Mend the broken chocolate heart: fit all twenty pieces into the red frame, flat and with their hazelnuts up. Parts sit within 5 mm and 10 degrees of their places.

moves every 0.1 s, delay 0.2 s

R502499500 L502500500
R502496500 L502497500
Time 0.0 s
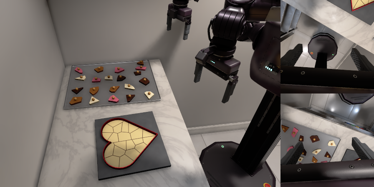C541 R548610486500600500553500415110e614543522 L559608377500600500447500585110e638544373

R502490500e498491499 L502490500e498492502
R502482499e497482499 L502482499e498483501
R502476499e498477498 L503476499e498480502
R502474500e498477496 L503474500e498481506
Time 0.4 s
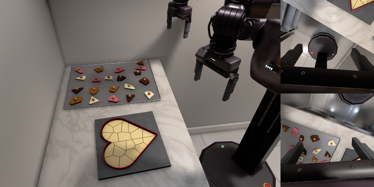C541 R548607486500600500553500415110e615541522 L559605378500600500448500585110e638542373

R502476500e498478497 L502476500e497482505
R501479500e497480499 L501480500e497482502
R501484500e496482502 L501486500e497482497
Re496489502 L502493499e497489496
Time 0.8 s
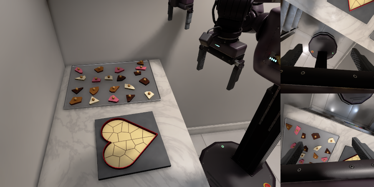C541 R548596486500600500553500415110e615531521 L559594377500600500447500585110e639533374

R502498499
hold
hold
hold
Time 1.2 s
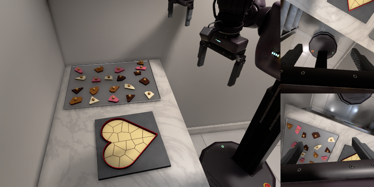C541 R548594486500600500553500415110e614526522 L559592377500600500447500585110e638527372

hold
B504496508
B512489522
B521482538
B529476552
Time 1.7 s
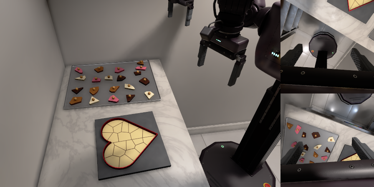C541 R547593485500600500554500416110e613526522 L559592377500600500447500585110e638527373

B535471561
B538469567
B537470567
B535472563
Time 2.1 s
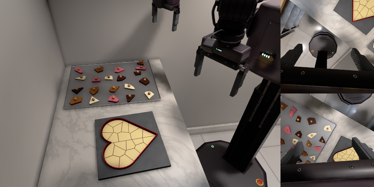C541 R526594468500600500566500424110e585526513 L554592363500600500435500576110e632528370

B530475555
B524480544
B515487529
B506494512
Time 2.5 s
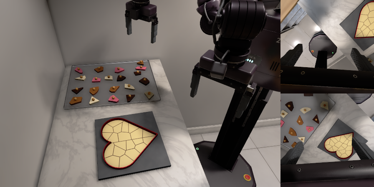C541 R502594440500600500579500438110e553526498 L550592342500600500421500562110e627527365

hold
hold
hold
hold
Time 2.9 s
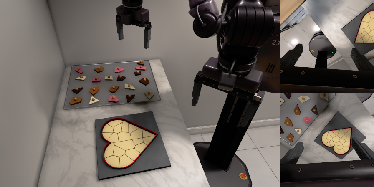C541 R498593433500600500582500443110e545526493 L550592338500600500418500558110e626527364

hold
hold
hold
hold
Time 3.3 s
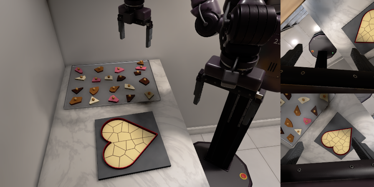C541 R498594433500600500582500443110e545526492 L550592337500600500418500558110e625528364

hold
hold
R500500501
R495502503499502500500
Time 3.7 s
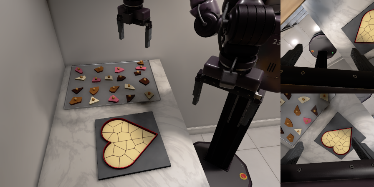C541 R498593433500600500582500443110e545526492 L550592338500600500418500558110e625527364

R491504508498504500500
R487505514498506501500e499504505
R483508519497509501500e499505507
R479511524497511501500e498508510
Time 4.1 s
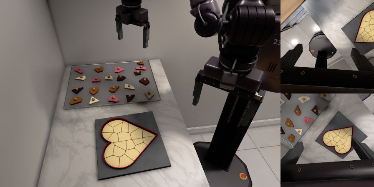C541 R495595434500600499580499440110e544527494 L550592337500600500418500558110e625527364

R476516529497512501500e497511511
R474521533497513501500e497513513
R474525537497514501500e496515515
R476529541498515501500e496516515
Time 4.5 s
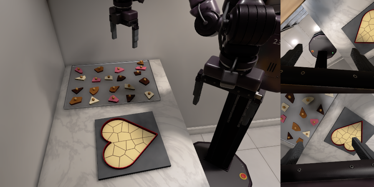C541 R484601447498600494568496427110e544532500 L550592338500600500418500558110e625528364

R479534545499516501500
R483538546499516500500
R487541547500515499500
R492543546501514499500
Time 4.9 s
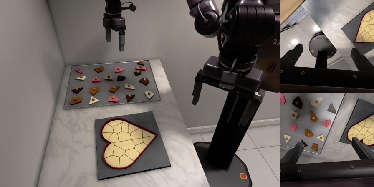C541 R474614463497600491552494415110e544538506 L550592338500600500418500558110e625527364

R496543543502514499500e495520512
R500542541503513499500e494521511
R503540537503511499500e495518508
R505537533503509499500e495516506
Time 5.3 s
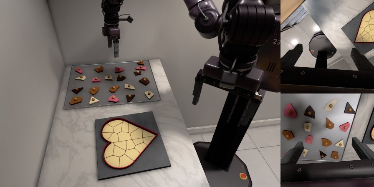C541 R470633483497600492531494405110e543546512 L550592338500600500418500558110e625527364

R507531528504508499500e495514505
R507525523503506499500e495511503
R507519517502504499500e496509502
R506513512502503499500e496507501
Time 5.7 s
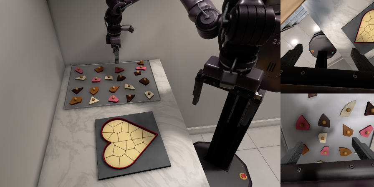C541 R471650498499600497517497401110e542553515 L550592338500600500418500558110e625527364

R504506506
R502501502
hold
hold
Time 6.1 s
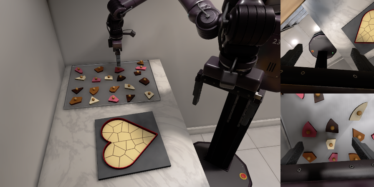C541 R473656503500600500512500401110e541556516 L550592338500600500418500558110e625527364

hold
hold
R503498500
hold
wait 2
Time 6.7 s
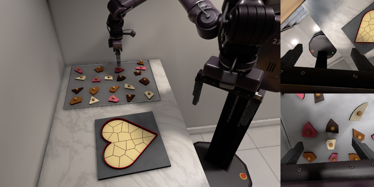C541 R474656503500600500512500401110e541555516 L550592338500600500418500558110e625527364

R501505503500500500460
R500513508500499500460
R499525516500497500460
R498533524500497501500
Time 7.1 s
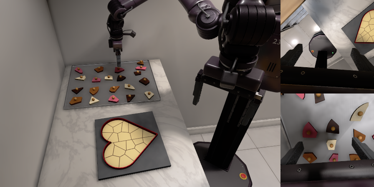C541 R474658504500600500512500401110e541556516 L550592337500600500418500558110e625527364

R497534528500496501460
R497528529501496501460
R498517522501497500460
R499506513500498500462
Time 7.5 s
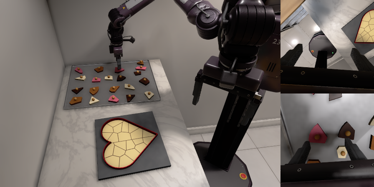C541 R472672514500600500518500402071e537560516 L550592338500600500418500558110e625527364

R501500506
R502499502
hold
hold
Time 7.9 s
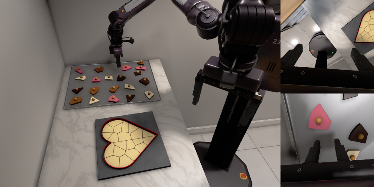C541 R471675520500600500520500402032e535562515 L550592337500600500418500558110e625527364

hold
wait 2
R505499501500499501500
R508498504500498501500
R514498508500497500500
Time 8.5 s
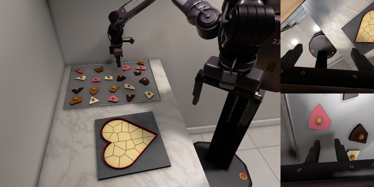C541 R471675520500600500520500402032e535562515 L550592338500600500418500558110e625527364

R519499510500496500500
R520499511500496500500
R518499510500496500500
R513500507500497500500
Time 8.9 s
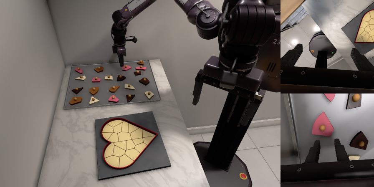C541 R478675523500600500525500403032e540559517 L550592338500600500418500558110e625527364

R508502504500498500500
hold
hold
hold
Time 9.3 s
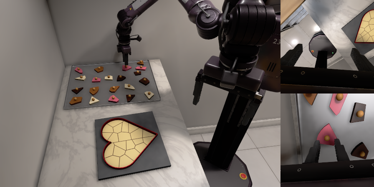C541 R482676526500600500529500404032e542558517 L550592338500600500418500558110e625527364

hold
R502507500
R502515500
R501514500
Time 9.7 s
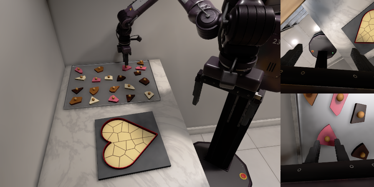C541 R482677526500600500529500404032e541559517 L550592337500600500418500558110e625527364

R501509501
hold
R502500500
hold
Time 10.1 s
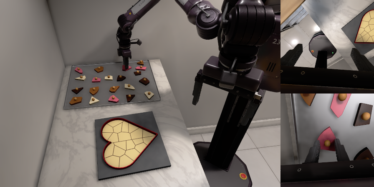C541 R482682526500600500529500404032e540561517 L550592338500600500418500558110e625527364

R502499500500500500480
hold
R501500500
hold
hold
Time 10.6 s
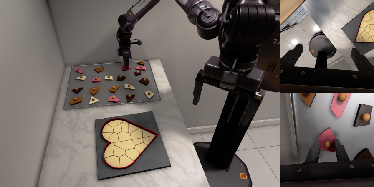C541 R483682526500600500529500404032e540561517 L550592337500600500418500558110e625527364

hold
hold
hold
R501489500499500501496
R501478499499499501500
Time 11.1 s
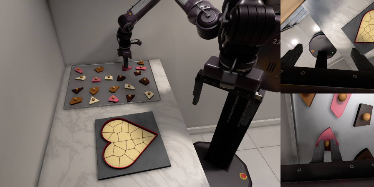C541 R482682526500600500529500404013e539561517 L550592337500600500418500558110e625527364

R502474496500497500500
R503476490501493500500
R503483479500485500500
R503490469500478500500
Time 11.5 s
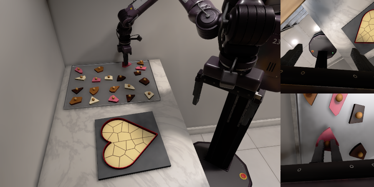C541 R482674524499600500533500405013e543557518 L550592338500600500418500558110e625527364

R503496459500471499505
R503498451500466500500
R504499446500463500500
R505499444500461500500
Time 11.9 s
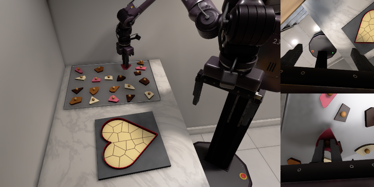C541 R483670506500600500570500429013e542551514 L550592337500600500418500558110e625527364

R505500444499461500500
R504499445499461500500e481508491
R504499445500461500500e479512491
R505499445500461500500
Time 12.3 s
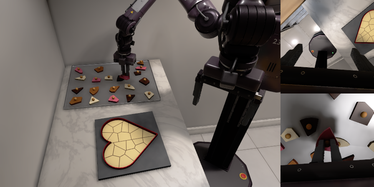C541 R484670481500600500598500481013e535552510 L550592337500600500418500558110e625527364

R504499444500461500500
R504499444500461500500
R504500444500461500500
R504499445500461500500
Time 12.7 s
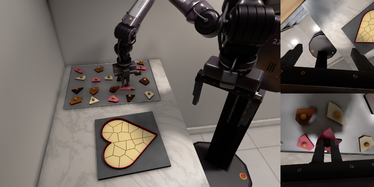C541 R485670459500600500594500533013e527556506 L550592337500600500418500558110e625527364

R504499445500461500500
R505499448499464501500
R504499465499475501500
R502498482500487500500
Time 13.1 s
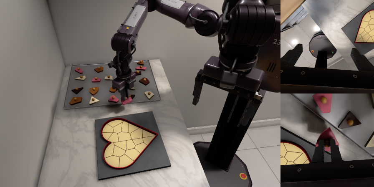C541 R486670435500600500560500580013e515572499 L550592337500600500418500558110e625527364

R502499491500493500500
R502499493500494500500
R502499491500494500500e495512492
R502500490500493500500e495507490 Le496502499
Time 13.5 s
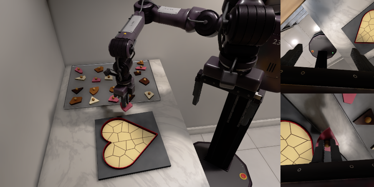C541 R486670426500600500542500591013e510585494 L550592338500600500418500558110e625527364

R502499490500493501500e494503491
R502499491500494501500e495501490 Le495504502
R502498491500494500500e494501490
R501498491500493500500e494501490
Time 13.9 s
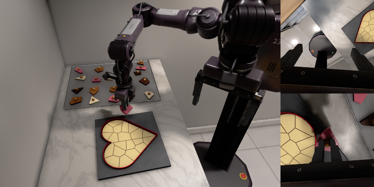C541 R486670422500600500532500595013e509588491 L550592337500600500418500558110e625527364

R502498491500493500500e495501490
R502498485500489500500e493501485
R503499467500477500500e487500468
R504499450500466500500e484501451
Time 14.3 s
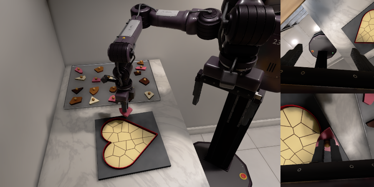C541 R486670418500600500521500598013e507588487 L550592338500600500418500558110e625528364

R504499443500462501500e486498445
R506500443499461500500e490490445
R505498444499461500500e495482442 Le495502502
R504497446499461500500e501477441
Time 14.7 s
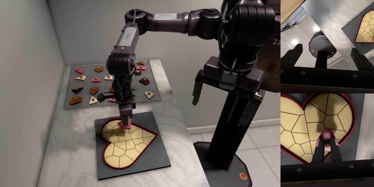C541 R487671396500600501471500596013e501588469 L550592337500600500418500558110e625528364

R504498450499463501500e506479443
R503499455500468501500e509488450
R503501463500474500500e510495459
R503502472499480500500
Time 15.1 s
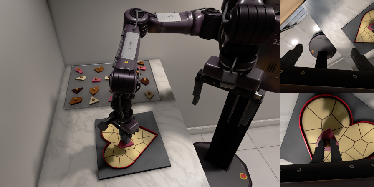C541 R488670373500600500424500565013e500578444 L550592337500600500418500558110e625527364

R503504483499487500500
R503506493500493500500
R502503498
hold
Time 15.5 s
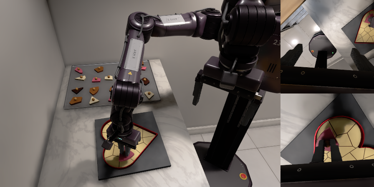C541 R488672362500600500409500542013e504577431 L550592337500600500418500558110e625528364

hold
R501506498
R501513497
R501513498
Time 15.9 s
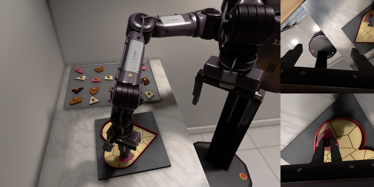C541 R488673361500600500409500541013e504578430 L550592338500600500418500558110e625528364

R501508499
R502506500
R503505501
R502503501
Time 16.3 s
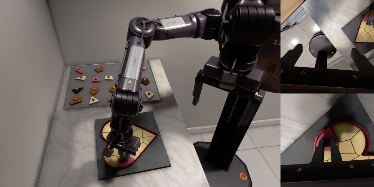C541 R488679360500600500409500541013e505581427 L550592337500600500418500558110e625528364

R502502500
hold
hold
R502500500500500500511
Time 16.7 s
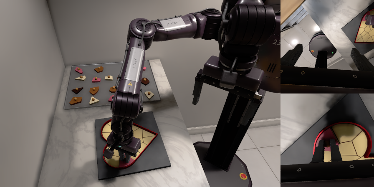C541 R488680360500600500409500541013e505582427 L550592338500600500418500558110e625528364

hold
hold
hold
R501497500
R501488501
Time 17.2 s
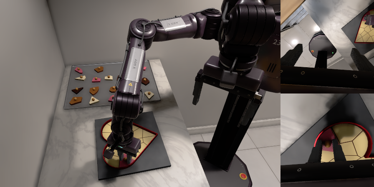C541 R488680360500600500409500541024e505582427 L550592337500600500418500558110e625528364

R501480502
R500482506
R497489512500500501508
R491494524
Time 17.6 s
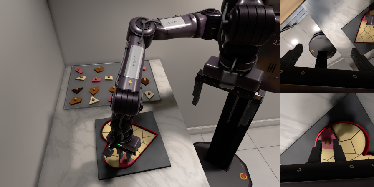C541 R488675360500600500409500541024e504579429 L550592337500600500418500558110e625528364

R485498535500500500500
R481499546
R478499554
R476499558500499500500
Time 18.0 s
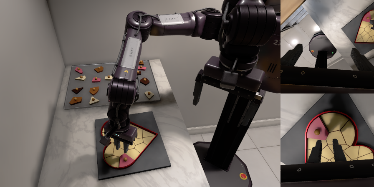C541 R483673372500600500409500541030e501578443 L550592337500600500418500558110e625528364

R475499560
R475499560
R475499560e505501541
R475499561e507502537 Le497501502
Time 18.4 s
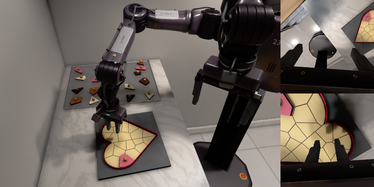C541 R473673395500600500409500541032e500578460 L550592338500600500418500558110e625528364

R475498560
R475498561501499500500
R474499560
R474499560
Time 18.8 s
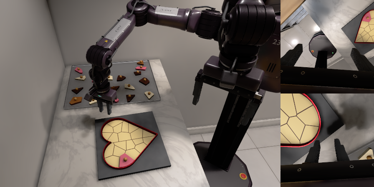C541 R462673421500600499409500540032e503580479 L550592337500600500418500558110e625527364

R475499560
R477499557
R479499551
R483502542500499501500
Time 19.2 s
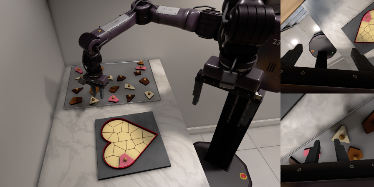C541 R449673452500600500408500540032e509584491 L550592337500600500418500558110e625527364

R487506532
R492508521
R496506512
R499503505
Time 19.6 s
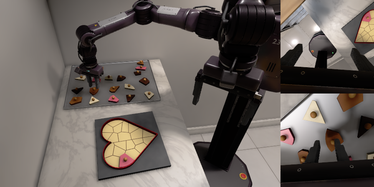C541 R442676469500600500408500539032e509585492 L550592338500600500418500558110e625527364

hold
hold
hold
R502504499
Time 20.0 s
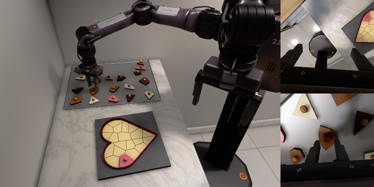C541 R441677471500600500408500539032e509585491 L550592337500600500418500558110e625527364

R502509499
R502509499
R502507499
R502503500
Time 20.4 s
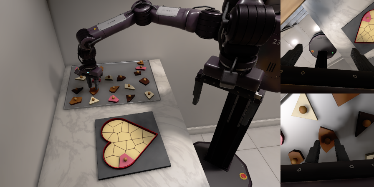C541 R441680471500600500408500539032e508585490 L550592337500600500418500558110e625527364

hold
hold
R502498501500500500480
R502499500
hold
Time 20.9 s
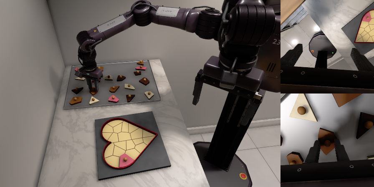C541 R441682470500600500408500539032e508585490 L550592338500600500418500558110e625527364

hold
hold
hold
hold
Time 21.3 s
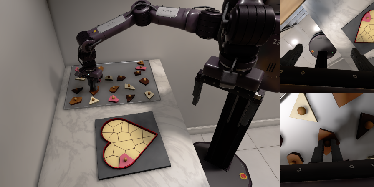C541 R440682470500600500408500539013e508585489 L550592337500600500418500558110e625527364

hold
hold
hold
R502498501
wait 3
R502488500500500500496
R503478499500501500500
R505474495500503500500
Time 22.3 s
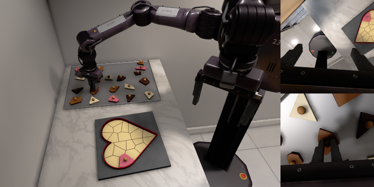C541 R441682470500600500408500539013e508585490 L550592337500600500418500558110e625527364

R507476489500506500500
R510482478500511500500
R513489466500517500500
R516495455500522500500
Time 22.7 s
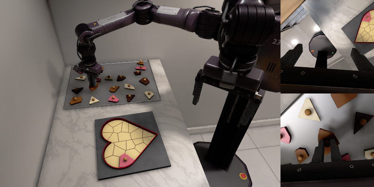C541 R442672468500600500410500543013e509585492 L550592338500600500418500558110e625527364

R520498448500526500500
R521498444500529500500
R522498442500530500500
R523499441499530500500
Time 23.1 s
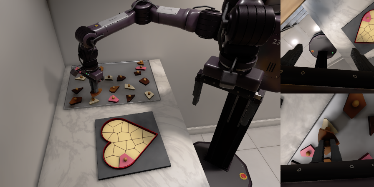C541 R448670446499600500432499573013e506583487 L550592337500600500418500558110e625527364

R522499441499531500500
R522499441499531500500e490494461 L502500501
R522499441500531500500
R522498441500531500500
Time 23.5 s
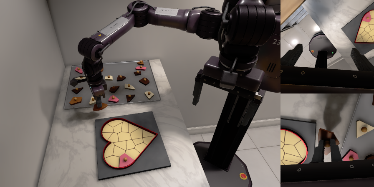C541 R457670420500600500472500596013e502581473 L550592337500600500418500558110e625527364

R522499441500530500500e496496451
R522499441499530500500e500492448
R521498441499531500500e504494446
R520498445500529500500
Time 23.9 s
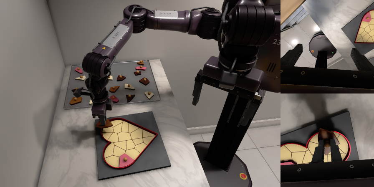C541 R465670396500600501512499599013e500580458 L550592337500600500418500558110e625527364

R519498451500526500500
R517500460500522501500e511502459
R513502469500517501500e511500466
R508503480499511500500e511503473
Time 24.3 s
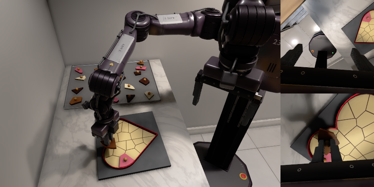C541 R473670372500600500552500585013e502579437 L550592337500600500418500558110e625527364

R505505489499506500500e507506483 Le495503502
R503504496
hold
R501498501500500500500
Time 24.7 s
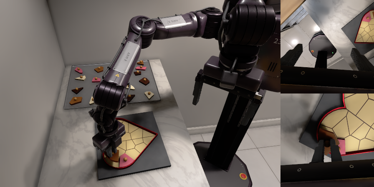C541 R476672361500600500567500574013e505580426 L550592337500600500418500558110e625527364

hold
hold
hold
hold
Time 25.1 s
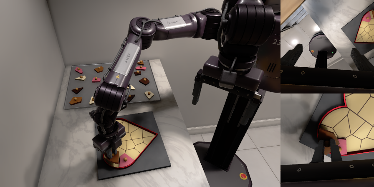C541 R476672361500600500568500574013e505580426 L550592338500600500418500558110e625527364

R502499502
hold
R501499501
hold
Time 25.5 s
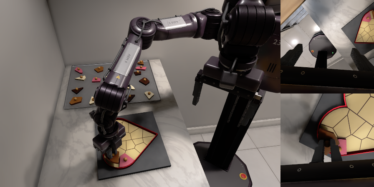C541 R476673361500600500567500574013e505580426 L550592337500600500418500558110e625527364

R502499501
hold
R502502501
R502509501
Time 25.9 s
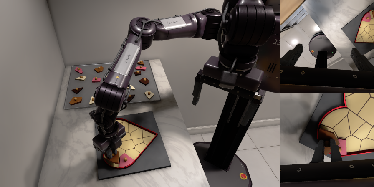C541 R476673361500600500567500574013e505580426 L550592337500600500418500558110e625527364

R502513501
R501510501
R502507501
R502505500
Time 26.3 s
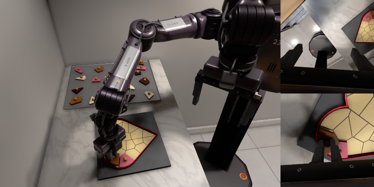C541 R476677361500600500567500574013e505582426 L550592337500600500418500558110e625527364

R503504499
R503503500
R503502500
R502500500
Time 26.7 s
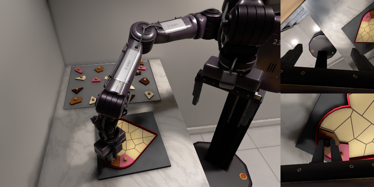C541 R476680361500600500567500574013e506584425 L550592337500600500418500558110e625527364

hold
hold
R502499501500500500511
hold
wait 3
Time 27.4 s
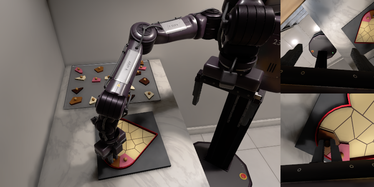C541 R476680361500600500567500574013e506584424 L550592337500600500418500558110e625527364

hold
R502493501
R502484501
R501481504
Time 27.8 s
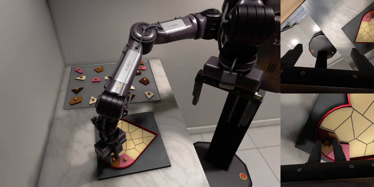C541 R476680361500600500567500574024e506584424 L550592337500600500418500558110e625527364

R499485509
R497492519500498500508
R495496531500497500500
R491498544500496500500
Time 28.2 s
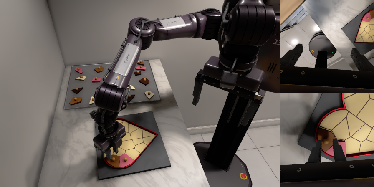C541 R476674363500600500567500574024e505581427 L550592337500600500418500558110e625527364

R489499554500495500500
R488499560500495500500
R487499564500494500500
R487499565501494500500e501499550
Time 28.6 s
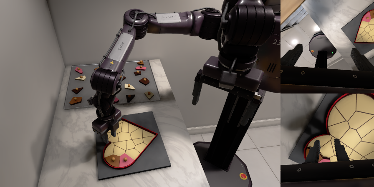C541 R471673384500600500562500578032e500580445 L550592338500600500418500558110e625527364

R487499565501494500500e505500547
R487499563500494500500e508504545
R486499564500494500500
R486498564500494500500
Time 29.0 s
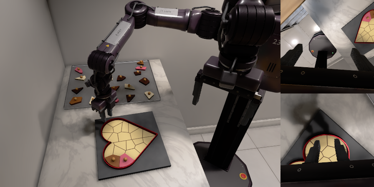C541 R465673412500600500554500584032e501579470 L550592337500600500418500558110e625527364

R487499565501494500500
R486499565501495501500
R486499565500495501500
R487499564500494500500
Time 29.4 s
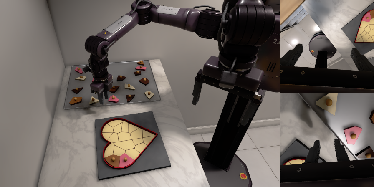C541 R459673441500600500547500588032e508583489 L550592338500600500418500558110e625527364

R487499564501494500500
R486499564501494500500
R486499565500494500500e506496509
R486499565500494500500e503493503
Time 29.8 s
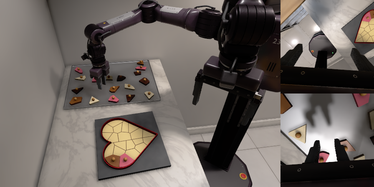C541 R452673473500600500538500593032e517588503 L550592338500600500418500558110e625527364

R487499564501493501500e499494499
R487498561500494501500e493498492
R488499558500495500500
R490502549501495500500
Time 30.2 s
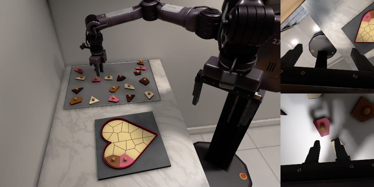C541 R446673498500600500530500595032e518586505 L550592338500600500418500558110e625527364

R492505539501496501500
R494507528501497501500
R497506518
R501503509
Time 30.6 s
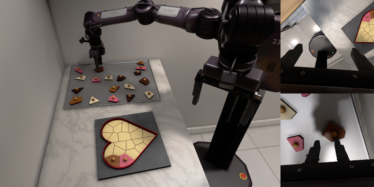C541 R442676518500600500524500597032e512586496 L550592338500600500418500558110e625527364

R503501503
R503499500
hold
hold
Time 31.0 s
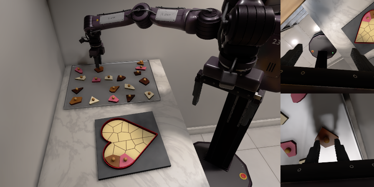C541 R441677522500600500523500597032e509589491 L550592337500600500418500558110e625527364

hold
hold
R504498498
R505498498
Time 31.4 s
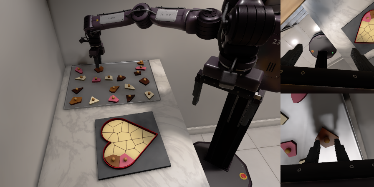C541 R441677522500600500523500597032e509589491 L550592337500600500418500558110e625527364

hold
R504498499
hold
hold
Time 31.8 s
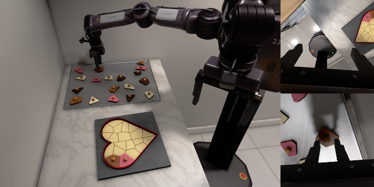C541 R441677521500600500523500597032e509588492 L550592338500600500418500558110e625527364

R502502500
R502507501
R502510500
R503509499
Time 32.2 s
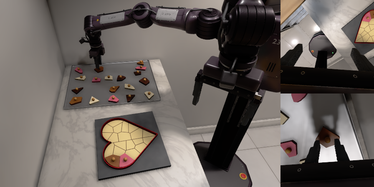C541 R441678522500600500523500597032e509589492 L550592337500600500418500558110e625527364

R503505499
R503500500
hold
R503498499499499500480
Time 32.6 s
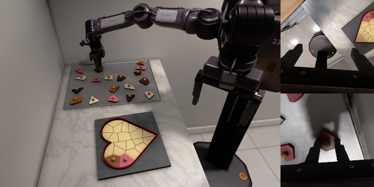C541 R441682522500600500523500597032e509589491 L550592337500600500418500558110e625527364

hold
R502499500
hold
hold
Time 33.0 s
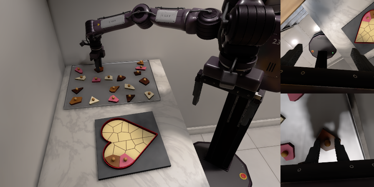C541 R441682521500600499522500597032e509590491 L550592337500600500418500558110e625527364

hold
hold
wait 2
R503497499501500501496
R503488499
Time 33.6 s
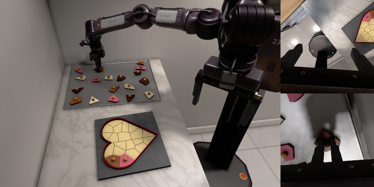C541 R441682522500600500522500597014e509590491 L550592338500600500418500558110e625527364

R503478498
R505475494500499500500
R508476488499497500500
R514483476499492499505
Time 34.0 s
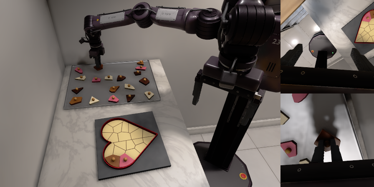C541 R441675521499600501522500598013e509588492 L550592337500600500418500558110e625527364

R518489465500488499500
R520494456500485500500
R521497449500483500500e514493517
R523499442500481500500e508489509
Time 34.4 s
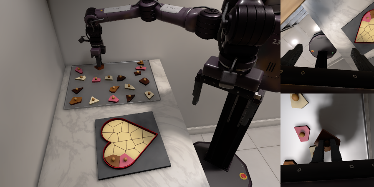C541 R446670507500600500505500600013e519585505 L550592338500600500418500558110e625527364

R525500439500479499500e503492503
R524499438499479500500
R525499438499479500500
R525499439499479499500
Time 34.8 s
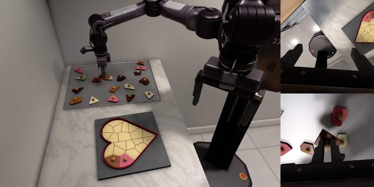C541 R455670484500600501479499598013e522582508 L550592337500600500418500558110e625527364

R524499440500479499500
R524499439500479500500
R524499438499480500500
R525499439500480500500
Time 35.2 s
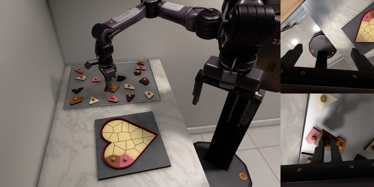C541 R464670457500600501449499586013e518582505 L550592338500600500418500558110e625527364

R524499440500479500500
R524499440500479500500
R524499440499480500500
R525499440499480500500e481504455
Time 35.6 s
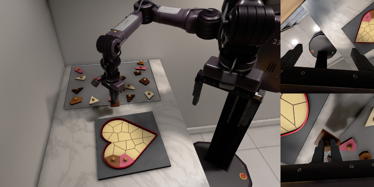C541 R475670426500600500422499563013e508586490 L550592337500600500418500558110e625527364

R525499439500479500500e483497449
R524498439500479500500e486491445
R524499440500480500500e492485442
R522498444499481500500e496482442 Le496502500
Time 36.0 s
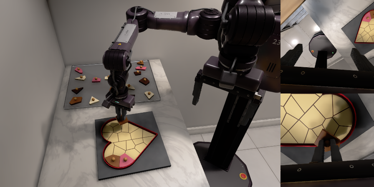C541 R484670402500600500408500539013e502586475 L550592337500600500418500558110e625527364

R521498448499482500500e502481444
R518500458500485500500e505483453
R514501467500489500500e507489460
R509504479499493500500e506497472
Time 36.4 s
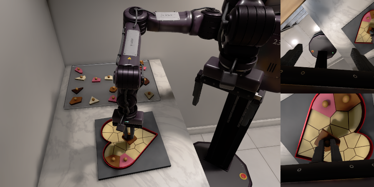C541 R493670376500600500400500509013e500577445 L550592337500600500418500558110e625527364

R506506488499495500500
R504504495
hold
hold
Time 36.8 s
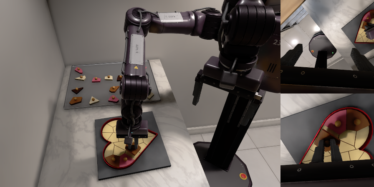C541 R495673369500600500400500501013e502576439 L550592337500600500418500558110e625527364

hold
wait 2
R501499501
R500499502
R500499502
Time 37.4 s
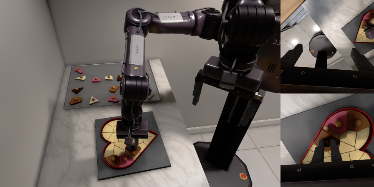C541 R496673369500600500400500501013e502576438 L550592337500600500418500558110e625527364

R501499501500500501500
hold
hold
R501506500
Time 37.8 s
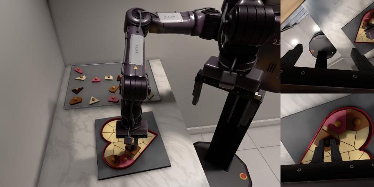C541 R495673370500600500400500501013e502576439 L550592337500600500418500558110e625527364

R501512500
R502512501500501500500
R502509501
R501506500
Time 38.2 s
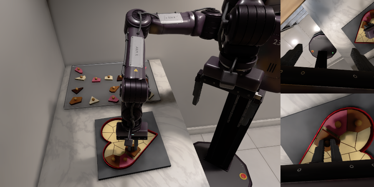C541 R495676369500600500400500501013e502578438 L550592337500600500418500558110e625527364

R502505499
R502504499
R502502499
R501500500
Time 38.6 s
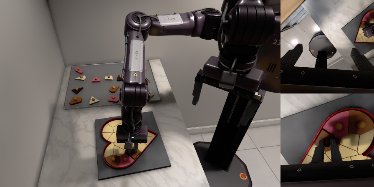C541 R495679369500600500400500502013e502579437 L550592337500600500418500558110e625527364

hold
hold
R502499500500500500511
hold
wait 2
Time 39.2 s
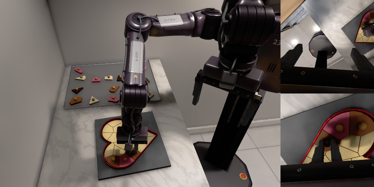C541 R495680369500600500400500502013e502580436 L550592337500600500418500558110e625527364

hold
R501499501
R501494501
R501484501
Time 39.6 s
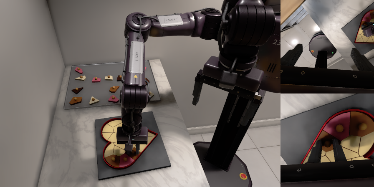C541 R495680369500600500400500502024e502580436 L550592337500600500418500558110e625527364

R502480504
R504485509
R506492519500499500508
R507497532
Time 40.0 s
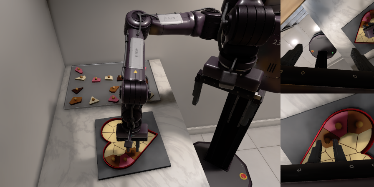C541 R495675369500600500400500502024e502578438 L550592337500600500418500558110e625527364

R510499545
R512499556
R514499563500499500500e502503558
R515499566
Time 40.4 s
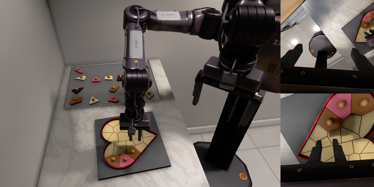C541 R498673382500600500400500501024e500577452 L550592337500600500418500558110e625527364

R516499566501499500500
R516500567501499500500
R515500567
R515500567500499500500
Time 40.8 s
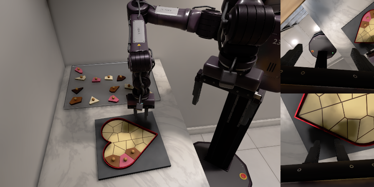C541 R505673411500600500400500500032e504581481 L550592338500600500418500558110e625527364

R515500565e549508558
R514499561501499500500e550490549
R512501554e545478536 Le497502500
R509506542e535473523
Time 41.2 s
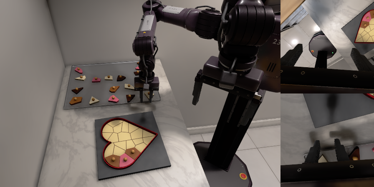C541 R511674439500600499400500498032e524589510 L550592338500600500418500558110e625528364

R507508530e524479513
R504508518
R502506510
R501502504500500500500
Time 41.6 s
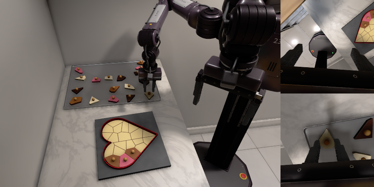C541 R515676459500600500400500497032e541579522 L550592337500600500418500558110e625528364

hold
hold
R502499500
hold
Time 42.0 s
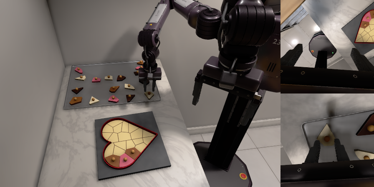C541 R516677461500600500400500497032e543578523 L550592337500600500418500558110e625528364

R502502500
R502507498
R501510498
R501509499
R501506500
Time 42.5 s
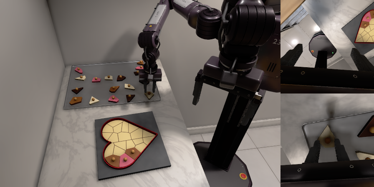C541 R516680461500600500400500497032e542578522 L550592338500600500418500558110e625528364

hold
hold
R502499500500499500479
hold
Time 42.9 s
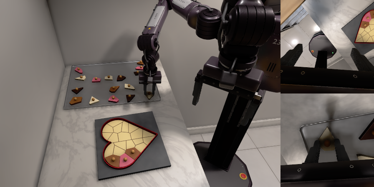C541 R516682461500600500400500497032e540578522 L550592337500600500418500558110e625528364

R501500500500500500500
hold
hold
hold
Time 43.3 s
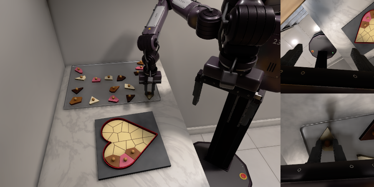C541 R516682460500600500400500496017e540578521 L550592337500600500418500558110e625528364

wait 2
R501489500500500500496
R501479500500501500500
R500475497500503500500
R499476492500507500500
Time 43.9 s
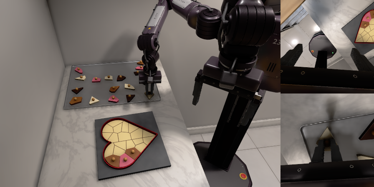C541 R516681460500600500400500496014e540578522 L550592337500600500418500558110e625528364

R495483484500514500500
R491490475500520500500
R488496467500526500500
R487499462500531501500
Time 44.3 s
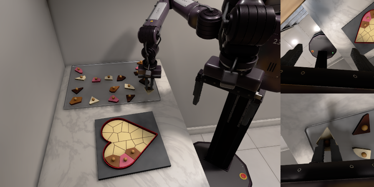C541 R514671457500600500400500509013e539578521 L550592338500600500418500558110e625528364

R486499459500534501500
R486498457500535500500
R486498457500536500500
R485499457500537501500
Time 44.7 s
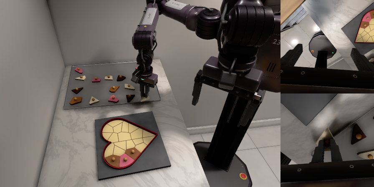C541 R508670441500600500414500551013e523582509 L550592337500600500418500558110e625528364

R485499457500537501500
R485499457499536501500
R485499457499536501500
R485499458500536500500e483502455
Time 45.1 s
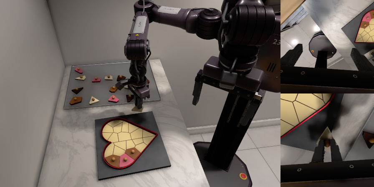C541 R500670421500600500454500589013e509586492 L550592337500600500418500558110e625528364

R486499458500536500500e486496454
R485498457499536501500e489492454
R485499457500536501500e493489453
R485499458500536500500e496485451 Le496503500
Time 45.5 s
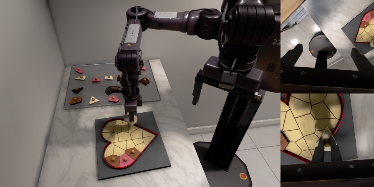C541 R493670402500600500507500600013e502586473 L550592337500600500418500558110e625528364

R486499460499534500500e501484452
R487498463499531501500e503486457
R490499471500525501500e505491462
R493501478500519501500e505497470
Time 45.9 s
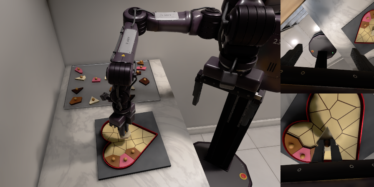C541 R484671381500600500562500579013e500579448 L550592337500600500418500558110e625527364

R496504486500513501500
R498506492499508500500
R500504497
hold
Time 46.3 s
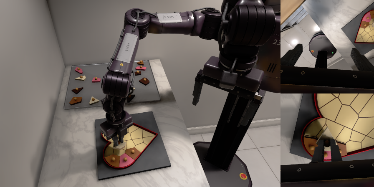C541 R481671373500600501579500561013e501578440 L550592337500600500418500558110e625528364

hold
hold
R501506501
R501513501
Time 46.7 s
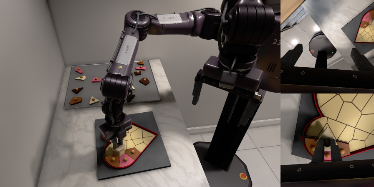C541 R481673372500600500581500559013e501579440 L550592338500600500418500558110e625528364

R501513501
R501508501
R502506501
R503504500
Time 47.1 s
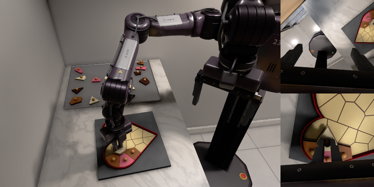C541 R480678372500600500581500559013e501581439 L550592337500600500418500558110e625528364

R503503499
R502502500
R501501500
hold
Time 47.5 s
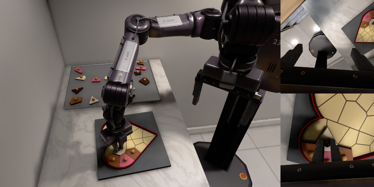C541 R481680372500600500581500559013e501582438 L550592337500600500418500558110e625528364

R502499501
hold
R502499501501500500511
hold
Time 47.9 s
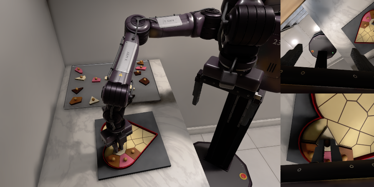C541 R481680372500600500581500559013e501582438 L550592337500600500418500558110e625528364

R502499500500500500500
hold
hold
hold
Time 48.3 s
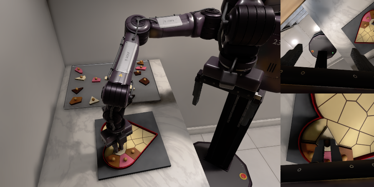C541 R481680372500600500581500559018e502582438 L550592337500600500418500558110e625528364

R501497501
R501489501
R502481501
R500482505500499500500
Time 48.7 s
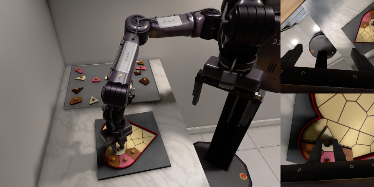C541 R481680372500600500581500559024e501582438 L550592337500600500418500558110e625528364

R497488513500498500508
R494494524500497500500
R489498535500496500500
R485500546500495500500
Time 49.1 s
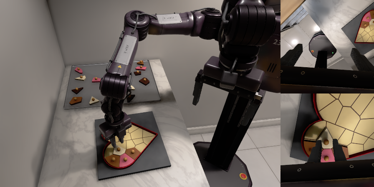C541 R480673376500600500580500561024e501580442 L550592337500600500418500558110e625528364

R483499553500494500500e499496539
R482498557500493500500e501498543
R482498558500492500500 Le497501502
R481499560500492501500
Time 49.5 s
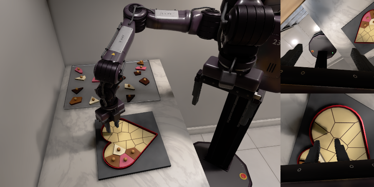C541 R471673400500600500573500568032e500579464 L550592338500600500418500558110e625527363

R481500560501493501500
R481499560501493500500
R481499560500492500500
R480498559500492500500
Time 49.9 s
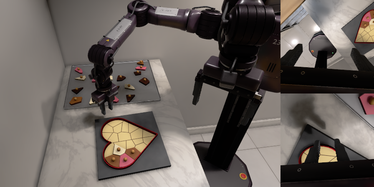C541 R464673423500600500566500575032e503582479 L550592338500600500418500558110e625527364

R481499560500492500500
R481499560500493500500
R481499560501493501500
R481499560501492501500
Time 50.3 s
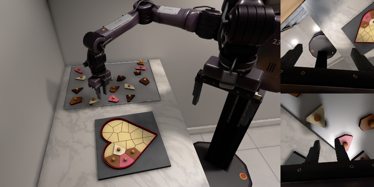C541 R454673453500600499556500583032e511586496 L550592338500600500418500558110e625527364

R481499559500492500500
R482499556500493500500
R484499550500493501500
R487502541501494501500
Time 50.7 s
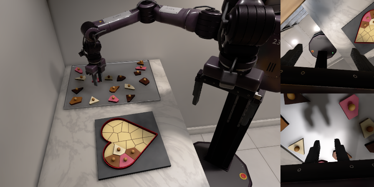C541 R446674479501600499546500589032e514586500 L550592338500600500418500558110e625527364

R490506531501496501500
R494508520500497500500
R497507512
hold
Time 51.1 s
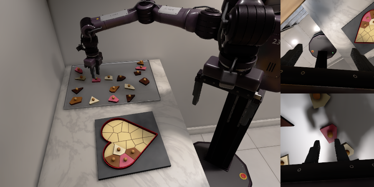C541 R441676494500600500540500592032e512586496 L550592338500600500418500558110e625527364

hold
R503498501
hold
hold
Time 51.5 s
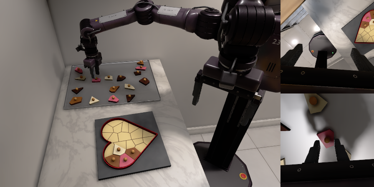C541 R440677495500600500539500592032e511586496 L550592337500600500418500558110e625527364

hold
R502499499
R503498499
R503498499
hold
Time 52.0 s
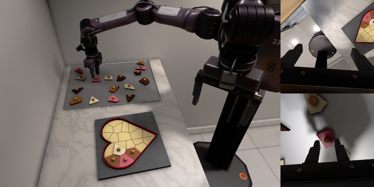C541 R440677495500600500539500592032e511586496 L550592337500600500418500558110e625527364

hold
hold
R502504500
R501509500
R501509500
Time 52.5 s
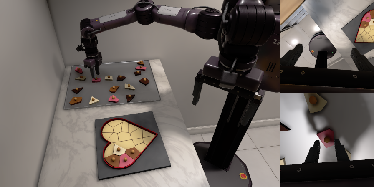C541 R440678495500600500539500592032e511586495 L550592337500600500418500558110e625527364

R502507500
R503503500
hold
hold
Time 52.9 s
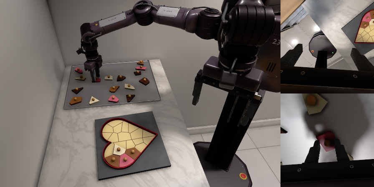C541 R440682495500600500539500592032e510586494 L550592337500600500418500558110e625527364

R502498500500500501479
R502499500
hold
R502499500
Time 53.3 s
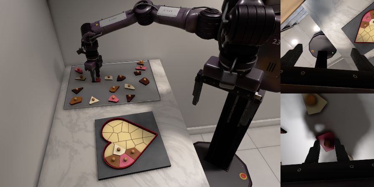C541 R440682495500600500539500592032e511586495 L550592337500600500418500558110e625527364

hold
hold
hold
hold
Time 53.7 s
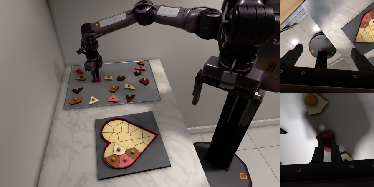C541 R440682495500600500539500592013e511586495 L550592337500600500418500558110e625527364

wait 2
R502488500500500500496
R503478499
R506475495500499500500
R510476489500497500500
R515482479500495500500
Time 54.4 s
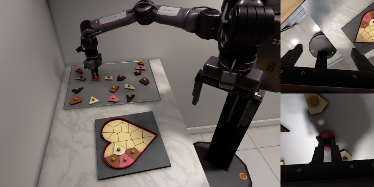C541 R440678494500600500539500592013e512586496 L550592337500600500418500558110e625527364

R520489468500493499500
R525495458500491499500
R529498450500490500500
R533499446500489500500
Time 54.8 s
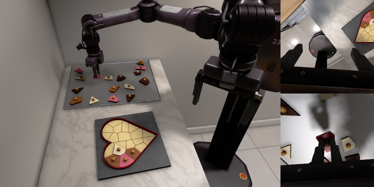C541 R446670483500600500531500595013e516586503 L550592338500600500418500558110e625527364

R534499444500488500500
R534499443500487500500
R534499443499488499500
R533499443499488499500
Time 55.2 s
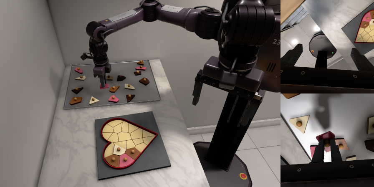C541 R460670459499600501514499599013e516586502 L550592337500600500418500558110e625527364

R533499443500488500500
R534499443500488500500
R534499444499488500500
R533499444499487500500
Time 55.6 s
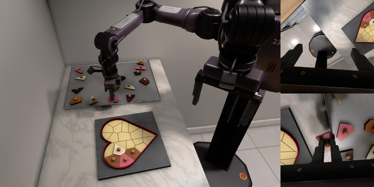C541 R472670436500600501497499600013e511585496 L550592337500600500418500558110e625527364

R533498444500487500500
R533499444500488499500e484496451
R533499444500488499500e488492448
R531499446499489500500e493486446
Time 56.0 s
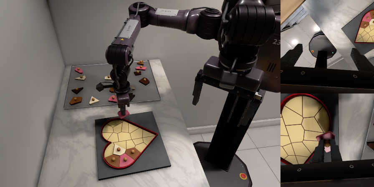C541 R485670411499600500478500598013e504584480 L550592337500600500418500558110e625527364

R528499452499490501500e497484449
R523499462500491500500e500487457
R519501471500493500500
R512504481499496500500
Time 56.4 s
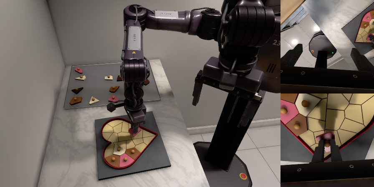C541 R498670387500600500462500592013e500579457 L550592337500600500418500558110e625528364

R508506489499498500500
hold
hold
R502499500
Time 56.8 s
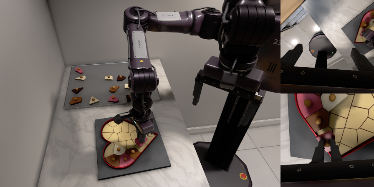C541 R504672377500600500455500589013e500578447 L550592337500600500418500558110e625527364

R502499500
R501500500
R501506500
R501512500
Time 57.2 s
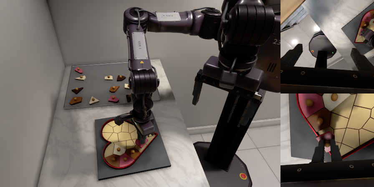C541 R504673377500600500455500589013e500578447 L550592337500600500418500558110e625527364

R501512501
R501509501500499500500
R501506500
R501505499
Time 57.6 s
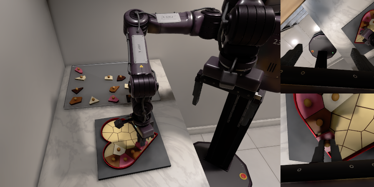C541 R504678377500600500455500589013e500581445 L550592337500600500418500558110e625527364

R501504499
R502503500
R502501500
hold
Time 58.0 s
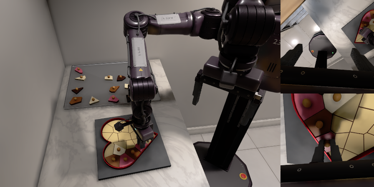C541 R503680377500600500454500589013e500581445 L550592337500600500418500558110e625527364

hold
hold
R501499500500500500511
hold
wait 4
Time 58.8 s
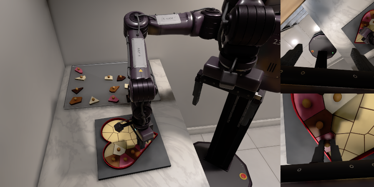C541 R503680376500600500454500589023e500582444 L550592337500600500418500558110e625527364

R502494501
R502484501
R500480503
R499485508
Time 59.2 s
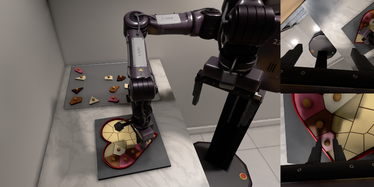C541 R504679377500600500454500589024e500581445 L550592337500600500418500558110e625527364

R495492517500499500508
R490497529500498500500
R485499540500498500500
R482499549500497500500
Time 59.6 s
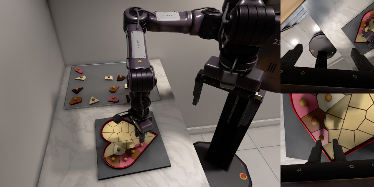C541 R502673382500600500453500588024e500579450 L550592337500600500418500558110e625527364

R481499555500496500500
R480499558501496501500
R479499559501497501500
R479499559500497500500
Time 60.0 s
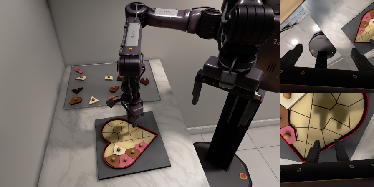C541 R493673404500600500449500586032e501581471 L550592338500600500418500558110e625527364

R479499560500496500500
R478499560500496500500
R478499559501497500500
R479500559501497500500
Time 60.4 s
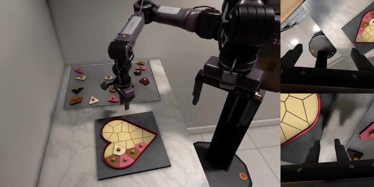C541 R482673434500600499444501583032e513586498 L550592338500600500418500558110e625527364

R479500559500496500500e521499525
R479499559500496500500e518489519 Le496502500
R478499560500496501500e513481513 Le496503501
R478499559500496501500e510479508
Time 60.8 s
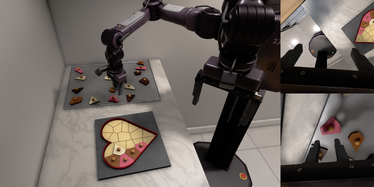C541 R473673460501600500440501580032e523585510 L550592338500600500418500558110e625527363

R479498557501496501500e505483503
R480498553501497501500e502492501
R483501546500497500500e499499499
R487505537
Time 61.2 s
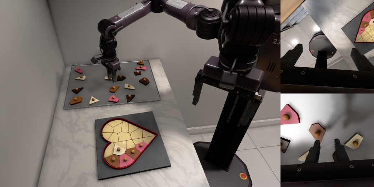C541 R464673483500600500436500577032e527579513 L550592338500600500418500558110e625528364

R492508527500498500500
R496508516
R499505508
hold
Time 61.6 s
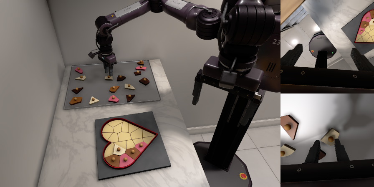C541 R459676498501600499433501574032e526578512 L550592338500600500418500558110e625528364

R501499501
hold
hold
hold
R501505499
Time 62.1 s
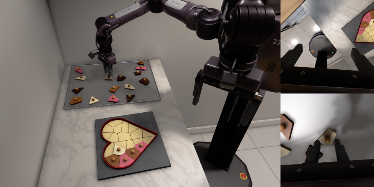C541 R458677499500600500433500574032e526578512 L550592337500600500418500558110e625528364

R501511499
R501511500
R501507500
R502503500
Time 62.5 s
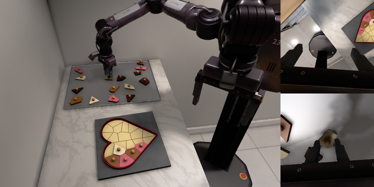C541 R458680499500600500433500574032e525579511 L550592337500600500418500558110e625528364

hold
hold
R501499500500500501480
hold
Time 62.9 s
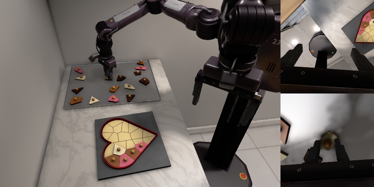C541 R458682499500600500433500574032e524579511 L550592337500600500418500558110e625528364

hold
hold
hold
hold
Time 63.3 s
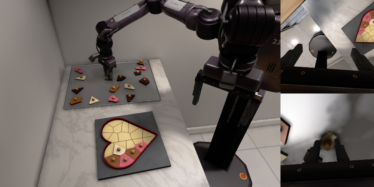C541 R458682499500600500433500574030e524579511 L550592337500600500418500558110e625528364

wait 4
R501500501
hold
hold
hold
R501489501500500500496
R502479500
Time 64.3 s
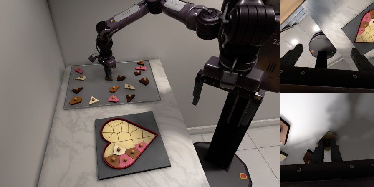C541 R458682499500600500433500574013e524579511 L550592337500600500418500558110e625528364

R504475495500502500500
R506476487500505500500
R509481475500508500500e499497499
R512489463500512500500e495495495
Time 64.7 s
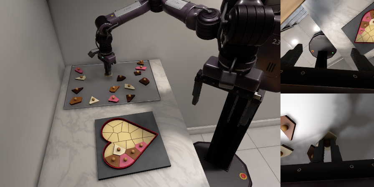C541 R458674497500600500435500576013e526577512 L550592338500600500418500558110e625528364

R516495452500517500500e492497492
R519499444500520500500e490504491
R520499438500521500500e486512489
R521498436500522500500e482513484
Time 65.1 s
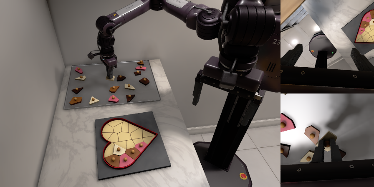C541 R464670479500600500452500588013e526575512 L550592337500600500418500558110e625528364

R521499435499523500500
R521500436499523500500
R521499436500523500500
R521499436500523499500
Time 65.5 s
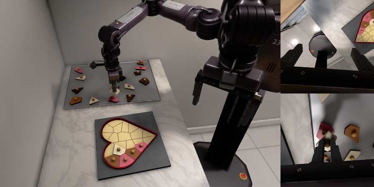C541 R472670451500600500484500599013e519580506 L550592337500600500418500558110e625528364

R521499436500523500500
R521499436500523500500e476512453
R521499436499523500500e479507449
R520498436499523500500e483503446
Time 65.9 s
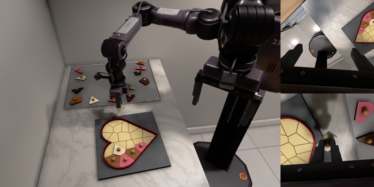C541 R480670422500600500518500598013e508586491 L550592337500600500418500558110e625528364

R520499440500521500500e487500444
R519499446500519500500e491493446
R516500456500516500500e496488455
R512501466499513500500e498489464
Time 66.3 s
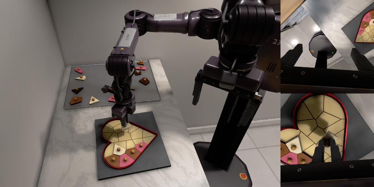C541 R488670394500600500549500587013e501588468 L550592337500600500418500558110e625527364

R508504478499509501500e500494475
R505506488500505501500e502499483
R503504495500502500500e500500490
hold
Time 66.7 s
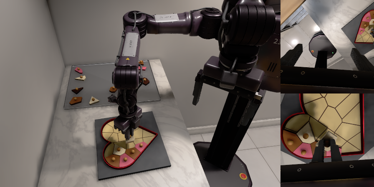C541 R492672381500600500563500577013e499584452 L550592337500600500418500558110e625527364

hold
hold
R502506501e500499496
R501512502e500498495
R501512501e501500494
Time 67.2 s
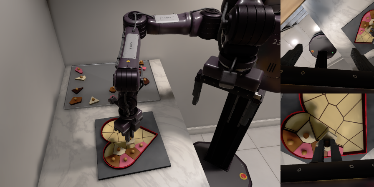C541 R492673380500600500564500577013e500583450 L550592338500600500418500558110e625528364

R501508500
R502506500
R502505500
R502504500
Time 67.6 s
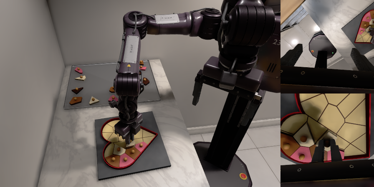C541 R492678380500600500564500577013e500583449 L550592337500600500418500558110e625528364

R502502500
R502501500
hold
hold
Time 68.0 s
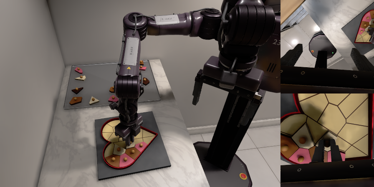C541 R492680380500600500564500577013e500584449 L550592337500600500418500558110e625528364

R502499500500500500511
hold
hold
hold
R501497501
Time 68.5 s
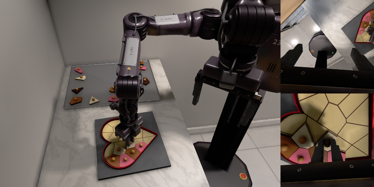C541 R492680380500600500564500577022e500584449 L550592337500600500418500558110e625528364

R501489501
R502481501e501490499
R502482506500499500500e500485504
R500488513500497500508
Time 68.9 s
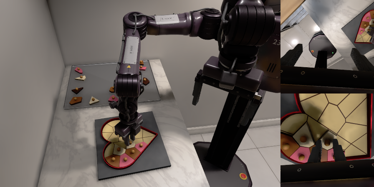C541 R492677380500600500564500577024e500584449 L550592337500600500418500558110e625528364

R500494525500494500500
R499498538500491500500
R499500550500488500500
R499499558500486500500
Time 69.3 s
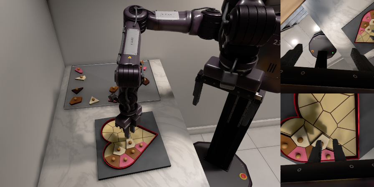C541 R492673388500600500559500581030e500579455 L550592337500600500418500558110e625528364

R499499562500485500500
R499499564500484501500
R499499564501484501500
R498499564501485500500
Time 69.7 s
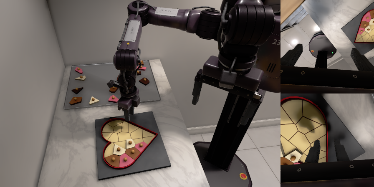C541 R491673414500600499540501592032e504582480 L550592338500600500418500558110e625528364

R499500561500485499500
R499501556500486500500e532503539
R499503546501489500500e525493528
R500507535501491500500e517490517
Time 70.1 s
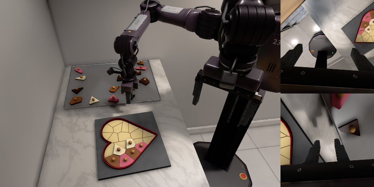C541 R490674441500600499518501598032e518588504 L550592338500600500418500558110e625528364

R500508522500494500500e509491510
R500507512500497501500e505493504
R501504506
hold
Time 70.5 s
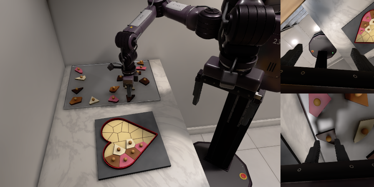C541 R490677455500600500506500600032e527585513 L550592337500600500418500558110e625528364

hold
hold
R501504499
R500509498
R500510499
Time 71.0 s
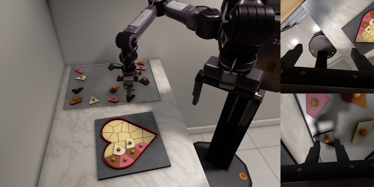C541 R490677456500600500505500600032e528584514 L550592337500600500418500558110e625528364

R501507500
R502504500
hold
R502499500500500500500
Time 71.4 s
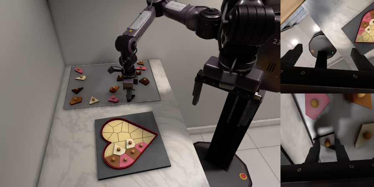C541 R490682455500600500506500600032e526584513 L550592337500600500418500558110e625528364

R501498500500500500480
R501499500
hold
hold
hold
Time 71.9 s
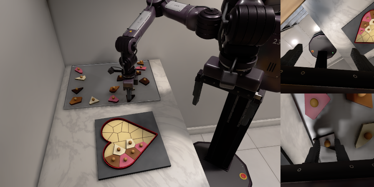C541 R490682455500600500506500600032e526584512 L550592337500600500418500558110e625528364

hold
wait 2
R501489501500500500496
R501479500
R502475495500503500500e498495498 Le497502502
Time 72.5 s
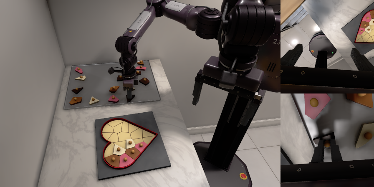C541 R490682455500600500505500600014e526584512 L550592337500600500418500558110e625528364

R501476488500508500505e493494493
R500483476500515500500
R498490463500522500500
R496495452500528500500
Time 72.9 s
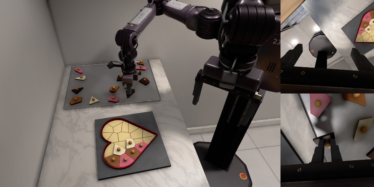C541 R489672451500600500514500599013e524582511 L550592338500600500418500558110e625528364

R496498444500533500500
R497499439500537500500
R497499437500539500500
R497498437500540500500
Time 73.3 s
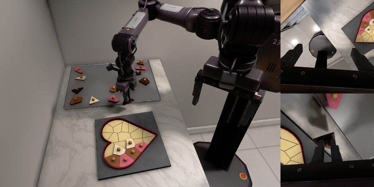C541 R487670433500600500550500587013e513584499 L550592337500600500418500558110e625528364

R497499437500539500500e480502439
R498499440500537501500e486494440
R497498446500533501500e491488444
R498500456499528501500e497488454
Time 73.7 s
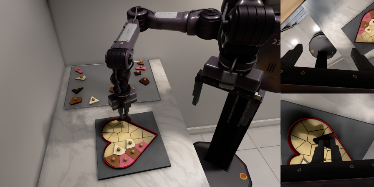C541 R485670404501600500590499544013e502587474 L550592337500600500418500558110e625528364

R499501467499522501500e501490462
R500504479499514500500e501495472 Le497501503
R500506488500508500500e500499483
Re501501490
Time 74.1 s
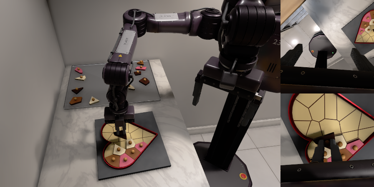C541 R483671384500600500600500502013e499582453 L550592337500600500418500558110e625527364

R501500499
R502499500
hold
hold
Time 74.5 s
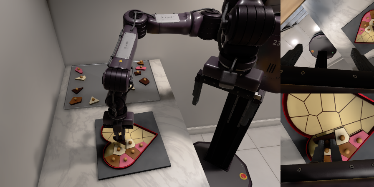C541 R482673381500600500600500495013e500582449 L550592338500600500418500558110e625528365

hold
R502506501e500500496
R502513501e501498492
R501513501
R501508500
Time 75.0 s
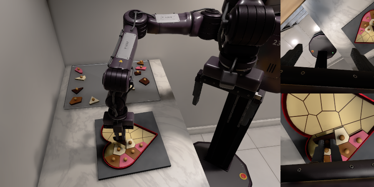C541 R483674381500600500600500495013e500581449 L550592337500600500418500558110e625527365

R502506500499501500500
R502505499
R502504499
R502502499
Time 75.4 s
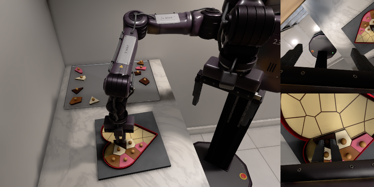C541 R483679381500600500600500495013e500582448 L550592337500600500418500558110e625527364

hold
hold
R502500501500500500511
hold
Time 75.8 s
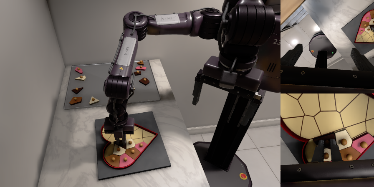C541 R483680380500600500600500494013e500583447 L550592337500600500418500558110e625527364

hold
hold
hold
hold
R502497500
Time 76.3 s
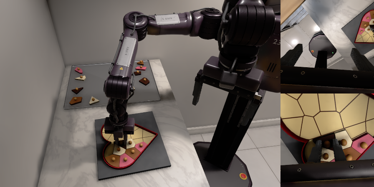C541 R483680380500600500600500494024e500583447 L550592337500600500418500558110e625527364

R502488500
R501480501
R500482506
R499489513500501500508
R497495524500503500500
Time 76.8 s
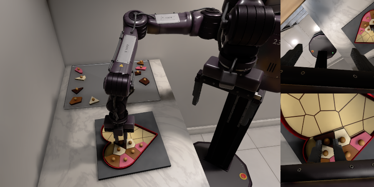C541 R483676380500600500600500495024e500581448 L550592337500600500418500558110e625527364

R493497535500504501500
R491499547500505500500
R490499556501506500500
R489499560501506500500
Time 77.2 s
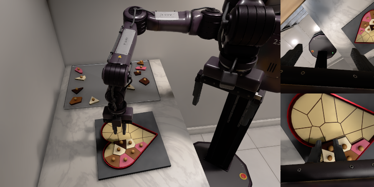C541 R481673390500600500600500491032e500581458 L550592337500600500418500558110e625527364

R488499561500506500500
R488499562500506500500
R488499561500506500500
R489499558500506500500
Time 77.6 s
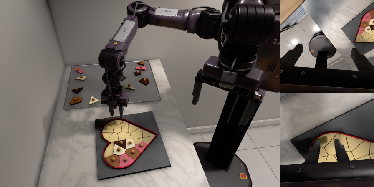C541 R476673416500600500598500482032e504583481 L550592338500600500418500558110e625527364

R490500554501506500500
R492503544501505500500e515507521
R494507533500503501500e512507514
R497508521500502501500
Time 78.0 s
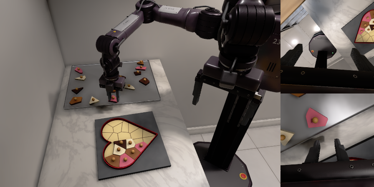C541 R471674442500600500596500473032e513586499 L550592338500600500418500558110e625527364

R499506512
R501504506501501500500
hold
R501499500
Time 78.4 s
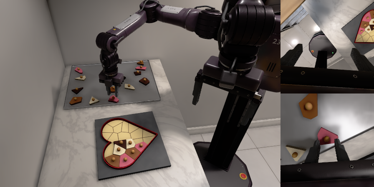C541 R469677453500600500595500469032e518588504 L550592337500600500418500558110e625527364

hold
hold
R501504500
R501509499
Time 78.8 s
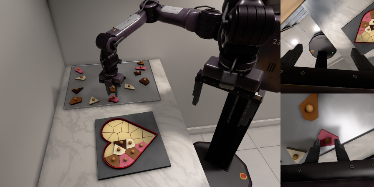C541 R469677453500600500595500469032e518588504 L550592337500600500418500558110e625527364

R501509499
R501507500
R502504500
hold
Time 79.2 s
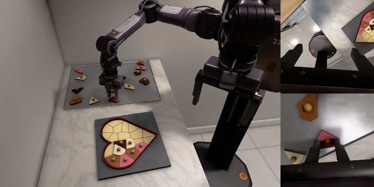C541 R468681452500600500595500469032e517587503 L550592337500600500418500558110e625527364

hold
R501498501500500500479
R501499500
hold
hold
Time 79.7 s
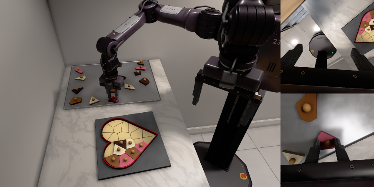C541 R469682452500600500595500469032e516587502 L550592338500600500418500558110e625527364

hold
hold
hold
hold
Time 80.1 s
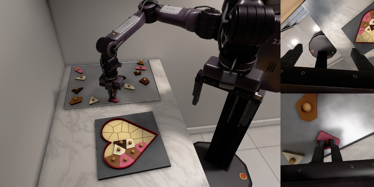C541 R468682452500600500595500469014e516587502 L550592337500600500418500558110e625527364

R502489501499500500496
R502479500
R502475497500497500500
R503476493501493500500
R503482485501486500500
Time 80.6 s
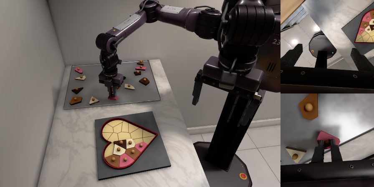C541 R468676452500600499595500469013e517588504 L550592338500600500418500558110e625527364

R503489477500480500505
R504495471500474500500
R505498466500469500500
R506499463500466500500
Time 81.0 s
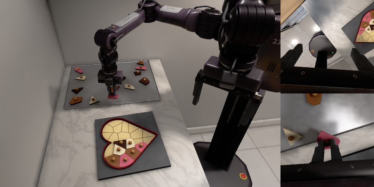C541 R469670442500600500600500499013e513586499 L550592337500600500418500558110e625527364

R506499462500465500500
R505499462499464500500
R505499461499464500500e487492468
R506498461500465501500e488490465
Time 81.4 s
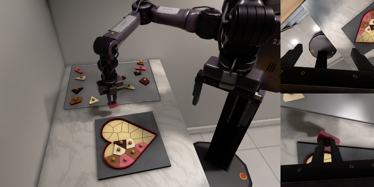C541 R471670426500600500586499551013e507584487 L550592337500600500418500558110e625527364

R505498461500465501500
R505498461500464500500
R506499462499465500500
R506499464499467500500
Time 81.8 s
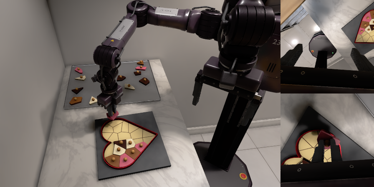C541 R472670410500600500553500585013e503581476 L550592337500600500418500558110e625527364

R505499468500469500500
R504500474500475500500
R504502480500481501500
R503504487499487501500
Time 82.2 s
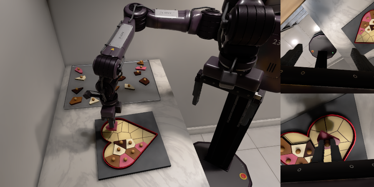C541 R473670395500600500507500600013e500579462 L550592337500600500418500558110e625527364

R502505493499493500500
R502503498500497500500
hold
hold
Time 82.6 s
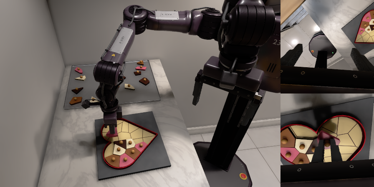C541 R474673389500600500489500599013e500579455 L550592338500600500418500558110e625527364

R501506500
R501513500
R501512500
R501508500e500501494
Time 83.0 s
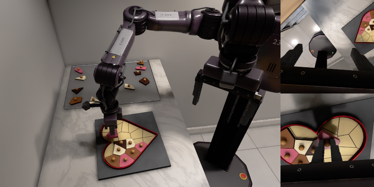C541 R474675389500600500489500599013e500580455 L550592338500600500418500558110e625527364

R502506500e500499494
R503504500
R503504500
R502503500
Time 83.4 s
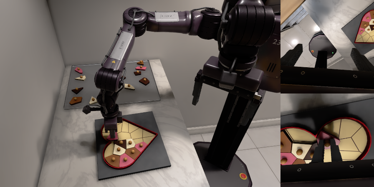C541 R474679389500600500489500599013e500581453 L550592337500600500418500558110e625527364

hold
hold
R501499500500500500511
hold
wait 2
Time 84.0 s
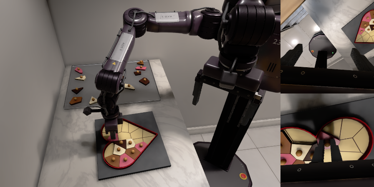C541 R474680389500600500490500599013e500581452 L550592337500600500418500558110e625527364

hold
R502499501
R502497501
R502489501
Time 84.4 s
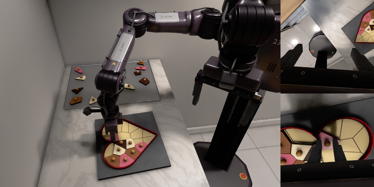C541 R474680389500600500489500599024e500581452 L550592337500600500418500558110e625527364

R502481501
R503482506
R506489513500501500508
R510495524
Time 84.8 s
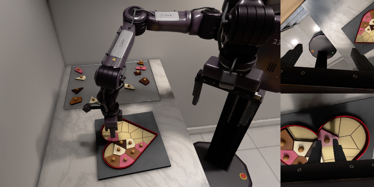C541 R474675389500600500489500599024e500580454 L550592337500600500418500558110e625527364

R513498537500501500500
R517498549500502500500
R521499557500503500500
R523499562500503500500
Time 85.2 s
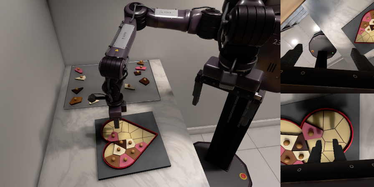C541 R478673402500600500491500600031e500580466 L550592337500600500418500558110e625527364

R523499563500503500500
R523499563500503499500
R524500563501503499500
R523500564501503500500e544503550
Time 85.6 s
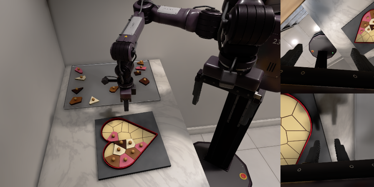C541 R488673429500600499496501600032e510585493 L550592338500600500418500558110e625527364

R523500565500503500500e549487546
R523499565500503500500e551471538 Le497501500
R523499564500503500500e551460528
R521499560e548462519
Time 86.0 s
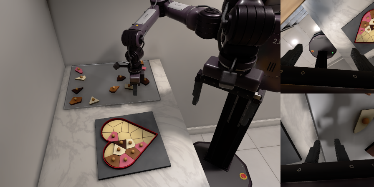C541 R498673457500600499500501600032e531585516 L550592338500600500418500558110e625527364

R519499554500502500500e545475513
R516504545500502500500e537487509
R513508535500502500500e525494505
R509509523e514497503
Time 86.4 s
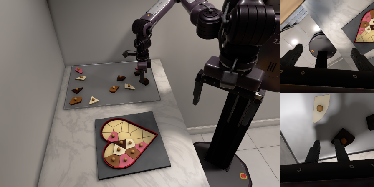C541 R507674482500600500504500600032e554570526 L550592338500600500418500558110e625527364

R505507513
R503504506
R502501502501501500500
hold
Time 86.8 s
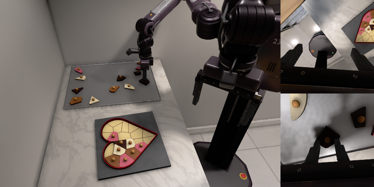C541 R510677491500600499505501600032e562568527 L550592338500600500418500558110e625528364

hold
R501504499
R501509499
R501510499
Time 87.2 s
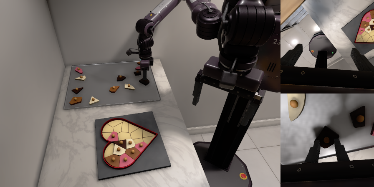C541 R511678491500600500506500600032e561569527 L550592337500600500418500558110e625528364

R501508499
hold
hold
R501499501500500501479
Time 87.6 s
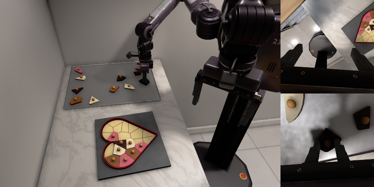C541 R510682490500600500506500600032e559570527 L550592338500600500418500558110e625528364

hold
R501500500
hold
hold
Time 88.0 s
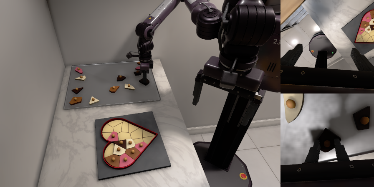C541 R510682491500600500506500600030e559570527 L550592337500600500418500558110e625528364

hold
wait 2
R502489500500500500496
R502479500e507496500
R501475495500498500500e507496501
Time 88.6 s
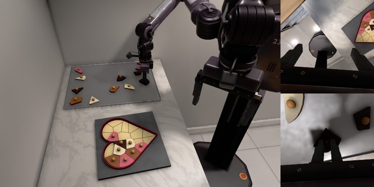C541 R510680490500600500506500600014e560569527 L550592338500600500418500558110e625528364

R499476488499496500500
R496483477500494499500
R492490465500491499505
R489496453500487500500e458511490
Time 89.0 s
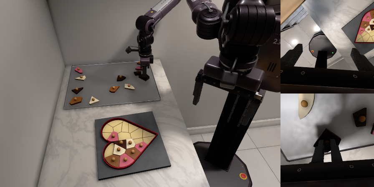C541 R510671487500600500502500600013e562567527 L550592338500600500418500558110e625528364

R488499446500485500500e450516485
R487499442500484501500e444513475
R487498439500484501500e442510467
R488499438500484500500
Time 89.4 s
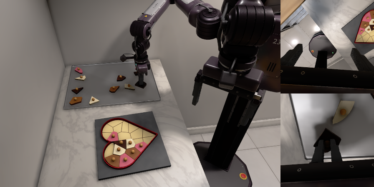C541 R504670466500600500482500598013e545571523 L550592337500600500418500558110e625528364

R488499438499483500500
R487499438499483500500
R487499438500483500500
R487499439500484501500
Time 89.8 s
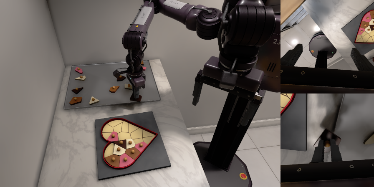C541 R497670438500600500457500590013e521578507 L550592337500600500418500558110e625527364

R488499441500484501500e472517445
R489499443500484500500e477506443
R489498447499485501500e483500446
R491500456499488501500e489497454
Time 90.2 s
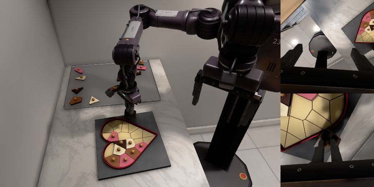C541 R490670412501600500436500577013e506588485 L550592337500600500418500558110e625527364

R494502467500491500500e493494461
R496503478499494501500e496495474
R498505487499497501500e497498482
R500504495
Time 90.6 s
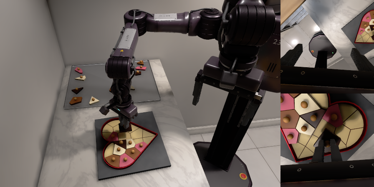C541 R486671393500600500424500565013e500586465 L550592337500600500418500558110e625527364

R501500499500499500500
hold
hold
R502507500e499499494
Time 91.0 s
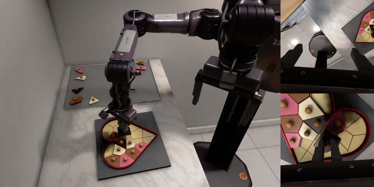C541 R485672391500600500423500563013e500586461 L550592338500600500418500558110e625527364

R502514500500501500500e500498494
R502512500
R502508501
R501506501
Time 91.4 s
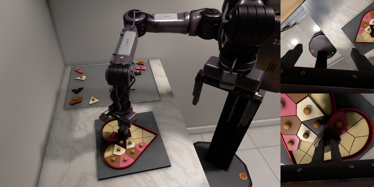C541 R485677391500600500423500564013e500585460 L550592337500600500418500558110e625527364

R501505500
R501504499
R501503499
hold
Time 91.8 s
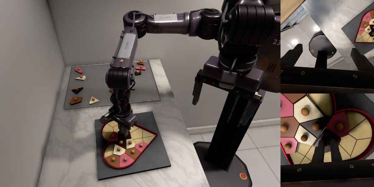C541 R485680391500600500423500564013e500586459 L550592338500600500418500558110e625527364

hold
hold
R501500500500500500511
hold
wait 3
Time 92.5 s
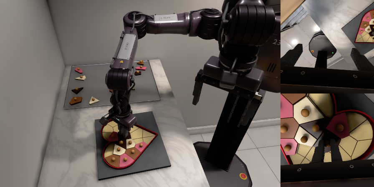C541 R485680391500600500423500564013e500586459 L550592338500600500418500558110e625527364

hold
R502493501
R502483501
R500480503e500488501 Le495502501
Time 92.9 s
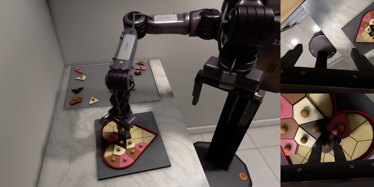C541 R485680391500600500423500564024e500586459 L550592337500600500418500558110e625527364

R497485506e500486502
R491492514500501500508e501493507
R483497524500502500500e501498517
R476499534500503500500e502500524
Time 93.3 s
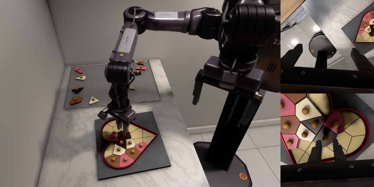C541 R484674393500600500423500564024e500582461 L550592337500600500418500558110e625527364

R471498542500503500500
R468499548500503500500
R466499550500503501500
R465499550500504501500
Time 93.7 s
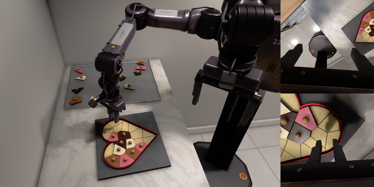C541 R472673409500600500426501567024e501582471 L550592338500600500418500558110e625527364

R465498550500504500500
R466499549501503500500
R468499546501503500500
R472501540500503501500
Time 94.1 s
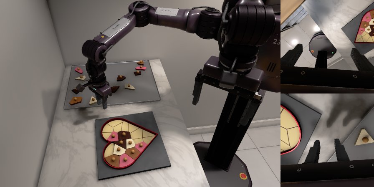C541 R456673431500600499430501571032e505583482 L550592338500600500418500558110e625527364

R479505531500502501500
R486507522500502501500
R492507514
R496505507
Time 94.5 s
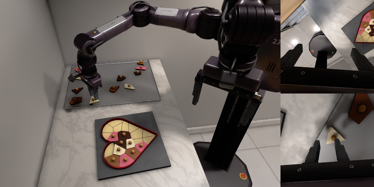C541 R445675447500600500432500574032e506584485 L550592338500600500418500558110e625527364

hold
hold
hold
hold
R502504499
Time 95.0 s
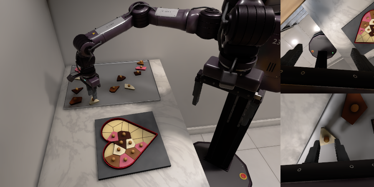C541 R443677450500600500433500574032e505585484 L550592337500600500418500558110e625527364

R502510498
R501510499
R501507500
R502503500
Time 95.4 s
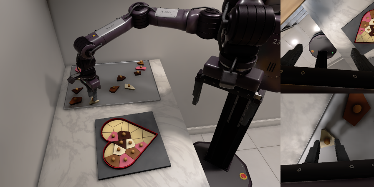C541 R443680449500600500433500574032e505585483 L550592338500600500418500558110e625527364

hold
hold
R502499501500500500479
hold
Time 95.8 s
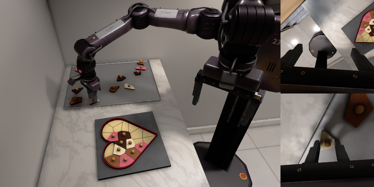C541 R443682449500600500433500574032e505586483 L550592337500600500418500558110e625527364

hold
hold
hold
hold
hold
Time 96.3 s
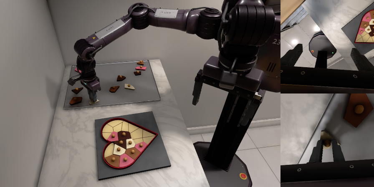C541 R443682449500600500433500574014e505586482 L550592337500600500418500558110e625527364

hold
R502489500500500500496
R502478500
R505474497
R511476493
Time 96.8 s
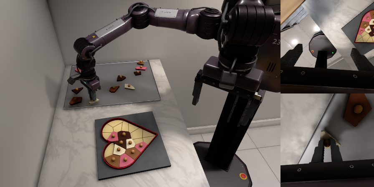C541 R443679449500600500433500574014e505585483 L550592337500600500418500558110e625527364

R519482485501499500500
R527489477500498500505
R535495470500497500500
R541498466500497499500
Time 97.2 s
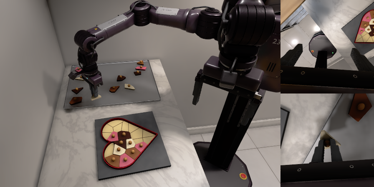C541 R448671444500600500432500574013e506584486 L550592338500600500418500558110e625527364

R544499463500497499500
R546499461500497500500e496496490 Le495503502
R547499460500497500500e494494486
R546498461499497500500
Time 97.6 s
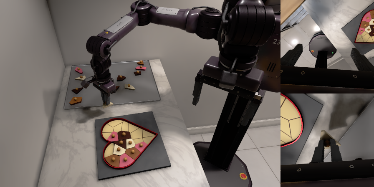C541 R466670429500600500429500570013e507584487 L550592337500600500418500558110e625527364

R543499463500497499500
R540500466500497499500
R533501472
R525502479499498500500
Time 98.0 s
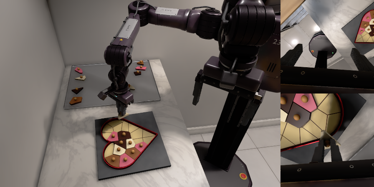C541 R484670411500600501426500567013e504582481 L550592337500600500418500558110e625527364

R517504487
R511505493
R505503497
hold
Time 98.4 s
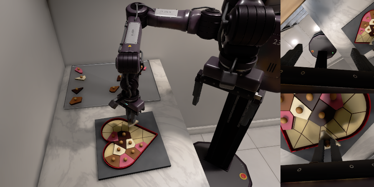C541 R494672403500600500424500565013e502582473 L550592337500600500418500558110e625527364

hold
hold
R502506501
R502513501
R501513500
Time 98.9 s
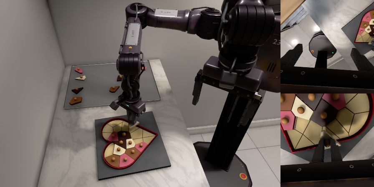C541 R494673402500600500424500565013e502582472 L550592337500600500418500558110e625527364

R501509500
R501506501e500498496
R501505502
R501503501
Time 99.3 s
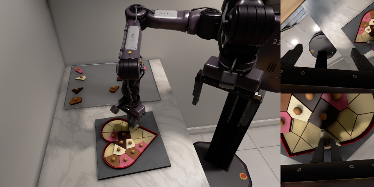C541 R494678402500600500424500565013e501583471 L550592337500600500418500558110e625527364

R501503502
hold
hold
hold
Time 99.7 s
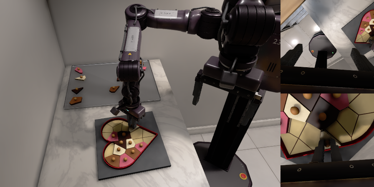C541 R494680403500600500424500565013e501583471 L550592337500600500418500558110e625527364

R501500500500500500511
hold
hold
hold
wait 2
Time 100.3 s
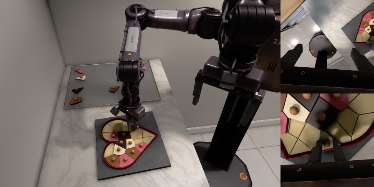C541 R494680403500600500424500565024e501583471 L550592338500600500418500558110e625527364

R502493501
R502483501
R502480503
R502485509
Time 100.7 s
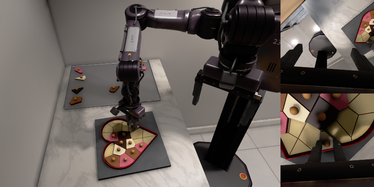C541 R494680403500600500424500565024e501583471 L550592337500600500418500558110e625527364

R503492519501500500508
R504497532
R505499545
R506499555
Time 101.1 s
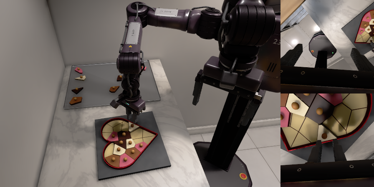C541 R495673409500600500424500565024e504583481 L550592337500600500418500558110e625527364

R507499562500501500500
R508500565
R508500565500501500500e544501552
R507499566e547486545 Le497503502
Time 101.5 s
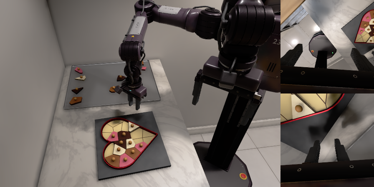C541 R497673430500600500425500566032e513586499 L550592338500600500418500558110e625527364

R507499567e547471535
R506499567e548469529
R506498567500501500500e549478523
R506499567e547484518
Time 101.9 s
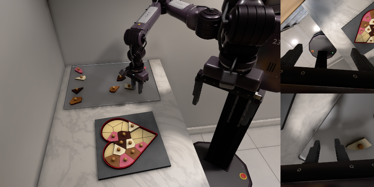C541 R500674463500600500425500566032e541577522 L550592338500600500418500558110e625527364

R506500566500501500500e543487513
R507500567e538488508
R507499564e532491505
R506499560e523490502
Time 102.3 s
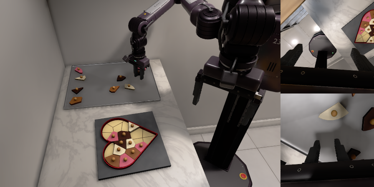C541 R503673492500600500426500568032e561570528 L550592338500600500418500558110e625528364

R506502552501501500500e509481497
R505506541e497478494
R503508529e492483494
R502508518e491490496
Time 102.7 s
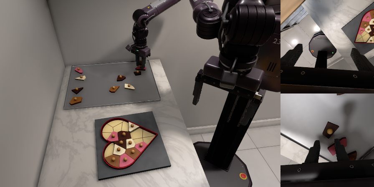C541 R505674515500600500427500568032e567566528 L550592338500600500418500558110e625528364

R502505509e494496498
R502501504e496499499
hold
hold
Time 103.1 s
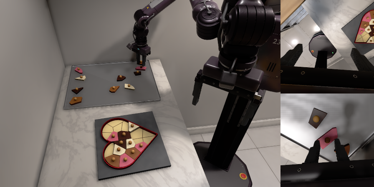C541 R506677524500600500427500568032e565560526 L550592337500600500418500558110e625528364

hold
R501505499
R502511499e491501499
R501511500e489499498
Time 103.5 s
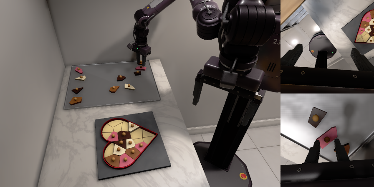C541 R506677524500600500427500568032e565560526 L550592337500600500418500558110e625528364

R501508500e490499498
R501504500e494499499
hold
hold
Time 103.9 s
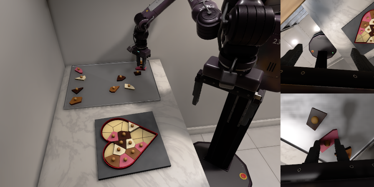C541 R506682524501600500427500568032e561560525 L550592338500600500418500558110e625528364

R502499500500500501479
Re497498498
hold
hold
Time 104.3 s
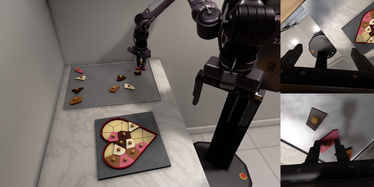C541 R506682524500600500427500568032e561560525 L550592338500600500418500558110e625528364

R501500500
hold
hold
hold
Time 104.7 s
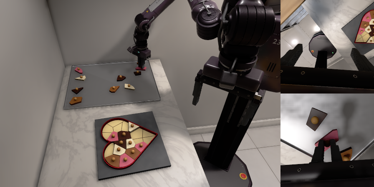C541 R506682524500600501427499568013e560559525 L550592337500600500418500558110e625528364

R501489500499500500496
R501479499
R501475495500502500500
R500476488500505500500
R498482475500509500500
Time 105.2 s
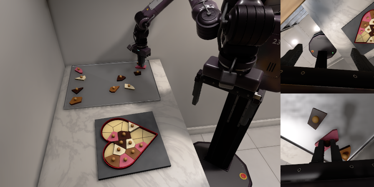C541 R506677523500600500427500568013e563555523 L550592338500600500418500558110e625528364

R496490463500513500500
R493496452500516500505
R491498443500519500500e479516502
R491499438500521500500e472520501
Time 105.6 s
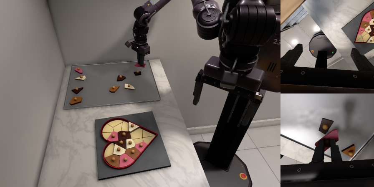C541 R505670513500600500437500577013e563554523 L550592337500600500418500558110e625528364

R491499436500523500500e465520497
R491499435500523500500e458522492
R491500435500523500500e453525486
R491500435499523500500e451524479
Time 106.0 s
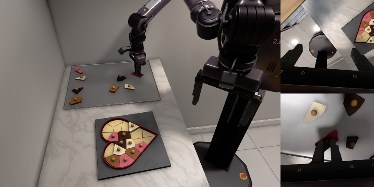C541 R500670487500600500463500593013e552561523 L550592338500600500418500558110e625528364

R491499435499523500500e451527474
R491499434500523500500
R491499434500523501500
R492499435500523500500
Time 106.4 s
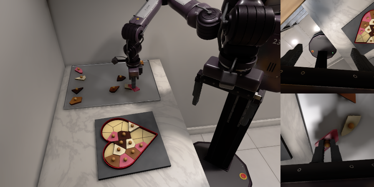C541 R495670458500600500497500600013e531572515 L550592337500600500418500558110e625527364

R492499436500523500500
R493499440500522500500
R494499446500519501500e475517451
R495500455500516501500e481508456
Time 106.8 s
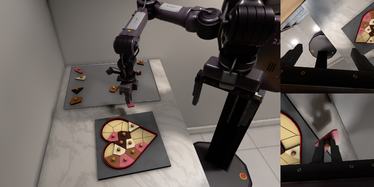C541 R489670429500600500531500595013e512584496 L550592337500600500418500558110e625527364

R496501465499513501500e487503464
R497504477499508500500e492501475
R499506487500505500500e496503484
R500504494
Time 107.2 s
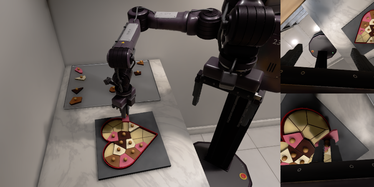C541 R486671408500600500554500584013e503588478 L550592337500600500418500558110e625527364

R502501499
hold
hold
R501506500
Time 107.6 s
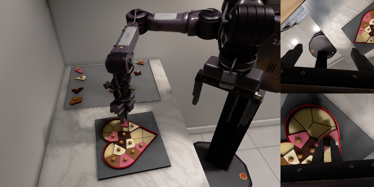C541 R485673405500600500558500582013e502589474 L550592338500600500418500558110e625527364

R501512500
R501512501
R502509501
R503506501
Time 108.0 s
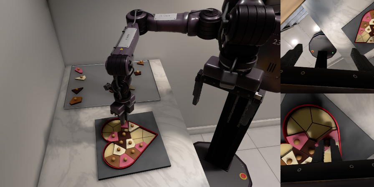C541 R485676405500600500558500582013e502590474 L550592337500600500418500558110e625527364

R503504500500501500500
R503504500
R503503500
hold
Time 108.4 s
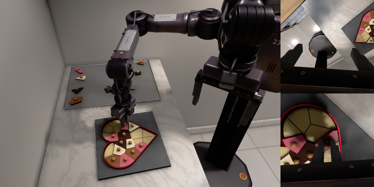C541 R486679405500600500558500581013e502591473 L550592338500600500418500558110e625527364

hold
R502499501500500500511
hold
hold
hold
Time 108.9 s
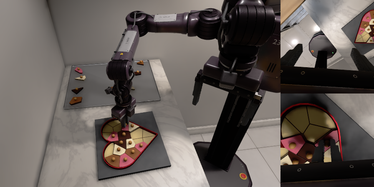C541 R486680405500600500559500581013e502591473 L550592337500600500418500558110e625527364

R501499500
hold
R501497500
R502489500
R502481501
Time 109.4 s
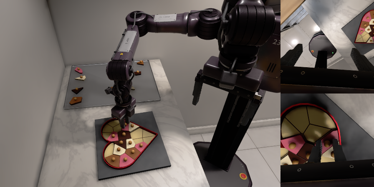C541 R486680405500600500559500581024e502591473 L550592337500600500418500558110e625527364

R502482506
R503488513500500500508
R504495526
R505498539
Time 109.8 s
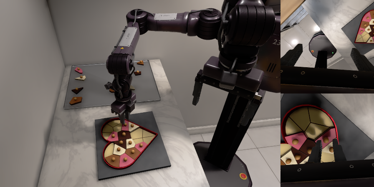C541 R486674406500600500559500581024e502590475 L550592337500600500418500558110e625527364

R507499551500499500500
R509499558
R510499563
R509499565500499500500e536484548
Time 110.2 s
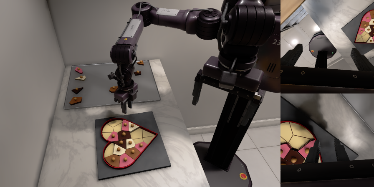C541 R489673425500600500558500582032e508586490 L550592338500600500418500558110e625527364

R509499566e542486546
R509499566500499500500e545486540
R509499567500499500500e546484533
R509499567e546483527
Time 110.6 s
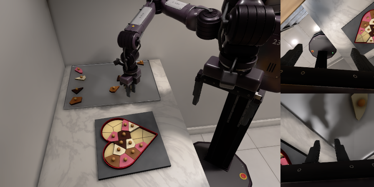C541 R493673453500600500557500582032e525580511 L550592338500600500418500558110e625528364

R510500567500499500500e545484521
R509499566e541486515
R508499561e536488511
R508500556e527491506
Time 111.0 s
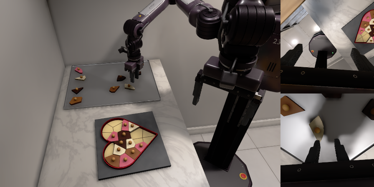C541 R497674483500600500556500583032e546572524 L550592338500600500418500558110e625527364

R507504547501499500500
R506507536
R504508523
R502507514
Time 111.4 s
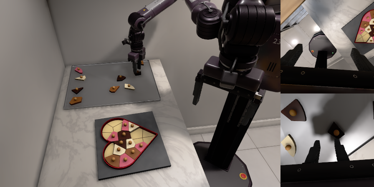C541 R500675507500600500555500584032e561567527 L550592338500600500418500558110e625528364

hold
R502500501
hold
hold
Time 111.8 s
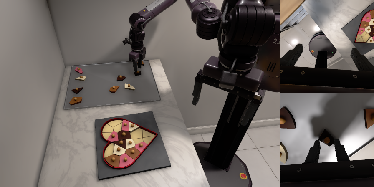C541 R500677511500600500555500584032e561567527 L550592337500600500418500558110e625528364

R501505500
R501510500
R500510500
R500508500
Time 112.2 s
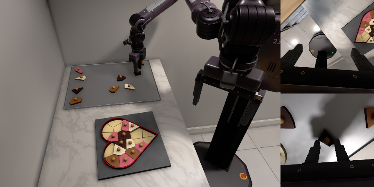C541 R501679511500600500555500584032e561568527 L550592337500600500418500558110e625528364

R501504500
hold
hold
R502499500500500500480
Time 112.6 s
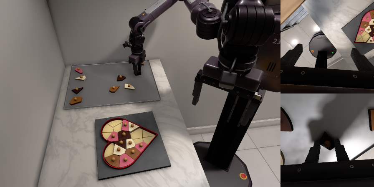C541 R500682511500600500555500584032e559569527 L550592338500600500418500558110e625528364

hold
R501500500
hold
hold
hold
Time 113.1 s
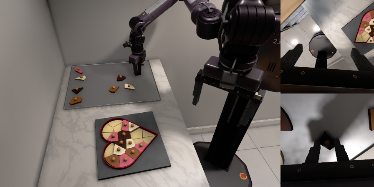C541 R500682511500600500555499584025e559569527 L550592338500600500418500558110e625528364

hold
hold
R502489500499500500496e505500501
R502479499
R501475495
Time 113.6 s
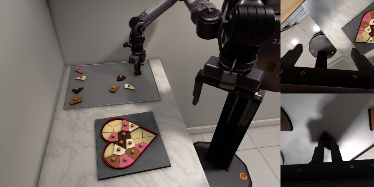C541 R500681511500600500555500584014e560569527 L550592337500600500418500558110e625528364

R501476487500499500505
R502482474
R502490461500499500500
R502496449e479508497
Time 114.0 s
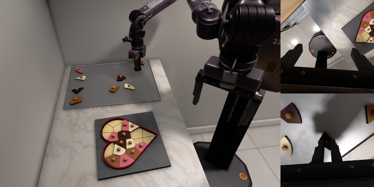C541 R500672507500600500554500584013e562566527 L550592338500600500418500558110e625528364

R502499440500499500500e470514495
R502499434500498500500e461515491
R503499432500498500500e454515485
R502499432500498501500e449513477
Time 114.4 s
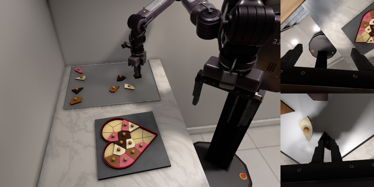C541 R500670479500600500552500585013e550570525 L550592338500600500418500558110e625528364

R502499431500498500500e445511469
R503500431499498500500
R504500431
R503499431500499500500
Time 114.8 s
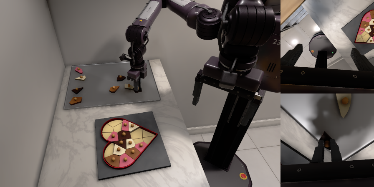C541 R500670452500600500550500587013e532574516 L550592337500600500418500558110e625528364

R503499431500498500500
R503499431
R503499431500498500500e470514435 Le496501501
R503499435500498500500e477503435
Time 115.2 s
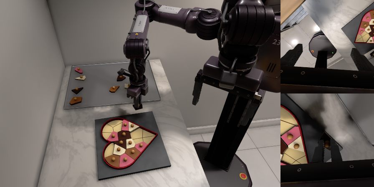C541 R500670418500600500548500588013e508587489 L550592337500600500418500558110e625528364

R502498441499498501500e485497441
R504501453e491493450
R503501463e495491459
R502503476499499501500e497494471
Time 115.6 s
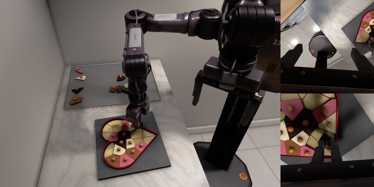C541 R501671394500600500546500589013e501588469 L550592337500600500418500558110e625527364

R502506488e499497483
R501504495
hold
hold
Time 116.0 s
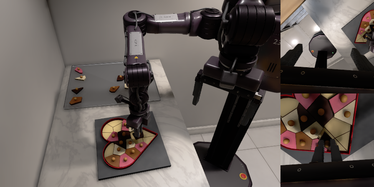C541 R501673385500600500545500589013e499585456 L550592337500600500418500558110e625527364

hold
R502506501e499499496
R502513501e499498494
R502512500e499500494
R501508500500500500500
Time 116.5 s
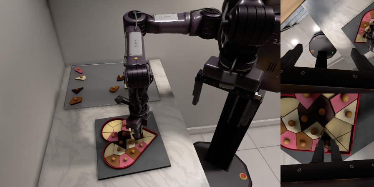C541 R501674385500600500545500589013e499584456 L550592337500600500418500558110e625527364

R501506500
R501505500
R501504499
R501502499
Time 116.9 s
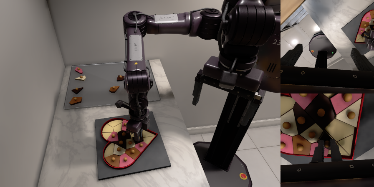C541 R501679385500600500545500589013e499585454 L550592337500600500418500558110e625527364

hold
hold
R502500501500500500511
hold
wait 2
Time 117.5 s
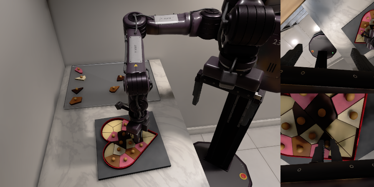C541 R500680384500600500545500589013e499585454 L550592337500600500418500558110e625527364

R501499500
hold
R501497500
R502489500
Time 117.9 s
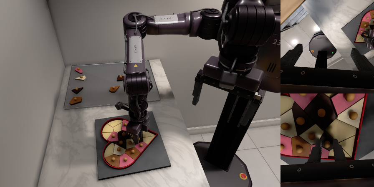C541 R500680384500600500545500589024e499585454 L550592337500600500418500558110e625527364

R502480502
R501482506500498500500
R501488514500496500508e501491510
R502494526500494500500
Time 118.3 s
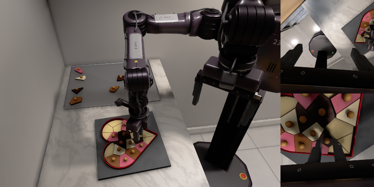C541 R500675385500600500545500589024e499584455 L550592337500600500418500558110e625527364

R502498539500490500500
R502500552500487500500
R502499561500485500500
R503499566501484500500
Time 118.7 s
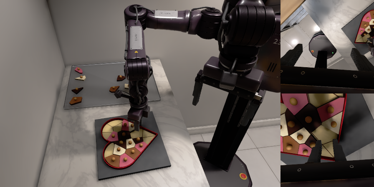C541 R501673398500600500533500594026e500582466 L550592337500600500418500558110e625527364

R503499568501483500500
R503499568500482500500e539511563
R504500568500482500500e544507559
R504500568500483500500e548494552
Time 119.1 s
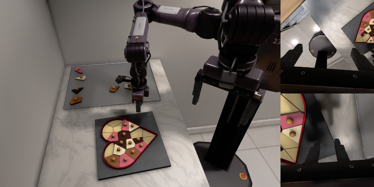C541 R502673431500600500505500600032e515586501 L550592338500600500418500558110e625527364

R502500570501483500500e551476543
R502499569500482500500e550464533
R502498568501482500500e547465524
R501498568503482500500e540473515
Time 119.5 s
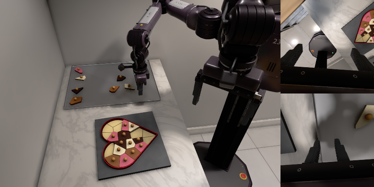C541 R503674458500600500482500598032e532582517 L550592338500600500418500558110e625527364

R502500568506482499500e531480509
R502500569507483498500e525483505
R502499568507483498500e522484503
R503499568508482499500e520484501
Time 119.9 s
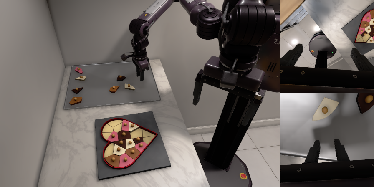C541 R504673492502600507454494589032e554567525 L550592337500600500418500558110e625528364

R504499568508482500500e518486500
R504499564508483500500
R503500558507485501500
R502504548504488501500
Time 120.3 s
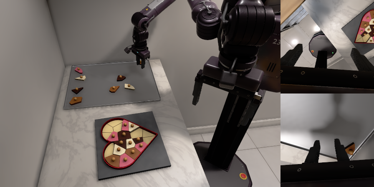C541 R505673518500599517435487575032e562562526 L550592338500600500418500558110e625528364

R502507536502490500500e495491496
R501508524501493500500e488490494
R501507514e490495496
R502504506500499501500
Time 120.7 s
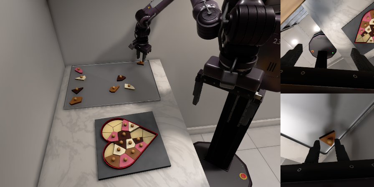C541 R506676537496597522423483561032e564557524 L550592338500600500418500558110e625528364

hold
hold
hold
hold
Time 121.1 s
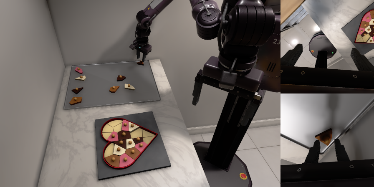C541 R506677539495597522422482560032e562556523 L550592337500600500418500558110e625528364

hold
R500500499
hold
hold
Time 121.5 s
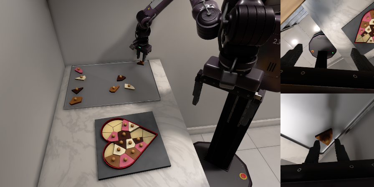C541 R506677539495597522422482560032e562556523 L550592338500600500418500558110e625528364

hold
R501503502500500500494e494500499
R501507503e490500498
R501508502e488500497
R501507501e489500497
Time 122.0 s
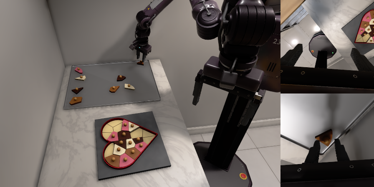C541 R506679540495597522422483560032e560556523 L550592337500600500418500558110e625528364

hold
R502500500
hold
R501499500500500500485
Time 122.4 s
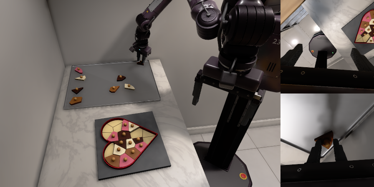C541 R506681540495597522422483560026e557555522 L550592338500600500418500558110e625528364

Re495498498
R501500500
hold
hold
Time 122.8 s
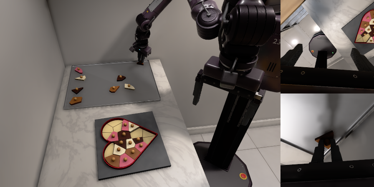C541 R506681540495597522422483560013e556555522 L550592338500600500418500558110e625528364

hold
R502490500500500500496e496489494
R501480499e496479489
R500475495500498500500e501481490
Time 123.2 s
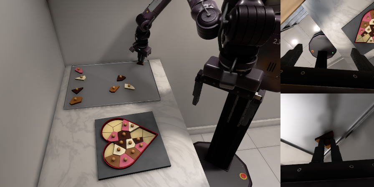C541 R506681540496597522422483560013e556555522 L550592338500600500418500558110e625528364

R498476487499496500500e505485492
R495482476499493500500e502489494
R492490465499490500500e495494495
R489496453497487499500e489499496
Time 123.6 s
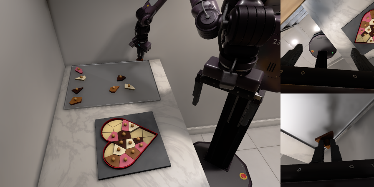C541 R505671536495597522419483556013e557546518 L550592337500600500418500558110e625528364

R486499443495484498500e485503497
R485500438494483497500e480506497
R485500437493482496500e476509496
R485499436493482496500e473512495
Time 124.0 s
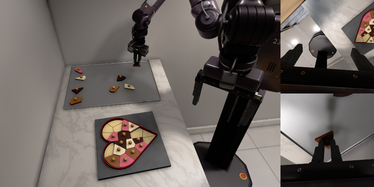C541 R498670513493599515409487538013e554545516 L550592337500600500418500558110e625528364

R485499435494482496500e469516493
R485499435495482495500e465520492
R485499436495482495500
R484499436497481497500
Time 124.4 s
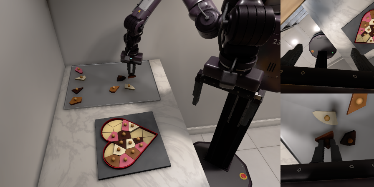C541 R491670485497600504401496513013e543550514 L550592337500600500418500558110e625528364

R484500435499481500500
R485500435501482503500
R485499435502482506500
R485499435503482507500
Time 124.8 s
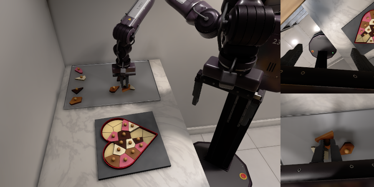C541 R483670456499600501401499484013e526561507 L550592337500600500418500558110e625528364

R486499439503483507500
R491499457501488505500
R496499475500493503500e489522481
R498498483500495503500e492508485
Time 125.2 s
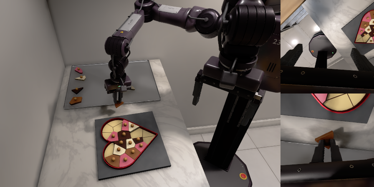C541 R476670429490599503409492459013e511583495 L550592337500600500418500558110e625527364

R498498484500495503500e492504484
R497499484500495502500e492504483
R496499483500495502500e493504484
R497499483500495502500e493503482
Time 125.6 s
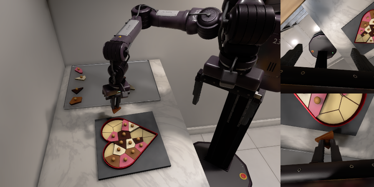C541 R474670421486599503413489452013e507589488 L550592338500600500418500558110e625527364

R496499478501494503500e492503478
R493499463500490505500e490505468
R490499453500487506500e489502460
R491501457500488504500e491496461
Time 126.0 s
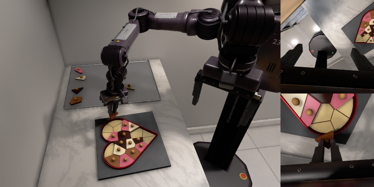C541 R471670412482598502418486444013e504590481 L550592338500600500418500558110e625527364

R493502468500491502500e494494470
R496504481499494500500 Le496501502
R499504491499497500500
R501502497
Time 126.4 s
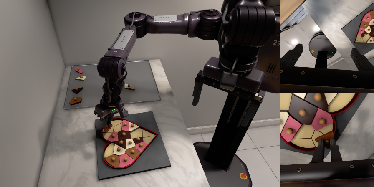C541 R466671395477597499429483431013e500589466 L550592337500600500418500558110e625528364

hold
hold
hold
hold
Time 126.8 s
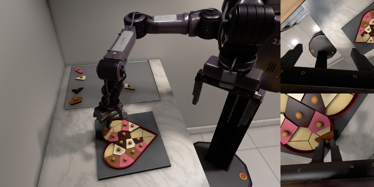C541 R466672393478597498431483430013e500589464 L550592338500600500418500558110e625527364

hold
R503498501
hold
hold
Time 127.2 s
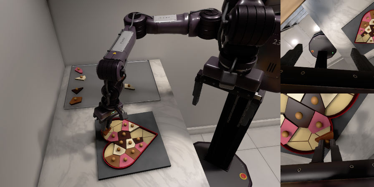C541 R466672393478597498431483430013e500589464 L550592337500600500418500558110e625527364

hold
R501506501
R501512501
R501511501
R501508500
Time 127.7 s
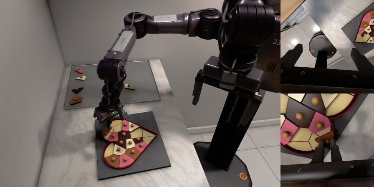C541 R466673393478597498430483430013e500589464 L550592337500600500418500558110e625527364

R502506500
R502505499
R501504498
R501503499500499500500
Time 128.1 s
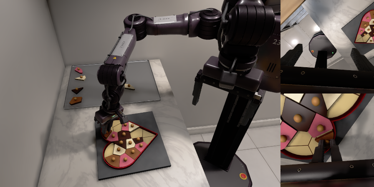C541 R466678393478597498431483430013e500590463 L550592337500600500418500558110e625527364

hold
hold
hold
hold
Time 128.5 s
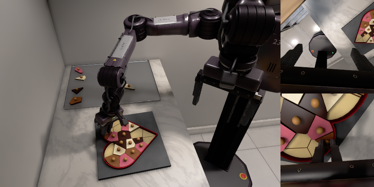C541 R466679393478597498431483430013e500591462 L550592337500600500418500558110e625527364

R502499501500500500511
hold
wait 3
R501499500
R501494500
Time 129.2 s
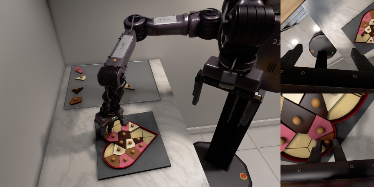C541 R466679393478598498431483430024e500591463 L550592337500600500418500558110e625527364

R502484500
R502481503500502499500
R501487508500505498500
R501494516500511497508
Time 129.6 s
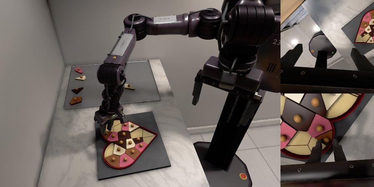C541 R466675393478598498431483430024e500590463 L550592337500600500418500558110e625527364

R501497527500518496500
R501499539500524495500
R502499549499530495500
R502499555499534496500
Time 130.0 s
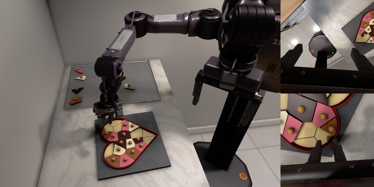C541 R466673402483599502417487446029e501589467 L550592337500600500418500558110e625527364

R502499557499536497500
R502499558498537497500
R502498558497538497500
R502499558497538497500
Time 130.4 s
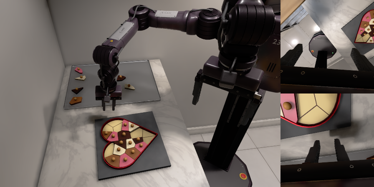C541 R466673426492599506400492495032e505588482 L550592338500600500418500558110e625527364

R501499558496537498500
R502499557496535498500e523493533
R502499553496534499500e523496530
R502501545497530499500
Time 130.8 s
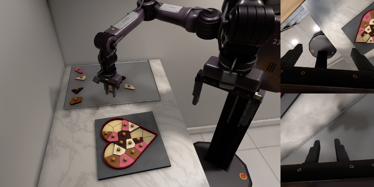C541 R467673452498600503414497551032e514583500 L550592337500600500418500558110e625527364

R502505536499523500500
R502508526500516500500
R501508516500510500500
R500505508500505500500
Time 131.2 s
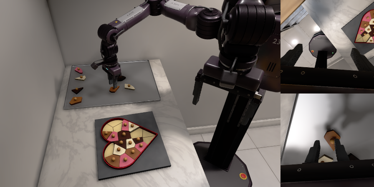C541 R468675470500600500442500581032e524581510 L550592338500600500418500558110e625527364

R501502503
hold
hold
hold
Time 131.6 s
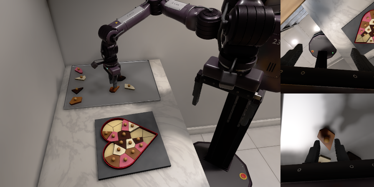C541 R467677473500600500447500585032e525581511 L550592337500600500418500558110e625527364

R502504499
R501509499
R501510499
R501508500
hold
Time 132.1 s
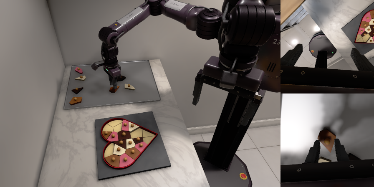C541 R467680473500600500447500585032e524581511 L550592337500600500418500558110e625527364

hold
R502499500500500501480
hold
hold
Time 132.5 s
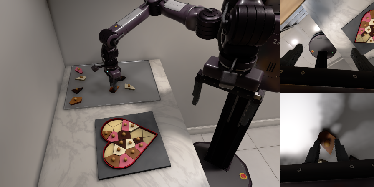C541 R467682473500600500447500585032e524581510 L550592337500600500418500558110e625527364

hold
hold
hold
hold
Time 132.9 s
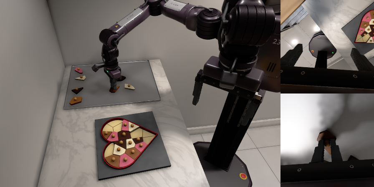C541 R467682473500600500447500585014e524581510 L550592337500600500418500558110e625527364

hold
R501489500500500500496
R502479500
R503475495500499500500
R503476489500498500500
R504482477500497500500e492495492
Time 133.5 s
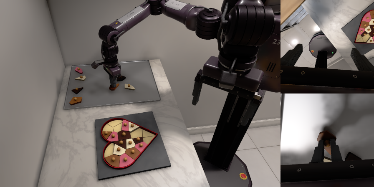C541 R467676473500600500447500585014e525581511 L550592338500600500418500558110e625527364

R507489465500495500505e485493484
R509495455500492500500
R510498447500491500500
R511499443500491500500
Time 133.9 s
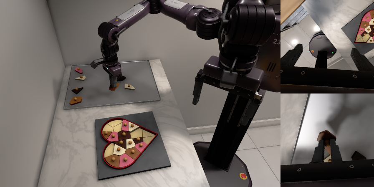C541 R469670461500600500442500581013e522578509 L550592338500600500418500558110e625527364

R512499441500490500500
R512499440500490500500
R511499441500490500500
R510499445500491500500e480510457
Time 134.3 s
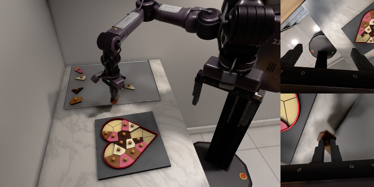C541 R473670435500600500430500571013e513583497 L550592337500600500418500558110e625527364

R510499449499491500500e483504458
R508500458499493501500e487500463
R507501468500495501500e492502470
R505503480500497500500e495500479
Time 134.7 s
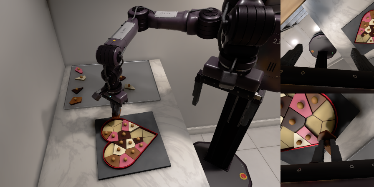C541 R477670409500600500420500560013e503588476 L550592337500600500418500558110e625527364

R504506490500498500500e497499486
R502503496
R502501499
hold
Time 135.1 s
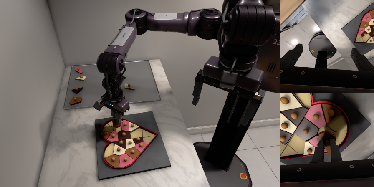C541 R478672403500600500418500558013e501588471 L550592337500600500418500558110e625527364

hold
R501506500
R501512500500499500500
R502512501
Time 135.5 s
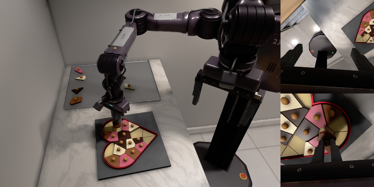C541 R478674403500600500418500558013e501588470 L550592337500600500418500558110e625527364

R502508501
R502506500
R502505500
R502504500
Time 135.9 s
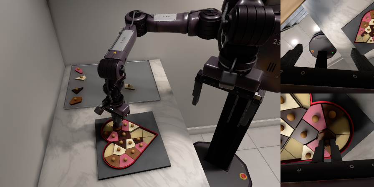C541 R478678403500600500418500557013e501589470 L550592337500600500418500558110e625527364

R502502500
R502501500
hold
hold
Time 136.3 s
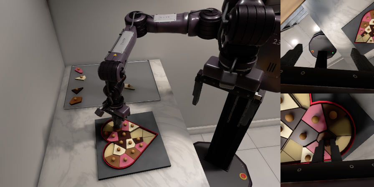C541 R478680403500600500418500557013e501590469 L550592337500600500418500558110e625527364

R502499500500500500511
hold
hold
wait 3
R501494501
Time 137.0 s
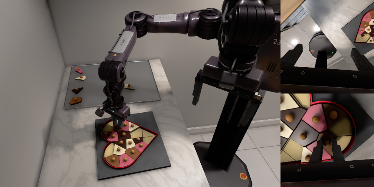C541 R478680403500600500418500557024e501590469 L550592337500600500418500558110e625527364

R501484501
R501480503500502500500
R502486509500504500500
R501493520500508500508
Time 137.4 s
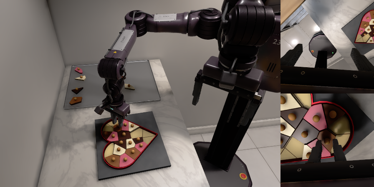C541 R478676403500600500418500557024e501589470 L550592337500600500418500558110e625527364

R499497533500514500500
R499499547500520500500
R499499558500525500500
R499498565500528500500
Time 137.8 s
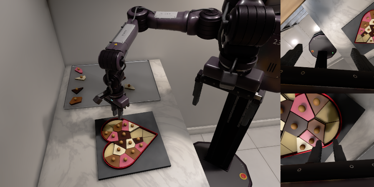C541 R478673414500600500429500570024e503588478 L550592337500600500418500558110e625527364

R499499568500529500500
R499499568500530500500e529492542
R499499569500530500500e532493538
R499500569500530500500e532487532
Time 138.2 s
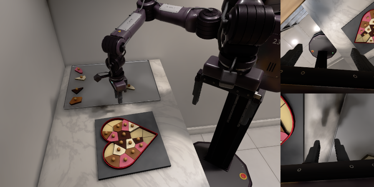C541 R477673443500600500465500594032e514584499 L550592338500600500418500558110e625527364

R498499570501530500500e529481525
R498498568501529500500e526483519
R498499563500527500500
R499502554500523500500
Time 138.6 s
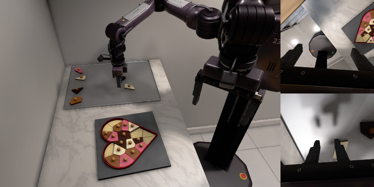C541 R476673477500600500516500599032e532576516 L550592338500600500418500558110e625527364

R499505543500519500500
R500508531501513500500
R501508519501508501500
R501505509500504501500
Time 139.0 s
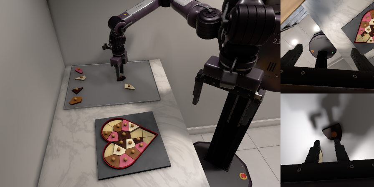C541 R475675495500600500542500591032e538574520 L550592338500600500418500558110e625527364

hold
hold
hold
hold
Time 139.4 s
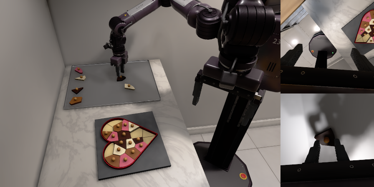C541 R476677499500600500547500588032e539574520 L550592337500600500418500558110e625527364

R500505500
R500510499
R501510499
R501507500
R501504501
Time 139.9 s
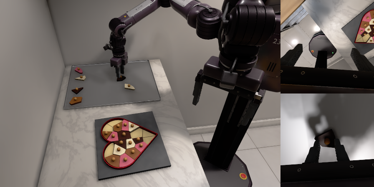C541 R475680499500600500547500588032e538574520 L550592338500600500418500558110e625527364

hold
R502499500
R502499500500500500480
hold
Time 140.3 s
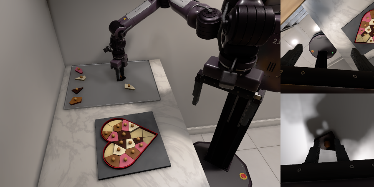C541 R475682499500600500547500588032e537575519 L550592337500600500418500558110e625527364

hold
hold
hold
hold
hold
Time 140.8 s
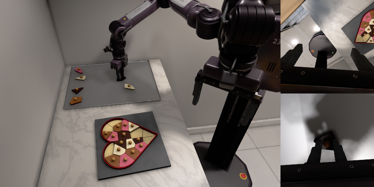C541 R475682499500600500547500588018e537575519 L550592337500600500418500558110e625527364

hold
R501489500500500500496e501503501
R501479499
R502475495500498500500
R501476489500494500500
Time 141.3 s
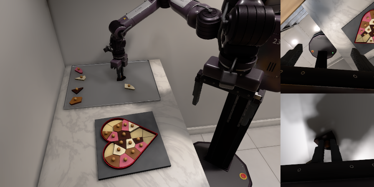C541 R475681498500600500547500588013e537575520 L550592337500600500418500558110e625527364

R500482477500489500500
R499489466500484500505
R497495455500478500500e478496485
R497499447500474500500e472501480
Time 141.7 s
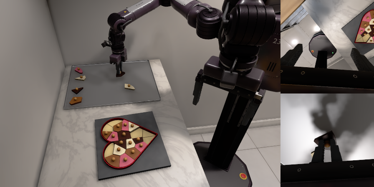C541 R475671491500600500536500593013e536573519 L550592338500600500418500558110e625527364

R498500442500472500500
R497499440500472500500
R497499440500471500500
R497499440499471500500
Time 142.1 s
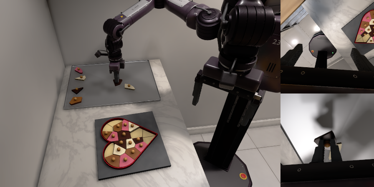C541 R473670471500600500502500600013e528574513 L550592337500600500418500558110e625528364

R497499441499471500500
R497499441500471500500
R497499440500471501500
R498499440500472501500e477514452 Le496501502
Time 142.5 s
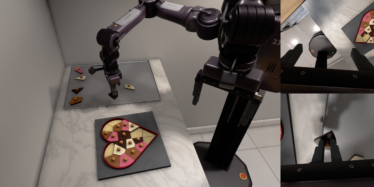C541 R470670441501600500453500588013e511585495 L550592337500600500418500558110e625528364

R498498444500473500500e480504451
R496496448500475501500e485499453
R499500458500480500500e490499459
R500502468499484500500e492496466
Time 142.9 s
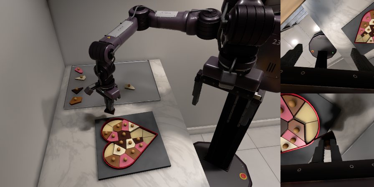C541 R468670418500600500424500565013e504588480 L550592337500600500418500558110e625527364

R500505480499490500500e496495477
R500505489499495501500e498498486
R501503496500498501500
R501500500500499500500
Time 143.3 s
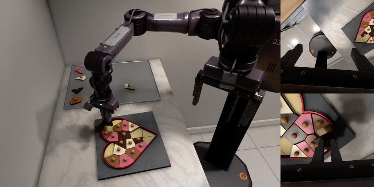C541 R467672403501600500410500544013e500586466 L550592337500600500418500558110e625527364

hold
hold
R503506500
R503513500e498499492
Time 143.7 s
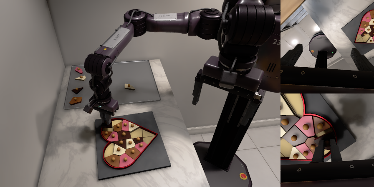C541 R466673402500600500409500542013e500586465 L550592338500600500418500558110e625527364

R502513500
R501508500
R502507501
R501505500
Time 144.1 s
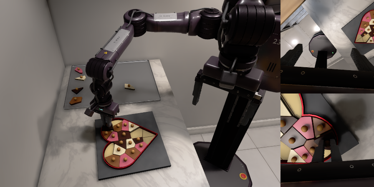C541 R466677401500600500409500542013e500586464 L550592337500600500418500558110e625527364

R501503500
R501502500500499500500
hold
hold
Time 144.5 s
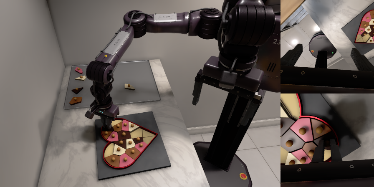C541 R466680402500600500409500542013e500587463 L550592338500600500418500558110e625527364

R501500500500500500511
hold
hold
hold
hold
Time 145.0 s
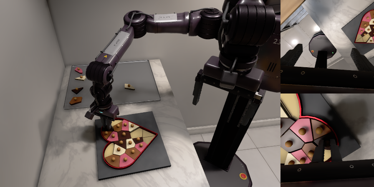C541 R466680401500600500409500541013e500587463 L550592338500600500418500558110e625527364

hold
R502496501
R502488501
R502480501
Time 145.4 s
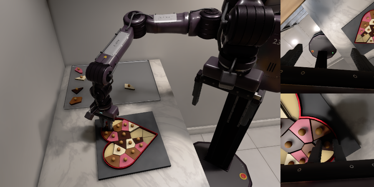C541 R466681401501600500409500541024e500587463 L550592337500600500418500558110e625527364

R503482506500501501500e500489505
R505488514500502500508
R508494526500504500500
R512498538500506500500
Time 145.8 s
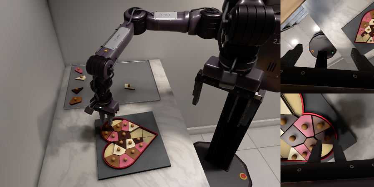C541 R467674403500600500409500542024e500584465 L550592337500600500418500558110e626527364

R515499550500508500500
R517499559500509500500
R519499563500509500500
R519499565500510500500e531505552
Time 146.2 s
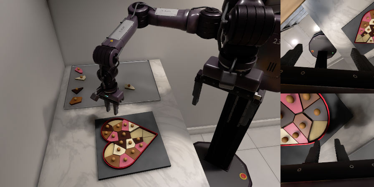C541 R472673421500600500414500551032e504584481 L550592338500600500418500558110e625527364

R520499565500510500500e537506550
R520500565500510499500e539499545
R519500562500510499500e538484536 Le496501499
R516500557501509500500e535474528
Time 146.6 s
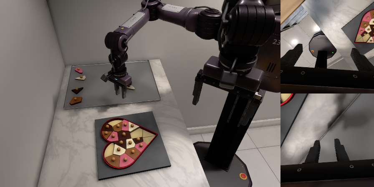C541 R480673450500600499423500563032e519586506 L550592338500600500418500558110e625527364

R513503547501507500500e527479518
R510506535500505500500
R507508523500504500500
R505507514
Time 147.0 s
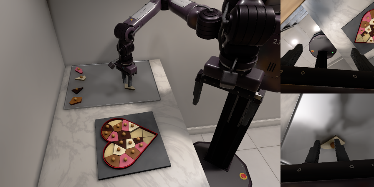C541 R487675473500600500431500573032e535578519 L550592338500600500418500558110e625528364

R503504506
hold
hold
hold
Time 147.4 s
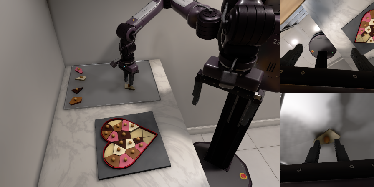C541 R488677478500600500433500574032e539576521 L550592337500600500418500558110e625528364

R501504500
R501509499
R501510499
R501508500
R501504500
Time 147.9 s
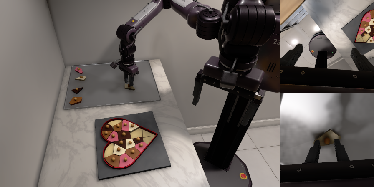C541 R488679478500600500433500574032e538576520 L550592338500600500418500558110e625528364

hold
hold
R502499501500500500480
hold
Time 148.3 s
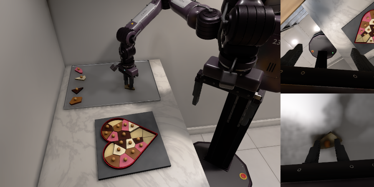C541 R488682477500600500433500574032e537577520 L550592337500600500418500558110e625528364

hold
hold
hold
hold
hold
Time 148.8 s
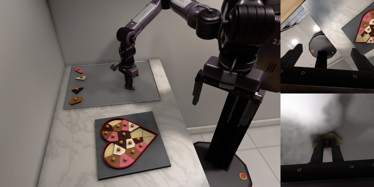C541 R488682478500600500433500574014e537577520 L550592337500600500418500558110e625528364

hold
R501489500500500501496
R501479499
R501475495500498500500
R500476489500496500500
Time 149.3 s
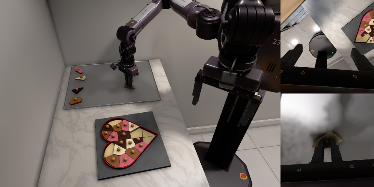C541 R488679477500600500433500574014e538576520 L550592337500600500418500558110e625528364

R496482479500492500500e485494490
R494490467500487500505e473492481
R493496456500483499500
R491498449500480500500
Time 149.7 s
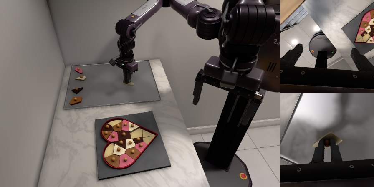C541 R486670468500600500424500565013e534573517 L550592338500600500418500558110e625528364

R490499446500479500500
R491499444500478500500
R490499443500477501500
R490499443500478501500
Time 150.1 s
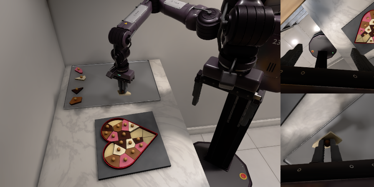C541 R481670445501600500408501538013e518580504 L550592337500600500418500558110e625528364

R491499446499479500500
R492499451499481500500e478514457
R494500461500484501500e484507463
R495501470500488501500e488503468
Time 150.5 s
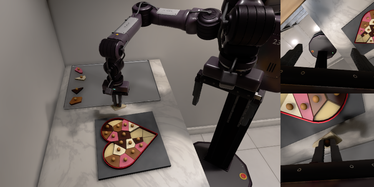C541 R477670423501600500400501510013e508587490 L550592337500600500418500558110e625528364

R497504481500492501500
R499505489500495500500
R501503496
hold
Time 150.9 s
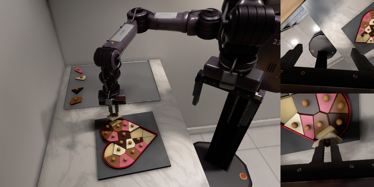C541 R474672411500600500400500493013e503589477 L550592337500600500418500558110e625527364

hold
hold
hold
R501506500
R501513500
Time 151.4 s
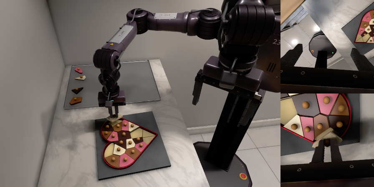C541 R474672411500600500400500492013e503589476 L550592338500600500418500558110e625527364

R502513501
R502509501
R502506500
R502505500
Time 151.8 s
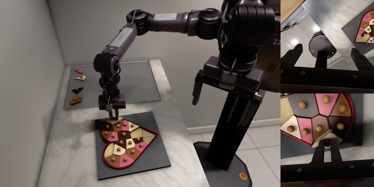C541 R474677411500600500400501492013e503590475 L550592337500600500418500558110e625527364

R502504500
R502502500
R501501500
hold
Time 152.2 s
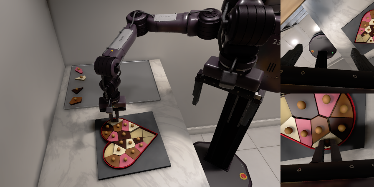C541 R474680411500600500400500492013e502591475 L550592337500600500418500558110e625527364

hold
hold
R501500501500500500511
hold
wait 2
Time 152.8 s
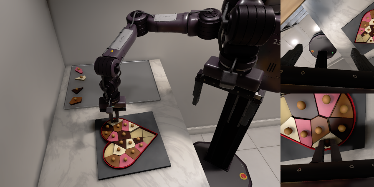C541 R474680410500600500400500492013e502591475 L550592337500600500418500558110e625527364

hold
hold
R502492500
R502483500
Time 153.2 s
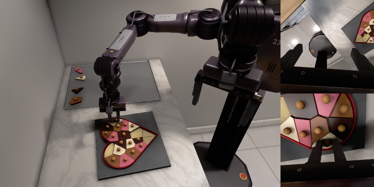C541 R474681411500600501400500492024e502591475 L550592337500600500418500558110e625527364

R501480503499501501500
R499486509500502500500
R494492518500503500508
R489496529500505500500
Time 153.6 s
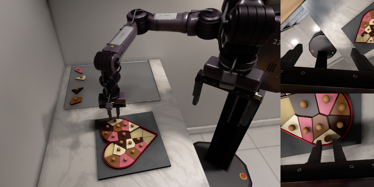C541 R474674412500600500400500493024e503590477 L550592337500600500418500558110e625527364

R485499541500507500500
R481499550500509500500
R479499556500510500500
R477499560500510500500
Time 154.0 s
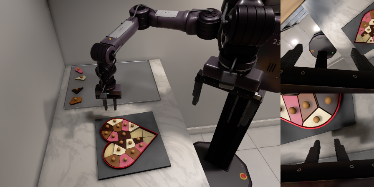C541 R468673426500600500400500502032e506588485 L550592337500600500418500558110e625527364

R477499561500511500500
R476499561500511501500
R476499561500511501500
R477499561500511500500
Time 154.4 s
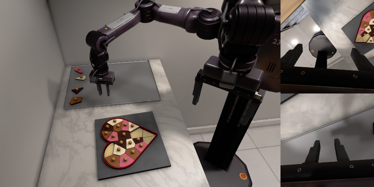C541 R457673453501600500402501519032e512584496 L550592338500600500418500558110e625527364

R478498559500510500500
R479499555501509500500
R482499548501509501500
R486499537500507501500
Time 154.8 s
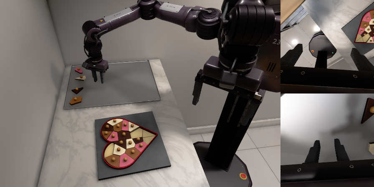C541 R446673482501600500407501535032e514583500 L550592338500600500418500558110e625527364

R491498526500505500500
R496498516
R499499508501501501500
R501499503
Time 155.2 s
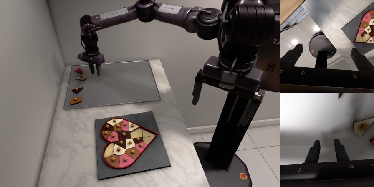C541 R441673494501600499410501543032e513584498 L550592338500600500418500558110e625527364

hold
R502499500500500500500
hold
hold
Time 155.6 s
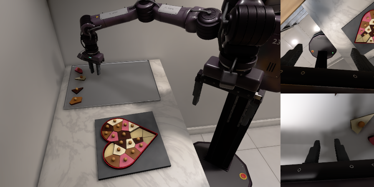C541 R440673496500600500410500543032e512584497 L550592337500600500418500558110e625527364

B498497502
B491490509
B481480518
B472469527
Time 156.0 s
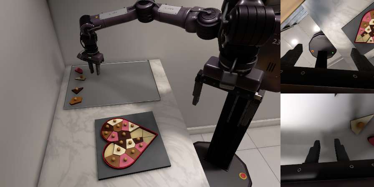C541 R440673495500600500410500543032e512584497 L550592337500600500418500557110e625527364

B465461532
B461457536
B460456537
B463458536
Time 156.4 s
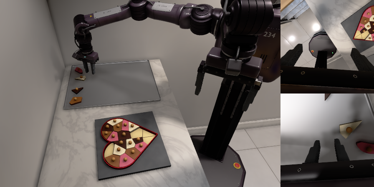C541 R431673498500600500406500535032e504584504 L554592351500600500414500550110e627527381

B467462533
B474470526
B482480518
B491491509
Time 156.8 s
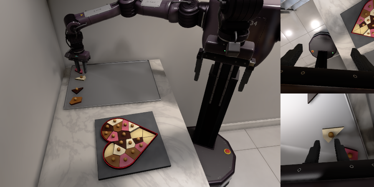C541 R419674500500600500403500525032e491584514 L558592366500600500409500541110e627528404

hold
hold
hold
hold
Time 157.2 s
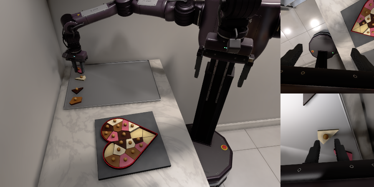C541 R417673499500600500403500522032e487584517 L559592369500600500408500538110e627528411

hold
hold
hold
hold
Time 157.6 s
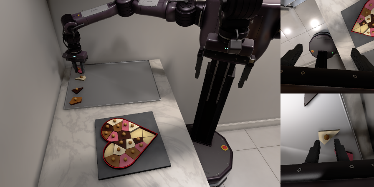C541 R417673499500600500403500522032e487584516 L559592369500600500408500539110e626527411

hold
R503504499
R504509499
R504509500
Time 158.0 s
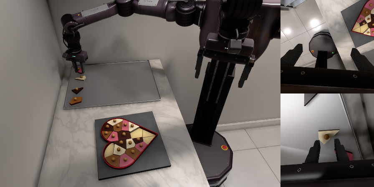C541 R417673499500600500403500522032e487584517 L559592369500600500408500538110e626527411

R503505501
R503502500
hold
hold
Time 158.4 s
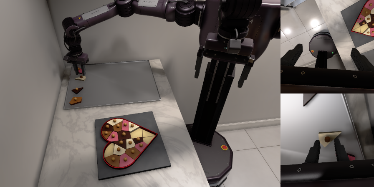C541 R418677499500600500403500522032e487584516 L559592369500600500408500538110e626527411

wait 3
R502499501
hold
hold
R501504501
R501509501
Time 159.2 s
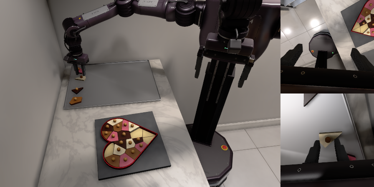C541 R418677499500600500403500522032e487584516 L559592369500600500408500538110e626527411

R501509500
R502507500
R502504500
hold
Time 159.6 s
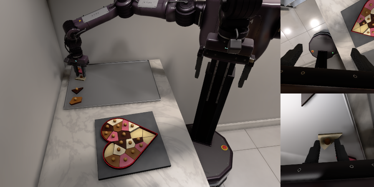C541 R418681499500600500403500522032e486585515 L559592369500600500408500538110e626527411

hold
R502498501500500500480
R502499501
hold
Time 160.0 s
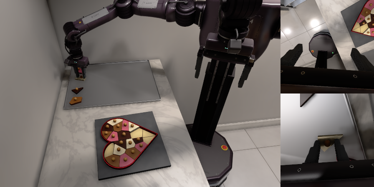C541 R418682499500600500403500522032e486586515 L559592369500600500408500538110e626527411

hold
hold
hold
hold
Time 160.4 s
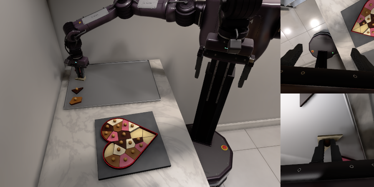C541 R418682499500600500403500522013e486586514 L559592369500600500408500538110e626527411

hold
R502489501500500501496
R503479500
R506474497500503500500
R511475491500507500500
R518482481500513500500
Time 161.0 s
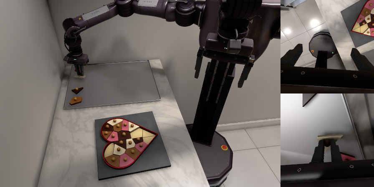C541 R418676499499600500403499523013e487584517 L559592369500600500408500538110e626527411

R525490473500519500500
R533495464500525500500
R539498457499530500500
R542499454499533500500
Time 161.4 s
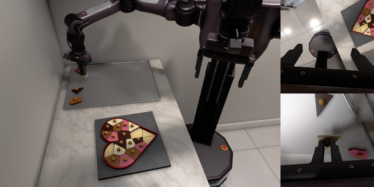C541 R426670489499600501411499545013e489581522 L559592369500600500408500538110e626527411

R543499452499534499500
R544499452500535499500
R544500452500535500500
R544500452500535500500
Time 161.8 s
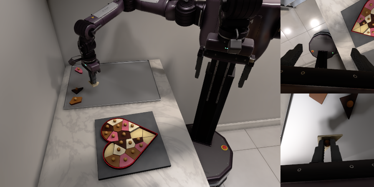C541 R444670468500600500443500582013e490581523 L559592369500600500408500538110e626527411

R543499451500536500500
R543499452500536500500
R544499452499535500500
R544499452499535500500e491509460
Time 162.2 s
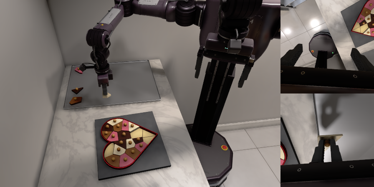C541 R464670443500600501499499600013e485586511 L559592369500600500408500538110e626527411

R544499452500535500500e492503453
R543499451500535500500e495501448
R543499452500535500500e499499446
R544499453500535499500e503494444
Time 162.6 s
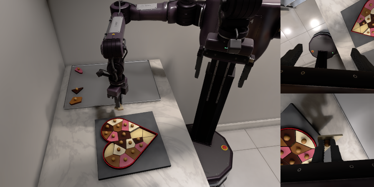C541 R481670424500600500544500590013e483588498 L559592369500600500408500538110e626527411

R544499453499535500500e508488444 Le495502499
R541499455499533500500e512486446 L502500502e494503500
R537499460500530500500e516485449 Le496502501
R531500467500525500500e518486456
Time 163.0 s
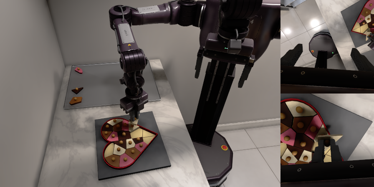C541 R499670402500600500583500556013e483585474 L559592369500600500408500538110e626528411

R524502475499519500500e516489467
R515504484499512500500e512493478
R509505491499507500500e508498486
R505503497e504501493
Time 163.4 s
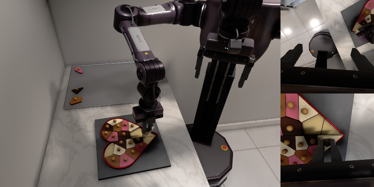C541 R511671388500600500597500525013e490579456 L559592369500600500408500539110e626527412

R502501500500501500500
hold
hold
R501505501
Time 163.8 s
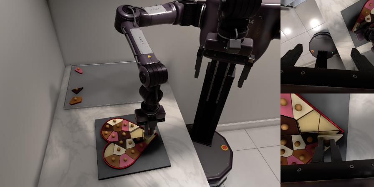C541 R512673387500600500598500521013e492578453 L559592369500600500408500538110e626527412

R501511501
R501512501
R501508500
R501506500
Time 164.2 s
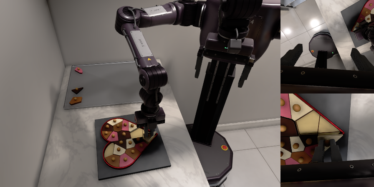C541 R512677387500600500598500521013e492580452 L559592369500600500408500538110e626527412

R502505500
R502504500
R501503500
hold
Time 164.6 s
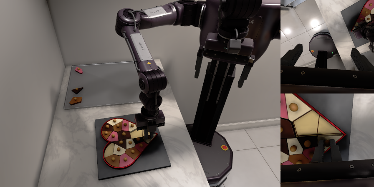C541 R512679386500600500598500521013e492581451 L559592369500600500408500538110e626527412

hold
hold
hold
R501499500500501500511
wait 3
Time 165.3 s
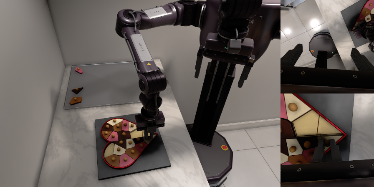C541 R512680386500600500598500520013e492582451 L559592369500600500408500538110e626528412

hold
hold
R501494501
R501484501
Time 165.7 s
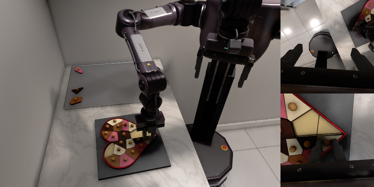C541 R512680386500600500598500520024e492582451 L559592369500600500408500538110e626528412

R499480503500499500500
R496486507
R489493513500498500508
R479497520500497500500e490494520
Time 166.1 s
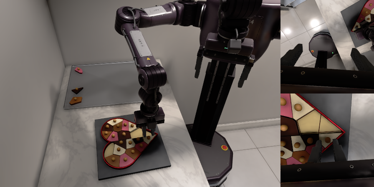C541 R511674387500600500598500521024e492579453 L559592369500600500408500538110e626527412

R470499528500495500500
R463498534500494500500
R458499538500493500500
R456499540500493500500
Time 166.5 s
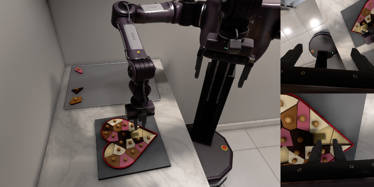C541 R500673396500600500596500527027e487577462 L559592369500600500408500538110e626527412

R455499541500493501500
R455499542500492501500
R455499542500492500500e498501536
R455499541500493500500
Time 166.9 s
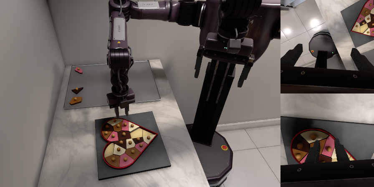C541 R480673414500600500593500537032e483579482 L559592369500600500408500538110e626527412

R455499540500493501500
R454499541501493501500
R454498541501493500500
R455498541500492500500
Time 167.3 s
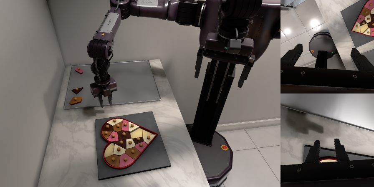C541 R457673435500600500587500548032e483581501 L559592369500600500408500538110e626527411

R455499541500492501500
R455499542500492501500
R457499540500493501500
R460499537500493501500
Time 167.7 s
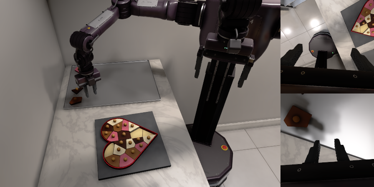C541 R439673451500600500582500557032e484583506 L559592369500600500408500538110e626527411

R465501532500494501500
R472504526501495501500
R481507518
R490507511500498501500
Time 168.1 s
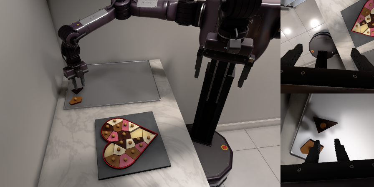C541 R422674467500600500576500565032e484583505 L559592369500600500408500538110e626527411

R496505506
hold
R501499501500500500500
R502498501
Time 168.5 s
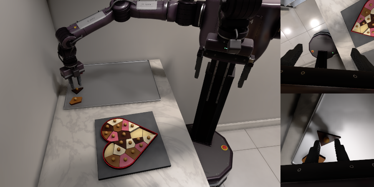C541 R417677471500600500574500567032e483584500 L559592369500600500408500538110e626527411

hold
R502501500
R502507499
R502510499
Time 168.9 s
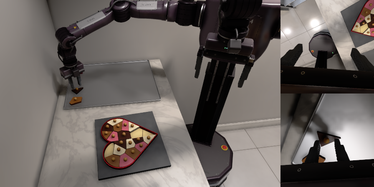C541 R417677471500600500574500567032e483584500 L559592369500600500408500538110e626527411

R501509500
R502505501
hold
hold
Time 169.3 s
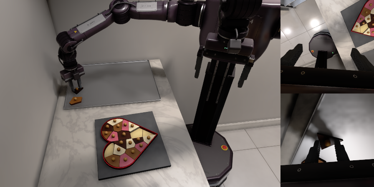C541 R417682471500600500574500567032e482586497 L559592369500600500408500538110e626527411

R502498501
R502499501500500500480
hold
hold
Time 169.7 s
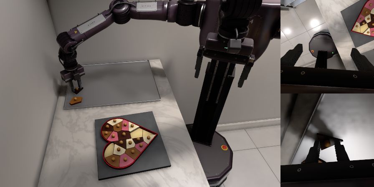C541 R417682471500600500574500567032e482586498 L559592369500600500408500538110e626527411

hold
hold
hold
hold
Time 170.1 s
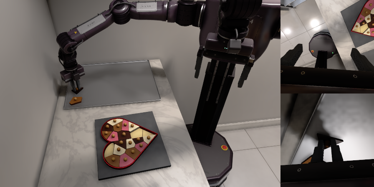C541 R417682471500600500574500567014e482586497 L559592369500600500408500538110e626527411

hold
R502488500500500500496
R503478500
R507474498500501500500
R513476494500503500500
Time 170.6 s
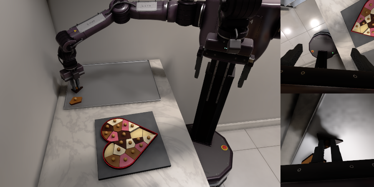C541 R417679470500600500574500567014e482585498 L559592369500600500408500538110e626527411

R522482485500506500505
R531489478500508500500
R540495470500510500500
R547498465500512500500
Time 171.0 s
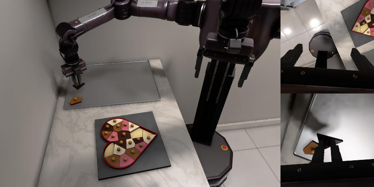C541 R423671465500600500579500562013e483583504 L559592369500600500408500538110e626527411

R551499462500514500500
R553499460500514499500
R554499460500514499500
R553499460500515499500e497495480
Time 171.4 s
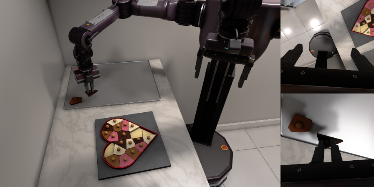C541 R443670449499600500589501546013e484584508 L559592369500600500408500538110e626527411

R553499459499515500500e497492474
R553499459499514500500
R554499459500514499500
R553499460500515499500
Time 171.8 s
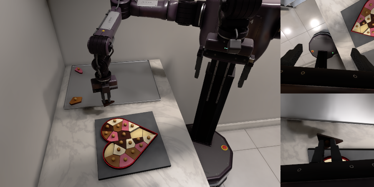C541 R466670430499600500597501526013e483582501 L559592369500600500408500538110e626528412

R553499459500515500500
R553499460499514500500e505495453
R550499462499513500500e509489452
R545499466500513500500e512490453
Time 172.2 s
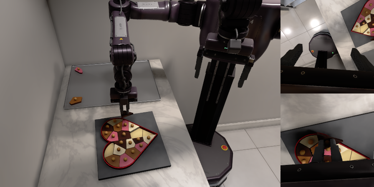C541 R489670412500600501600500504013e482580484 L559592369500600500408500538110e626528412

R537500472500511500500
R529501479499508499500
R519504487499505499500
R511505493500503500500
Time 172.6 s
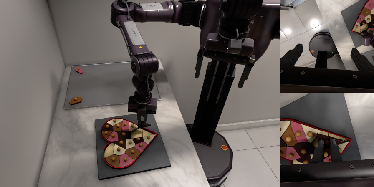C541 R507671397500600501599500487013e486577465 L559592369500600500408500538110e626527412

R505504497
hold
hold
hold
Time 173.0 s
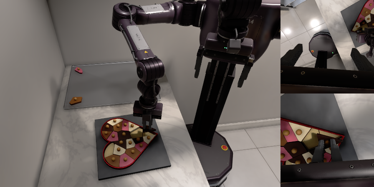C541 R510673394500600500599500483013e488578459 L559592369500600500408500538110e626527412

hold
hold
hold
R500498501
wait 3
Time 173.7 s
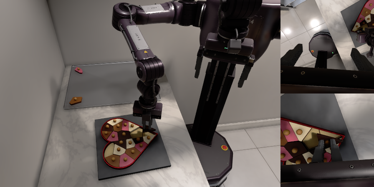C541 R510673394500600500599500483013e488578460 L559592369500600500408500538110e626527412

R502507501
R502514501
R502513501
R502509500
R502506500
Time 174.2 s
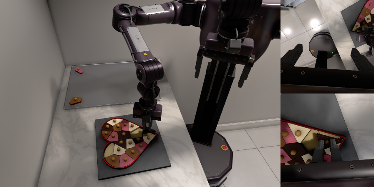C541 R510676394500600501599500483013e488580459 L559592369500600500408500538110e626527412

R502505501
R503504501
R503503501
R502501500
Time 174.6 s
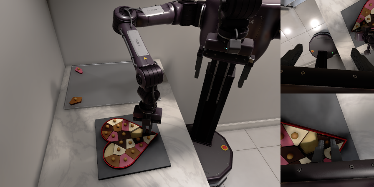C541 R510679394500600500599500483013e489581458 L559592369500600500408500538110e626527412

hold
hold
R502500501500500500511
hold
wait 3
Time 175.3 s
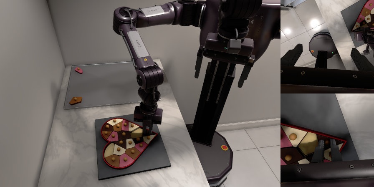C541 R511680394500600500599500483013e489582458 L559592369500600500408500538110e626527412

hold
R501497500
R501488501
R500480501e500490501
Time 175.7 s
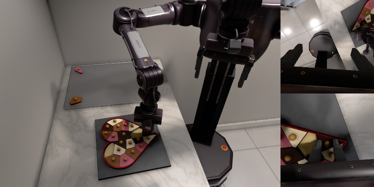C541 R511681394500600501599500483024e489582458 L559592369500600500408500538110e626527412

R497482504500502500500e498490505
R492489509500503500508
R483495518500505500500
R473497525500508500500
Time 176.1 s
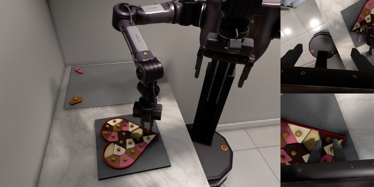C541 R509674396500600500598500481024e488578461 L559592369500600500408500538110e626527412

R464499533500511500500
R459499539500512501500
R456499543500513501500
R455499545500513500500
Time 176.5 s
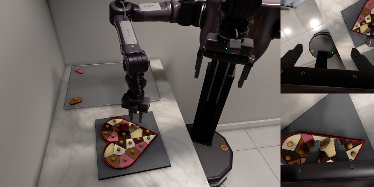C541 R496673407500600500595500468032e484579473 L559592369500600500408500538110e626527412

R456499547500513500500
R456499547500513500500
R457499547500513500500
R458499549500513501500
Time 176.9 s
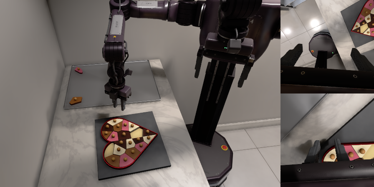C541 R476673427500600500587500450032e482582495 L559592369500600500408500538110e626527411

R458499550501513501500
R459499550501513500500
R461499551500513500500
R462499552500513501500e509507520
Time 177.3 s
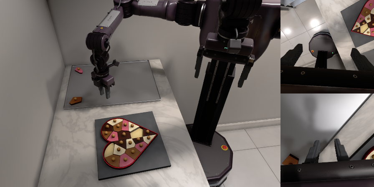C541 R457673449500600500575500434032e486585513 L559592369500600500408500538110e626527411

R463499552500513501500e507507515
R464499553500513500500
R464499553500513500500
R464499553501514501500
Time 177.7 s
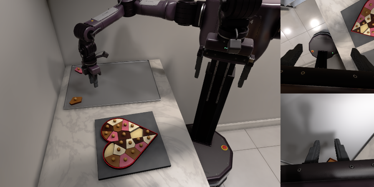C541 R438673475501600499558499419032e491588524 L559592369500600500408500538110e626527411

R465498554501514501500
R466498553500514501500
R468499551500514501500
R471500547501513500500
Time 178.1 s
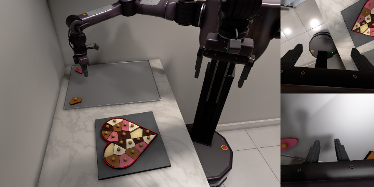C541 R424673496501600500542499409032e491587524 L559592369500600500408500538110e626528411

R477503538501511501500
R481506528500509502500
R488507519500505501500
R495505510501502500500
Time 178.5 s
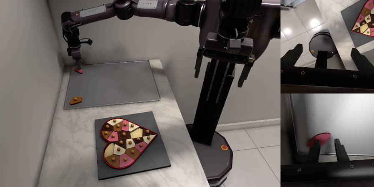C541 R412675516500600500524500403032e486586512 L559592369500600500408500538110e626528411

R501502505
R503500502
hold
hold
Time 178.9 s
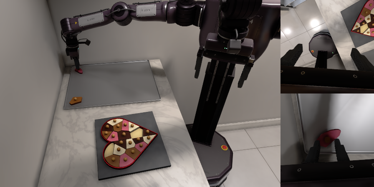C541 R409677520500600500521500402032e484591503 L559592369500600500408500538110e626527411

hold
hold
R504504499
R504509499
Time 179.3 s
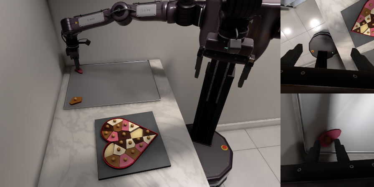C541 R409677520500600500521500402032e484591503 L559592369500600500408500538110e626527411

R504509500
R503507500
R503503500
hold
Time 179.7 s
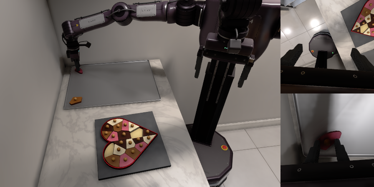C541 R409681519500600500521500402032e484591504 L559592369500600500408500538110e626528411

hold
R504498501500500501479
R503499501
hold
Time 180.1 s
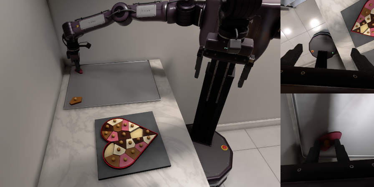C541 R409682519500600500521500402032e484592504 L559592369500600500408500538110e626527411

hold
hold
hold
hold
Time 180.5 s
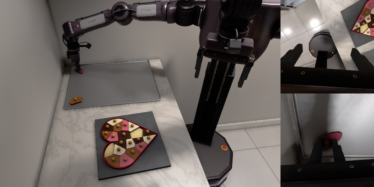C541 R409682520500600500521500402015e484591505 L559592369500600500408500538110e626527411

hold
hold
R504498500
R505498500
R506498500
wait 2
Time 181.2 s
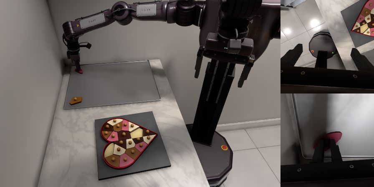C541 R410682519500600500521500402013e484591506 L559592369500600500408500538110e626528411

R503498500
R503498500500500500496
R503492500
R503482500
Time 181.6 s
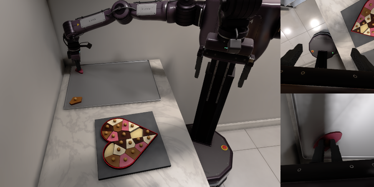C541 R410682519500600500521500402013e484590506 L559592369500600500408500538110e626527411

R504475497
R507474491499497500500
R512480483500492500500
R518487472500488499500
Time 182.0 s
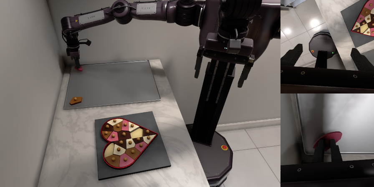C541 R410676519500600500521500402013e484589506 L559592369500600500408500538110e626528411

R522492461500483500500
R525496453500479500500
R527498446500477500500
R527499442500476500500
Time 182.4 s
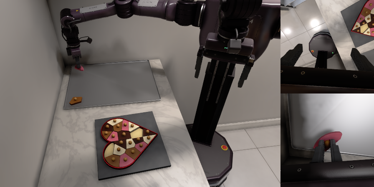C541 R415670507500600500538500408013e487586517 L559592369500600500408500538110e626527411

R528499441500475500500
R528499442499475499500
R528499443499475499500
R527499443500475500500
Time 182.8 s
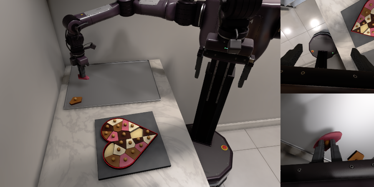C541 R426670482499600501569501427013e488586519 L559592369500600500408500538110e626528411

R527498442500475500500
R527498442500475500500
R527499442500475500500
R527499442499475500500e494494458 Le496502501
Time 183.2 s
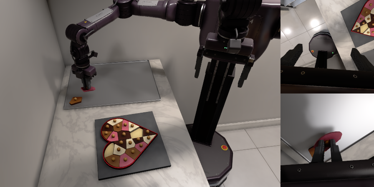C541 R437670456500600500591500459013e485585510 L559592369500600500408500538110e626527411

R527498443499475500500
R527498443500475500500
R528499443500475500500e503493448
R527499443500475500500e508492444
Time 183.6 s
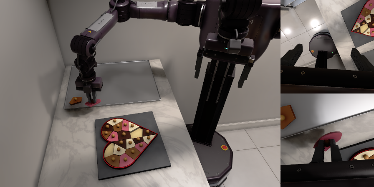C541 R449670426500600500600500501013e482582487 L559592369500600500408500538110e626527412

R527498443500475500500e512494444
R527498443499476500500e517498444
R526498445499477500500
R525499449500478500500
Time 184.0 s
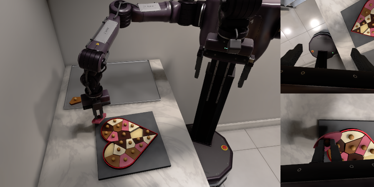C541 R459670404500600501594500535013e485580470 L559592369500600500408500538110e627527411

R521500457500481501500
R517501466499485501500
R513503477499489500500
R508505487500493500500
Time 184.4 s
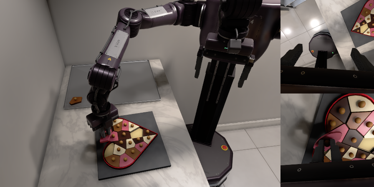C541 R469670379500600500576500565013e497581444 L559592369500600500408500538110e626527412

R504504495
R503501500
R502499502499500500500
hold
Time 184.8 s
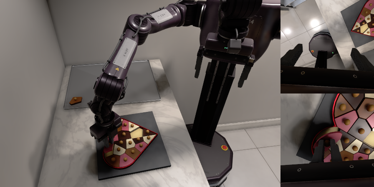C541 R472672373500600500569500572013e501582439 L559592369500600500408500538110e626527412

hold
hold
hold
hold
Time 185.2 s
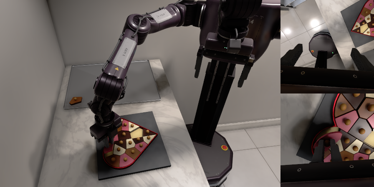C541 R472672373500600500569500572013e501582440 L559592369500600500408500538110e626527412

R501500503
hold
R501499503
hold
hold
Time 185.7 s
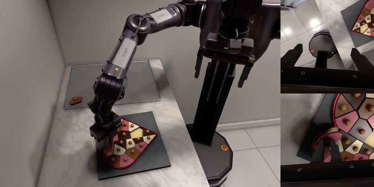C541 R471673373500600500569500572013e501583440 L559592369500600500408500538110e626527412

R502506502
R501512502500499500500
R501512502
R502508501
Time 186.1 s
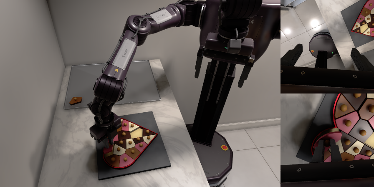C541 R471675373500600500569500572013e501583440 L559592369500600500408500538110e626527412

R503506501
R502505502
R502504503
R502503503
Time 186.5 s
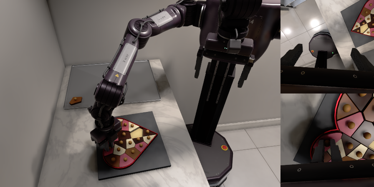C541 R471679373500600500569500573013e502586438 L559592369500600500408500538110e626527412

hold
hold
R502499502500500501511
hold
hold
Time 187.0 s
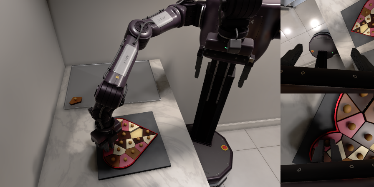C541 R471680373500600500569500573013e502587438 L559592369500600500408500538110e626527412

hold
hold
hold
R502497502
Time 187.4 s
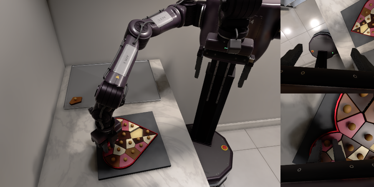C541 R471680373500600500569500573024e502587438 L559592369500600500408500538110e626527412

R502488502
R502480503
R499482507
R495488513500500500508
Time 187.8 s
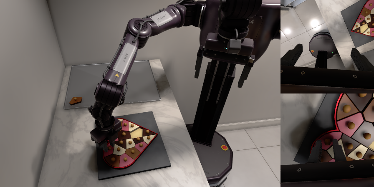C541 R471677373499600500569501573024e502586439 L559592369500600500408500538110e626527412

R488495523501501500500
R480498533
R473499544500501500500e478494533
R469499551500502500500
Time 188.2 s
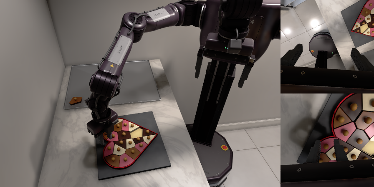C541 R467673380499600500569500572032e497582444 L559592369500600500408500538110e626527412

R466498555
R465498556500501500500
R465499556500502500500
R464499556500502500500
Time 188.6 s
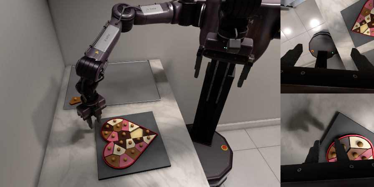C541 R450673406500600500571500570032e485580467 L559592369500600500408500538110e626527412

R464499556500501500500
R464499555500502500500
R466498553
R470499548500501500500e499500510
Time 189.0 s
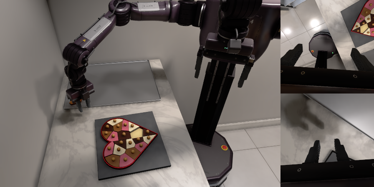C541 R436674427500600500572500569032e483580480 L559592369500600500408500538110e626527412

R476503539500501500500
R482506529500501501500
R489507520
R494506513
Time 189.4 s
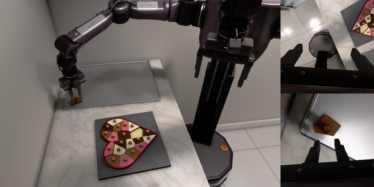C541 R422675448500600500574500567032e482581487 L559592369500600500408500538110e627527411

R498503506
hold
hold
hold
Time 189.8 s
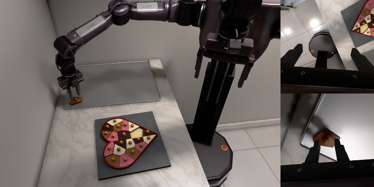C541 R420677451500600500574500567032e482583487 L559592369500600500408500538110e627527411

hold
hold
R503498500
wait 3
R501505500
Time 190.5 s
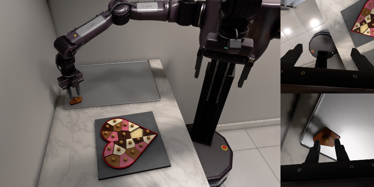C541 R420677451500600500574500567032e482582487 L559592369500600500408500538110e627527411

R501510500
R501510500
R502507500
R502503501
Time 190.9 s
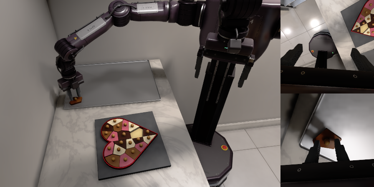C541 R420681450500600500574500567032e482584485 L559592369500600500408500538110e626527411

hold
hold
R502498501500500500480
R502499501
hold
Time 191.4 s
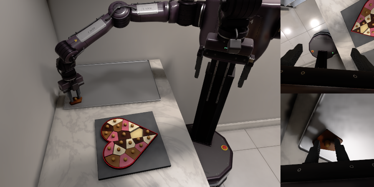C541 R420682450500600500574500567032e482585485 L559592369500600500408500538110e627527411

hold
hold
hold
hold
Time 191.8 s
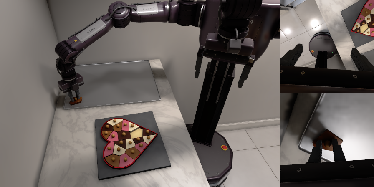C541 R420682450500600500574500567015e482585484 L559592369500600500408500538110e627527411

hold
R503488501500500500496
R503478501
R505474499500497500500
R509476496500493500500
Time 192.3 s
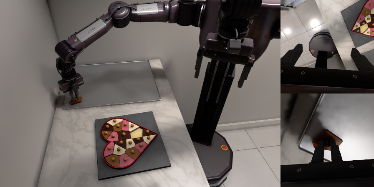C541 R420681450500600500574500567013e482584485 L559592369500600500408500538110e627527411

R514482493500486500500
R520489489500479500500
R526494484500472500505
R531498481500467500500
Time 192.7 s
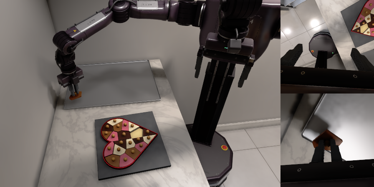C541 R424671448500600500562500578013e482580490 L559592369500600500408500538110e627527411

R533499480500463500500
R534498479500462500500
R534498479500462500500
R534499479500462500500
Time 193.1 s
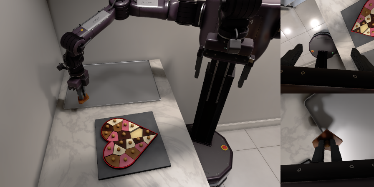C541 R435670440500600500522500597013e482579493 L559592369500600500408500538110e626527411

R534499479500462499500
R534499478500462499500
R534499478500462500500
R533499479499462500500
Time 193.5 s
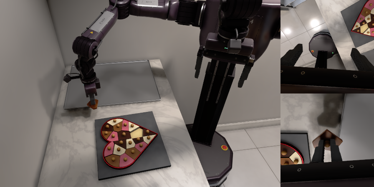C541 R451670429500600500458500591013e482577491 L559592369500600500408500538110e626527412

R533499479499462500500e502491483
R534499479500462500500e502491480
R534497479500462500500e503493477
R534499479500462500500
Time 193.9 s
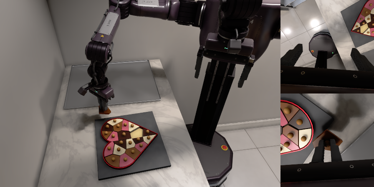C541 R463671420500600500418500558013e483575487 L559592369500600500408500538110e626528412

R533499479500462500500
R533498479500462499500
R533499479500462500500
R534499479500462500500e506500475
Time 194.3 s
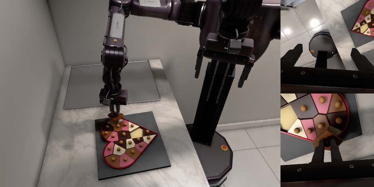C541 R477670410500600500400500503013e484572478 L559592369500600500408500538110e626528412

R532499480500464500500
R528499482500468500500
R524500485499474499500
R519502489499480499500
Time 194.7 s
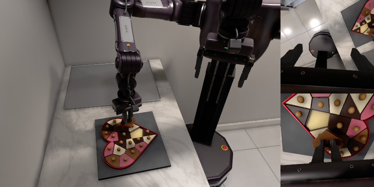C541 R492670399500600500418500443013e487571466 L559592369500600500408500538110e626528412

R512504493500486500500
R507505496500492500500
R504503499500497500500
hold
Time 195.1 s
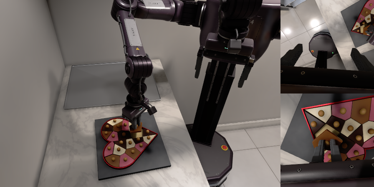C541 R499672394500600500437500423013e489571461 L559592369500600500408500538110e626528412

hold
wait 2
R501499501
R500499501
hold
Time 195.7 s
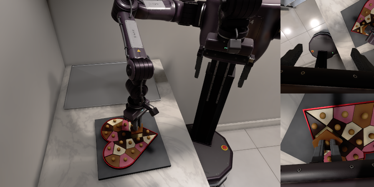C541 R500673394500600500438500422013e489571460 L559592369500600500408500538110e626528412

hold
hold
R502506501
R502513501
R502513500e500512495
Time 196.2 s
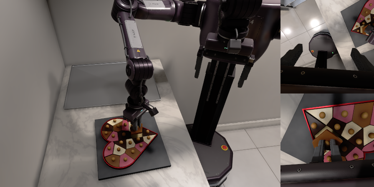C541 R499673394500600500438500422013e489571460 L559592369500600500408500538110e626528412

R502509500e500511496
R501506501e501507496
R501504501e500505498
R502503501
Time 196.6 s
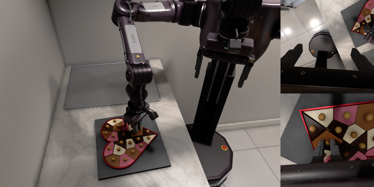C541 R499679394500600500438500422013e489575459 L559592369500600500408500538110e626528412

R502503501
hold
hold
R501500501500500500511
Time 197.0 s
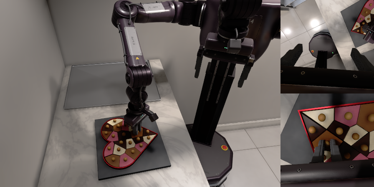C541 R500680394500600500438500422013e489576459 L559592369500600500408500538110e626527411

hold
hold
hold
R501497501
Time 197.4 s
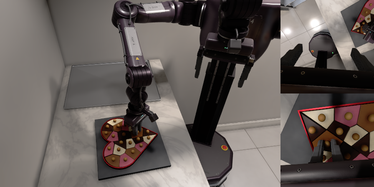C541 R500680394500600500438500422023e489576459 L559592369500600500408500538110e626527411

R501488501
R502479501
R504475504
R506475510500500501540
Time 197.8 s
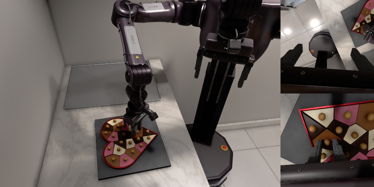C541 R499677394500600500438500422024e489575460 L559592369500600500408500538110e626527411

R510475517500500501540
R514476522500500500540
R517476527500500500540
R518475530500500500540
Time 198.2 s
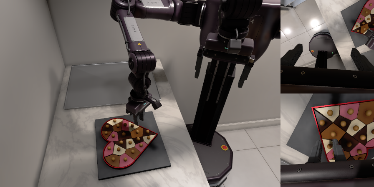C541 R503667399500600500438499422024e487571465 L559592369500600500408500538110e626527411

R519475531501500500531e497493521
R519476530e498489521
R519476530e499489521
R518477529e499491521
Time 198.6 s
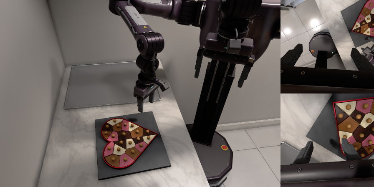C541 R510656412499600500438499422064e485568477 L559592369500600500408500538110e626527412

R516482526e500493518
R514488522e500494514
R510493516e500497509
R507496510e500498504
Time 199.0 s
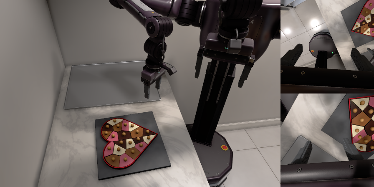C541 R517648424499600500438499422070e485565486 L559592369500600500408500538110e626528412

hold
R502499501
hold
hold
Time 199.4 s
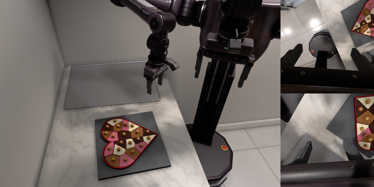C541 R519646427500600500438500422070e485564489 L559592369500600500408500538110e626527412

hold
hold
hold
hold
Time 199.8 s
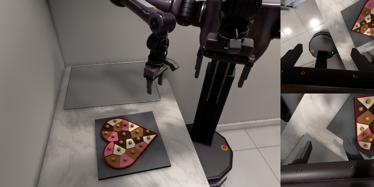C541 R519646427500600500438500422070e485564489 L559592369500600500408500538110e626527412

hold
hold
hold
hold
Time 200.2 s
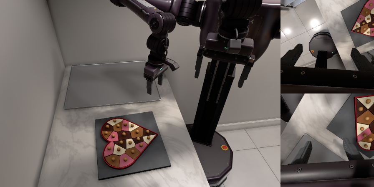C541 R519646427500600500438500422070e485564489 L559592369500600500408500538110e626527412

done
